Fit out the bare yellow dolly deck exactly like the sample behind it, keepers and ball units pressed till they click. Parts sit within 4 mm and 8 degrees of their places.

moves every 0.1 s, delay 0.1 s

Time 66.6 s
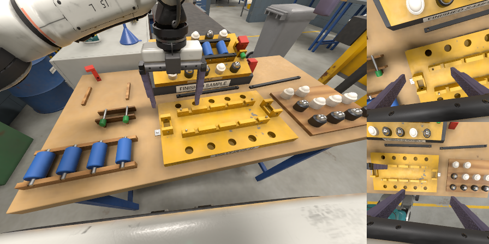C552 R575517320499600500599501511128e604478257 L494575325500600500599500510128e426523296

hold
R500498500 L500498500
R500491500e500491500 L500491500e500491500
R500483500e500482500 L500483500e500482500
R500477500e499478500 L500477500e500478500
R500475500e498479501 L500475500e501478500
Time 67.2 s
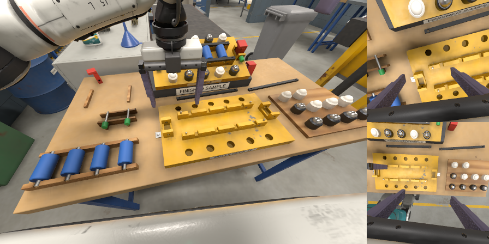C552 R575516320499600500599501511128e604478258 L494574325500600500599500510128e427523296

R500477500e499479501 L500477500e501479500
R500479500e500479500 L500479500e500479500
R500480500e500479500 L500480500e500479500
R500482500e501480500 L500481500e500480500
R500486500e503482499 L500486500e499483500
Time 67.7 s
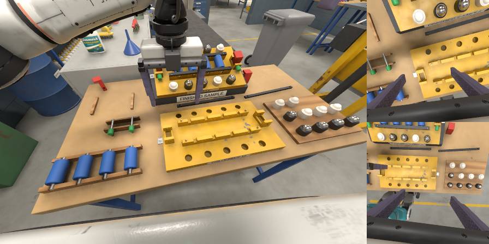C552 R575515320500600500599500511128e604478258 L494573325500600500599500510128e427522296

Re503489499 L500494500
hold
hold
hold
hold
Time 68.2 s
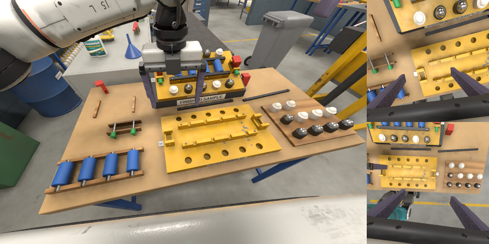C552 R575517320499600500599501511128e605478257 L494575325500600500599500510128e426523296

hold
R501499500
R503499500500501500500
R507498499501502501500
R511497498502504502500
R515497497503505502500e507501488
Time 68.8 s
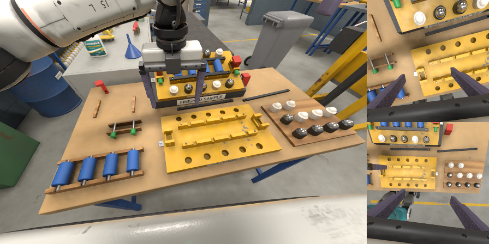C552 R577516320498600501600501508128e607479256 L494575325500600500599500510128e427523296

R519497496503506502500e507501485
R521496495503507503500e510503485
R525497495503508503500e512505484
R528498494504508504500e514507482
R529499492504509505500e515510480
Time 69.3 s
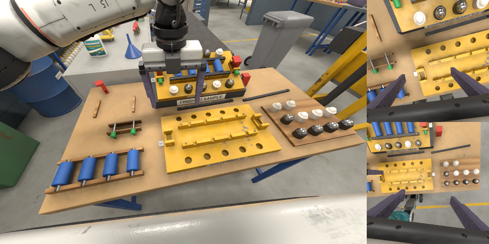C552 R588515317493600507600507495128e613481247 L494575325500600500599500510128e426523296

R531501490504510506500e516512479
R532504490504510507500e517514478
R533507490504509507500e518517479
R532510490503509508500e518520480
R530514490503509509500e517522481
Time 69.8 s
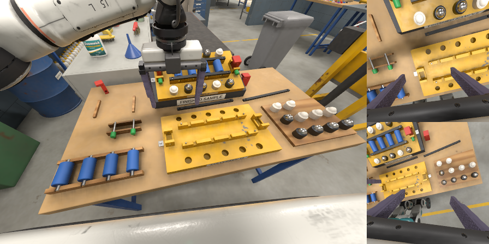C552 R604516313483597516596520480128e621488237 L494575325500600500599500510128e426523296

R527517491503508510500e517525482
R524521493502507511500e517528485
R520524496502507511500e516530488
R515527499502506511500e515532491
R509528501501503512500
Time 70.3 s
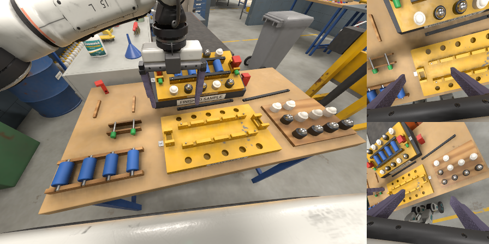C552 R619528309465590526584543467128e632507227 L494575325500600500599500510128e426523296

R503529505501501512500
R498530509500500511500e511533505
R492530512500499510500e510533510
R486528516500497509500e507531513
R481526518499495508500e505528519
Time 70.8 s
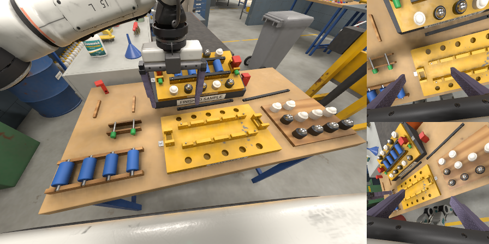C552 R618544314446579527573561468128e638526231 L494575325500600500599500510128e426523296

R477524519499494506500e504525523
R473521520500493504500e503521524
R470517520500492503500e501516527
R468514520500492501500
R469513520499491499500
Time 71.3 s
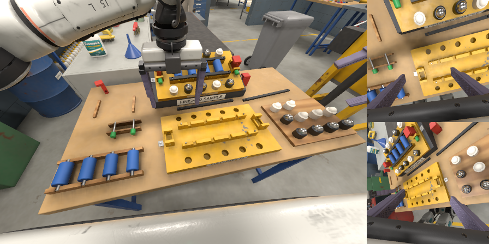C552 R603556324435574518570567477128e638536245 L494575325500600500599500510128e426523296

R473514517499491496500e495503530 Le500500499
R479516515500491492500e494496525 Le500501500
R486518513500491489500e493494523
R492519511499491487500e493492522 Le500501500
R497517510499492487500e492489520
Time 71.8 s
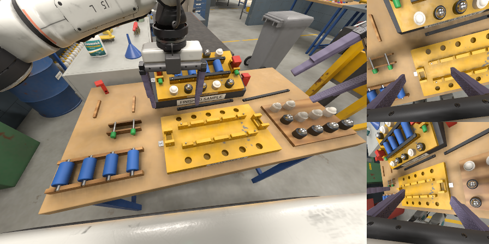C552 R591565333444583506582556489128e635535260 L494575325500600500599500510128e427524296

R501513509500492486500e493489516
R503510508500493486500e493488514
R505508507500494486500e493485512
R508505507500495486500e493485510
R510502506501495487500e493484510
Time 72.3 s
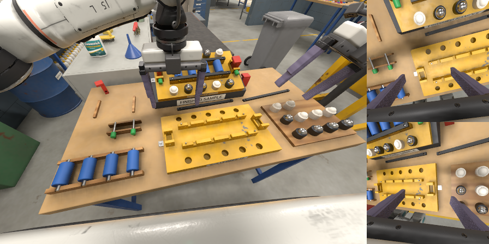C552 R593571337467595500595533501128e631527268 L494575325500600500599500510128e427524296

R511500505501496488500e494485507
R512498505500497488500e494487505
R512498504500497489500e494488506
R511497503500497491500e495489504
R510496503501498492500e496490502
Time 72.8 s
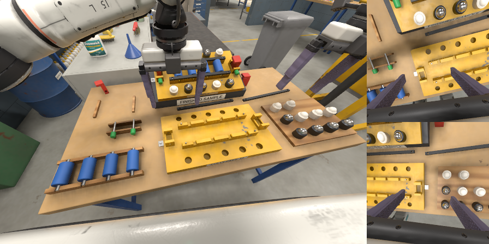C552 R598570340488599499599512508128e628521271 L494575325500600500599500510128e427524296

R509496503501499493500e497491500
R507497502500499495500e497492501
R505498501500500496500
R503499500
hold
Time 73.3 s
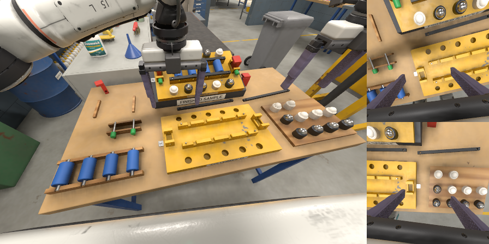C552 R603569341499600500599501510128e626517271 L494575325500600500599500510128e427524296

hold
L488504492500499500460
L475507484500499500460
L465510477500498500460
L459512472500498500460
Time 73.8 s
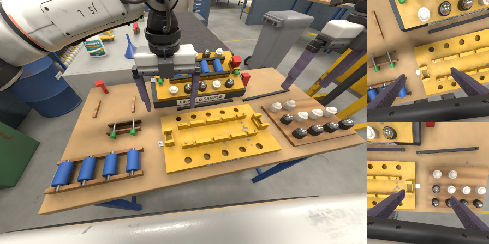C552 R603568341500600500600500510128e626517271 L487577320500600500599500512109e415526293

L456514470499498500460
L455514470499497500500
L454514470e455506471
L454513470499498501500e456507467
L455513470499498501500e460508464
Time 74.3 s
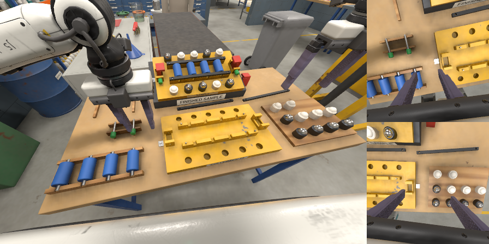C552 R603568341500600500600500510128e626517271 L463585304501600501599499516058e389531278

L456514471499497501500
L457517471
L460520473499498500500
L472524481
L485524490500499501500
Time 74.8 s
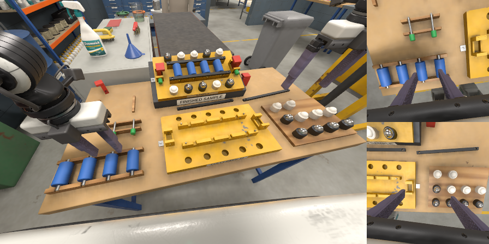C552 R603568341500600500600500510128e626517271 L442593289501600500598499520058e373536258

L494515497
L498505500
hold
L500500500
L500502500
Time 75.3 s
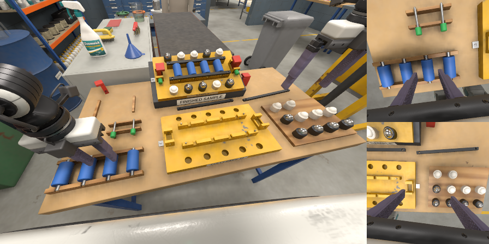C552 R603568341500600500600500510128e626517271 L437599287500600500598500521058e371539253

L500513500
L501525500
L501530501
L500528501
L500518500500500500500
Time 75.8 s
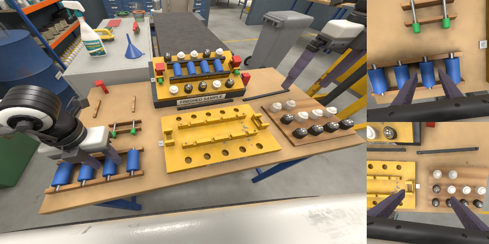C552 R603568341500600500600500510128e626517271 L438610287500600500598500521058e371543253

L500508500
L500503500
hold
hold
L500500500500500500469
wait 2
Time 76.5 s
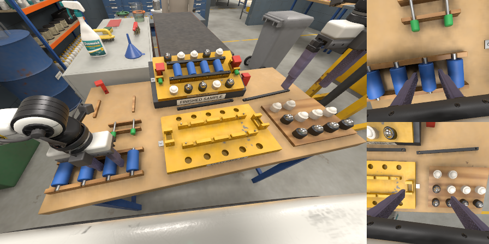C552 R603568341500600500600500510128e626517271 L438614287500600500598500521058e371545252

hold
hold
hold
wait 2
L500494500
L500487500
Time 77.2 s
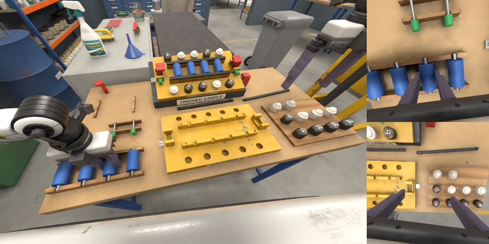C552 R603568341500600500600500510128e626517271 L438614287500600500598500521039e371545252

L500479500
L503472501e500487504
L515468506e508484520
L529469511
L540478515
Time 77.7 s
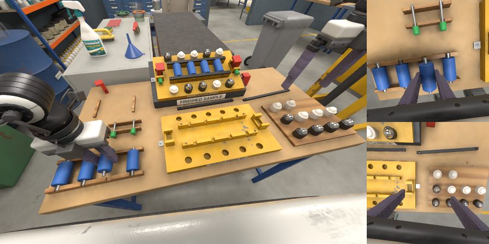C552 R603568341500600500600500510128e626517271 L442600289500600500598500521039e375538261

L547489517
L549496518
L549499519
L549500519
L549500519
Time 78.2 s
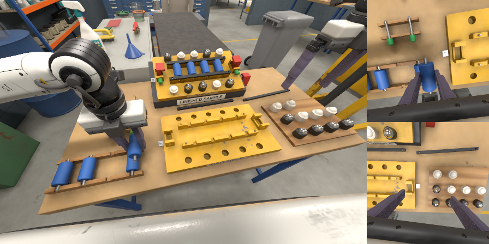C552 R603568341500600500600500510128e626517271 L465595297499600500598501521039e393537282

L549500519
L549500519e546495521
L549500519
L549500519
L548500519
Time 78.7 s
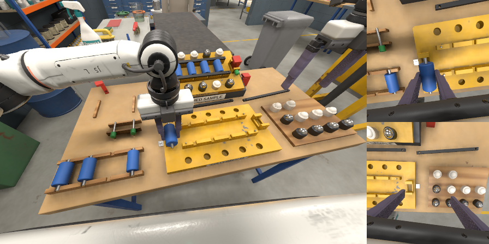C552 R603568341500600500600500510128e626517271 L492596308499600499598501521039e419535296

L548500519
L549501519
L547502519
L537505516
L525508511
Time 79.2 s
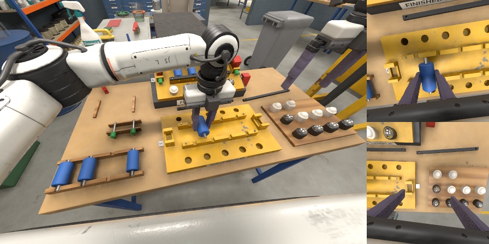C552 R603568341500600500600500510128e626517271 L519596317499600499598501521039e447534299

L512506506
hold
hold
hold
hold
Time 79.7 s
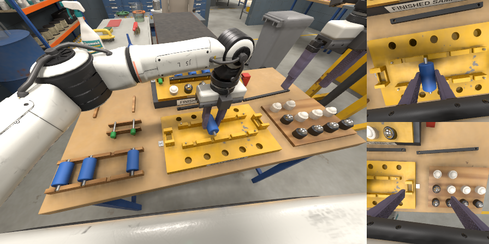C552 R603568341500600500600500510128e626517271 L526598320500600500598500521039e454535298

hold
L500508501
L500516501
L500518500
L500515500
L500512500
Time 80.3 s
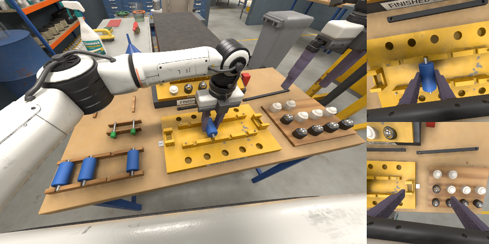C552 R603568341500600500600500510128e626517271 L526605321500600500598500521039e454539298

L500509500
L500505500
L500501500
hold
hold
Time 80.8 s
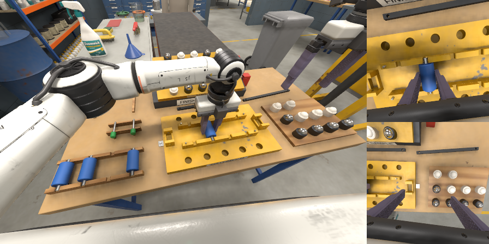C552 R603568341500600500600500510128e626517271 L526608321500600500598500521039e454540298

L500500500500500500515
hold
hold
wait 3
L500495500
L500487500
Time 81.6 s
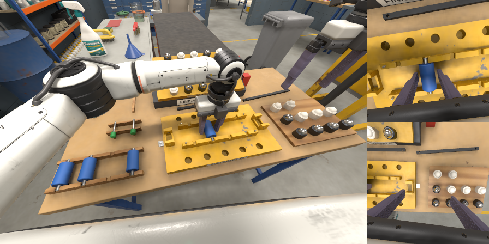C552 R603568341500600500600500510128e626517271 L526608321500600500598500521054e454540298

L500478500
L500470500
L500470500
L500476500
L500485500
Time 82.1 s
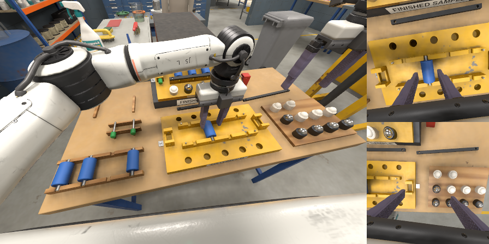C552 R603568341500600500600500510128e626517271 L526596321500600500598500521054e454534298

hold
hold
hold
hold
B500500501
B500500511
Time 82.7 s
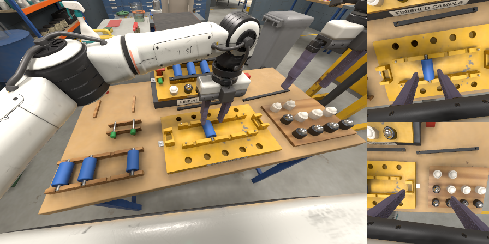C552 R603568341500600500600500510128e626517271 L526592321500600500598500521054e455532298

B500500527
R499500501 B500500537
L498500501 B500500535
B500500520
R502500499 L501500499
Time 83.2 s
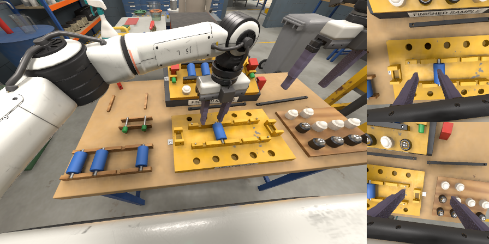C552 R603568341500600500599500510128e626517271 L526592321500600500598500521054e455532298

R502500499
hold
hold
L487500496500500500504
L473500492500501500500
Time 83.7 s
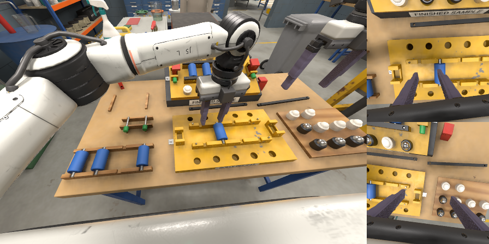C552 R603568341500600500600500510128e626517271 L525592320500600500598500521054e455532298

L460500489
L452500486500501500500
L449500485499502500500
L448500485
L448500485499502501500
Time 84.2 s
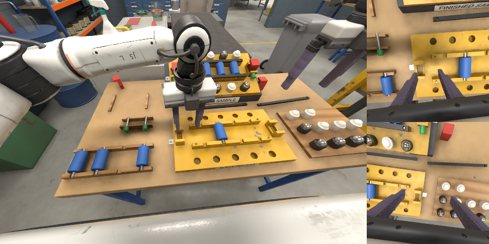C552 R603568341500600500600500510128e626517271 L498592313501600501598499518058e425533297

L449500485
L449500485499502501500
L449500485
L448500485499501500500
L448500485499502500500
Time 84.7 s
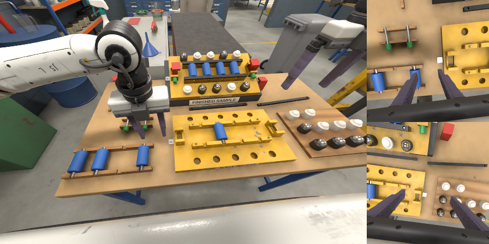C552 R603568341500600500600500510128e626517271 L473592305500600501599500515058e403535289

L449500485
L449500485499502501500
L449500485
L449501485500501501500
L449504485500502501500
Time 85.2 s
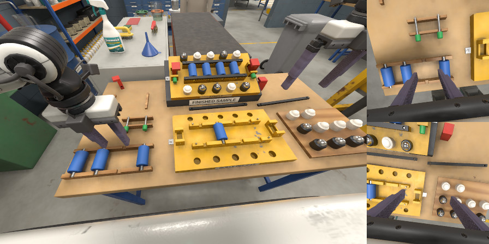C552 R603568341500600500600500510128e626517271 L442592296501600501599499512058e375538261

L453509486
L467516490
L482519496
L493513499
hold
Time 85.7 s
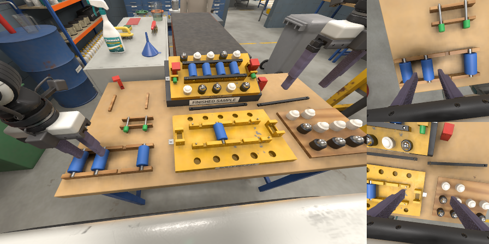C552 R603568341500600500600500510128e626517271 L426599291500600500599500511058e368540245

hold
L500500500
L500502500
L501513500e500500500
L501525501
L500530501
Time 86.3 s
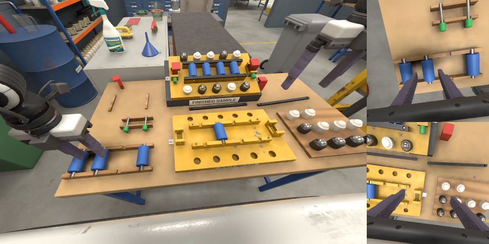C552 R603568341500600500600500510128e626517271 L426604291500600500599500511058e368541245

L500528500
L500518500
L500509500
hold
hold
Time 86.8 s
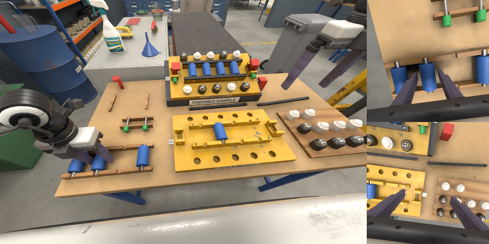C552 R603568341500600500600500510128e626517271 L426614291500600500599500511058e368544244

L500500500500500500470
hold
hold
hold
hold
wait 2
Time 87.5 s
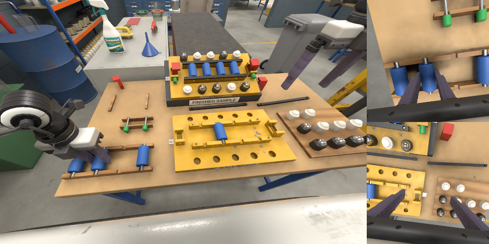C552 R603568341500600500600500510128e626517271 L426614291500600500599500511039e368544244

hold
L500494500
L500488500
L500479500
L503471500
L516467504
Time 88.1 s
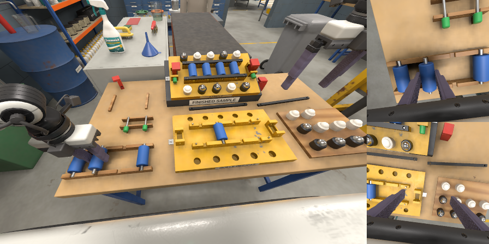C552 R603568341500600500600500510128e626517271 L427608291500600500599500511039e368542245

L531469508
L543479512e522491548
L549490513e528493551
L551497513e533498550
L551499513e537500544
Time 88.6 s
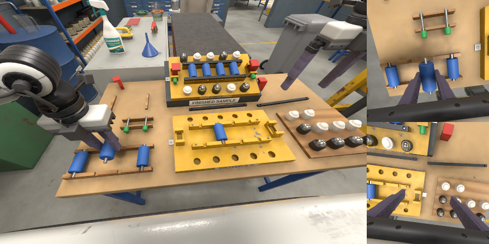C552 R603569341500600500600500510128e626517271 L447597297499600500599501511039e381539270

L551499514e541496541
L552499514
L552499513
L551500513
L551500513
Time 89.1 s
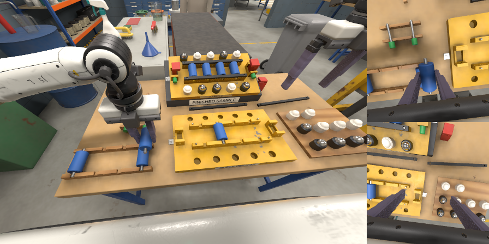C552 R603568341500600500600500510128e626517271 L475596304499600500599501511039e406537290

L551500513
L551500513
L551500514
L551500514
L549501513
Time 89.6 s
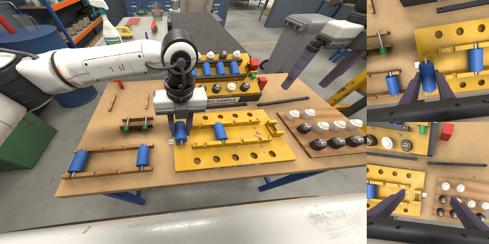C552 R603568341500600500600500510128e626517271 L501596311499600499599501511039e428536298

L539505510
L527507508
L513505505
hold
hold
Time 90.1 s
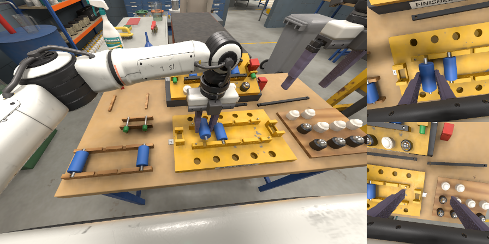C552 R603568341500600500600500510128e626517271 L519599316499600500599500511039e446537299

L500499500
L500501500
L500508500
L500516501
L500518501
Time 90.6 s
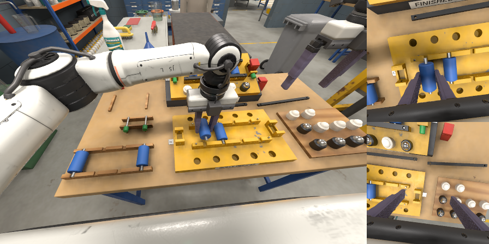C552 R603568341500600500600500510128e626517271 L519600316500600500599500511039e446538299

L500515500
L500511500
L500509500
L500505500
hold
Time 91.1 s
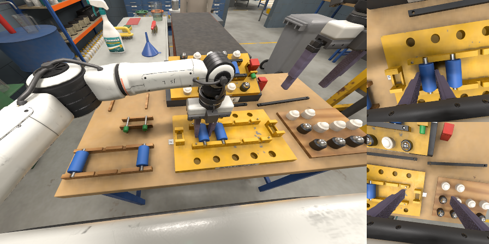C552 R603568341500600500600500510128e626517271 L519609316500600500599500511039e446542299

hold
L500500500500501499515
hold
L500500500500500500500
hold
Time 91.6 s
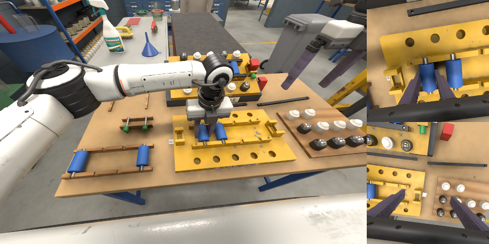C552 R603568341500600500600500510128e626517271 L519609316501600500599499510047e446542299

hold
hold
R493501498500500500460 L500492500
R482503494500500500460 L500479500
R469505490500500500460 L497467500
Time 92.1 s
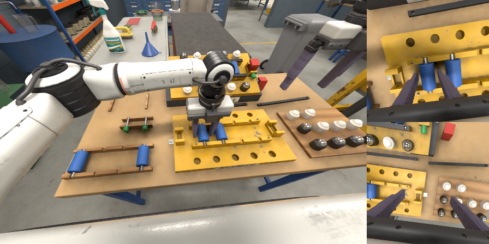C552 R601569341500600500600500510128e626517271 L519606316500600500599500510054e446541299

R457507486 L492459500500499500500
R451508484500500500460 L480464501500498500500
R450508484500500500470e492493509 L462479501500497500500
R450508485e490490510 L450491501500496500500
R450508485e487490513 L446496502499495501500
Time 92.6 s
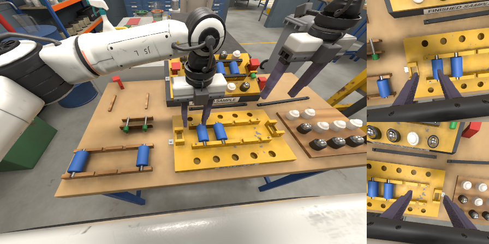C552 R574573332501600501600499510074e623514275 L504589316501600501599499515054e431533298

R450508484e485490515 L447497501499496501500
R450508484e482489517 L448497501499496500500
R450508484 L447497501500495500500
R450508484 L447497501500495501500
R451509485 L447496501499496501500
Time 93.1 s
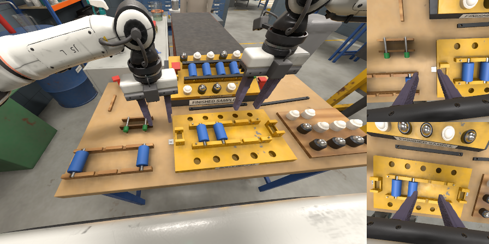C552 R549578323501600500600499510058e614509283 L478588317501600501597499523054e410533292

R451508485e469489520 L448496502499496501500
R450508484e466488519 L448496502500496501500
R450508484e463490519 L447496501500496501500
R451508484e461493518 L447496501499495500500
R451508485e459494516 L447496501499495500500
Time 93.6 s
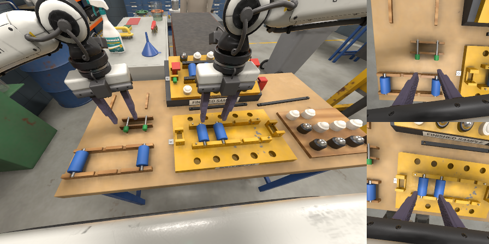C552 R522582314501600500600499510058e595503294 L448586317500600501595499530054e389534278

R450508485e457496514 L447496502500496501500
R450508484e455498512 L447496502500496501500
R451508484500499501500e454499509 L448496501500495501500
R451508485e453500506 L448496501500495501500
R451508485 L447497502500496500500
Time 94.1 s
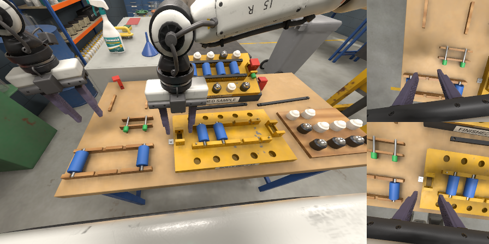C552 R494587305501600500599499510058e570501302 L419583318500600500592500539054e375535261

R450509484 L447497502500496500500
R451511485 L448496501500495501500
R453514485 L448496501500495501500
R463519488e462510495 L453496501500496501500
R477523493 L463498501500497501500
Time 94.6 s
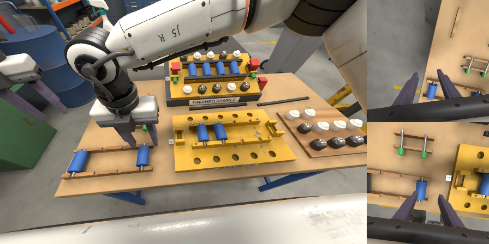C552 R468594296501600500599499511058e542505301 L390581318501600500589499546054e370535250

R490518498 L478498501
R498509500 L491499501
hold
hold
hold
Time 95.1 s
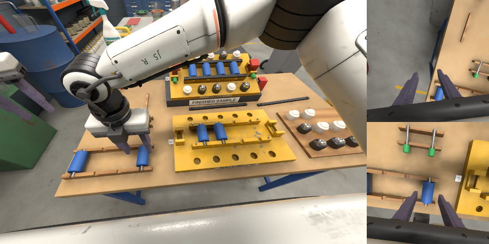C552 R464600295500600500599500511058e535509301 L382581318500600500588500548054e369535248

R500513500
R501526499
R501531499500499500500
R500528500
R500519500
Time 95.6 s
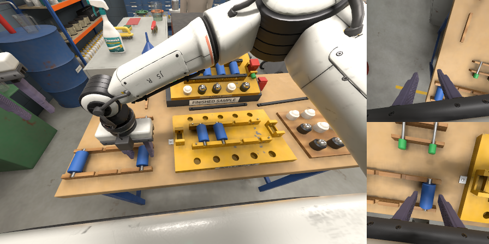C552 R464612295500600500599500511058e533515302 L382581318500600500588500548054e369535248

R500509500
hold
hold
R500500500500500500469
hold
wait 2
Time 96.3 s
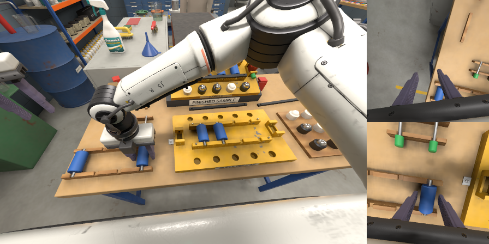C552 R464614295500600500599500511058e532517302 L382581318500600500588500548054e369535248

hold
hold
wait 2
R501494500
R501487500
R502478500
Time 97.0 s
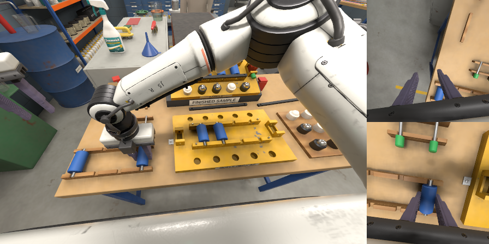C552 R464613294500600500599500511039e533515302 L382581318500600500588500548054e369535248

R504471501
R518466504e523478499
R533467508e537476501
R544476510e546482503
R550486512e550489503
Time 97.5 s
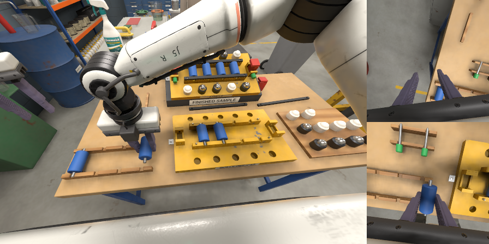C552 R474597297499600500599500511039e549505303 L382581318500600500588500548054e369535248

R552494513e551493501
R553498512e550497498
R553500512e551499495
R553500512e551502492
R553500513500501499500e550504489
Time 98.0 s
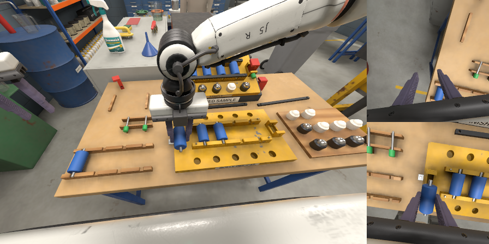C552 R503594304499600500599501511039e578503301 L382581318500600500588500548054e369535248

R553500513e549505485
R553500512e548507482
R553500512e546509479
R553500513e544511476
R552499513e541512474
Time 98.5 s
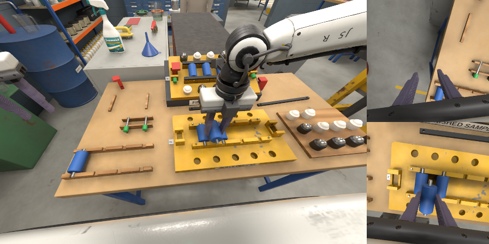C552 R530595311499600500599501511039e601507293 L382581318500600500588500548054e369535248

R553500512e537514473
R553501512e533515472
R553502513e530517472
R550503513
R540507510
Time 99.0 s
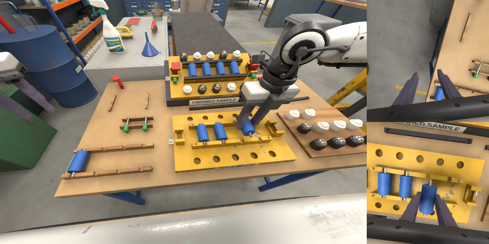C552 R562595319499600500599501511039e624518275 L382581318500600500588500548054e369535248

R527510506e511517489
R514507503e505513496
hold
R500499501
hold
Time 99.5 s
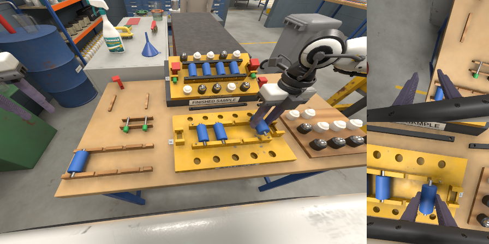C552 R572599321500600500599500511039e628523271 L382581318500600500588500548054e369535248

hold
hold
R499508500
R499516501500499500500
R499518500
R500515500
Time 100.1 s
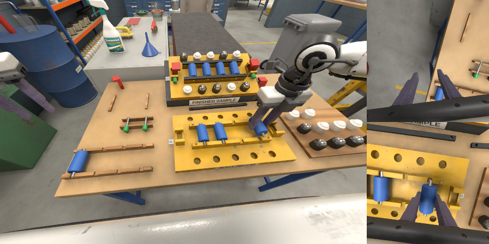C552 R571603322500600500599500511039e627524273 L382581318500600500588500548054e369535248

R500512499
R500508500
R500505500
hold
hold
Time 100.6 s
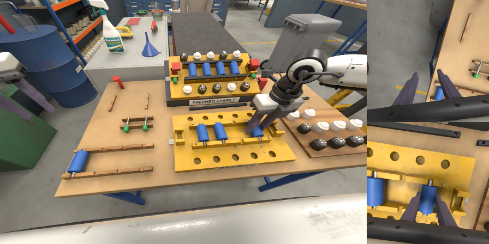C552 R571608321500600500599500511039e627526273 L382581318500600500588500548054e369535248

hold
R501499500500500500515
hold
hold
R500500500
R499494500
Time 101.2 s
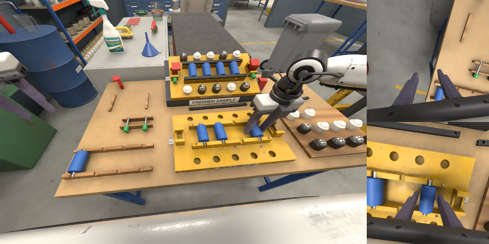C552 R571608322500600500599500511054e627526273 L382581318500600500588500548054e369535248

R499482500
R501469501500501500504e501491495
R505460502e501487493
R516465506500504500500
R532482513500509500500
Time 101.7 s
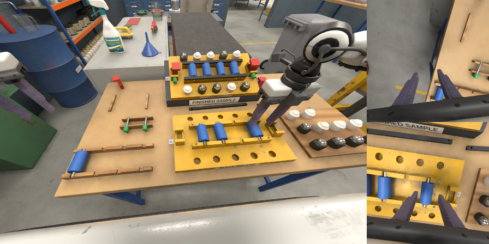C552 R574592323500600501600500508058e629522270 L382581318500600500588500548054e369535248

R544495517499512500500
R547500519499513499500
R546501519500513499500
R546500519500513499500
R547500519500513499500e500500500
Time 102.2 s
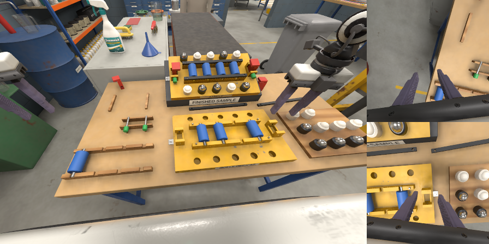C552 R596591332500600500599500487058e631525266 L382581318500600500588500548054e369535248

R547501519500513499500e499498501
R546501519501513499500e498499504
R546502519501513499500e496499509
R538507516500510499500e495499509
R522515509500506499500e497503508
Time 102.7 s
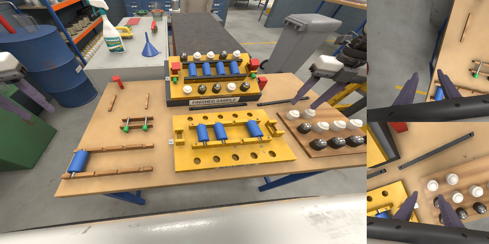C552 R623592343499600499592500462058e630525269 L382581318500600500588500548054e369535248

R509515504501503499500e500505503
Re501503500
hold
hold
hold
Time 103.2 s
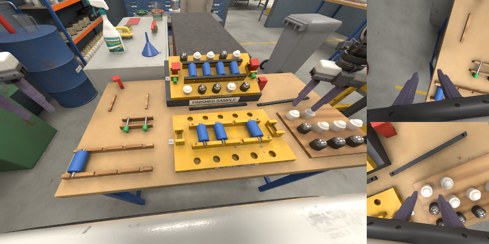C552 R626596344500600500591500459058e630526269 L382581318500600500588500548054e369535248

R499510501
R499520502
R499527502
R499530501
R500525500
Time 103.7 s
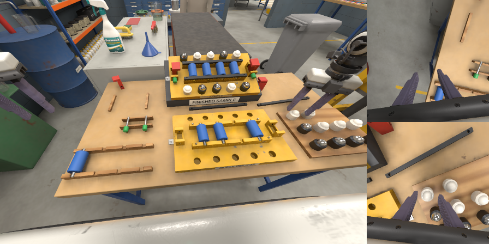C552 R625607345500600500591500459058e629529271 L382581318500600500588500548054e369535248

R500516500
R500509500
R500505500
hold
hold
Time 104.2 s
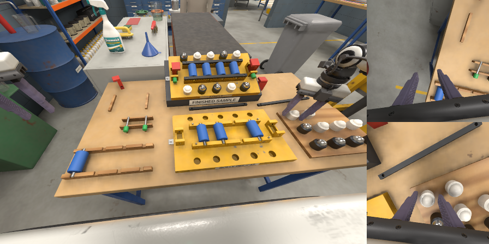C552 R625612345500600500591500459058e629530271 L382581318500600500588500548054e369535248

R500500500500500500470
hold
hold
hold
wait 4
R500492500
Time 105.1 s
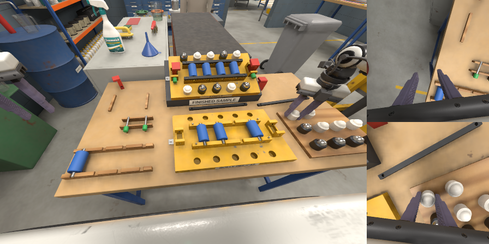C552 R625612345500600500591500459038e629530271 L382581318500600500588500548054e369535248

R499483500
R498475500
R494472500
R477474500
R459480499
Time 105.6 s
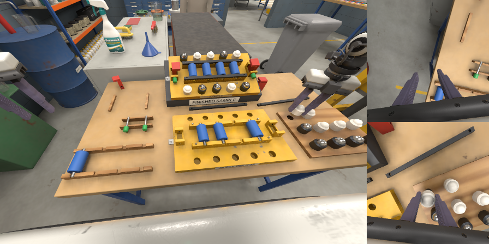C552 R623601345500600501591500459038e629528270 L382581318500600500588500548054e369535248

R449489498e494490508
R447497498e492490511
R447500499
R446500499
R446500498
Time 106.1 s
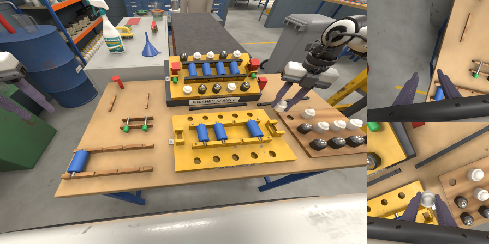C552 R595597344501600500591499459038e625523276 L382581318500600500588500548054e369535248

R446500498
R446499498e480489521
R446500498e477488522
R446500499e475491523
R446500499e473493523
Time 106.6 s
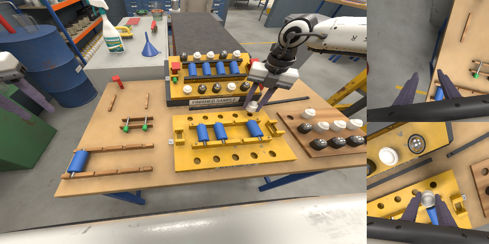C552 R568597342501600500591499459038e616519286 L382581318500600500588500548054e369535248

R447500498e470494523
R447499498e468495522
R447500498e465495521
R448502499e464496519
R459506499
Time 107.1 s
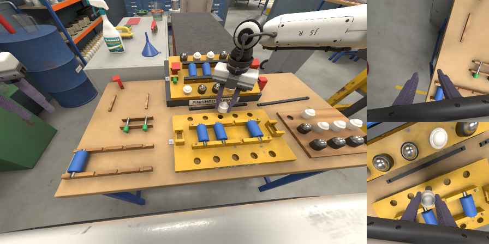C552 R535597341501600500591499459038e594515301 L382581318500600500588500548054e369535248

R473510499
R487507500
hold
R500500500
hold
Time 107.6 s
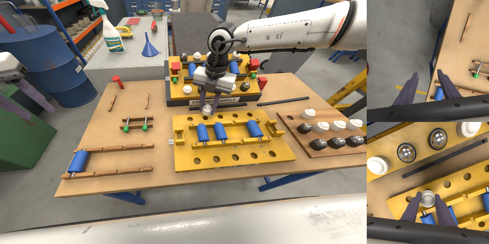C552 R525600341500600500591500459038e588516303 L382581318500600500588500548054e369535248

hold
hold
R501507501
R502515501
R501517501
R500514501
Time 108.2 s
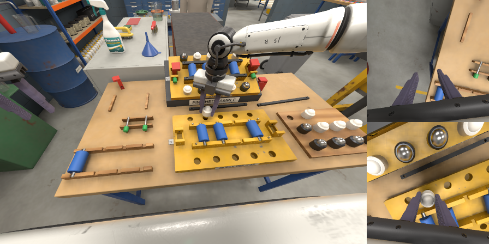C552 R525605341500600500591500459038e588519304 L382581318500600500588500548054e369535248

R500513500
R501515500
R501514500
R501512500
R502514500
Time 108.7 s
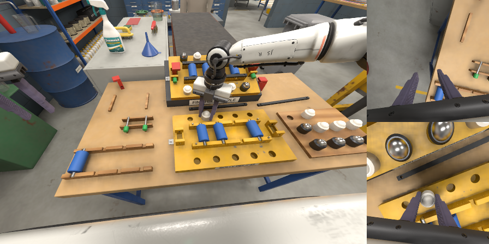C552 R525610341500600500591500459038e588521305 L382581318500600500588500548054e369535248

R502517500
hold
hold
R502509500
R502502500500500499516
R502500500e499495499
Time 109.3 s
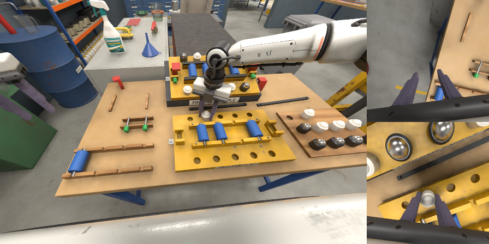C552 R525610341500600500591500459038e588521305 L382581318500600500588500548054e369535248

hold
hold
R499497501 L500500500
R499486501
R500473500
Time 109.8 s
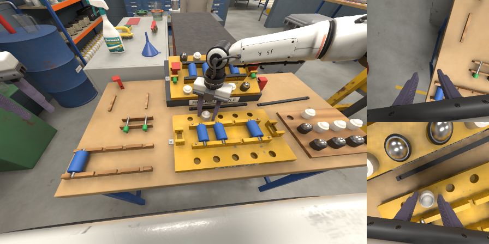C552 R525609341501600500591499459054e587519305 L382581318500600500588500548054e369535248

R502460500
R506455499500501500504
R524468501500503500500
R543487501499505500500e531495483
R552498502499506500500e535500480
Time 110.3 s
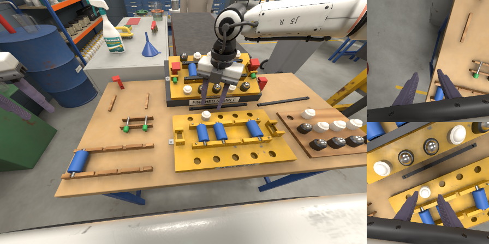C552 R533591341501600501590499456054e597513298 L382581318500600500588500548054e369535248

R553500502500507500500e535504479
R552501501500507500500e533507479
R552500502500507500500e530506478
R552501502500507500500
R553501502500506499500
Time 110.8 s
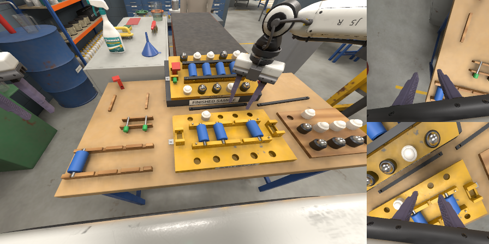C552 R559591343500600500584500446058e611515289 L382581318500600500588500548054e369535248

R553500502499506499500
R552500501499507499500
R552500501500507499500
R552500502500506499500e514506482
R552500502500506500500e511505485
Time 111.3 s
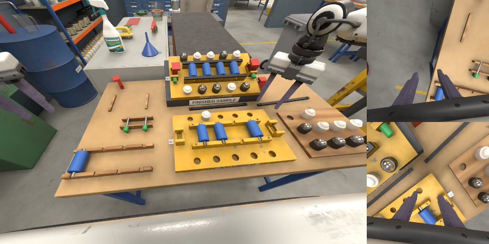C552 R588591344500600500577500436058e623521277 L382581318500600500588500548054e369535248

R552500502500507500500e509506488
R553501502500507499500e507505490
R552501502500507499500
R552500502500507499500
R552500501500506499500
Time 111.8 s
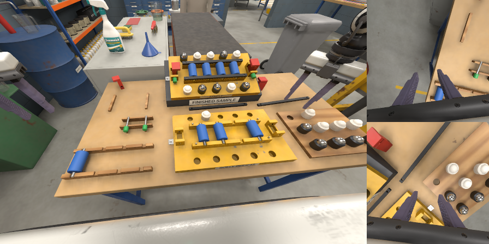C552 R620591345499600500567500426058e629524271 L382581318500600500588500548054e369535248

R552501501500506499500
R549503502500506499500
R534511502500504499500
R518517502501502499500
R507512501501501499500
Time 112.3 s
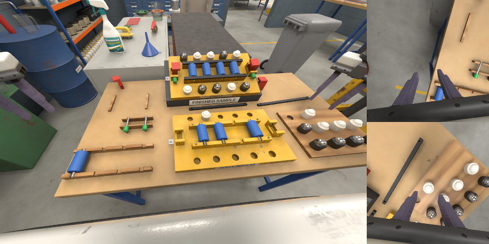C552 R643594346499600499559500420058e628527273 L382581318500600500588500548054e369535248

hold
hold
hold
R499510501
R498520502
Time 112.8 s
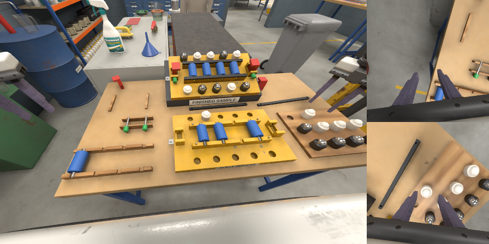C552 R644596347500600500559500419058e628528273 L382581318500600500588500548054e369535248

R499527502
R499529501
R500525500e499504503
R500517500
R500508501
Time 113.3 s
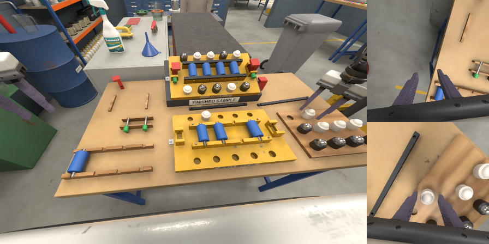C552 R644610347500600500559500419058e627531275 L382581318500600500588500548054e369535248

R500505500
R500502500
hold
R500500500500500500470
hold
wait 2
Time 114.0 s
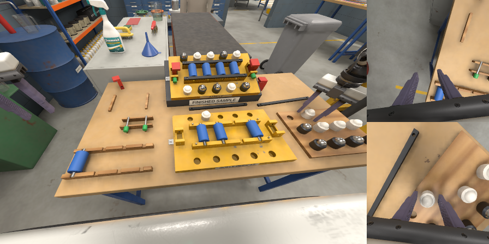C552 R644612347500600500559500419058e627531275 L382581318500600500588500548054e369535248

hold
hold
hold
hold
R500492500
R499483500
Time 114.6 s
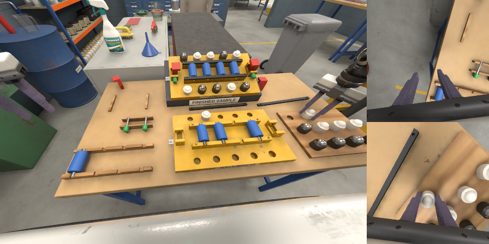C552 R644612347500600500559500419038e627531275 L382581318500600500588500548054e369535248

R498475500
R494471500
R477474500
R458481499
R449489498
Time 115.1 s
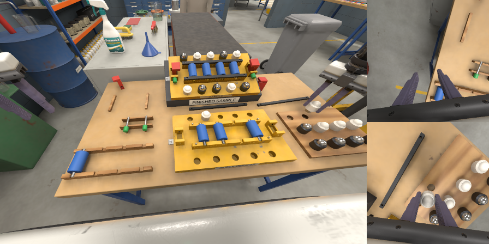C552 R637599347500600500559500419038e628528272 L382581318500600500588500548054e369535248

R446496498
R445500499e496492504
R445500499
R445499498
R446500499
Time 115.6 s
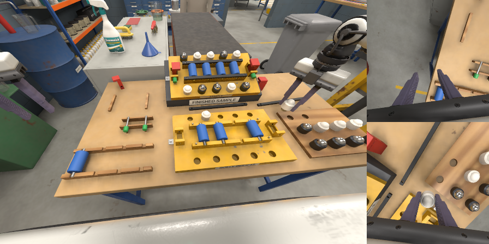C552 R604597345501600500559500419038e627524274 L382581318500600500588500548054e369535248

R446500499
R445500498
R445500498e483490519
R446500499e480488520
R446499499e477490522
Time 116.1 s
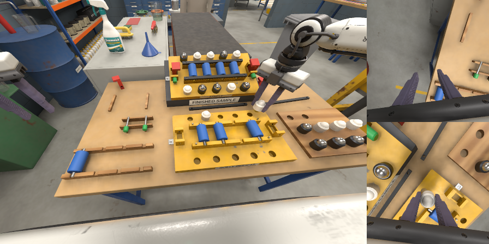C552 R574597344501600500559499419038e617519284 L382581318500600500588500548054e369535248

R446500498e475492522
R446501498e472494523
R448502499e471495522
R459506499e475498518
R473509500e483501512
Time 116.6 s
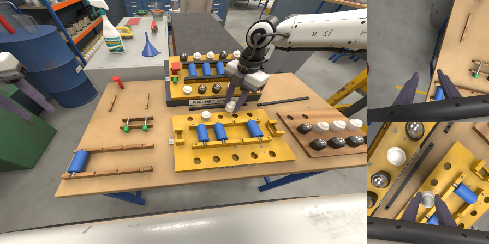C552 R546599343501600500559499419038e602516296 L382581318500600500588500548054e369535248

R487507500
R496503500
hold
hold
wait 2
R502507500
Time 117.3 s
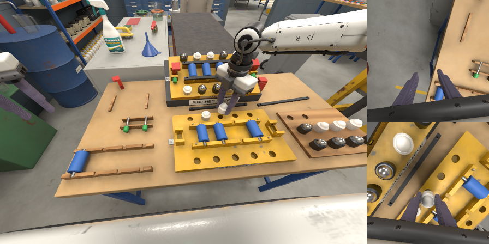C552 R542601343500600500559500419038e600516298 L382581318500600500588500548054e369535248

R502514501
R501516500
R500514500
R500514500
R501514500
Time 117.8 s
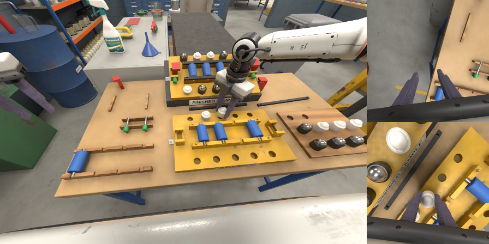C552 R543607343500600500559500419038e600520299 L382581318500600500588500548054e369535248

R501514500
R501512500
R502513501
R502516501
hold
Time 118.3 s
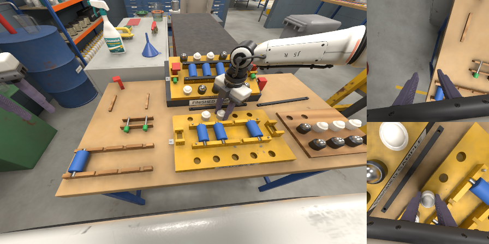C552 R543611344500600500559500419038e600522300 L382581319500600500588500548054e369536248

hold
R502508500
R502501500500500499516
R501500500
R501499501
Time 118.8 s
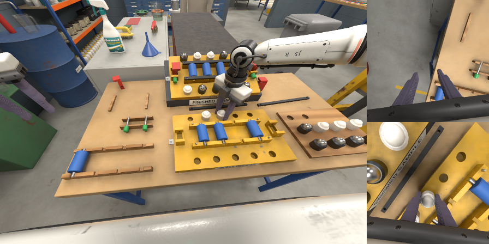C552 R543610343500600500559500419038e600521299 L382581318500600500588500548054e369535248

hold
hold
hold
R500498499
R500487500
R500472500500500501504e502485494
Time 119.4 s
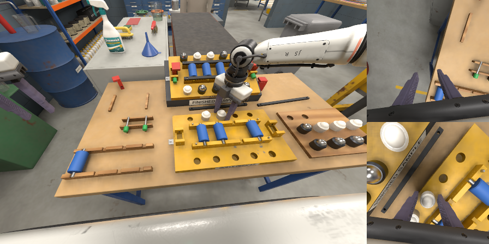C552 R543609343501600500559499419054e600520299 L382581318500600500588500548054e369535248

R502459500
R508455499
R525469497
R544488494
R553498493
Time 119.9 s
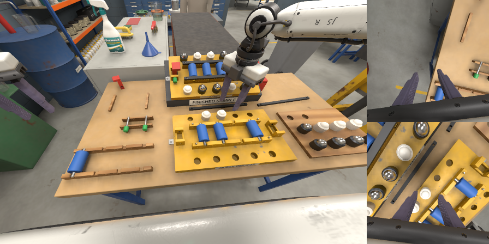C552 R551591342500600500559500419058e609514291 L382581318500600500588500548054e369535248

R554501493e531507473
R553501494
R552500494
R553500494
R554501494
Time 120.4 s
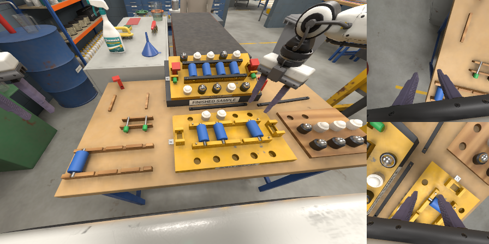C552 R580591339499600500559500419058e625520275 L382581318500600500588500548054e369535248

R553500493
R552500493e514509477
R553500494
R553500494
R553501494
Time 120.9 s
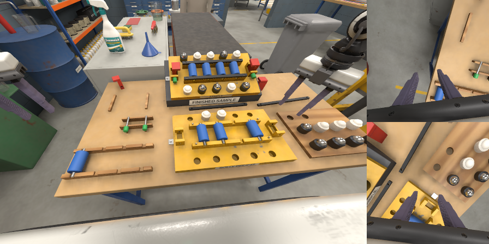C552 R610590336499600500559500419058e633527263 L382581318500600500588500548054e369535248

R553501494
R553500494
R552500493
R553501493
R553500494
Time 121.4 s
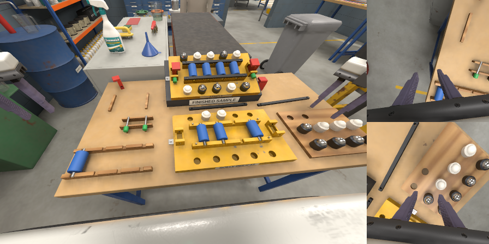C552 R639591333499600500559500419058e635531258 L382581318500600500588500548054e369535248

R553500494e498495506
R550503494
R535510497
R519517499
R508512500
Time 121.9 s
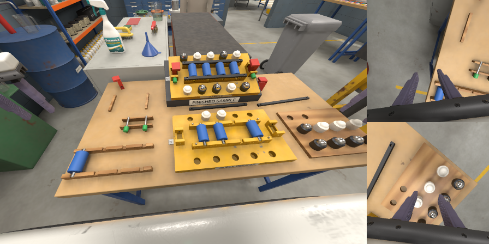C552 R663594330499600500559500419058e634530261 L382581318500600500588500548054e369535248

hold
hold
hold
hold
hold
R499509502
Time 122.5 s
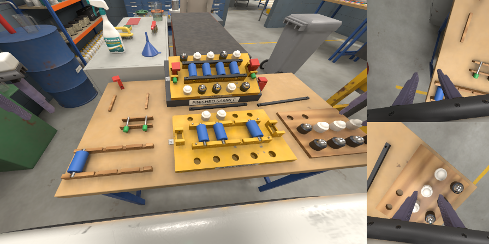C552 R665596330500600500559500419058e634530261 L382581318500600500588500548054e369535248

R499520502
R500528501
R501530501
R501524501
R500516500
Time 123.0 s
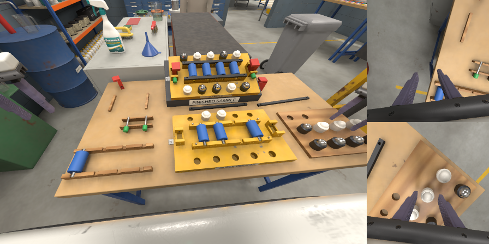C552 R665607331500600500559500419058e634533262 L382581318500600500588500548054e369535248

R500509500
R500505500
R500502500
hold
hold
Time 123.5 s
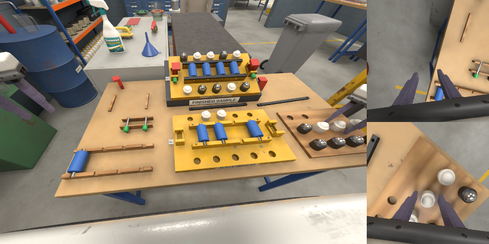C552 R665612331500600500559500419058e634534263 L382581318500600500588500548054e369535248

R500500500500500500470
hold
hold
hold
hold
hold
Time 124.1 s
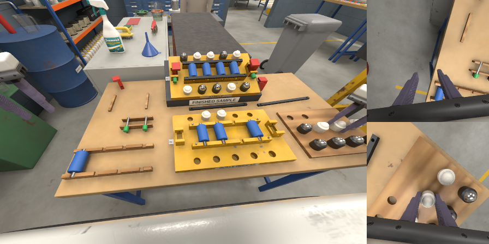C552 R665612331500600500559500419038e634534263 L382581318500600500588500548054e369535248

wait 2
R500492500
R499483500
R497476500
R493471498
R480469495
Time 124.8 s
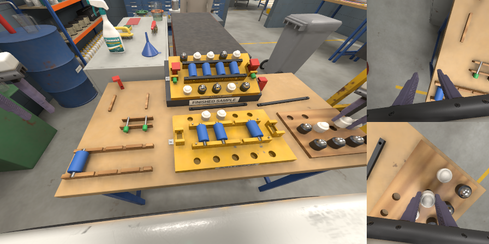C552 R663602330500600500559500419038e634532261 L382581318500600500588500548054e369535248

R465471491
R455479488
R450488487
R448495487
R447498487
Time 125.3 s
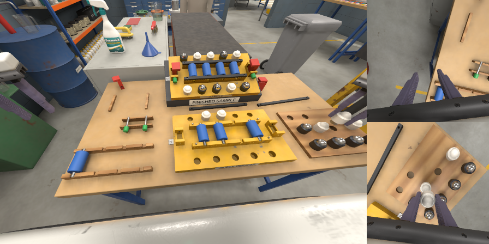C552 R639592324501600501559500419038e638536249 L382581318500600500588500548054e369535248

R446500487
R446501487
R446501486
R446501486
R446501487
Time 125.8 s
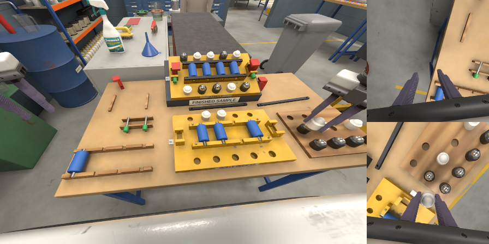C552 R613592317501600500559500419038e638538247 L382581318500600500588500548054e369535248

R446501487
R446501486
R446500486e494485519
R445500487e492480524
R445500487e489478528
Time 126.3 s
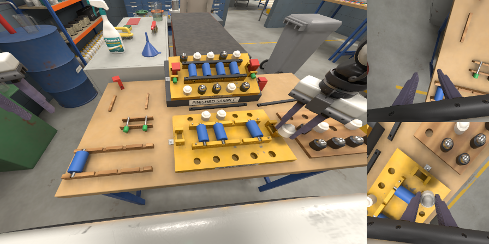C552 R582592309501600501559500419038e635531257 L382581318500600500588500548054e369535248

R446501486
R446501486
R445501486
R445501486e470475539
R445500487e464474539
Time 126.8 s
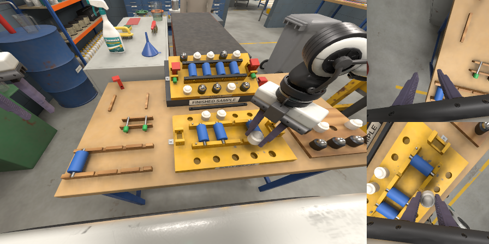C552 R553592301501600501559500419038e623517276 L382581318500600500588500548054e369535248

R446501486e459477538
R446502486e454481537
R445503486e450484534
R445507486e446488531
R449511486e446494527
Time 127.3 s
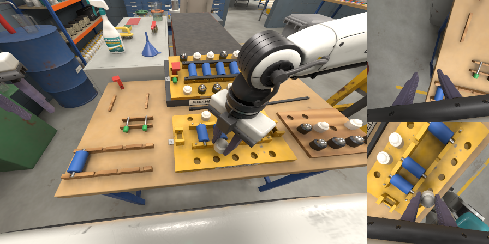C552 R524593294501600500559500419038e596507296 L382581318500600500588500548054e369535248

R462516490e459501520
R477520494
R489514497
R496505499
hold
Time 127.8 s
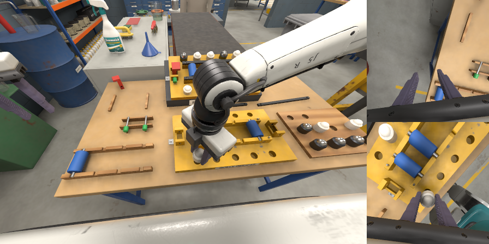C552 R513600290500600500559500419038e583508302 L382581318500600500588500548054e369535248

hold
R501508501
R502516501
R501517501
R500514500
R500513500
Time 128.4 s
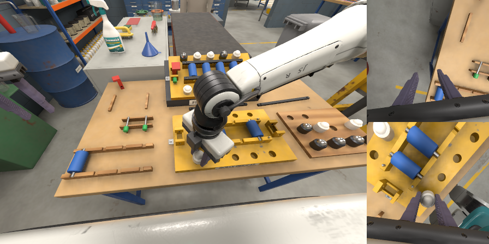C552 R513606291500600500559500419038e582512304 L382581318500600500588500548054e369535248

R501514500
R501513500
R501510500
R501512500
R501514500
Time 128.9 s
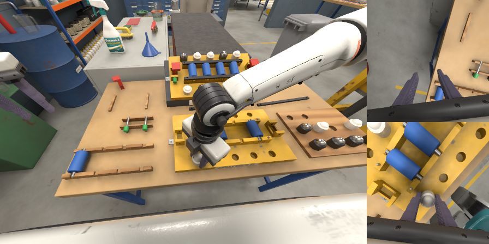C552 R513610291500600500559500419038e582514305 L382581318500600500588500548054e369535248

R501514500500500499500
hold
hold
R502507500
R501501500500500499516e498497500
R501500500e498496500
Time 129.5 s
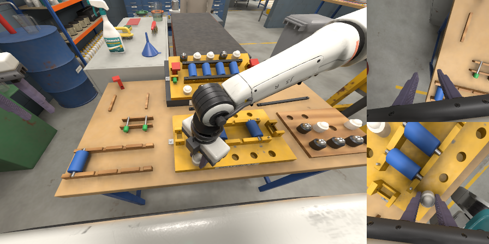C552 R513610291500600500559500419038e581513305 L382581318500600500588500548054e369535248

Re499497500
hold
hold
R500499500
R500497500
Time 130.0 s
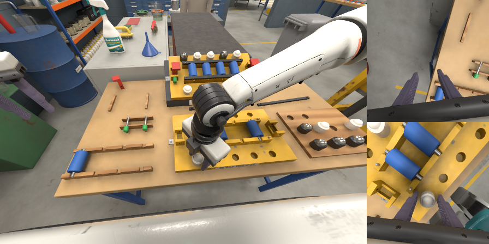C552 R514610291501600500559499419054e581513305 L382581318500600500588500548054e369535248

R500485500
R501472501500500500504
R503460501500501501500
R508455503
R525469509500502500500e533490481
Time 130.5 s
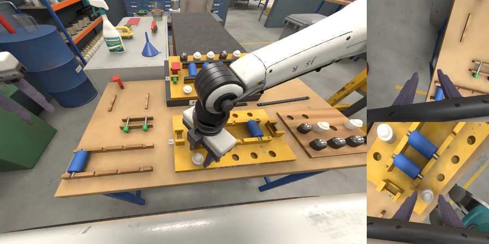C552 R515596291500600500558500419058e588506299 L382581318500600500588500548054e369535248

R543488515500504499500e546503478
R552499518499505499500e552512474
R553501518499505500500e550516470
R552501517500505499500
R553501515501505499500
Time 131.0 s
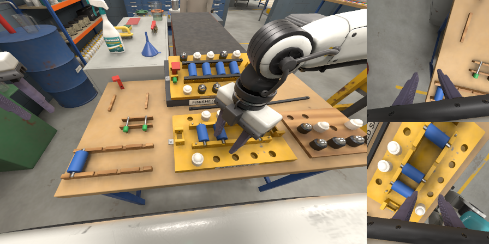C552 R536590299499600499553500415058e609510288 L382581318500600500588500548054e369535248

R554501512500505499500
R555501510500504499500
R555501508500504499500
R556501507500505499500
R556500506500505499500
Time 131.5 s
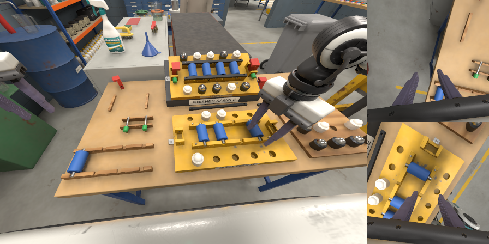C552 R568591306499600499544500410058e633527262 L382581318500600500588500548054e369535248

R556500505500505498500
R556501504500505498500
R555501503500505499500
R556501503500505499500
R556501503500505498500
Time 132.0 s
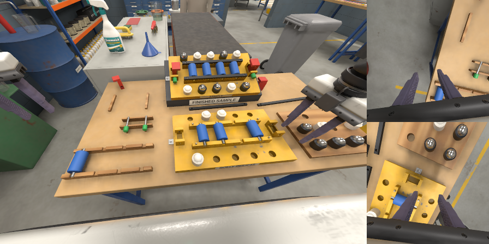C552 R598591308499600500536500407058e639539245 L382581318500600500588500548054e369535248

R556500503500505498500e501514483
R556500502500505499500e500513487 Le500497500
R556500503500505499500e500509491
R556500503500505499500
R556501503500505498500
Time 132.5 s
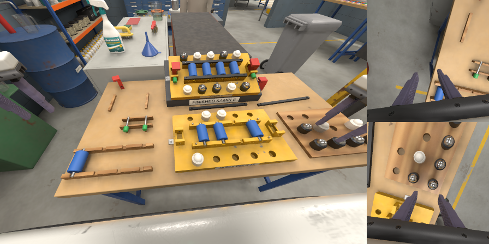C552 R628591310499600500527500404058e639544238 L382581318500600500588500548054e369535248

R556500503500505498500
R556500503500505498500
R556500503500505498500
R556500503500504498500
R556500504501504499500
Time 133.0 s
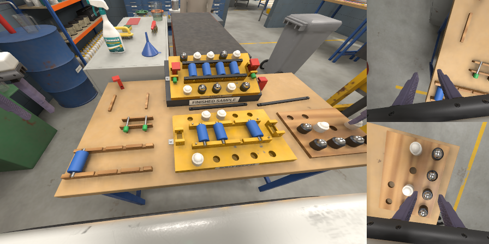C552 R656591311499600499519500402058e639542241 L382581318500600500588500548054e369535248

R554500504500505499500
R550501503500505498500
R538507503
R524515503500502498500
R513514502500501498500
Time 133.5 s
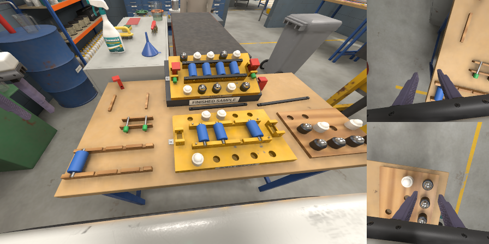C552 R683593313498600500511500401058e636533256 L382581318500600500588500548054e369535247

hold
hold
hold
R501509502
R502520503
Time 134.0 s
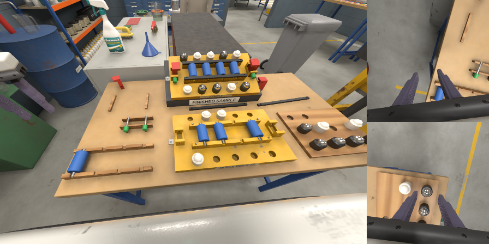C552 R685596313500600500511500401058e636534257 L382581318500600500588500548054e369535248

R501528502
R500530501
R500524500
R500516500
R500509500
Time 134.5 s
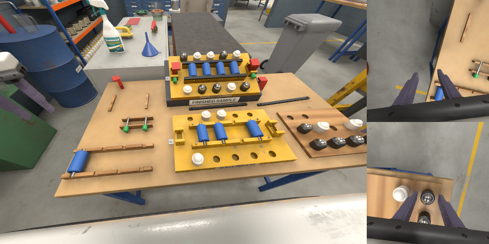C552 R685610314499600500510500401058e635537258 L382581318500600500588500548054e369535248

R500505500
hold
hold
R500500500500500499470
hold
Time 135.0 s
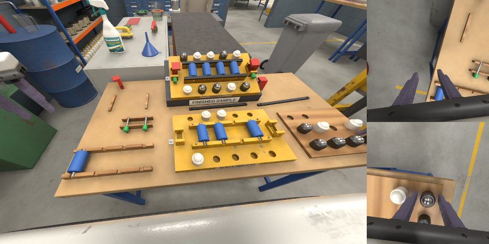C552 R685612314500600500511500401058e635537258 L382581318500600500588500548054e369535248

hold
hold
hold
hold
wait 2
R500492500
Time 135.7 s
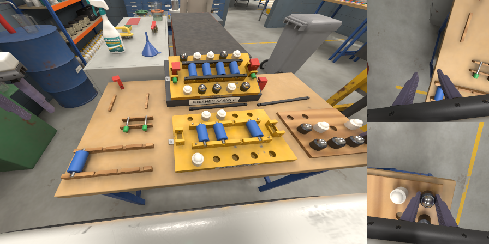C552 R685612314500600500511500401039e636537258 L382581318500600500588500548054e369535248

R500483500
R499475500
R496470501500500501500
R482469505
R467471509
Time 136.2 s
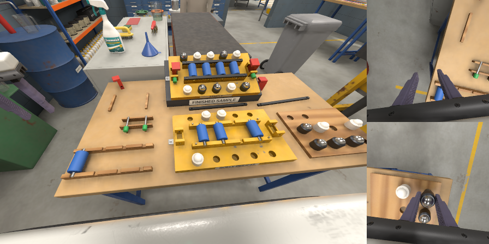C552 R685602314500600500510500401039e636535257 L382581318500600500588500548054e369535248

R456480511
R451490513
R449497513
R448499513500500501500
R448500513
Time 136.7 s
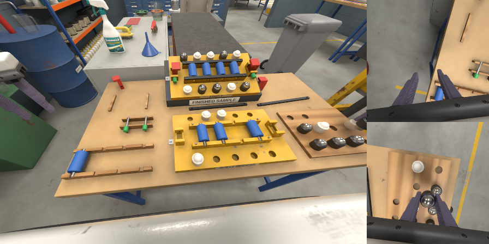C552 R659594320501600500510500401039e638537248 L382581318500600500588500548054e369535247

R448500514
R447500514
R448500514
R448500513e496491515 Le501500500
R448499514e494488517
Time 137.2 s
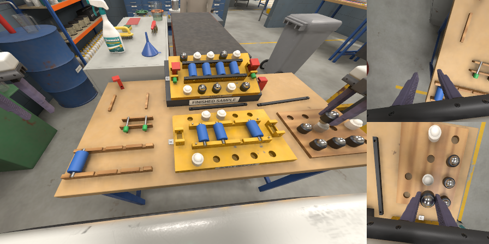C552 R630594328501600500510500401039e637535254 L382581318500600500588500548054e369535248

R449499514
R449499513
R449499513
R449499513
R449499513
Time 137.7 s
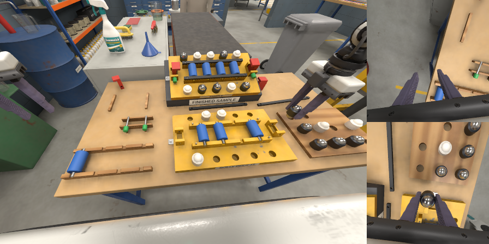C552 R602594334500600500510500401039e631529267 L382581318500600500588500548054e369535248

R449499513
R449499514
R449500514e476488531
R450503513
R453507512501500500500
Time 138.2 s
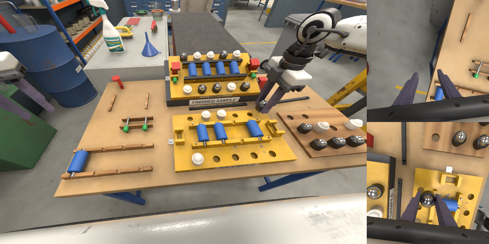C552 R573594342500600499511499401039e618523285 L382581318500600500588500548054e369535248

R465513509
R480516505
R492511502
hold
hold
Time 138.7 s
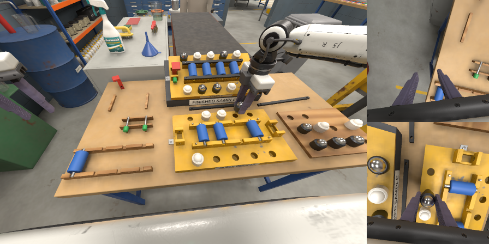C552 R560600345500600500510500401039e612524291 L382581318500600500588500548054e369535248

hold
hold
R501506500
R502513500
R502516500
R500514500
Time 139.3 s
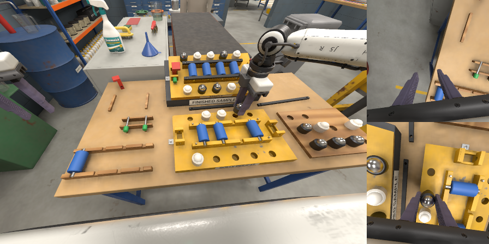C552 R560604345500600500510500401039e612526291 L382581318500600500588500548054e369535248

R500513499
R500514499
R501515500
R501511500
R501514500
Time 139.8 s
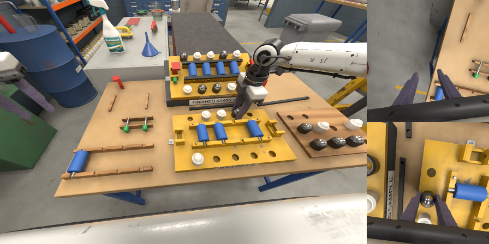C552 R560610345500600500511500401039e612529292 L382581318500600500588500548054e369535248

R501516500
hold
hold
R501507500e499497500
R501500500500500500515e500495499
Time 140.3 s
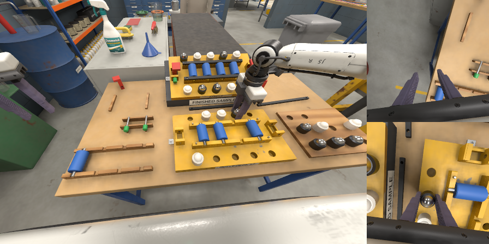C552 R560610345500600500510500401039e612528293 L382581319500600500588500548054e369535248

R501499500
hold
hold
hold
R500499501
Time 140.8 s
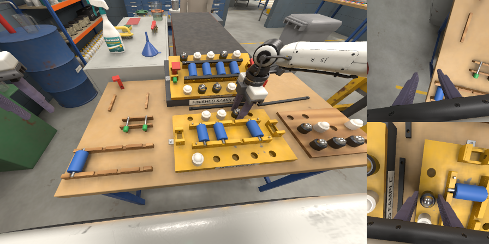C552 R560610344500600500510500401054e612527292 L382580318500600500588500548054e369535248

R500497500
R500485500
R500471500
R500458500
R499449500
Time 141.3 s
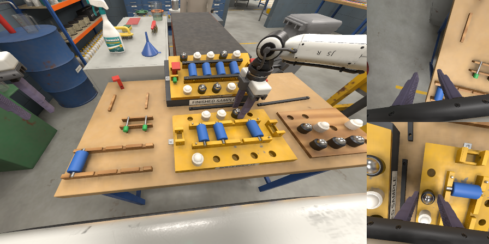C552 R560603345500600501510501401054e613525291 L382581318500600500588500548054e369535248

R500446500
R500446500e494478498
R500446500e493478498
R501447500499501500492e491479499
R505457506499505501500
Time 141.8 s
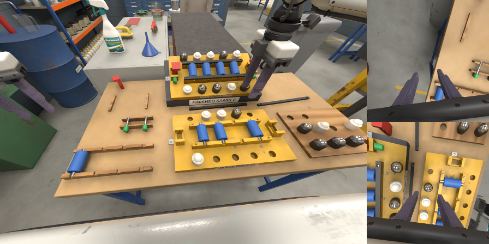C552 R560574345500600501510501401054e611515289 L382581318500600500588500548054e369535248

R510470512500510503500
R514486517500515504500
R517496520500518505500
R518501521501518505500
R519501522501518505500
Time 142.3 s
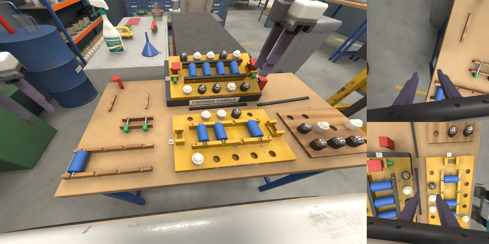C552 R567560353493600501486500401046e609511289 L382581318500600500588500548054e369535248

R518500522502518505500
R517500522502518505500
R518500522503518504500
R518500523503518504500
R519500522503518504500
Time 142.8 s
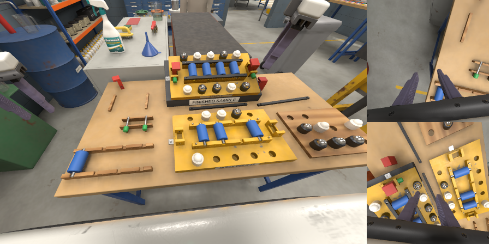C552 R576560364485599507456500410046e609513290 L382581318500600500588500548054e369535248

R519500522504518504500
R519500523504518504500
R519500523504517504500
R519499523505517503500
R519499523505518503500
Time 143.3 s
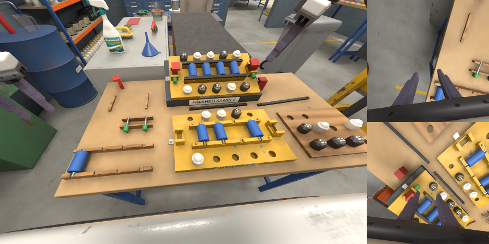C552 R587560378481596520426499433046e607515292 L382581318500600500588500548054e369535248

R519500523505518503500
R520500523505518502500
R520499523505518502500
R520499523505518502500
R521499523506518501500
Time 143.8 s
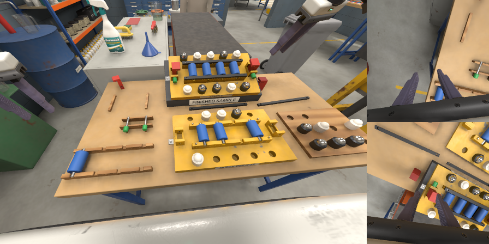C552 R598559391485593535407499462046e604516295 L382581318500600500588500548054e369535248

R521500523506518500500
R521503523506518501500
R520509521505517500500
R514527513503511500500
R505546506502504500500e517516494
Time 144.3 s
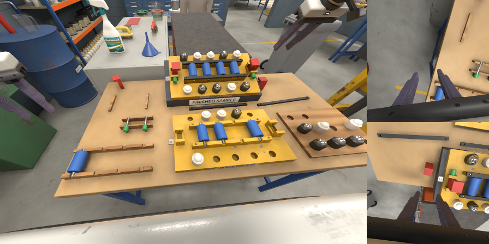C552 R608561402496589546400500492046e600518298 L382581318500600500588500548054e369535248

R502554502
R500553500
R500544499
R500532499
R500517500
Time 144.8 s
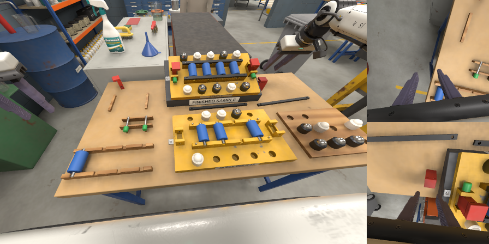C552 R609589403498588547400500496046e607529296 L382581318500600500588500548054e369535248

hold
hold
hold
hold
hold
R499512501
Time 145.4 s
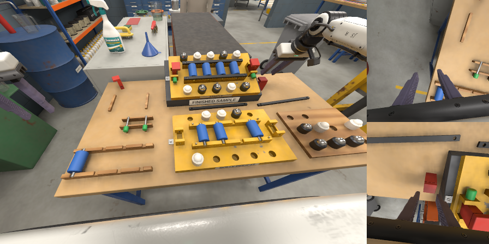C552 R609592403498588547400500496046e607530296 L382581318500600500588500548054e369535248

R498525502
R498530502
R499526501
R500517500
R500508500
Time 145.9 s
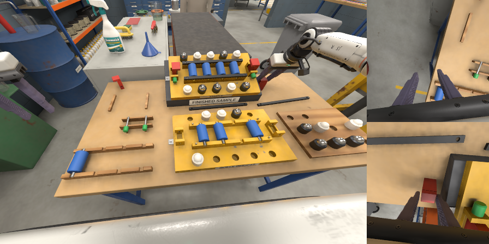C552 R608604404498588547400500496046e606536297 L382581318500600500588500548054e369535248

hold
R500501499
R500500499500500500481
R501500500
hold
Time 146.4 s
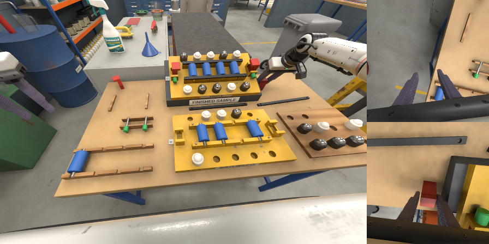C552 R608605404498588547400500496046e607536297 L382581318500600500588500548054e369535248

hold
hold
hold
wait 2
R500487500
R500472500
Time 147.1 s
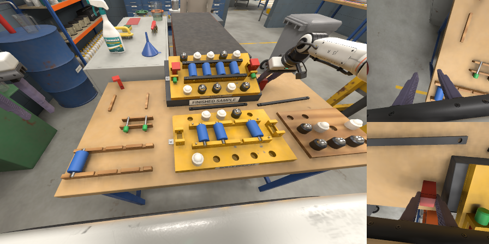C552 R609605404498588547400500496040e607536297 L382581318500600500588500548054e369535248

R499457500
R499450500
R500447500
R500447500
R499447498500499500500
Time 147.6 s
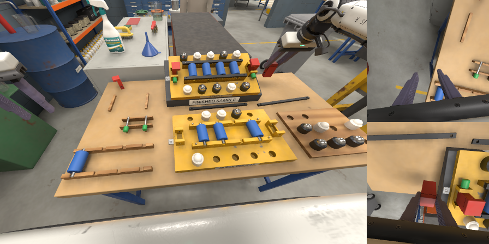C552 R609577404498588547400500496040e605525297 L382581318500600500588500548054e369535248

R497449494500496500500
R495459485500490500500
R493471476500485500500
R493481471500483500500e526491476
R492488470500482500500e525495476
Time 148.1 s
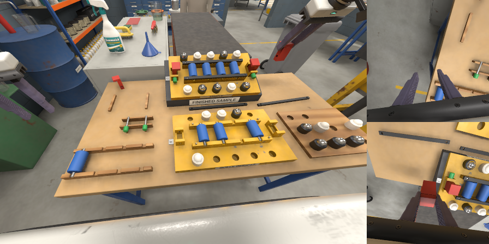C552 R606557394489588546403500475040e610516290 L382581318500600500588500548054e369535248

R491493470500482500500
R492496470499482501500
R492498470499481501500
R492498470500481500500
R492499470500482500500
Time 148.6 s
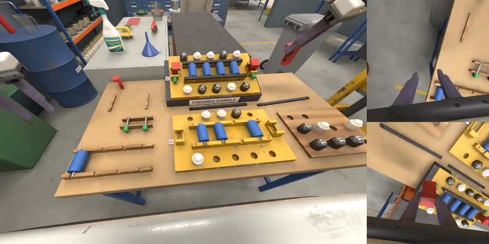C552 R602555377474588539418501443040e622518279 L382581318500600500588500548054e369535248

R492500470499482501500
R493500470499482500500
R493500469500482500500
R492499469500482500500
R492499469499482500500
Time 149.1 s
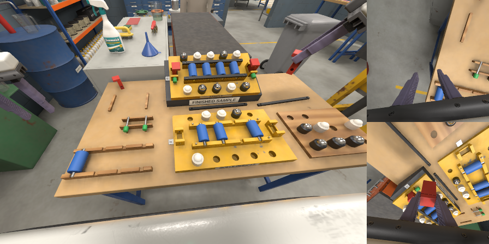C552 R598555360462588528442501419040e628522271 L382581318500600500588500548054e369535248

R493499469499482500500
R493500469500482501500
R494501469500483501500
R494502469499482500500
R493504469499482500500e505503489
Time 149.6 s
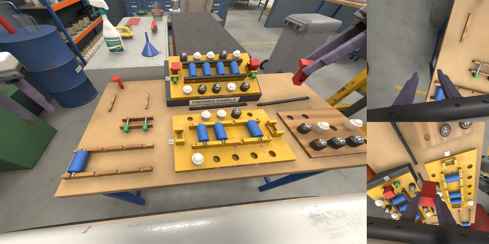C552 R595555345455588515469501405040e631525266 L382581318500600500588500548054e369535248

R493506469500482500500e505502489
R494509468500482500500
R495514469499483500500
R495526474499485500500
R496538479500488500500
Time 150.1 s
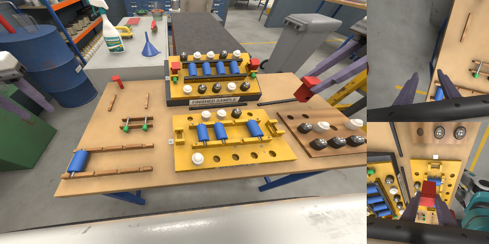C552 R591563327453588498505500400040e635530258 L382580318500600500588500548054e369535248

R498546488500493500500
R500548497
R501541500
R500529500
R500514500
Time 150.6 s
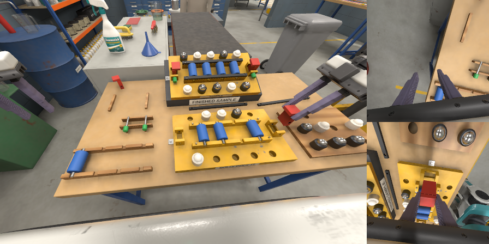C552 R591585323453588495511500401040e637535254 L382580318500600500588500548054e369535248

R500504500
hold
hold
R499501500504500497500
R498504499509500494500
R497505497510501492500
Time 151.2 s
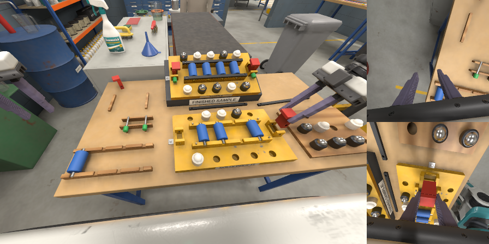C552 R590588323456590499511504401040e638537250 L382580318500600500588500548054e369535248

R497505496509501493500
R498504498505500496500
R499504499502500498500
R500504498
R501503497499500500500
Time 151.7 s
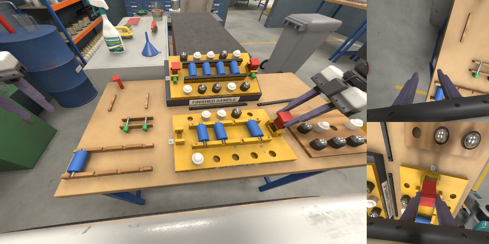C552 R589590322465593510511515402040e638538245 L382580318500600500588500548054e369535248

R500503499495500499500
R499505503491500499500
R499509503490500499500
R500510503492500499500
R501508502
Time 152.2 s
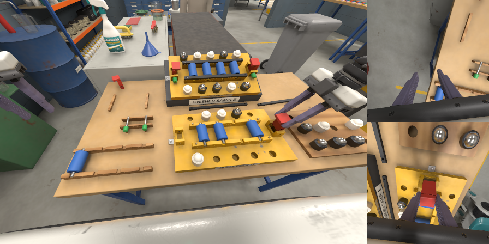C552 R589594323466594498511502401040e637536254 L382580318500600500588500548054e369535248

R500506501
R498503500
R497502500500500501500
R500501501499500505500
R503502501499500509500
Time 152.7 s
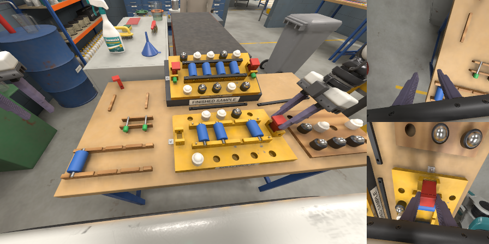C552 R589597323465594496512500401040e637536254 L382580318500600500588500548054e369535248

R505504500499500509500
R505505500500500508500
hold
hold
R501500500
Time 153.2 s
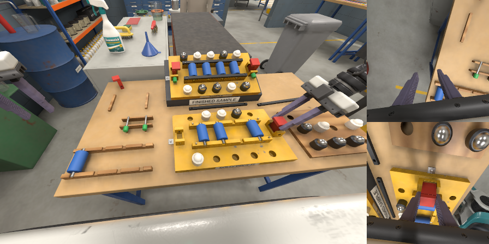C552 R590598324453588495511501401040e637537253 L382580318500600500588500548054e369535248

hold
R501500500499500500515
hold
hold
hold
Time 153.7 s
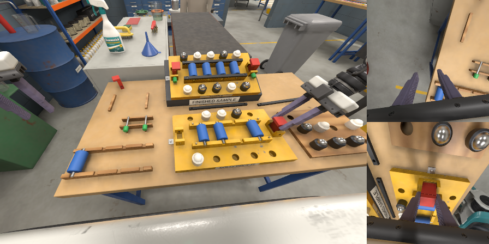C552 R591599324453588495511500401045e637537253 L382580318500600500588500548054e369535248

hold
hold
R500498500
R499486500
R496474500501499500483
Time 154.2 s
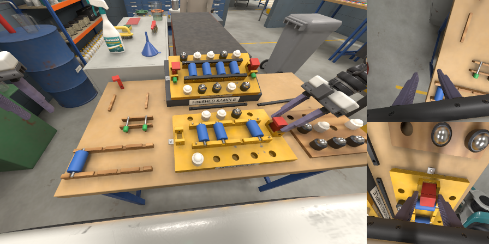C552 R591598324453588495511500401055e637537253 L382580318500600500588500548054e369535248

R481471500501494498500e496490509
R465475500500488496500
R454485500501484495500
R449496500501483495500
R448500500502482495500
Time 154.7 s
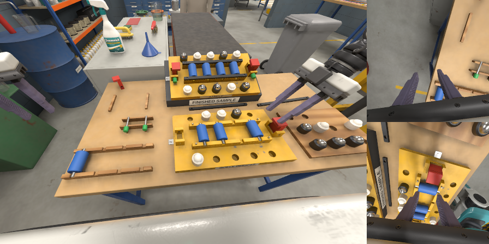C552 R577586323459591489527500404038e634532261 L382581318500600500588500548054e369535248

R448500500502482496500e478483537
R448500501502482496500
R449500501503482496500
R448501501504483496500
R449500502504483496500
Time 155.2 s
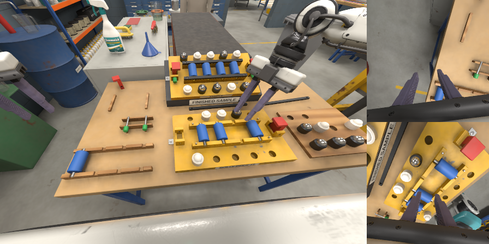C552 R546586323475595481561500421038e616522287 L382581318500600500588500548054e369535248

R449500502504482497500e458488533
R448500502504482497500e454488530
R448500502505483497500e451491527
R448501502505483498500e450494523
R448500503505483498500e448495519
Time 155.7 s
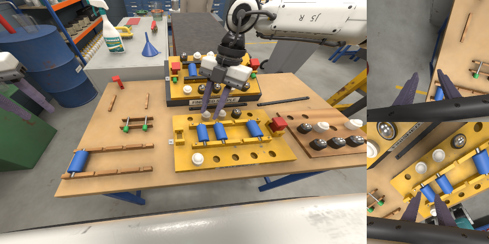C552 R520586323488598482582499443038e595518301 L382581318500600500588500548054e369535248

R448500503505482498500e446496515
R448500502506482498500e445496510
R447500503506483499500
R447500503506483500500
R448501503506482500500
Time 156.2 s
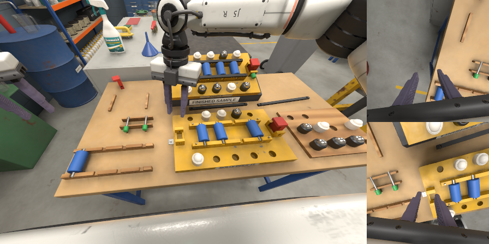C552 R491586325497599489597499474038e564516308 L382581318500600500588500548054e369535248

R447501504506482500500
R448505503506483500500
R458519503505486500500
R470532503504490501500
R484535503503495501500
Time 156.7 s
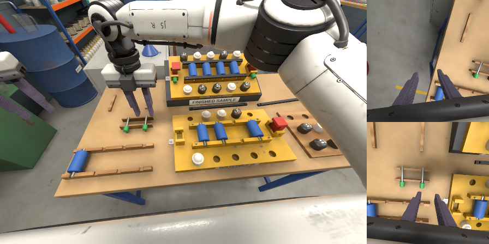C552 R462592326501600498600499508038e532523304 L382581318500600500588500548054e369535248

R495530502
R500517501
R501506500
hold
hold
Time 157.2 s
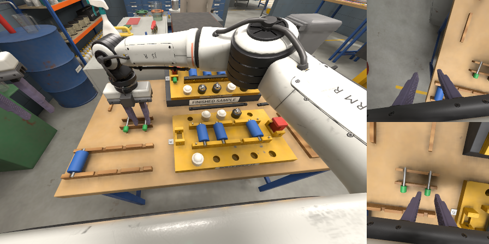C552 R459603326500600500599500510038e530527304 L382581318500600500588500548054e369535248

R500511500500502500500
R500522499500504500500
R500524499
R500520499
R500514499
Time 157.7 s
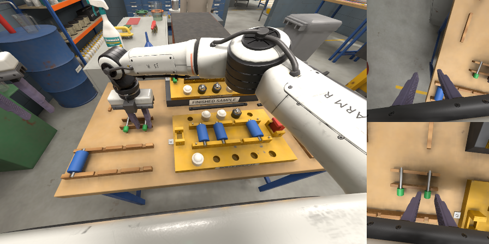C552 R459611326500600500600500507038e530532305 L382581318500600500588500548054e369535248

R500507500
R500503501
hold
hold
R500500499500500500471
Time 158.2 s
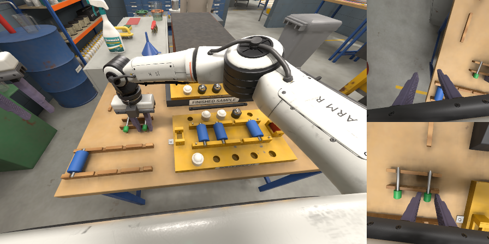C552 R459614326500600500600500507038e530533305 L382581318500600500588500548054e369535248

hold
hold
hold
hold
hold
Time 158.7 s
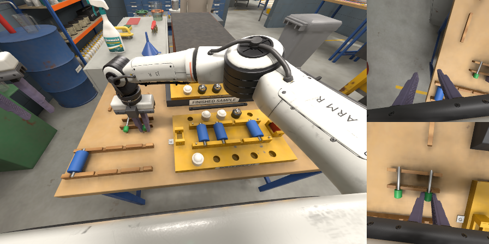C552 R459614325500600500600500508019e530533305 L382581318500600500588500548054e369535248

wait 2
R501494501e498492499
R501487501e500489499
R500479500500501500500
R502472499
R511464498
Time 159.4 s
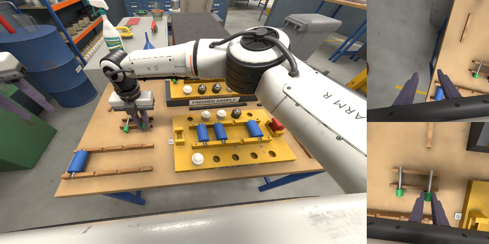C552 R459608325500600500600500507018e531528304 L382581318500600500588500548054e369535248

R523461495
R535469492
R545481489
R550490488
R551495488499499499500
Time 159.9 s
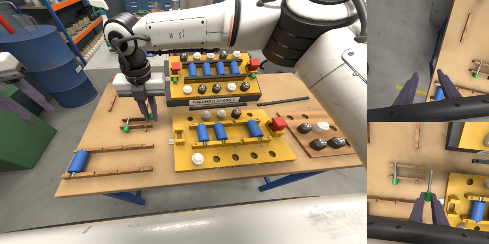C552 R476592322499600501600501507018e554516308 L382581318500600500588500548054e369535248

R551499488e550492498
R552501488e550494495
R552501487e551497492
R552501488e551498488
R552501488499499499500
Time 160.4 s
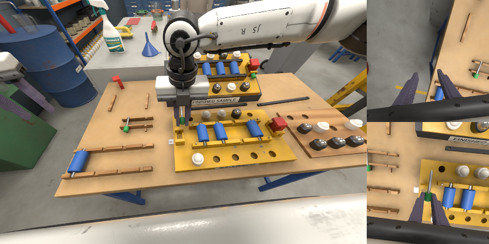C552 R505591315499600501600501508018e582514304 L382581318500600500588500548054e369535248

R552501488
R552501488
R552501488
R552501488e546507469
R552500488499499499500e544508465
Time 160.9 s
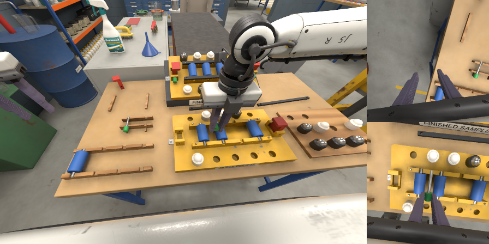C552 R533591309500600500600500509018e610517291 L382581318500600500588500548054e369535248

R551500488e542513462
R552501489e540518458
R552501489e537520454
R551500488500499499500e531521452
R551501488e526522450
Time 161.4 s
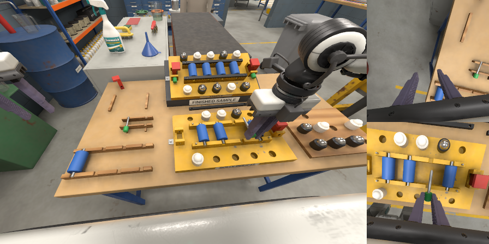C552 R559591304499600500600501509018e628525272 L382581318500600500588500548054e369535248

R552503488
R552506489
R550512489
R544523490
R536532492
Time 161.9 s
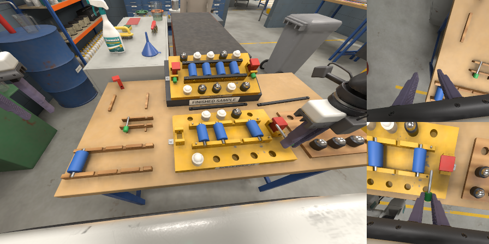C552 R589595297499600500599501510018e639542239 L382581318500600500588500548054e369535248

R521532496500499499500
R508527499
R502516500
hold
hold
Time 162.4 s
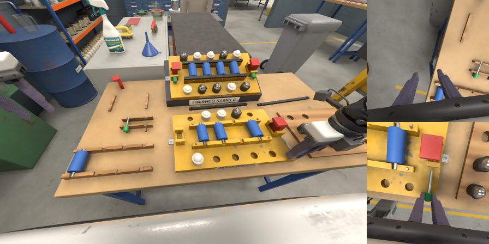C552 R597609295500600500599500511018e639544233 L382581318500600500588500548054e369535248

hold
R499500503500501500500
R498500506
R498500508499501500500
R498500510
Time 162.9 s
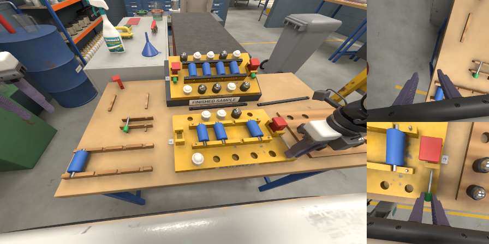C552 R596608297500600500599500510018e639543234 L382581318500600500588500548054e369535248

R499500512
R499500514
R498500518
R498500521501500500500
R498500520
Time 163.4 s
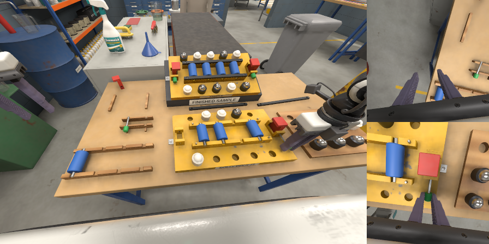C552 R595609305500600499600500510018e638539245 L382581318500600500588500548054e369535248

R498500517
R499500512
R500500509
hold
hold
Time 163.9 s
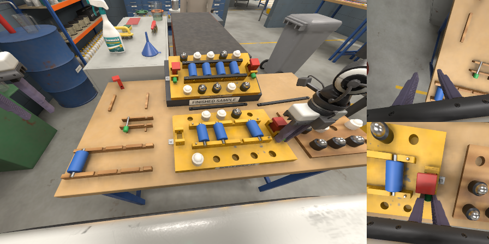C552 R595609312500600500600500510018e637537250 L382581318500600500588500548054e369535248

R500499501500500500515
hold
hold
hold
hold
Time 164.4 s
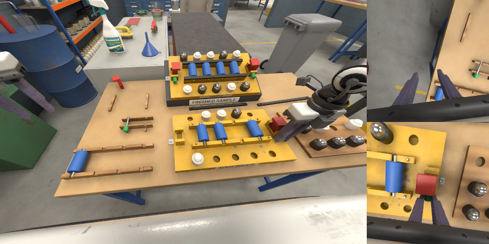C552 R595609313500600500600500510032e637537251 L382581318500600500588500548054e369535248

hold
R500498500
R500488500
R500475500
R499462500
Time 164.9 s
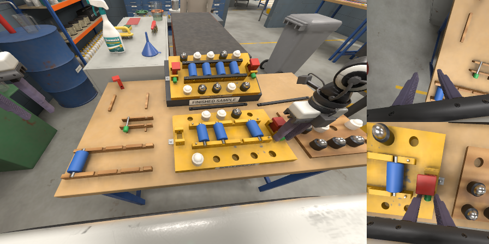C552 R595605313500600500600500510033e637537251 L382581318500600500588500548054e369535248

R499456500
R500461500
R500472500
R500485500
hold
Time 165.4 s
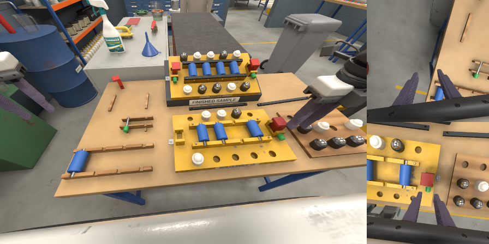C552 R594586313500600500600500510033e637535252 L382581318500600500588500548054e369535248

hold
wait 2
B500500499
B500500490
B500500475
R501500499 L501500501 B500500458
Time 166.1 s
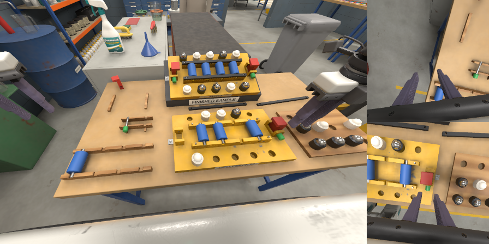C552 R595585313500600500600500510033e638534251 L382581318500600500588500548054e369535249

B500500445
R501500499 L501500501 B500500438
B500500438
B500500444
R500500500 B500500454
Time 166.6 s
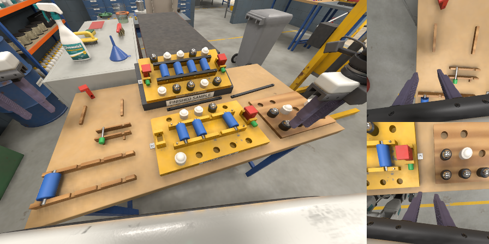C552 R595585312500600500600500510033e638534250 L382581319500600500588500548054e369535251

B500500469
R499500501 L499500499 B500500486
hold
L499500499
hold
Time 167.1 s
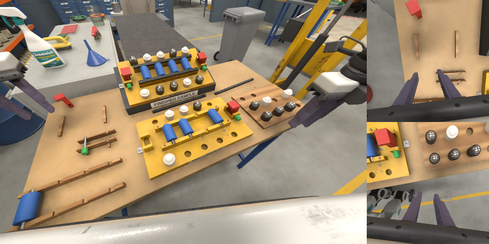C552 R595585313500600500600500510033e637534253 L382581318500600500588500548054e369535248

hold
hold
hold
R498501511500501500525
R497502523500503500500
R495503534500504500500
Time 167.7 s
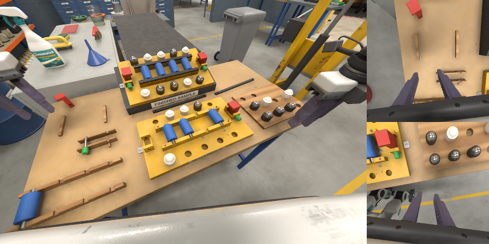C552 R594585316500600500600500509033e636533257 L382581318500600500588500548054e369535248

R494503542500505500500
R493503546501506500500
R493503546501506500500
R493503546501506500500e479490534
R494504546501506499500e476490534
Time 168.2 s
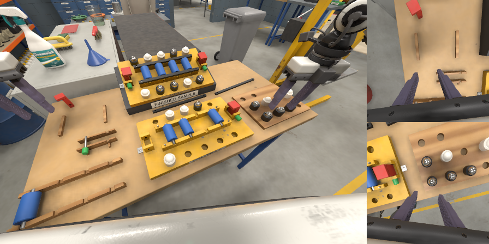C552 R590587339500600499600500498058e626527276 L382581318500600500588500548054e369535248

R494508545502505499500
R494514540501505500500
R496517527501503500500
R498518513
R500511504
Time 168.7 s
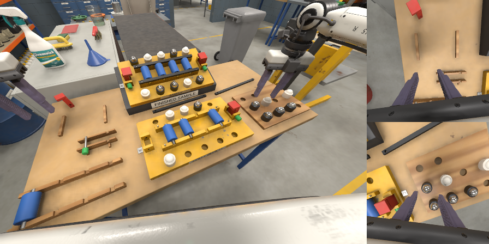C552 R587594358500600499600500490058e615528289 L382581318500600500588500548054e369535247

R501503502501501500500
hold
R500500500
R500502499
R499509500
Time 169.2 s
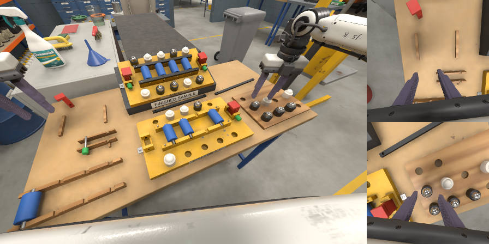C552 R587596359500600500599500489058e615528289 L382581318500600500588500548054e369535248

R498518501
R498527501
R499531501
R500525500
R500516500
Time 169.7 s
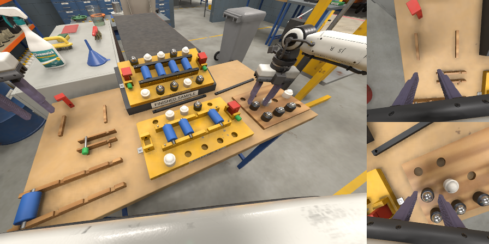C552 R586607359500600500599500489058e615533290 L382581318500600500588500548054e369535248

R500510500
R500505500
R500502500
hold
R501500500500500500470
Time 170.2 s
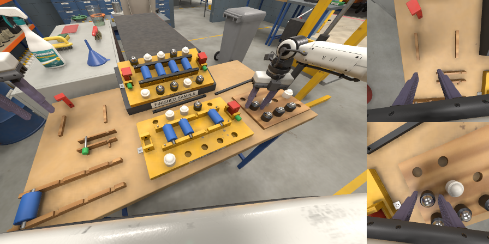C552 R586612359500600500599500489058e615535290 L382581318500600500588500548054e369535248

hold
R500500500
hold
hold
hold
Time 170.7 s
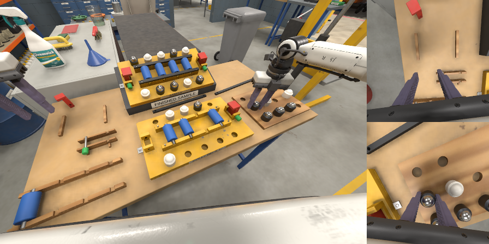C552 R586612359500600500599500489039e615535290 L382581318500600500588500548054e369535248

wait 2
R500492500
R500484500
R500474500
R498467500e500484497
R492460499
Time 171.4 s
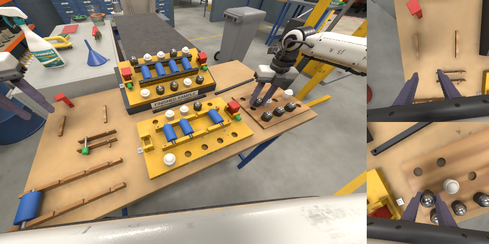C552 R586602359500600500599500489039e615530290 L382581318500600500588500548054e369535248

R483456497
R468463494
R456476491
R450487490
R448493490
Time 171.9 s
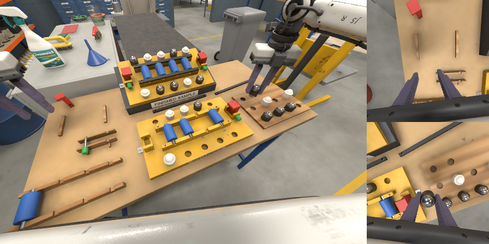C552 R571586356501600500599499489039e611524292 L382580318500600500588500548054e369535248

R448496490
R448499489e479493513
R448500489e476491513
R447499490
R448499490
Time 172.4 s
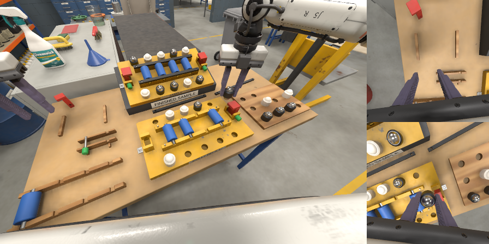C552 R542586350501600500599499489039e599520299 L382581318500600500588500548054e369535248

R448499490
R448499490
R447499489
R447499489
R448499490
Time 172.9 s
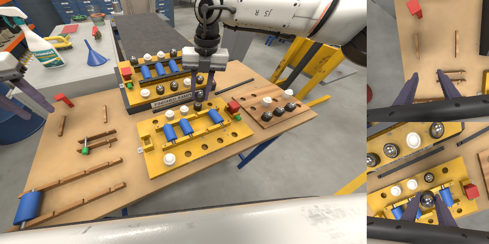C552 R510585343501600500599499489039e576519308 L382581318500600500588500548054e369535248

R448499490e459496504
R448500490
R449503490
R449508490
R453517491
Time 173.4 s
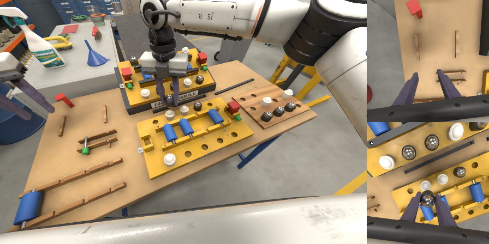C552 R484587338501600499599499489039e556519309 L382581318500600500588500548054e369535248

R460526492
R475529495
R490526498
R498515500
hold
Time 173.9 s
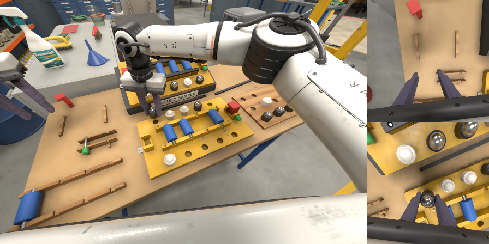C552 R469600334500600500599499489039e539527307 L382581318500600500588500548054e369535248

hold
R501499500
R501500500
R500507500
R499514499
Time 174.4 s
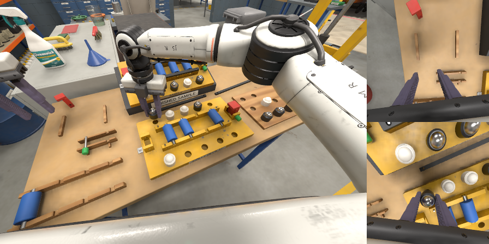C552 R469602334500600500599500489039e539528308 L382581318500600500588500548054e369535248

R499515499
R500513500501500500500
R501513500
R501514500
R501514501
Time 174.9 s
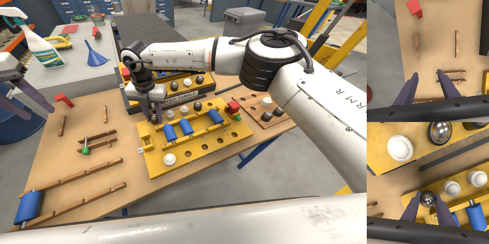C552 R469609334500600500599500489039e539531308 L382581318500600500588500548054e369535248

R501513500
R501516500
R501519500
R501520500
hold
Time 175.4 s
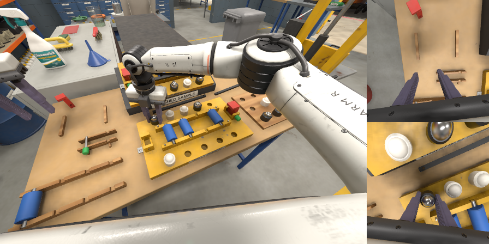C552 R468611335500600501599500489039e538533309 L382581319500600500588500548054e368535248

hold
R502509500
R502502500499499499515
R501500500
hold
hold
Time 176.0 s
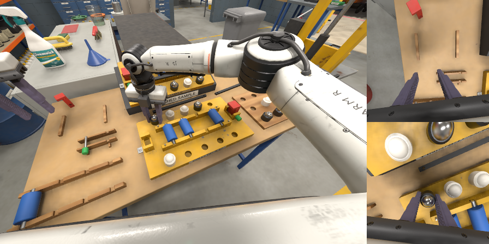C552 R469610334500600501599500489049e539533308 L382581318500600500588500548054e369535248

R500497499
R500486500
R501472500500500500504
R506460500
R513457501
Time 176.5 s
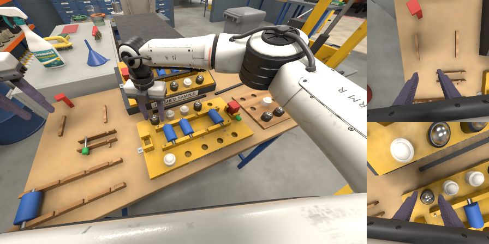C552 R469602334501600500599500490058e540527308 L382581318500600500588500548054e369535248

R530468501e531477502
R546484502
R553495503
R554499503
R554501502
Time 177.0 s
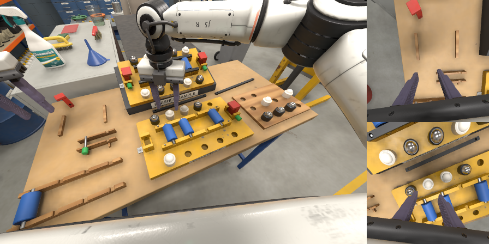C552 R490590336500600501599500490058e564519309 L382580318500600500588500548054e369535248

R554501502
R555501503
R555500503e546499487
R554500502e544499484
R553500502e542502482
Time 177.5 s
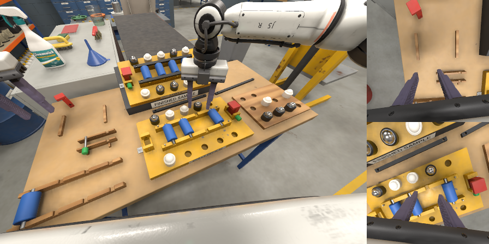C552 R521590338500600501599500490058e591520303 L382581318500600500588500548054e369535248

R554501503e539505481
R554500503e537505479
R553500502e535505477
R553500502e532506476
R554500503500500500500e530508475
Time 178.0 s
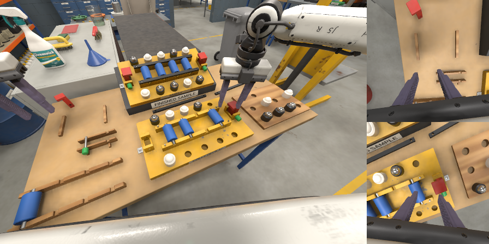C552 R550590339500600501599500490058e612523291 L382581318500600500588500548054e369535248

R554501503e526508476
R554501502e522506477
R554500502e519505478
R553502503
R551506503
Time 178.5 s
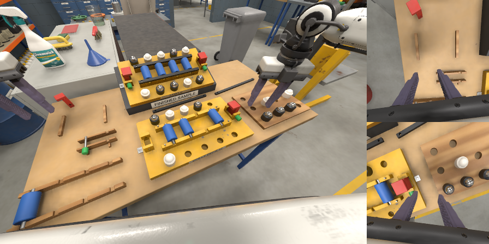C552 R580590341499600501599501490058e625527278 L382581318500600500588500548054e369535248

R538513501
R522516501
R509511501
R503504501
hold
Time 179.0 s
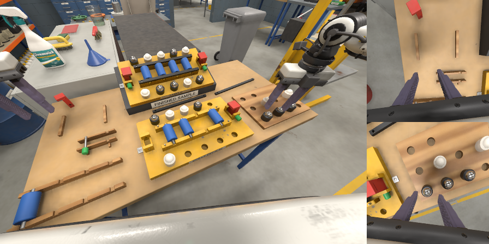C552 R595596342500600500599500490058e628530274 L382581318500600500588500548054e369535248

hold
R498509500
R497519501
R498528501
R499531501
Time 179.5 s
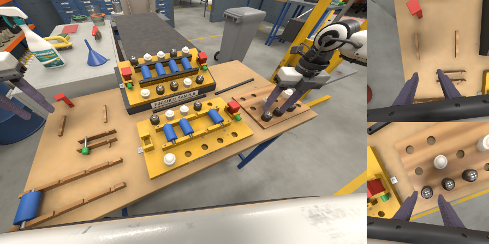C552 R594602342500600501599500490058e628532274 L382581318500600500588500548054e369535248

R500525500
R500516500500500500500
R500509500
R500505500
hold
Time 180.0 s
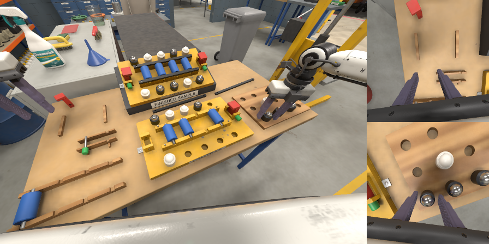C552 R594612342500600500599500490058e627534275 L382581318500600500588500548054e369535248

R500501500
R500500500500500500470
hold
hold
hold
hold
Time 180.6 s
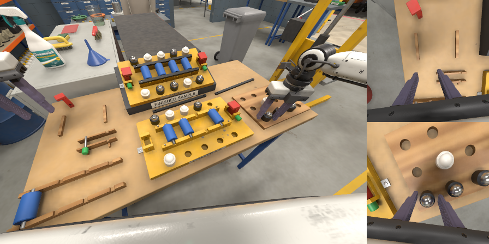C552 R594612342500600500599500490048e627534275 L382581318500600500588500548054e369535248

hold
hold
hold
R500492500
R500484500
R498475499e500491499
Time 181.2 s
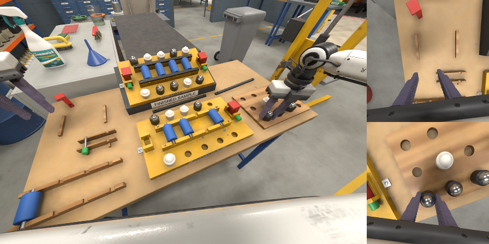C552 R594609342500600500599500490039e627534275 L382581318500600500588500548054e369535248

R494470497e500488498
R480472490
R464479483
R455488479
R452495477
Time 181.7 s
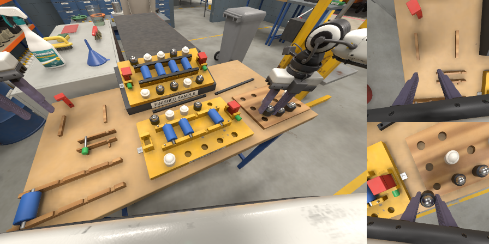C552 R581597335501600501599499490039e627529275 L382581318500600500588500548054e369535248

R451499477
R451500476e488492515
R451499476
R452499476
R452500477
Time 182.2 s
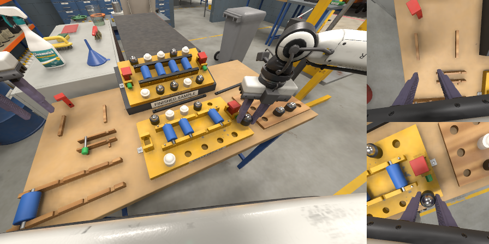C552 R554597322501600501599499490039e619525285 L382580318500600500588500548054e369535248

R452499477
R451498476e470490525
R451499476e466489525
R452499477e462490524
R452500477e458493523
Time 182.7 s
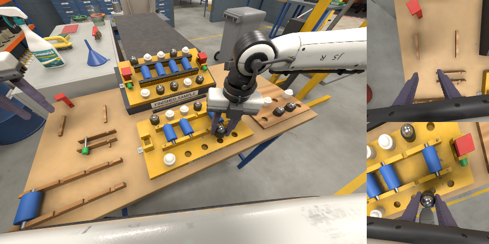C552 R527597308501600500599499490039e601521298 L382581318500600500588500548054e369535248

R451500477e455493521
R454501477e454496518
R464505482e463498512
R476509488
R488507495
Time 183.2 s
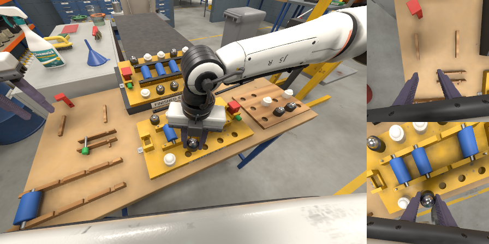C552 R506599297501600500599499490039e579519307 L382581318500600500588500548054e369535248

hold
hold
hold
R500507500
R501515500
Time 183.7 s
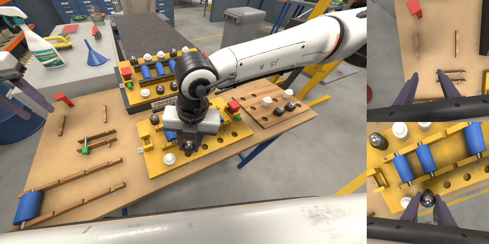C552 R505600297500600500599500490039e578519307 L382580318500600500588500548054e369535248

R501516500
R500513500
R500513500
R501514500501500499500
R501512500
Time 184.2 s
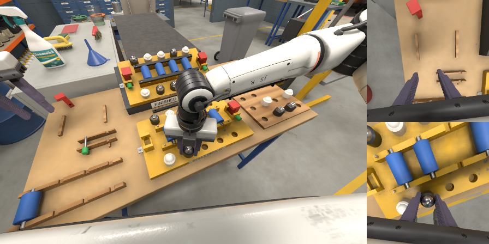C552 R505609297500600500599500490039e578523308 L382580318500600500588500548054e369535248

R501510500
R501512500
R501514500
hold
R501514500
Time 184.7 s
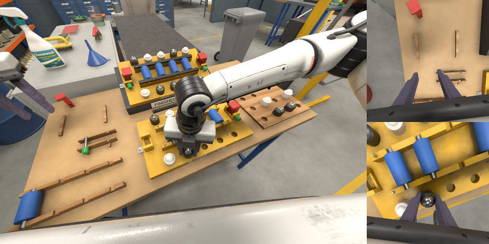C552 R505610298500600501599500490039e577525309 L382581318500600500588500548054e369535248

hold
hold
R501507500
R501501500499500500515
R501500500
hold
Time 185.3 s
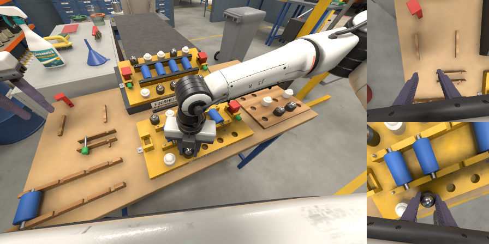C552 R505610297500600501599500490039e577525309 L382580318500600500588500548054e369535248

hold
hold
hold
R500497500
R500486500
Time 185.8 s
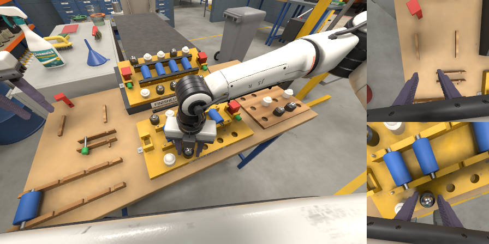C552 R505610297500600500599500490054e577525309 L382580318500600500588500548054e369535248

R500473500
R501461500e505478494
R505456502500500500504e509475491
R521468510500503500500
R538486518500506500500
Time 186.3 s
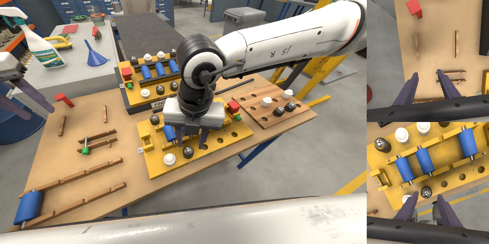C552 R509591299500600501599500488058e584515305 L382581318500600500588500548054e369535248

R547497522499507500500
R549500523499506499500
R548501523500506499500
R547501522500507499500e537506476
R547501522500507499500
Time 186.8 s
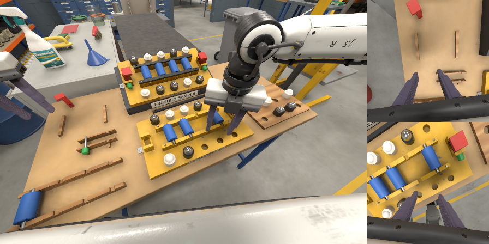C552 R535591312500600500597500475058e608520293 L382581318500600500588500548054e369535248

R547500523501507499500
R547500523500507499500
R548500522500506499500
R547500522500506500500
R547501522500507500500e516506481
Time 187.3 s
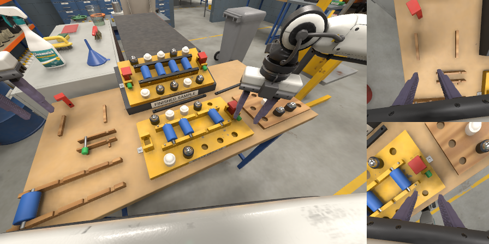C552 R561590325500600500593500464058e622525281 L382580318500600500588500548054e369535248

R547500522500507499500e512502484
R547500523501507499500
R547500523501507499500
R547500522500506499500
R547500522500506499500
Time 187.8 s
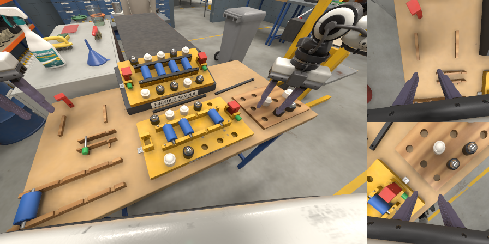C552 R585590336500600500588500453058e627528275 L382581318500600500588500548054e369535248

R547500523501507499500
R547501523501507499500
R544504521500506500500
R531511515500504500500e497499504
R515517508501502499500
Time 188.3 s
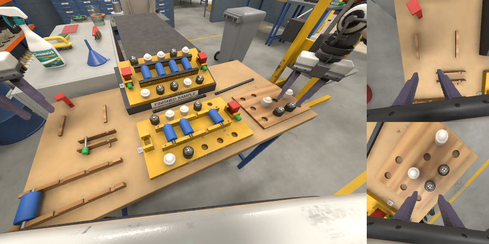C552 R610593349499600499582500442058e626529276 L382581318500600500588500548054e369535248

R505512503
hold
hold
hold
hold
hold
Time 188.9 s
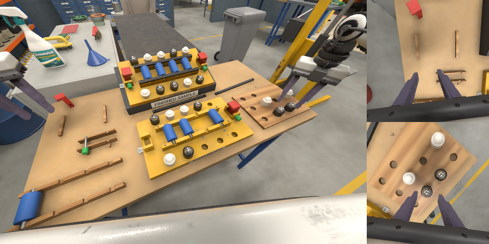C552 R612596350500600500581500442058e627530276 L382581318500600500588500548054e369535248

R499500501
hold
hold
hold
R499509500
R499519501
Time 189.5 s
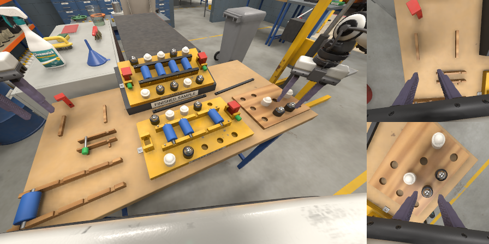C552 R611596350500600500581500442058e626530276 L382581318500600500588500548054e369535248

R500528501
R500530501
R500525500
R500516500
R500509500
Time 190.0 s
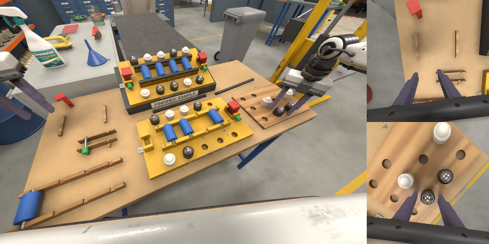C552 R611610350500600500581500442058e626534277 L382581318500600500588500548054e369535248

R500505500
hold
R500501500
R500500500500500500470
hold
hold
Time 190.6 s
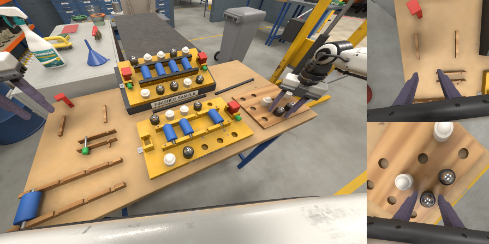C552 R611612350500600500581500442058e626534277 L382581318500600500588500548054e369535248

hold
hold
hold
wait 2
R500492500
R500483500
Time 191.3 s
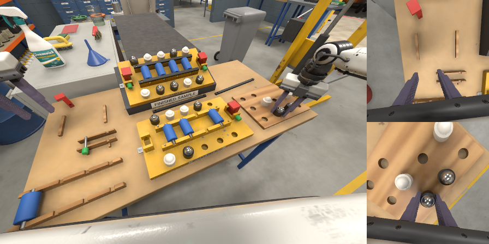C552 R611612350500600500581500442039e626534277 L382581318500600500588500548054e369535248

R498474500
R494469498
R479473490
R463479482
R454488478e502493495
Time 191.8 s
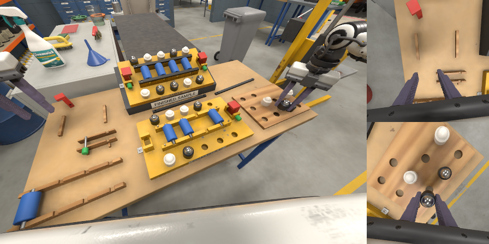C552 R607600348500600500581500442039e627531275 L382581318500600500588500548054e369535248

R452496476
R451499476
R450500476
R450500475
R450500476
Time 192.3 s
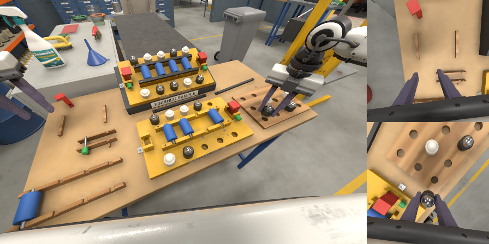C552 R581597335501600500581500442039e627529275 L382580318500600500588500548054e369535248

R451499476e488491515
R450499476
R450499476
R451500476
R451500476
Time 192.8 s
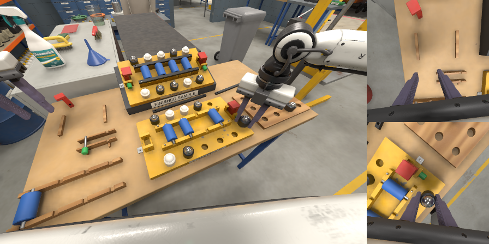C552 R551597320501600500581499442039e617525287 L382580318500600500588500548054e369535248

R451499476
R451500477e464489526
R453501478
R463505482
R475509487
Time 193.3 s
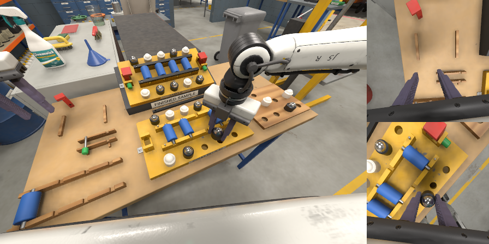C552 R525598307501600500581499442039e598521300 L382581318500600500588500548054e369535248

R488507494
hold
R500499500
hold
hold
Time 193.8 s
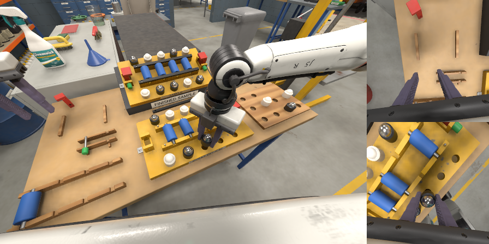C552 R521600304500600500581500442039e595522302 L382581318500600500588500548054e369535248

hold
hold
R501499500
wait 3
R500507501
R500515501501500500500
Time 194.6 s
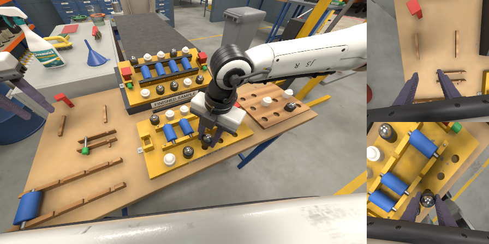C552 R521600304500600500581500442039e595522302 L382581318500600500588500548054e369535248

R501516500
R500514499
R500513500
R500514500
R501512501
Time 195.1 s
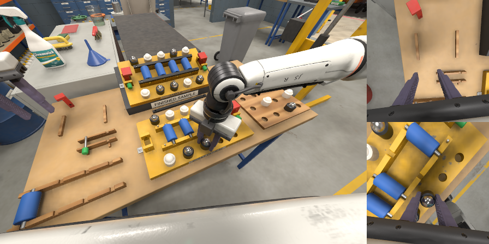C552 R521609304500600501581500442039e595527303 L382581318500600500588500548054e369535248

R501510501e498501501
R501512501
R501514500
hold
hold
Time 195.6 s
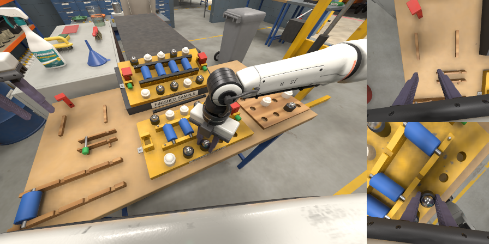C552 R521611305500600500581500442039e594526304 L382581319500600500588500548054e369535248

R501506501
R501501501500501499515
R501500501
hold
hold
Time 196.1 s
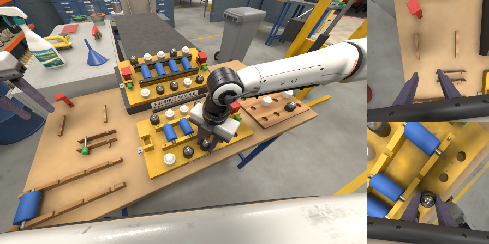C552 R521610305500600501581500441054e594526303 L382580318500600500588500548054e369535248

R500498500
R500486499
R500473500
R500461500
R504454503500500500504
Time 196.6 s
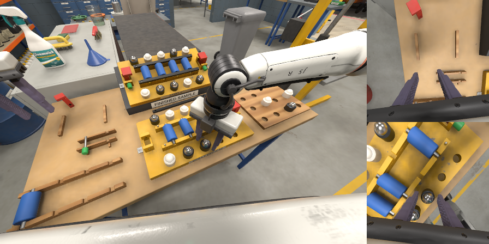C552 R521602305501600501581500441054e595523302 L382580318500600500588500548054e369535248

R517461512
R530475522e526495483
R539488528e529501481
R542497530e529506481
R542500531
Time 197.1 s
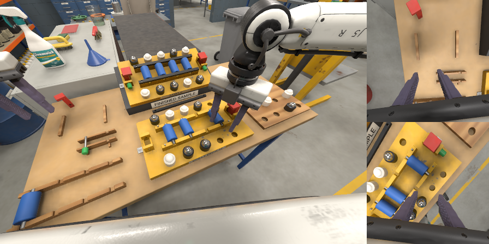C552 R537587317500600500581500441058e609519293 L382581318500600500588500548054e369535248

R542501531
R542501530
R543500530
R542500531
R542500531
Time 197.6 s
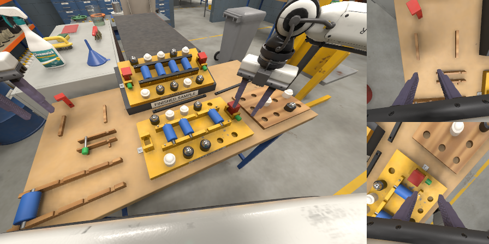C552 R560587334500600500581500441058e618524285 L382581318500600500588500548054e369535248

R542500531e505502495
R542500531500500500500e502500498
R542500531e500501500
R542501530e497502504
R542501530e494500507
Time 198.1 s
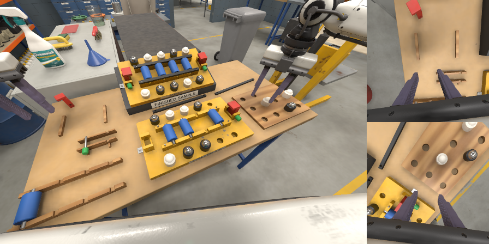C552 R581587350499600500581500441058e619525284 L382581318500600500588500548054e369535248

R541501531e491501510
R540506531
R537512528
R525519519
R511522509
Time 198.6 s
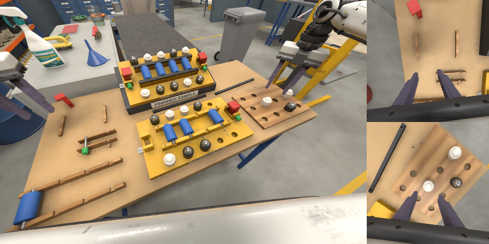C552 R603592366499600499581500441058e613528291 L382581318500600500588500548054e369535248

R503515504
hold
hold
hold
R498509501
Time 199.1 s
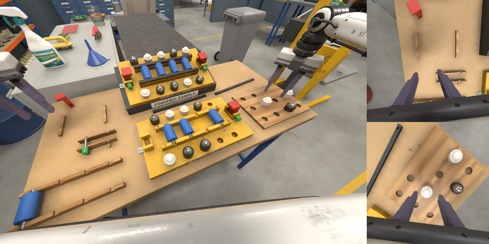C552 R604596367500600500581500441058e613530292 L382581318500600500588500548054e369535248

R497519501
R498528501
R500531501
R500525500
R500516500
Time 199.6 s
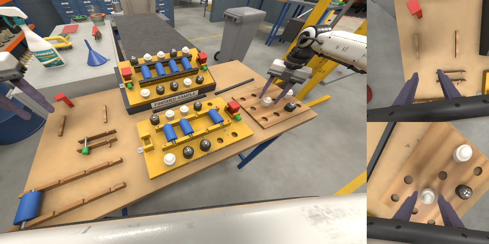C552 R603609367500600500581500441058e612535293 L382581318500600500588500548054e369535248

R500509500
R500505500
hold
hold
R500500500500500500470
hold
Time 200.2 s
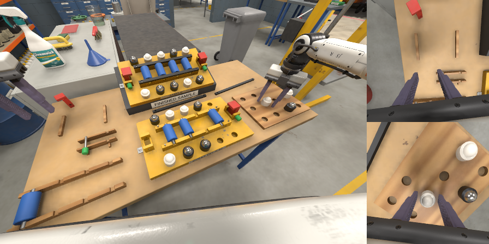C552 R603612367500600500581500441058e612536293 L382581318500600500588500548054e369535248

hold
hold
hold
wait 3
R500492500
R500484500
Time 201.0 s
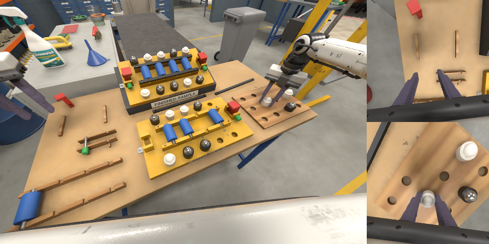C552 R603612367500600500581500441038e612536293 L382581318500600500588500548054e369535248

R499476500
R497471498
R489467491
R479466483e509481489
R470473476e511485487
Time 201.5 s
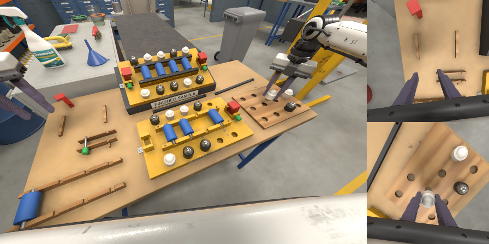C552 R600597365500600501581500441038e615528289 L382581318500600500588500548054e369535248

R464483471
R462492469
R461497468
R460499467
R459500468
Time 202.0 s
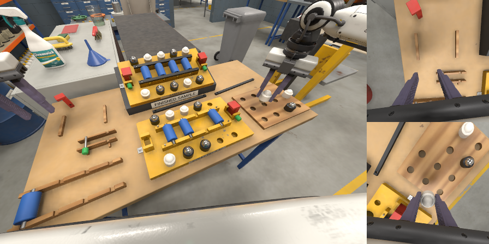C552 R582590350501600501581500441038e620527284 L382581318500600500588500548054e369535248

R460500468
R460500468e497495502
R459500468e494493505
R459501468e492495508
R460502468e490495510
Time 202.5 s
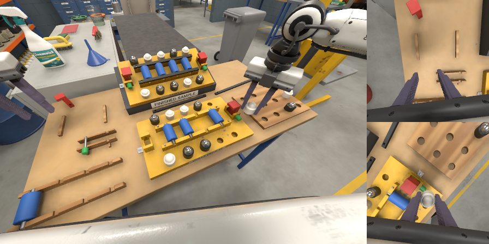C552 R561590332501600501581500441038e619524284 L382581318500600500588500548054e369535248

R461505468e487495512
R462510469
R465515472
R476519481
R488521490
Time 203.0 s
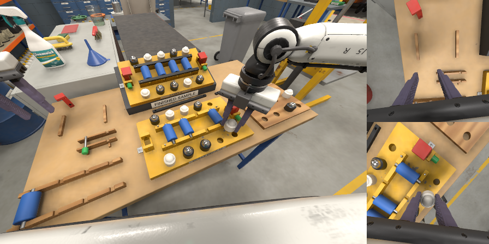C552 R539595313501600501581500441038e610523293 L382581318500600500588500548054e369535248

R496514497
hold
hold
hold
R500507501
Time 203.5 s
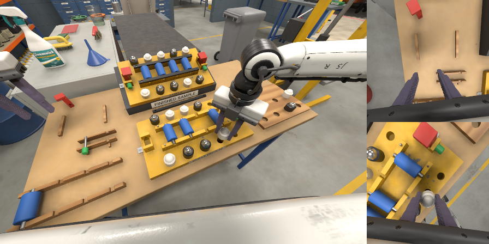C552 R537600312500600500581500441038e610525293 L382581318500600500588500548054e369535248

R501514502
R501516501
R501514500
R500514499
R500515500
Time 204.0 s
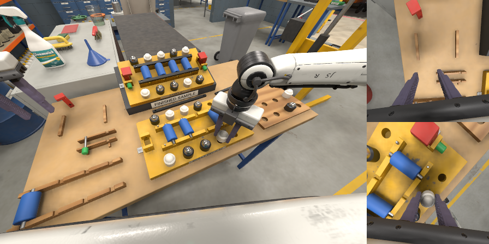C552 R537607312500600500581500441038e610529294 L382581318500600500588500548054e369535248

R500513501e498502502
R501510501
R501512501
R501514501
R501515500
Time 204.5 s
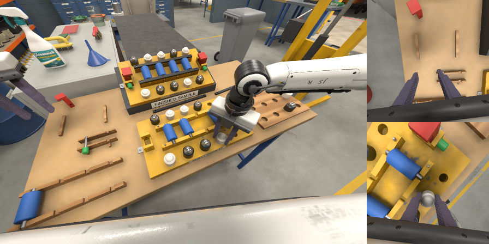C552 R537610312500600500581500441038e609529295 L382581319500600500588500548054e369535248

hold
hold
R501506501
R501500501500500500516
R501499501
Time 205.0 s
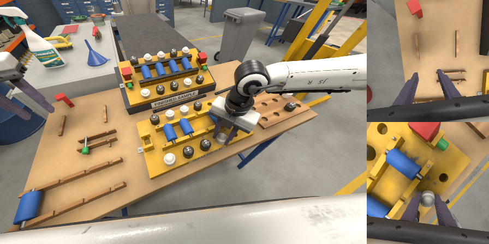C552 R537610312500600500581500441038e609529295 L382581318500600500588500548054e369535248

hold
hold
R500497500
R500485500
R500471500500500500504
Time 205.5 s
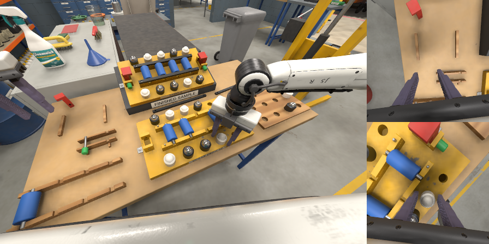C552 R537607312500600500581500441054e610528294 L382580318500600500588500548054e369535248

R503459501
R509456505
R526471513e516490483
R542489520
R549498523
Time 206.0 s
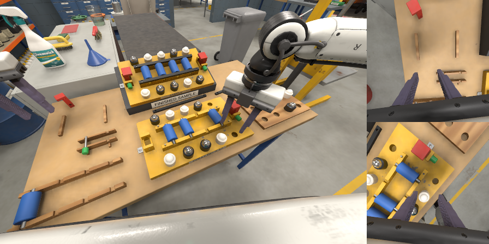C552 R548591317500600501581500441058e617523286 L382581318500600500588500548054e369535248

R550501523
R550501524
R549501524
R550500524
R550500524e507502489
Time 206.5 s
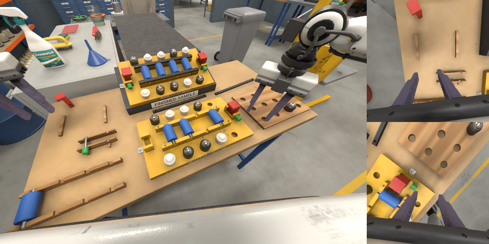C552 R575591331499600500581501441058e626528275 L382581318500600500588500548054e369535248

R549500524e505501492
R549500524e503501495
R550501523
R549500524
R549500524
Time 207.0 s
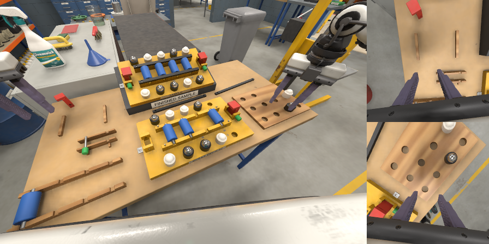C552 R602590344499600500581501441058e628529273 L382581318500600500588500548054e369535248

R549500525
R549501525
R546503523
R533510517
R517517510
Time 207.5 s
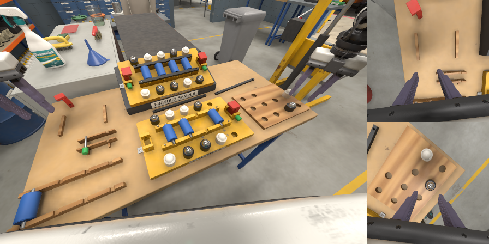C552 R627593356499600500581501441058e623530281 L382581318500600500588500548054e369535248

R506513505
hold
R500500501500500499500
hold
hold
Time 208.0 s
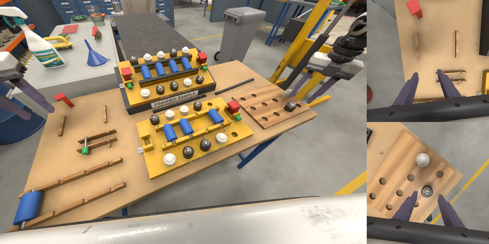C552 R629596358500600500581500441058e622531282 L382581318500600500588500548054e369535248

R499509501
R499519502
R499528502
R500530501
R500525500
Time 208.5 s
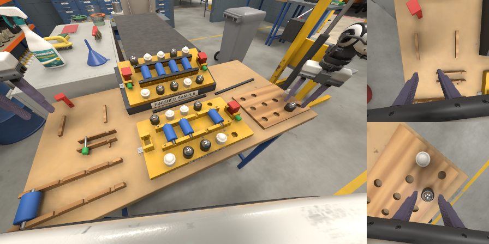C552 R628607358500600500581500441058e621535283 L382581318500600500588500548054e369535248

R500517500
R499509500
R499505500
hold
hold
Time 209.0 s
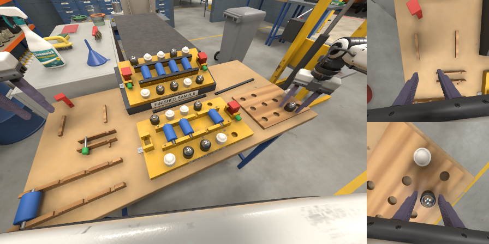C552 R628612358500600500581500441058e621537283 L382581318500600500588500548054e369535248

R500500500500500500470
hold
hold
hold
hold
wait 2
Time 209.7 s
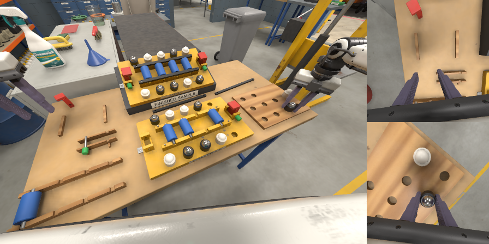C552 R628612358500600500581500441039e621537283 L382581318500600500588500548054e369535248

hold
R500492500e500494499
R500483500e500489499
R500474500e500489499
R497469498
R483469492
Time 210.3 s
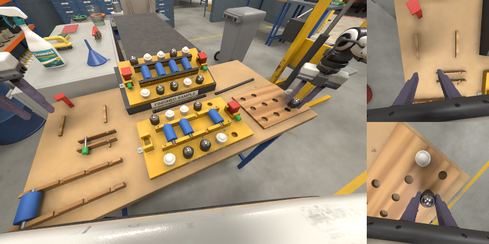C552 R628602358500600500581500441039e622532282 L382581318500600500588500548054e369535248

R468474484
R458484479
R454494477
R452499476
R451499476
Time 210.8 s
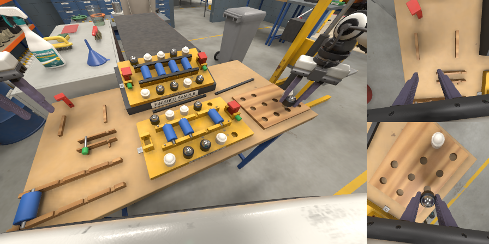C552 R606595346501600500581499441039e627530274 L382581318500600500588500548054e369535248

R451499475
R451500475e500496499
R451500476
R450500476
R451500476
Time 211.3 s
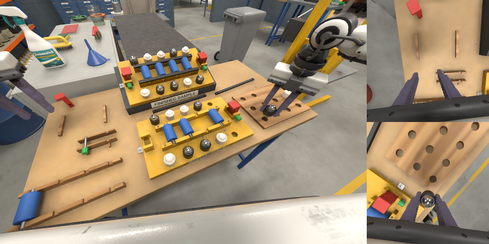C552 R579595333501600500581499441039e627529275 L382580318500600500588500548054e369535248

R451500476
R451501476
R454503477e486494518
R465509482500500501500e489496514
R478514489e492500510
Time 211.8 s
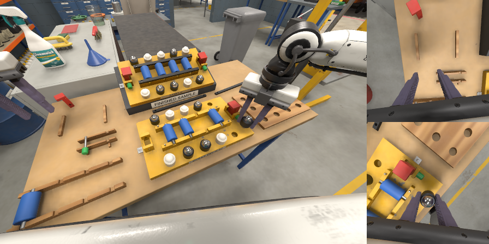C552 R555597320501600501581500441039e621527283 L382581318500600500588500548054e369535248

R490510495e496501505
hold
R500499500
hold
R500501501
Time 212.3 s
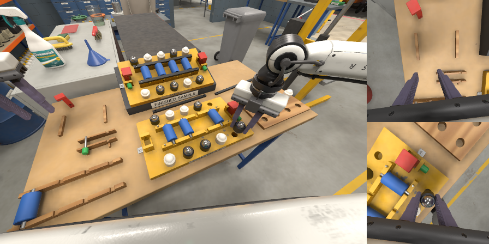C552 R553600319500600500581500441039e620527284 L382581318500600500588500548054e369535248

R500507501
R500514501
R501515501
R501514500
R500513500
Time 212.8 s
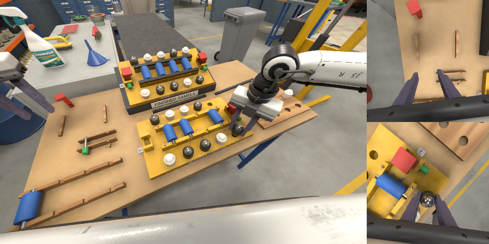C552 R553607319500600500581500441039e619530285 L382581318500600500588500548054e369535248

R500514500
R501514501
R501510501
R501511501
R501513501
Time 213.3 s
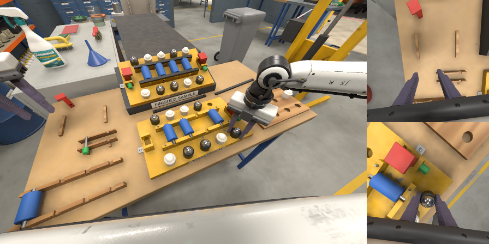C552 R553611319500600500581500441039e619532286 L382581319500600500588500548054e369535248

hold
hold
R501506501
R501501501500500500515
R501500501
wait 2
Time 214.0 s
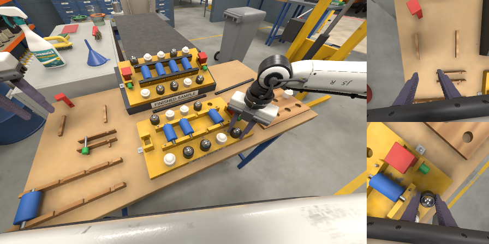C552 R553610319500600500581500442039e619532285 L382581318500600500588500548054e369535248

hold
R500499500
R500497500 L500501498500500500504
R500486500 L501503488
R500473500 L503504475500501500500
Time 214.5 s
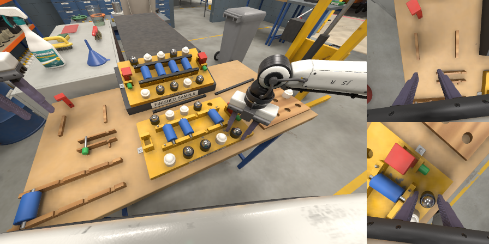C552 R553610319500600500581500441054e619532285 L382581318500600500588500548054e369535247

R501460500e502483495 L505506462500502500500
R505454502e501480494 L506508454500502500500
R521464509 L505509450
R538478516 L506510450499502499500
R546487519 L507509450
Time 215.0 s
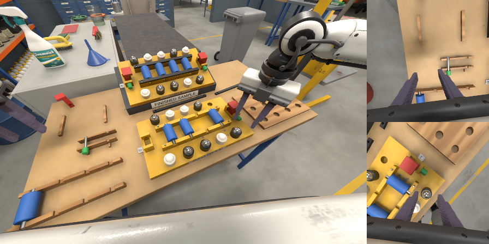C552 R559589322500600500581500442054e624525279 L385585295499600501589500546058e364537222

R548490520 L507509450499502499500
R548491521 L506510450
R548490521 L505510450499502500500e510503448
R548490521 L505513452499502500500e515504449
R546491520 L505518457499502499500e518503451
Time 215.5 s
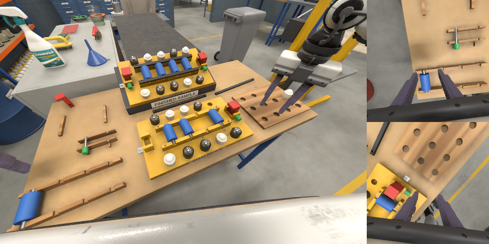C552 R585583334499600500581500442054e628527272 L388590267499600501591500542058e369538193

R538493516 L504522470
R527495512 L502522485
R514497508 L501513495
L500504499
R500500500
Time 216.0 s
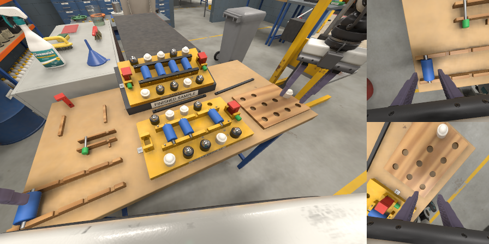C552 R600580341500600500581500441054e628527272 L390599256500600500591500541058e374538183

hold
hold
hold
L500513500
L500526501
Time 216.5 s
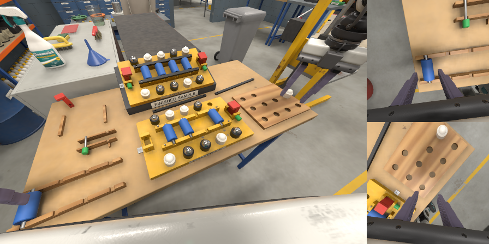C552 R600580341500600500581500441054e628527272 L390602256500600500591500541058e374537183

L500530501
L500528500e499500501
L500519500
L500508501
L500503500
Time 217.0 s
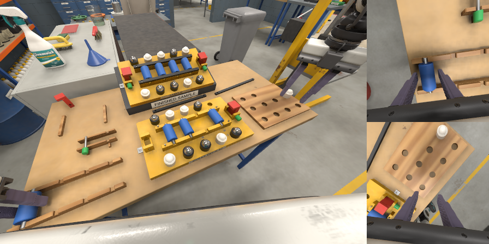C552 R600580341500600500581500441054e628527272 L390614256500600500591500541058e374537184

hold
hold
L500499500500500500470
hold
hold
hold
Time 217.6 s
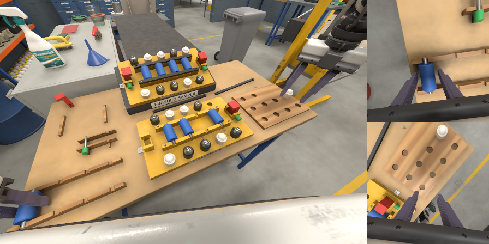C552 R600580340500600500581500441054e628527272 L390614256500600500591500541057e374537183

hold
hold
hold
hold
L500495500
L500488500
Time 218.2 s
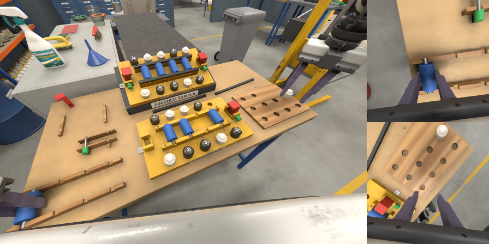C552 R600580340500600500581500441054e629527272 L390613256500600500591500541039e374537183

L501479501
L503471503
L509466513
L517466524
L525476533
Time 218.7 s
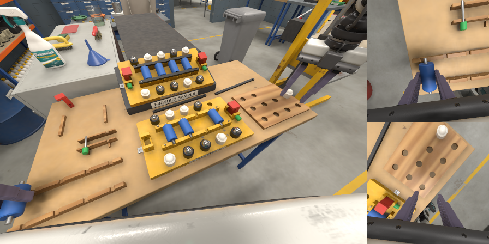C552 R600580341500600500581500441054e628527272 L394598262500600500591500541039e370537191

L530488539
L533495540
L535499539
L538500537
Re500500500 L541500533e505499560
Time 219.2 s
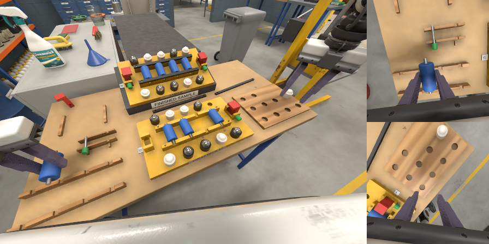C552 R600580340500600500581500441054e628527272 L410594281500600499591501541039e364538220

L544499529
L545499526
L547500524
L548500522
L548499521e529495549
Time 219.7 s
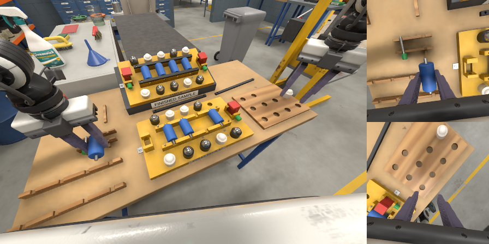C552 R600580340500600500581500441054e628527272 L437595298500600499591501541039e374538259

L548499520
L549499519
L549500519
L548500519
L548500518
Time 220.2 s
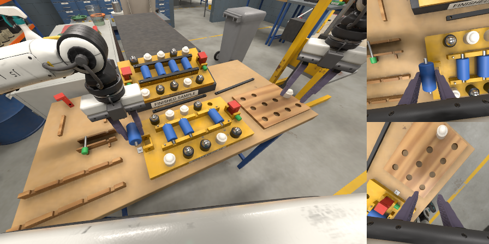C552 R600580340500600500581500441054e628527272 L464594309500600499591501541039e395535283

L549499518
L549499519
L549499520
L549500519
L549500519
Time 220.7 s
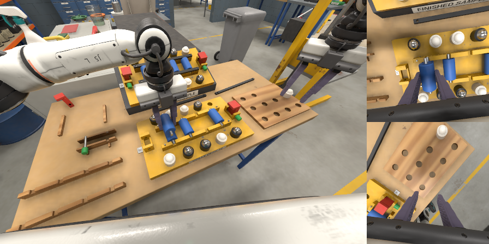C552 R600580340500600500581500441054e628527272 L491594319500600499591501541039e421535296

L548500519
L548501520
L546504519
L536507515
L524509510
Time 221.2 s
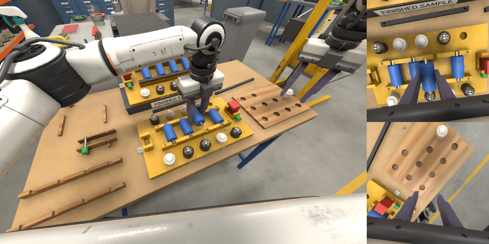C552 R600580340500600500581500441054e628527272 L516596329499600499591501541039e448535299

L511507506
R500500500
L500500500501501500500
L500499500
L500500500500500500500
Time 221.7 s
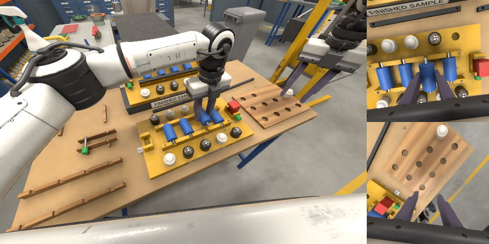C552 R600580341500600500581500441054e628527272 L519598330500600500592500540039e451535298

L499508500
L499516500
L500518500
L501515500
L500512500
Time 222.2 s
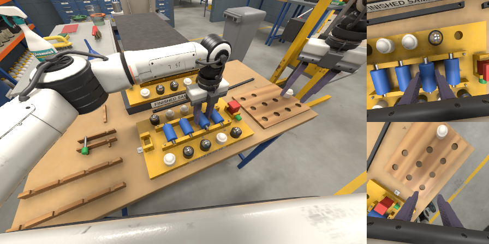C552 R600580341500600500581500441054e628527272 L519605330500600500591500541039e451538298

L500508500
L500504500
L500501500
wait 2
L500500500500500500515
hold
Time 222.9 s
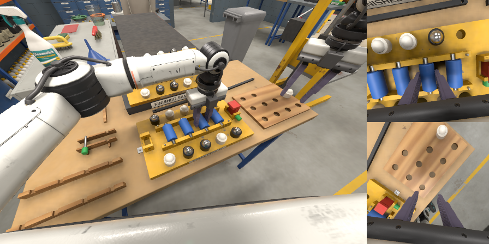C552 R600580341500600500581500441054e628527272 L519608330500600500591500541039e451540299

hold
hold
hold
hold
L500493500
L500479500
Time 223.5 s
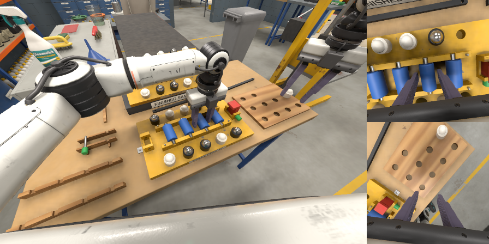C552 R600580341500600500581500441054e628527272 L519608330500600500591500541054e451540299

L500463500
L500452500
L500446500
L498445500
L489450502501499501506
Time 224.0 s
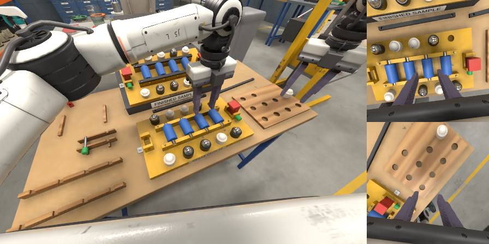C552 R600580341500600500581500441054e628527272 L519581330500600500591500541054e452526297

L473459506502498501500e482472497
L459470510503497501500e467474497
L450482511503496502500
L447491511503496502500
L446496513504496502500
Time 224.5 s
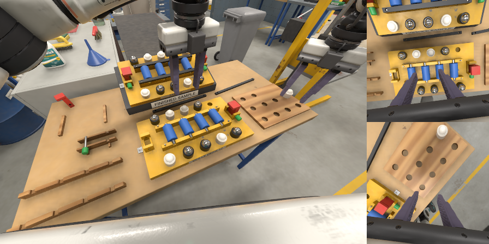C552 R600580341500600500581500441054e628527272 L497566335498600506589499546060e434516295

L445499512504496503500
L444500512504496503500
L445500512503496503500
L445500512503495503500
L445500512504495503500
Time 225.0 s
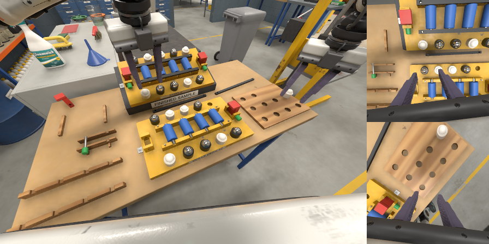C552 R600580341500600500581500441054e628527272 L466566342492599513585500553060e412517290

L445500512504496503500
L445500512504496503500
L445500512504496503500
L445499512503496503500
L446499512503496503500
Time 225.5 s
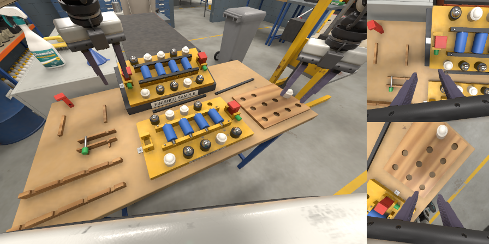C552 R600580341500600500581500441054e628527272 L438566347487597519581499559060e398519283

L445499512504496504500
L445500512504496504500
L445500511504495503500e484499485
L445500512504495503500e486500486
L445499512504496504500
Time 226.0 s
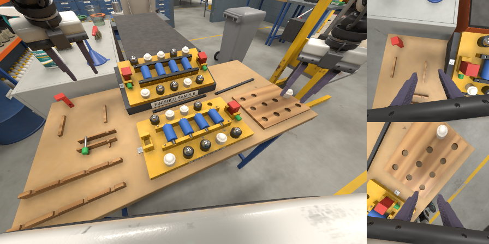C552 R600580341500600500581500441054e628527272 L404566354479595525575500566060e386521273

L445499511503496504500
L445499511504496503500
L445500512504496503500
L445501512504496504500
L446504512504496504500
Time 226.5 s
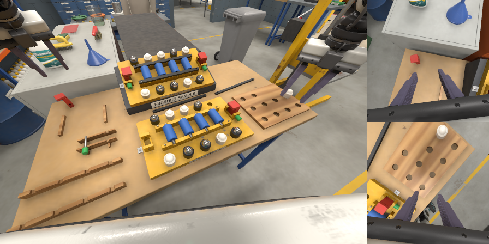C552 R600580341500600500581500441054e628527272 L374566360471591529570500571060e382523269

L448511511503496504500
L450520510503496504500
L462532509503497503500
L479544505502498502500
L492546503
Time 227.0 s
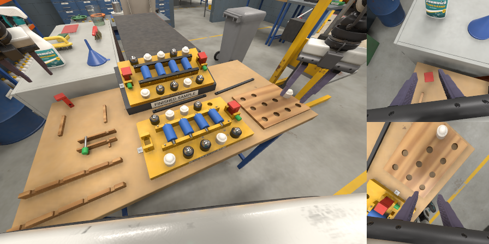C552 R600580341500600500581500441054e628527272 L351580365465589530566500575060e382530270

L499539501
L501525500
L501511500
hold
hold
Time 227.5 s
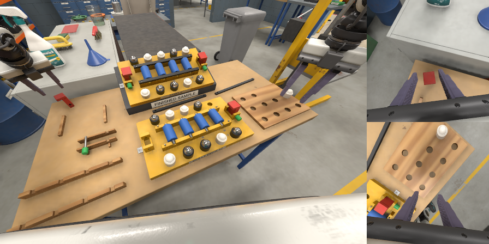C552 R600580341500600500581500441054e628527272 L351592365464588531566500575060e381535269

L500512501500501500500
L500525501
L500530500500501500500
L501526500
L500517500
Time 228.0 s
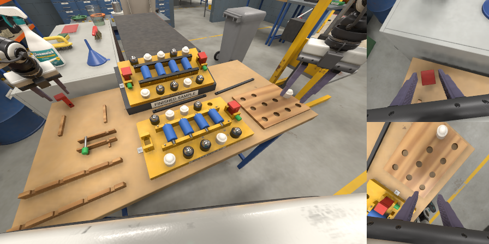C552 R600580341500600500581500441054e628527272 L351602365465588531567500575060e381538269

L500508500
hold
L500501500
L500500500500500500468
hold
hold
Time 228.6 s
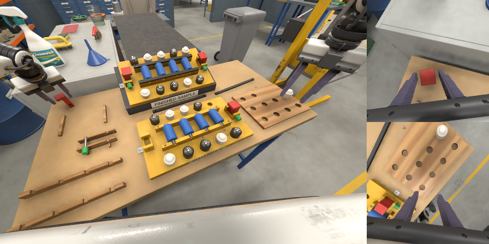C552 R600580341500600500581500441054e628527272 L351605365465588531567500575056e381540269

L500500500
hold
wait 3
L500486500
L501472499
L506461497500496500500
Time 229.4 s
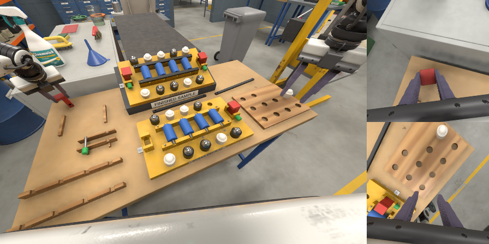C552 R600580340500600500581500441054e629527272 L351603365465588531567500574037e381539269

L512461493500491500500
L519472490500487500500
L523486487500483500500
L525495485500481500500
L526498485500481500500
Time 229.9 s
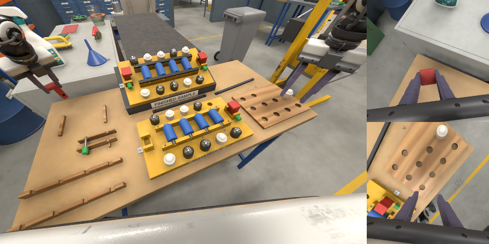C552 R600580341500600500581500441054e628527272 L358588361460588524551500586037e381532270

L526499485500482500500
L526500485500482500500
L526500485499481499500
L527500485499481499500
L527500485500482500500
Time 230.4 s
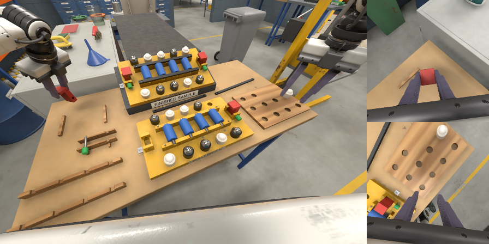C552 R600580341500600500581500441054e628527272 L374587352453588506514500599037e387531276

L527500485500482500500
L527500485500481500500
L527500485500481500500e512493509
L527500485500482500500e512487508
L527499485500482499500e513484508
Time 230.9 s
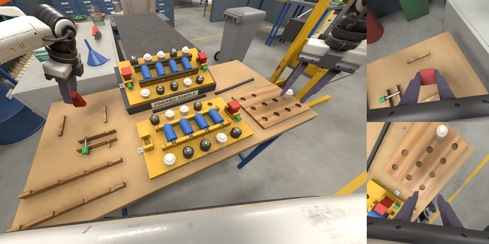C552 R600580341500600500581500441054e628527272 L388587344453588492482500598037e392530280

L528499485500481499500e514485508
L528499485500481500500e514486507
L528500485500482500500e513487506
L528500485500482500500e513487505
L528499486500481500500e514487505
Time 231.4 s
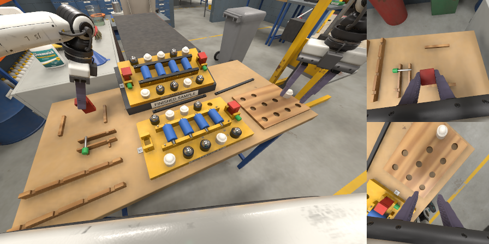C552 R600580341500600500581500441054e628527272 L405588335460588475446500584037e400521285

L529499486500481500500e513488504
L529499486500482499500e510491503
L528500486500482499500e509491502
L528500485500481500500e508492502
L529499486500481500500e506496502
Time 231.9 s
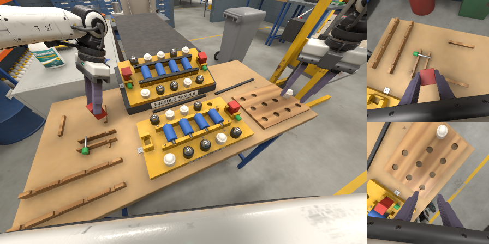C552 R600580341500600500581500441054e628527272 L419587328471588464422500563037e405517286

L530500486500482500500
L529500486500482500500
L529500486500481500500
L529500487500481500500
L529499487500482500500
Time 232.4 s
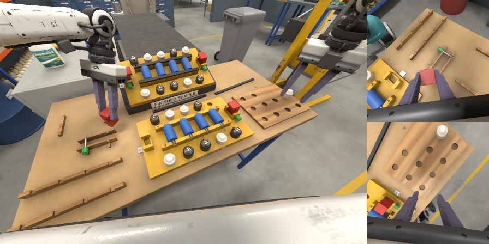C552 R600580341500600500581500441054e628527272 L437587320486588455404500528037e407516287

L529499487500482499500
L529499487500481499500
L529500487500481500500
L529500488500482500500e498494497
L529499488500482500500e498495497
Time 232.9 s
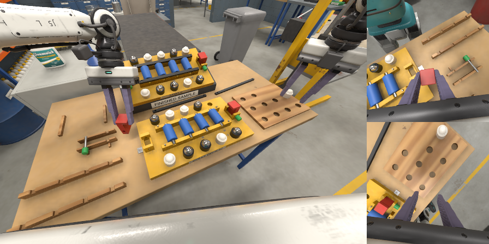C552 R600580341500600500581500441054e628527272 L453588313503588454400500493037e406514286

L529499488500481500500e495500497
L528500489500482499500
L523500491499485499500
L517499493499489500500
L509499497500494500500
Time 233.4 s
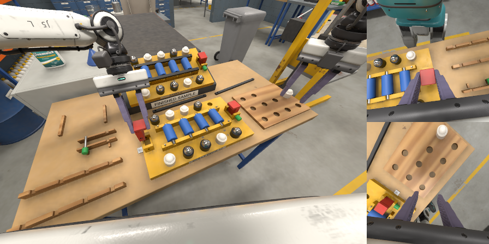C552 R600580341500600500581500441054e628527272 L468588307518588456407500462037e404513284

hold
hold
hold
hold
L500502498504500498500
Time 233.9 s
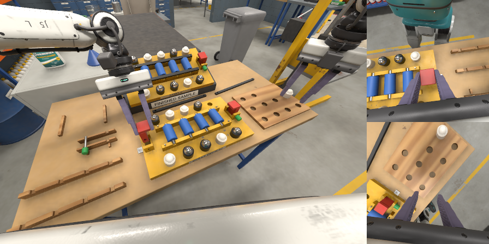C552 R600580341500600500581500441054e628527272 L469587306519588457409500459037e403513284

L499504496509500495500
L498504495511501495500
L498503495511501496500
L500504497507501497500
L500504499502500498500
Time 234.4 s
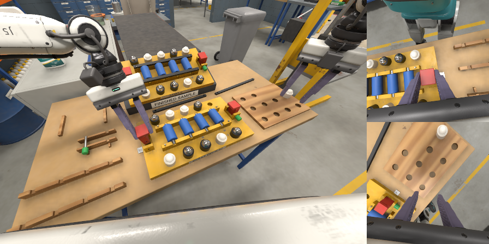C552 R600580341500600500581500441054e628527272 L469590304526593473409514462037e394512277

L500504498
L501502497499500499500
L500502500496500498500
L499505502492500497500
L499509503491500496500
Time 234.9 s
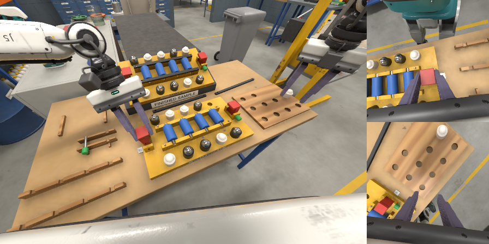C552 R600580341500600500581500441054e628527272 L468592305529590468409515460037e394516278

L499510502493500496500
L499508501496500498500
L499506501
L499504500
L498502499500500501500
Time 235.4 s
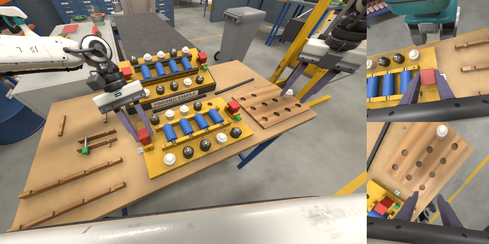C552 R600580341500600500581500441054e628527272 L468596305532587461410515459037e394520280

L499502500498500505500
L502503501496500509500
L503506502496500510500
L503507501497500508500
L502504500498500504500
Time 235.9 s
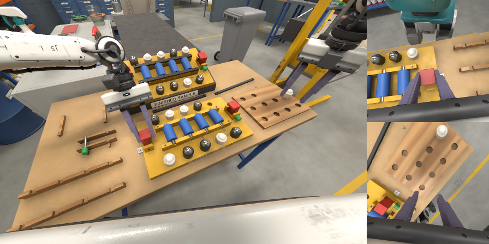C552 R600580341500600500581500441054e628527272 L469598306522588457409503459037e400519284

hold
hold
L500500500500500500518
hold
hold
hold
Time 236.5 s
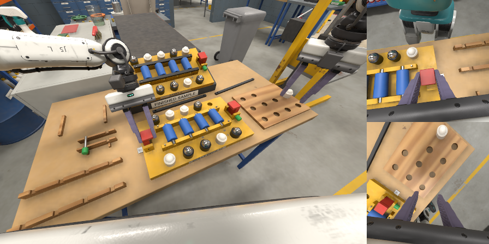C552 R600580341500600500581500441054e628527272 L469599306520588456409500459055e403519286

L500498500
L500487500
L499474500500500500483
L494464499501500501500e496481491
L487462498503500501500e491477485
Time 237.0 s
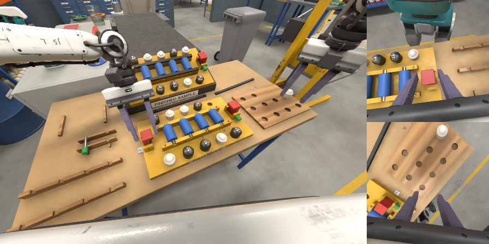C552 R600580341500600500581500441054e628527272 L469591306520588456409500459055e402514284

L470475497506500503500
L455492495509500504500
L448500494511500505500
L447502494511500505500
L448501494511500506500
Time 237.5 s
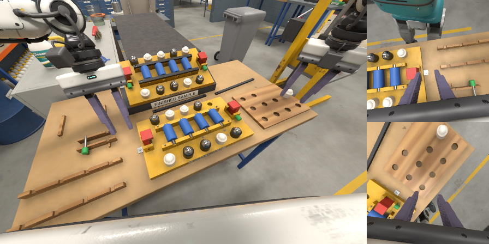C552 R600580341500600500581500441054e629527272 L448583303514595471409501459038e385509266

L447501494511500506500e470504459
L447501494511501506500
L447501494511501506500
L448504494510500506500
L453510495509500505500
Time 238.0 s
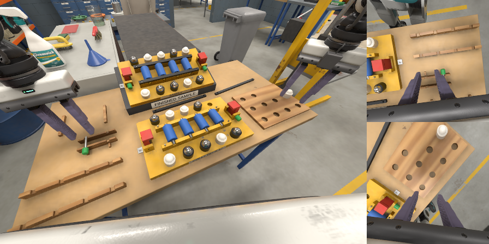C552 R600580341500600500581500441054e628527272 L422583300505599491409501459038e372515247

L471527497506500503500
L489542499502500502500
L498541501
L500530501
L501516500
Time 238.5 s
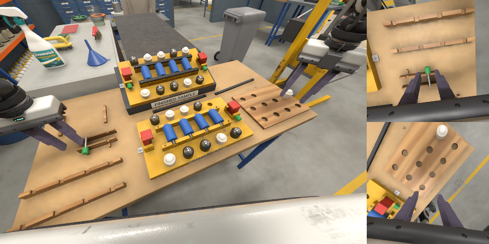C552 R600580340500600500581500441054e628527272 L408600298500600500409500459038e367526237

hold
hold
hold
hold
L500511500e499508501
L501522500e499512503
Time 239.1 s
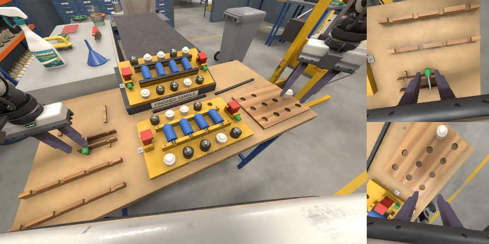C552 R600580341500600500581500441054e628527272 L408603299500600500409500459038e366528237

L500525499e500507503
L500521500e499504501
L500513500
L500507500
hold
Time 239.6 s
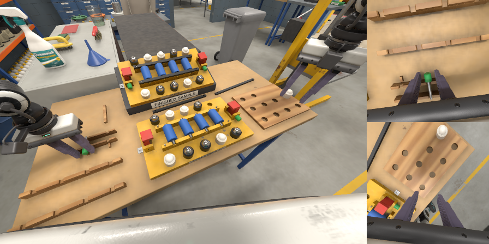C552 R600580341500600500581500441054e628527272 L408614298500600500409500459038e366531239

hold
L500500500500500500470
hold
hold
hold
hold
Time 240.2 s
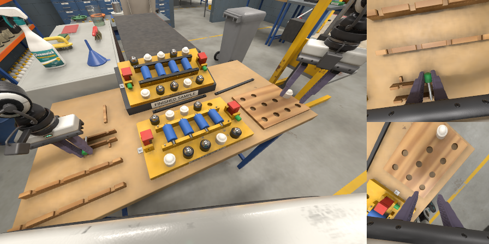C552 R600581341500600500581500441054e628527272 L409615299500600500409500459019e366531239

hold
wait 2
L500494500
L500488500
L501479500
L502471499
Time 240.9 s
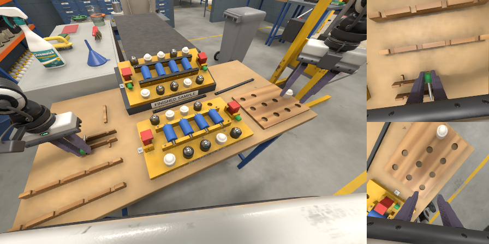C552 R600580341500600500581500441054e629527272 L409609299500600500409500459018e366530238

L512464497
L523461494
L536469490e507481515
L545481487e510479521
L549491487e512481526
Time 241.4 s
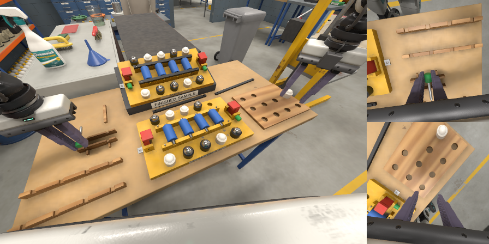C552 R600580341500600500581500441054e628527272 L424592294499600500409499459018e369522243

L551496487e517480531
L552499486e521479534
L553500487e525480536
L553502486e531481538
L552503487e537482538
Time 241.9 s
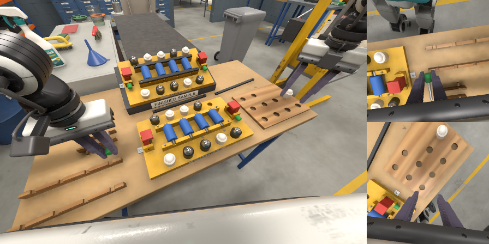C552 R600580341500600500581500441054e628527272 L452591287499600500409499459018e383510263

L552506487500500498500e540485536
L550512487e543490535
L544523489
L536532492
L521534496
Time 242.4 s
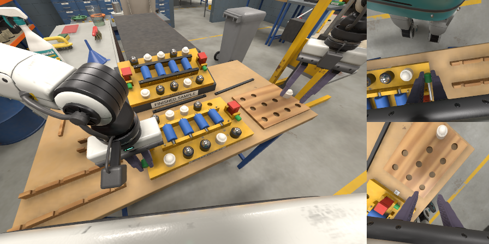C552 R600580341500600500581500441054e628527272 L476601281499600500409499459018e406507283

L508529499
L501517500
L500505500
hold
hold
L498500503
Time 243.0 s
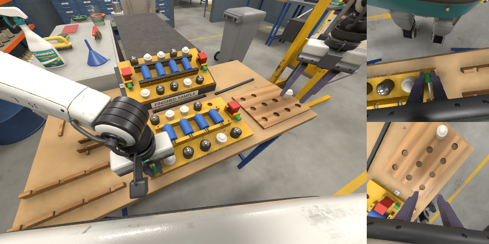C552 R600580341500600500581500441054e628527272 L478609280500600500409500459018e410511287

L497500506
L496500508
L496500509
L496500511
L494500513
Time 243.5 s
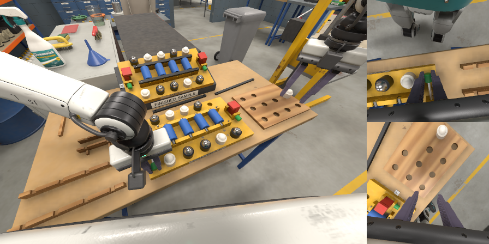C552 R600580341500600500581500441054e628527272 L477609284501600500409500459018e407512286

L492500517
L492500519
L493500518
L493500515e497499497
L495500512
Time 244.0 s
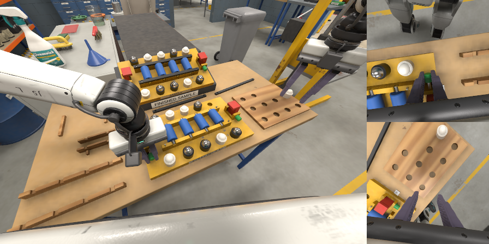C552 R600580341500600500581500441054e628527272 L473609293501600500409500459018e403513284

L497499508
L498500504
hold
hold
hold
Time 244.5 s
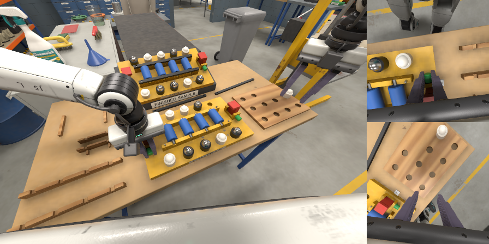C552 R600580341500600500581500441054e628527272 L471609296500600500409500459018e402513283

L500499500500500500515
hold
hold
hold
L500494500
L500482500
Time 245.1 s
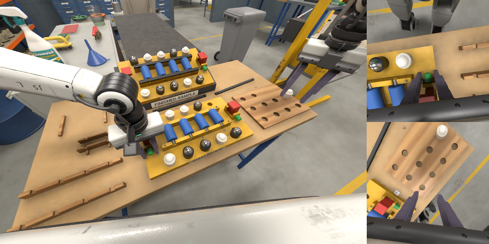C552 R600580341500600500581500441054e628527272 L471608296500600500409500459033e402513283

L500468500
L500457500
L500457500
L500466500
L500479499
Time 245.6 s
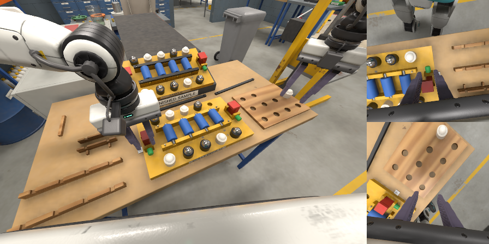C552 R600580341500600500581500441054e628527272 L471589296501600500409501459033e400506278

L500491500
hold
hold
hold
B503500505
B512500519
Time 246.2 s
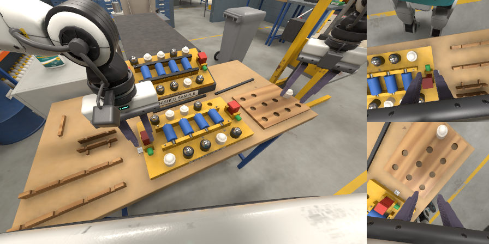C552 R600580341500600500581500441054e628527273 L471585296500600500409500459033e399504277

B523501537
R498501503 B532501550
L498501501 B534502555
R499500501 B531502550
B523501536
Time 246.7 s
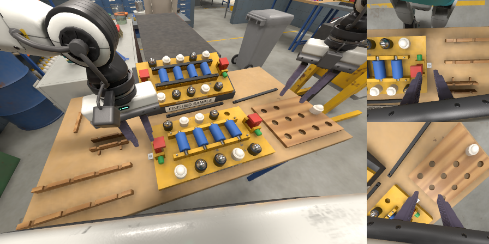C553 R600580341500600500581500442054e628527272 L471585296500600500409500459033e400503276

B511500517
R503500497 L502499499
L502499498
hold
hold
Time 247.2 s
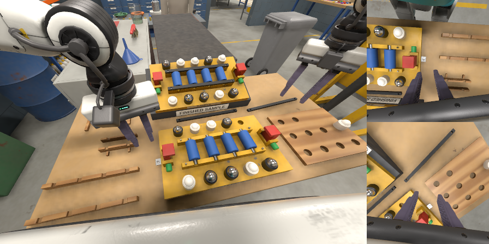C552 R600580341500600500581500441054e628527272 L471585296501600500409500459033e399504277

hold
hold
R514502498500504500504
R530504496500509500500
R543505493500513500500
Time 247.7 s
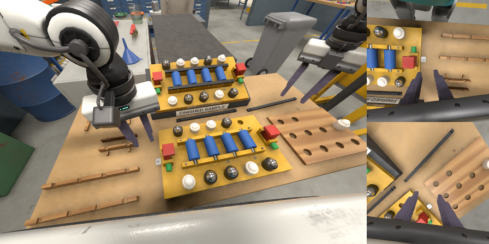C552 R603580340500600500580500440054e629528271 L471585296501600500409500459033e400504277

R550506492500515500500
R553506492500516500500
R554506493500517499500
R554507493500517499500
R554507492500516500500
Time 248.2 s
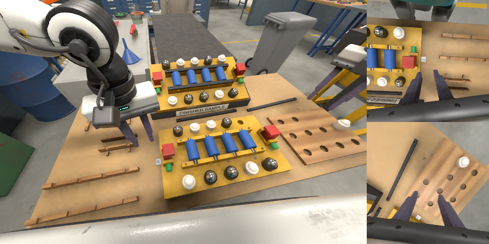C552 R630584337500600500559500419058e633532263 L471585296501600500409500459033e400504277

R554506492500516500500
R554507492500516499500
R553510493500516499500
R549514494500515499500e494497511
R534520496500511498500
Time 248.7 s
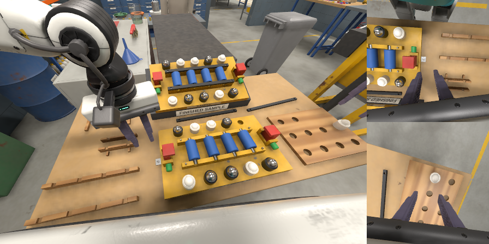C552 R662589332498600500529500404058e632532265 L471585296501600500409500459033e400504277

R519521498500506498500
R508514500
hold
hold
hold
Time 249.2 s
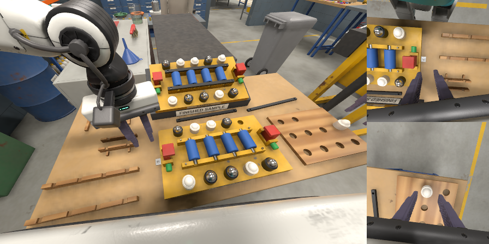C552 R670596331500600500521500402058e632533267 L471585296500600500409500459033e400504277

R500509501
R500520502
R500528502
R500530501
R500524500
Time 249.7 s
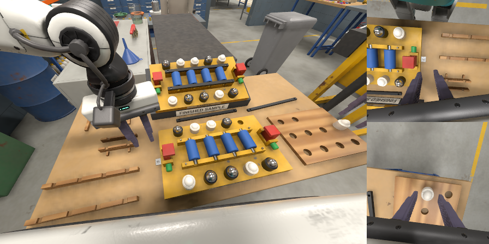C552 R670605332500600500521500402058e632536267 L471585296500600500409500459033e400504277

R500516500
R500509500
R500505500
R500502500
hold
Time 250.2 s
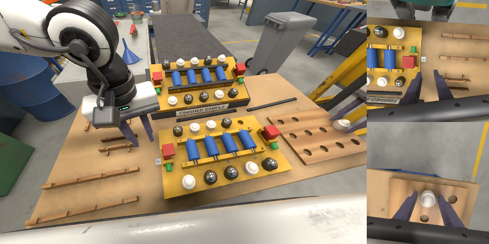C552 R670612332500600500521500402058e632538268 L471585296501600500409500459033e400504277

R500499500500500500470
hold
R500500500
hold
hold
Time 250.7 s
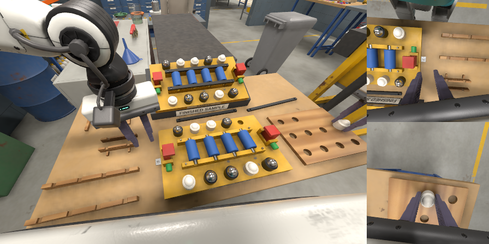C552 R670612332500600500521500402039e632538268 L471585296500600500409500459033e400504277

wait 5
R500501499
hold
hold
hold
R500493500
R500485500
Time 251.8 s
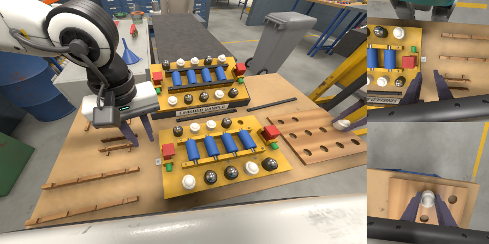C552 R670612332500600500521500402039e632538267 L471585296500600500409500459033e400504277

R500476500
R496471500
R481471501
R465476502
R454485502
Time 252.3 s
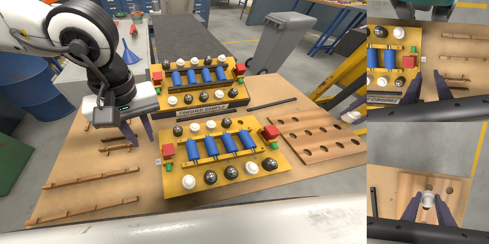C552 R664598332501600500521500402039e633535264 L471585296500600500409500459033e400504277

R449495502
R447500502
R447500502
R446500502
R446501502e498497503
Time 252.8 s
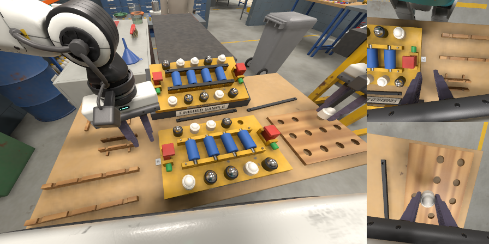C552 R633595333501600500521500402039e635535258 L471585296500600500409500459033e400504277

R447501502e498496505
R447500503e496495510
R447500502
R447500502
R447500502
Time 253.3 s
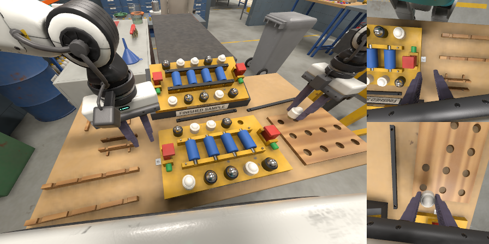C552 R607595333501600500521500402039e634533262 L471585296500600500409500459033e400504277

R447500502
R448500502
R448500503e485491525
R448501503
R450504502
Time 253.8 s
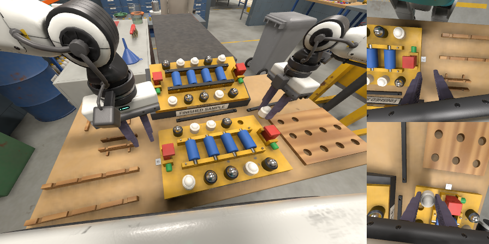C552 R578596334501600500521499402039e627530275 L471585296500600500409500459033e400503277

R462510501501500501500
R478514501
R491510500
R498504500
R500500500
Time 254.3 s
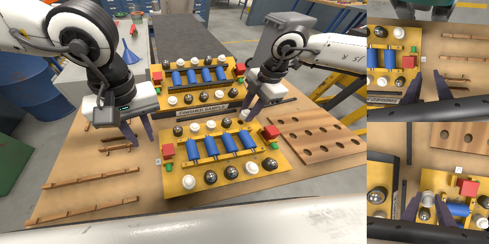C552 R563601334500600500521500402039e620530284 L471585296500600500409500459033e400503277

hold
hold
hold
R500499501
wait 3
R500507500
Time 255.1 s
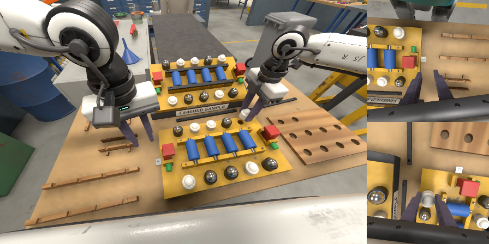C552 R563600335500600500521500402039e620530284 L471585296500600500409500459033e400504277

R501513500
R501515500
R500514500
R500514500
R501515500
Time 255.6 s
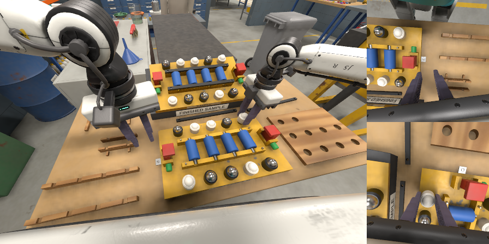C552 R563608335500600500521500402039e620533285 L471585296501600500409500459033e400504277

R501515500
R501512500
R501514500
R502516500
R502517500
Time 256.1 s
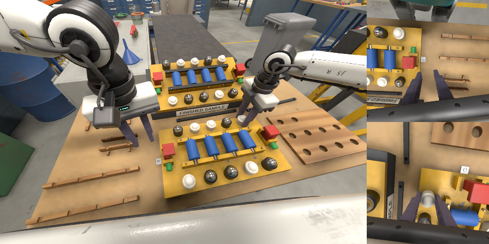C552 R563610335500600501521501402039e620534286 L471585296501600500409501459033e400504277

hold
hold
hold
R502508500
R502501500499500500515e499495500
R502500500e500497500
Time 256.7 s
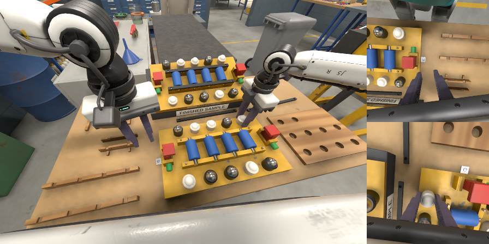C552 R563609335500600500521500402039e620532285 L471585296501600500409500459033e400503277

Re500498500
R501500500
R499497500
R499487500
R500476500
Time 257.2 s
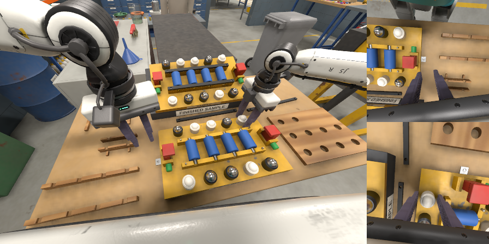C552 R564607335500600500521500402054e620532285 L471585296500600500409500459033e400503277

R499463501
R495456502500500500467
R483459505
R471466509
R461476512500499499500
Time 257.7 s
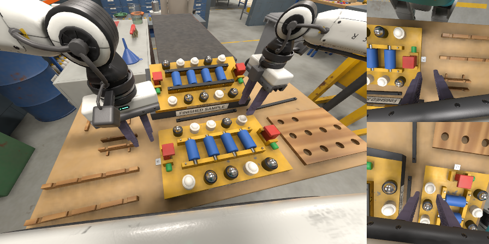C552 R557587337500600500521500402026e615524289 L471585296500600500409500459033e400503277

R456485513
R454491514500499500500e462488525
R455495514
R463498511
R473500507
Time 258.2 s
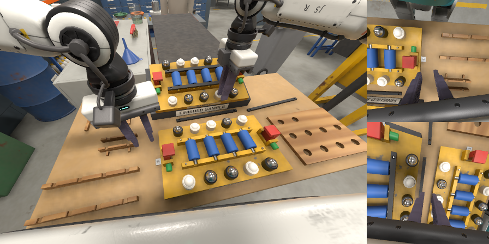C552 R533582344501600500522499403021e595519301 L471585296500600500409500459033e400503277

R486500504
R496500502500499501500
hold
R501500500
R501501499501500500500
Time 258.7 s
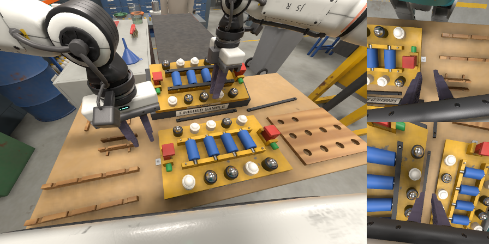C552 R529582345500600499523499403021e592519303 L471585296500600500409500459033e400503277

R501505498505500501500
R502511497510500502500
R503518496514500503500
R502523496515499503500
R500531500510499503500
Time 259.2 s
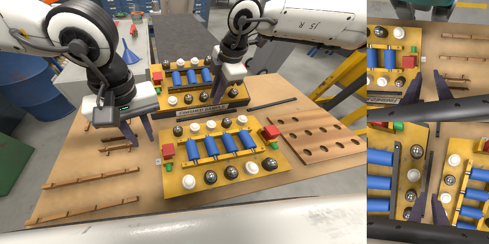C552 R530589343496598519523520405021e601522299 L471585296501600500409500459033e400504277

R499538505505500502500
R498542509
R497540510e495516506
R498532508e494510505
R499523505e497510503
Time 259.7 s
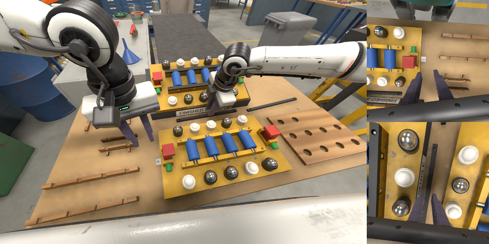C552 R529610347494597523523524406021e601531300 L471585296500600500409500459033e400503277

R499516504e498507502
R500513503e497504502
R500507500497500499500e495502503
R501503496492500498500e493501504
R502502494489500497500e489501506
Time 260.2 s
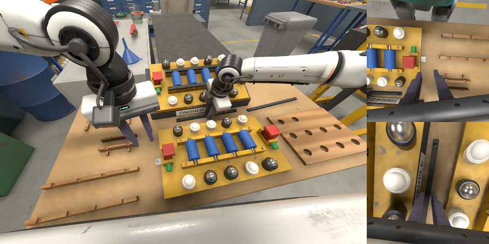C552 R529615347496598518523518404021e598533302 L471585296500600500409500459033e400503277

R501502493488500497500
R501501493489500498500
R501501494491500498500
R500500497495500499500
R500500499
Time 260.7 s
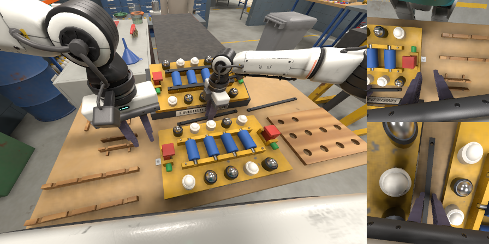C552 R530616344500600500524500403021e593534305 L471585296500600500409500459033e400503277

hold
R501500500500500500479
hold
hold
hold
hold
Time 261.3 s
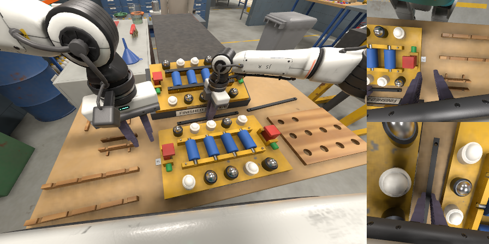C552 R530616344500600500524500403013e593534305 L471585296500600500409500459033e400503277

hold
R500489501
R500476500
R500463499
R500457496
R500457486
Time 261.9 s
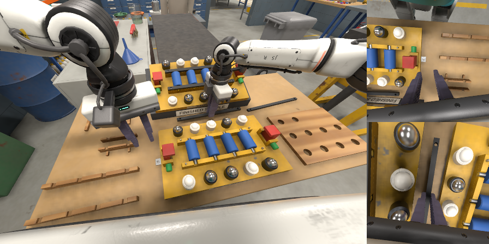C552 R530604344500600500524500403013e594528304 L471585296500600500409500459033e400504277

R501464474
R502477463500501500500
R502490456e517490488
R502500454499501500500
R502508456
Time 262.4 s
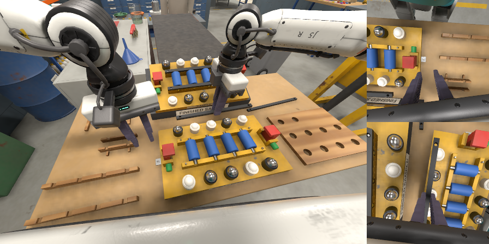C552 R531591326500600501523501403013e602522298 L471585296501600500409500459033e400504277

R501514469
R500517483
R500512493
hold
hold
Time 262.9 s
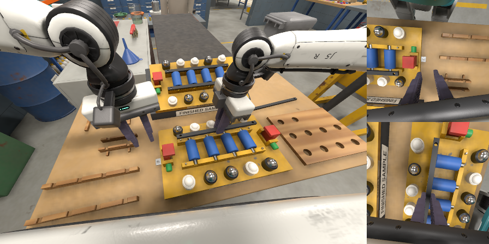C552 R532597314500600500522500402013e605524297 L471585296501600500409500459033e400504277

hold
R500507501500501500500
R501512501
R501512500
R501509500
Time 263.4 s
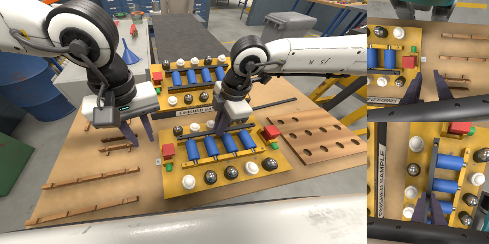C552 R532600315500600500521500402013e605525297 L471585296500600500409500459033e400504277

R500508500
R500509500
R501511500
R501510501500500499500
R501513501
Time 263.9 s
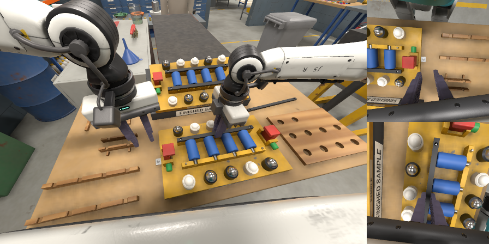C552 R532604315500600500521500402013e605528298 L471585296501600500409501459033e400504277

R501515501
hold
hold
R501508501
R501501501500500499515
R501500501
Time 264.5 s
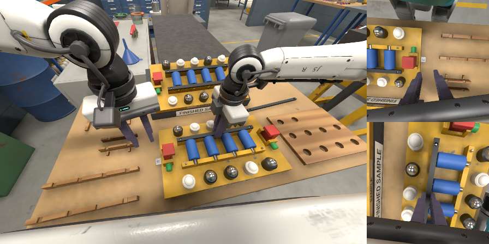C552 R532604315500600500521500402013e605528298 L471586296500600500409500459033e400504277

hold
hold
hold
hold
R500497500
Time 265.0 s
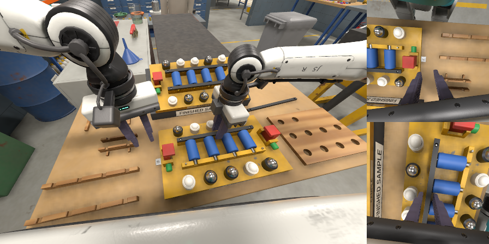C552 R532604315501600500521500402028e605528298 L471585296500600500409500459033e400503277

R501486500e502490497
R504475503500500500506
R519475512
R534481521
R543487526500499500500
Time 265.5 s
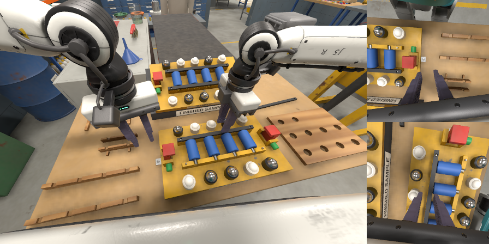C552 R538594319501600500521500402034e608524295 L471585296501600500409501459033e400503277

R545492528500498500500
R545494528500498500500
R545495528e513500486
R545494528500499499500
R545493528500498499500
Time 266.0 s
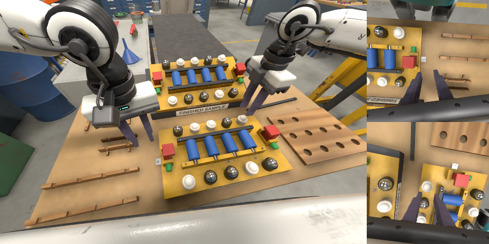C552 R565589336500600500524500403034e619525284 L471585296501600500409500459033e400503277

R545494528
R545495528501499500500
R545494529501499500500
R545493528501498499500
R544494528
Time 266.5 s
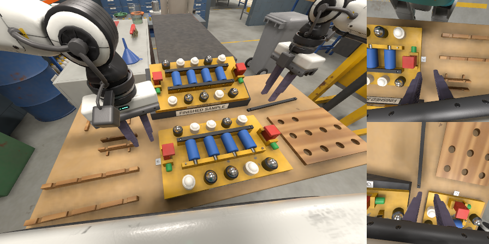C552 R590585352499600500527500404034e620526283 L471585296501600500409500459033e400503277

R545494529501499499500
R545494529500498499500
R543494528
R535495523501499499500
R525496517
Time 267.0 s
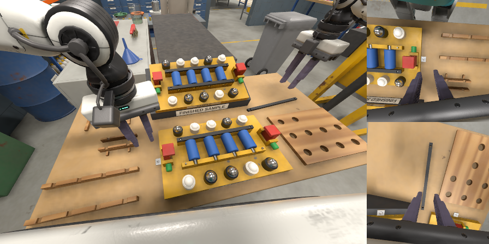C552 R613582366499600499529500404034e611526292 L471585296500600500409500459033e400503276

R513498510
hold
hold
hold
R501512501
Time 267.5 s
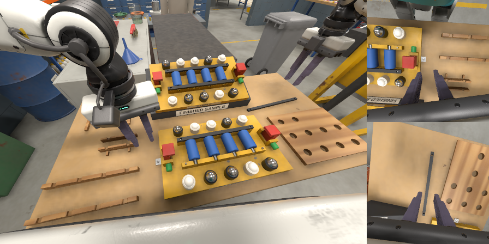C552 R616582369500600500530500404034e608526295 L471585296500600500409500459033e400503277

R500526501500499500500
R500538500
R500545501e505515498
R500548501
R499546500
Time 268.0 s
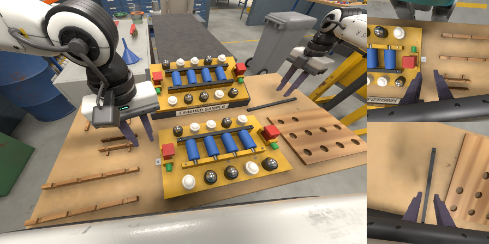C552 R616603369500600500530500405034e610534294 L471585296501600500409500459033e400503277

R500538500
R500527500
R499515501
R499507501
R500502500
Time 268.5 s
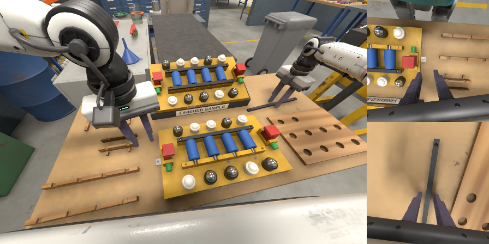C552 R616616369500600500530500405034e610539295 L471585296501600500409500459033e400503277

hold
hold
R500500500500499500466
hold
hold
hold
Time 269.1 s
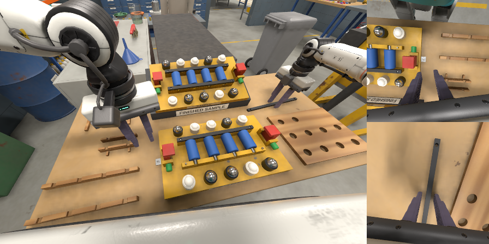C552 R616616369500600500531500405026e610539295 L471585296500600500409500459033e400503277

hold
hold
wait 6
R499486500
R499471499
R498458497
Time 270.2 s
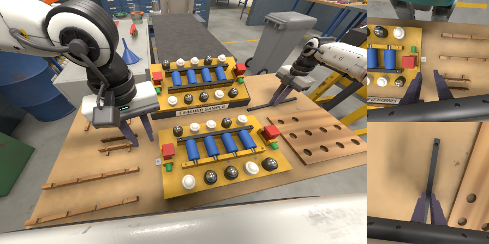C552 R616612369500600500531500405013e611537294 L471585296500600500409500459033e400503276

R494453494500501500500
R483459484
R471469474499501500500
R465481467499501500500
R462490464
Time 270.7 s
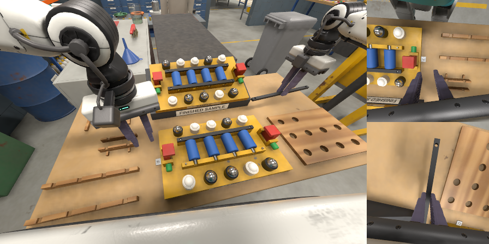C552 R607591361501600501530500405013e620529284 L471585296500600500409500459033e400504277

R461496463499502501500
R460499463e512498483
R459500462499501501500
R459500463499501501500
R460501463499502501500
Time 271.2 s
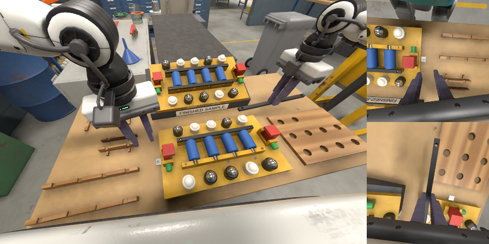C552 R588589342501600501528501404013e626528277 L471585296501600500409500459033e400504277

R460501463
R459500463499501501500
R459500463499501501500
R459500463499501501500e494492507
R459501463499502501500
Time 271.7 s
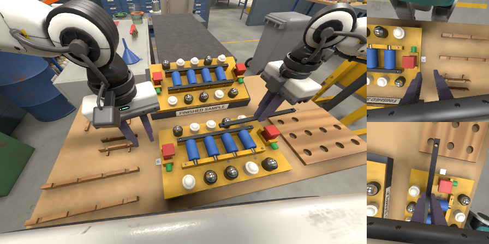C552 R564589319501600501525501403013e625527277 L471585296500600500409500459033e400504277

R459501462
R459503463499501501500
R460506463499501501500
R462510465499501501500
R472515474499501501500
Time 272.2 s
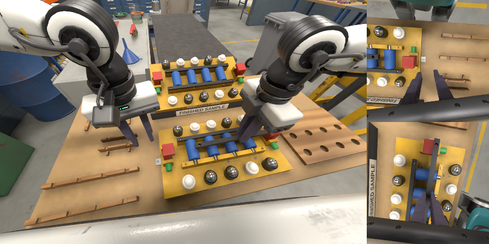C552 R543591298501600501522501403013e615522288 L471585296500600500409500459033e400503277

R483518485e486501513
R492513493
hold
hold
hold
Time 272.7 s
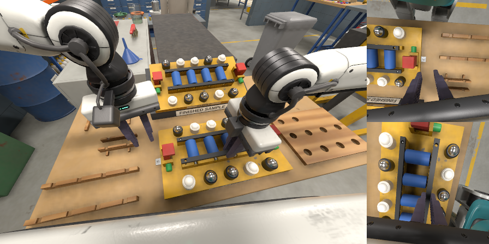C552 R537597292500600500522500402013e612523291 L471585296500600500409500459033e400503277

R501506500
R502511500
R502511501
R500509501
R500508500
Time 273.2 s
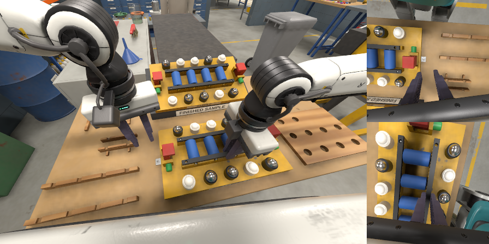C552 R537601293500600500522500402013e612525292 L471585296500600500409500459033e400503277

R500508500
R500509500
R500509500
R501511501
R501512501
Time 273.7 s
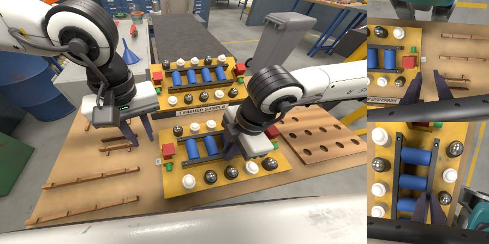C552 R537603293500600500522500402013e612527292 L471585296501600500409501459033e400504277

R501513501
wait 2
R501507500
R501501500500500500515
R501500500
hold
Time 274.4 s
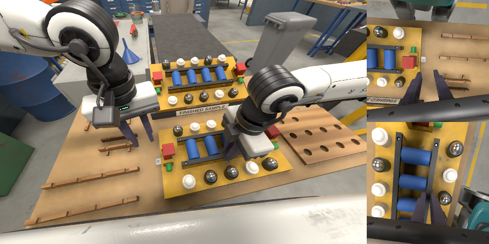C552 R537603292500600500522500402013e612526292 L471585296500600500409500459033e400503276

hold
R500498501
R501487501
R505474502
R518469506e517487480
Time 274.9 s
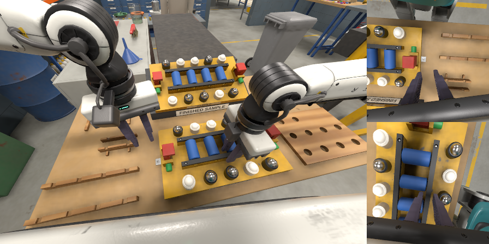C552 R537601293500600500522500402028e612526291 L471585296500600500409500459033e400503276

R533471511
R543478514
R547486516
R549491517
R549493517
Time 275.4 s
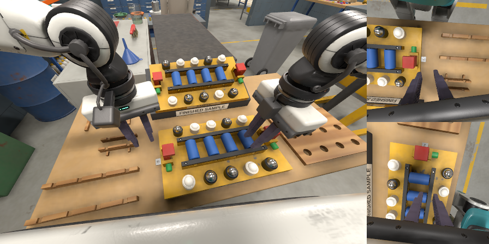C552 R555587299499600500522500402028e627526274 L471585296501600500409500459033e400504277

R550494517
R550494517
R550493517
R550493518
R550494518
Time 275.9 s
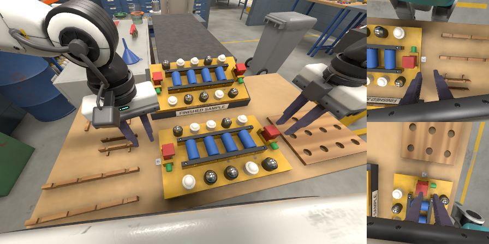C552 R585583310499600500522500402028e636534255 L471585296501600500409501459033e400504277

R550494518
R549493517
R547493517
R540495514
R529497511
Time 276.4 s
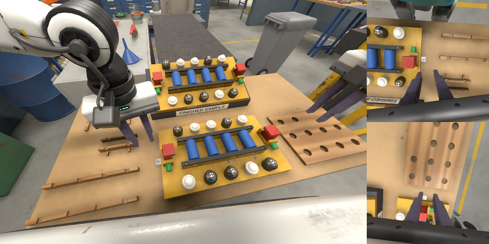C552 R611579319499600500522500402028e637535252 L471585296501600500409500459033e400504277

R516498507
hold
hold
hold
hold
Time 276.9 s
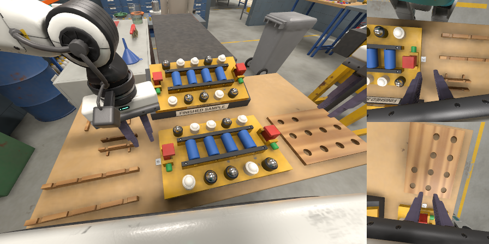C552 R617578321500600500522500402028e637535252 L471585296501600500409500459033e400504277

hold
hold
hold
hold
hold
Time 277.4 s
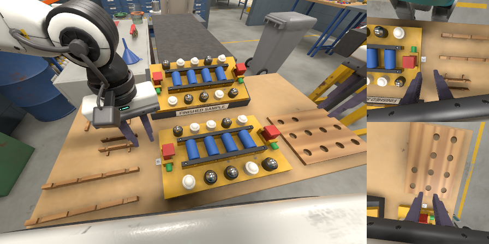C552 R617578321500600500522500402028e637535252 L471585296500600500409500459033e400504277

hold
hold
hold
hold
hold
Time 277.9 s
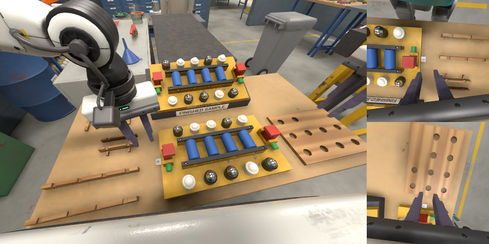C552 R617578321500600500522500402028e637535252 L471585296500600500409500459033e400504277

done
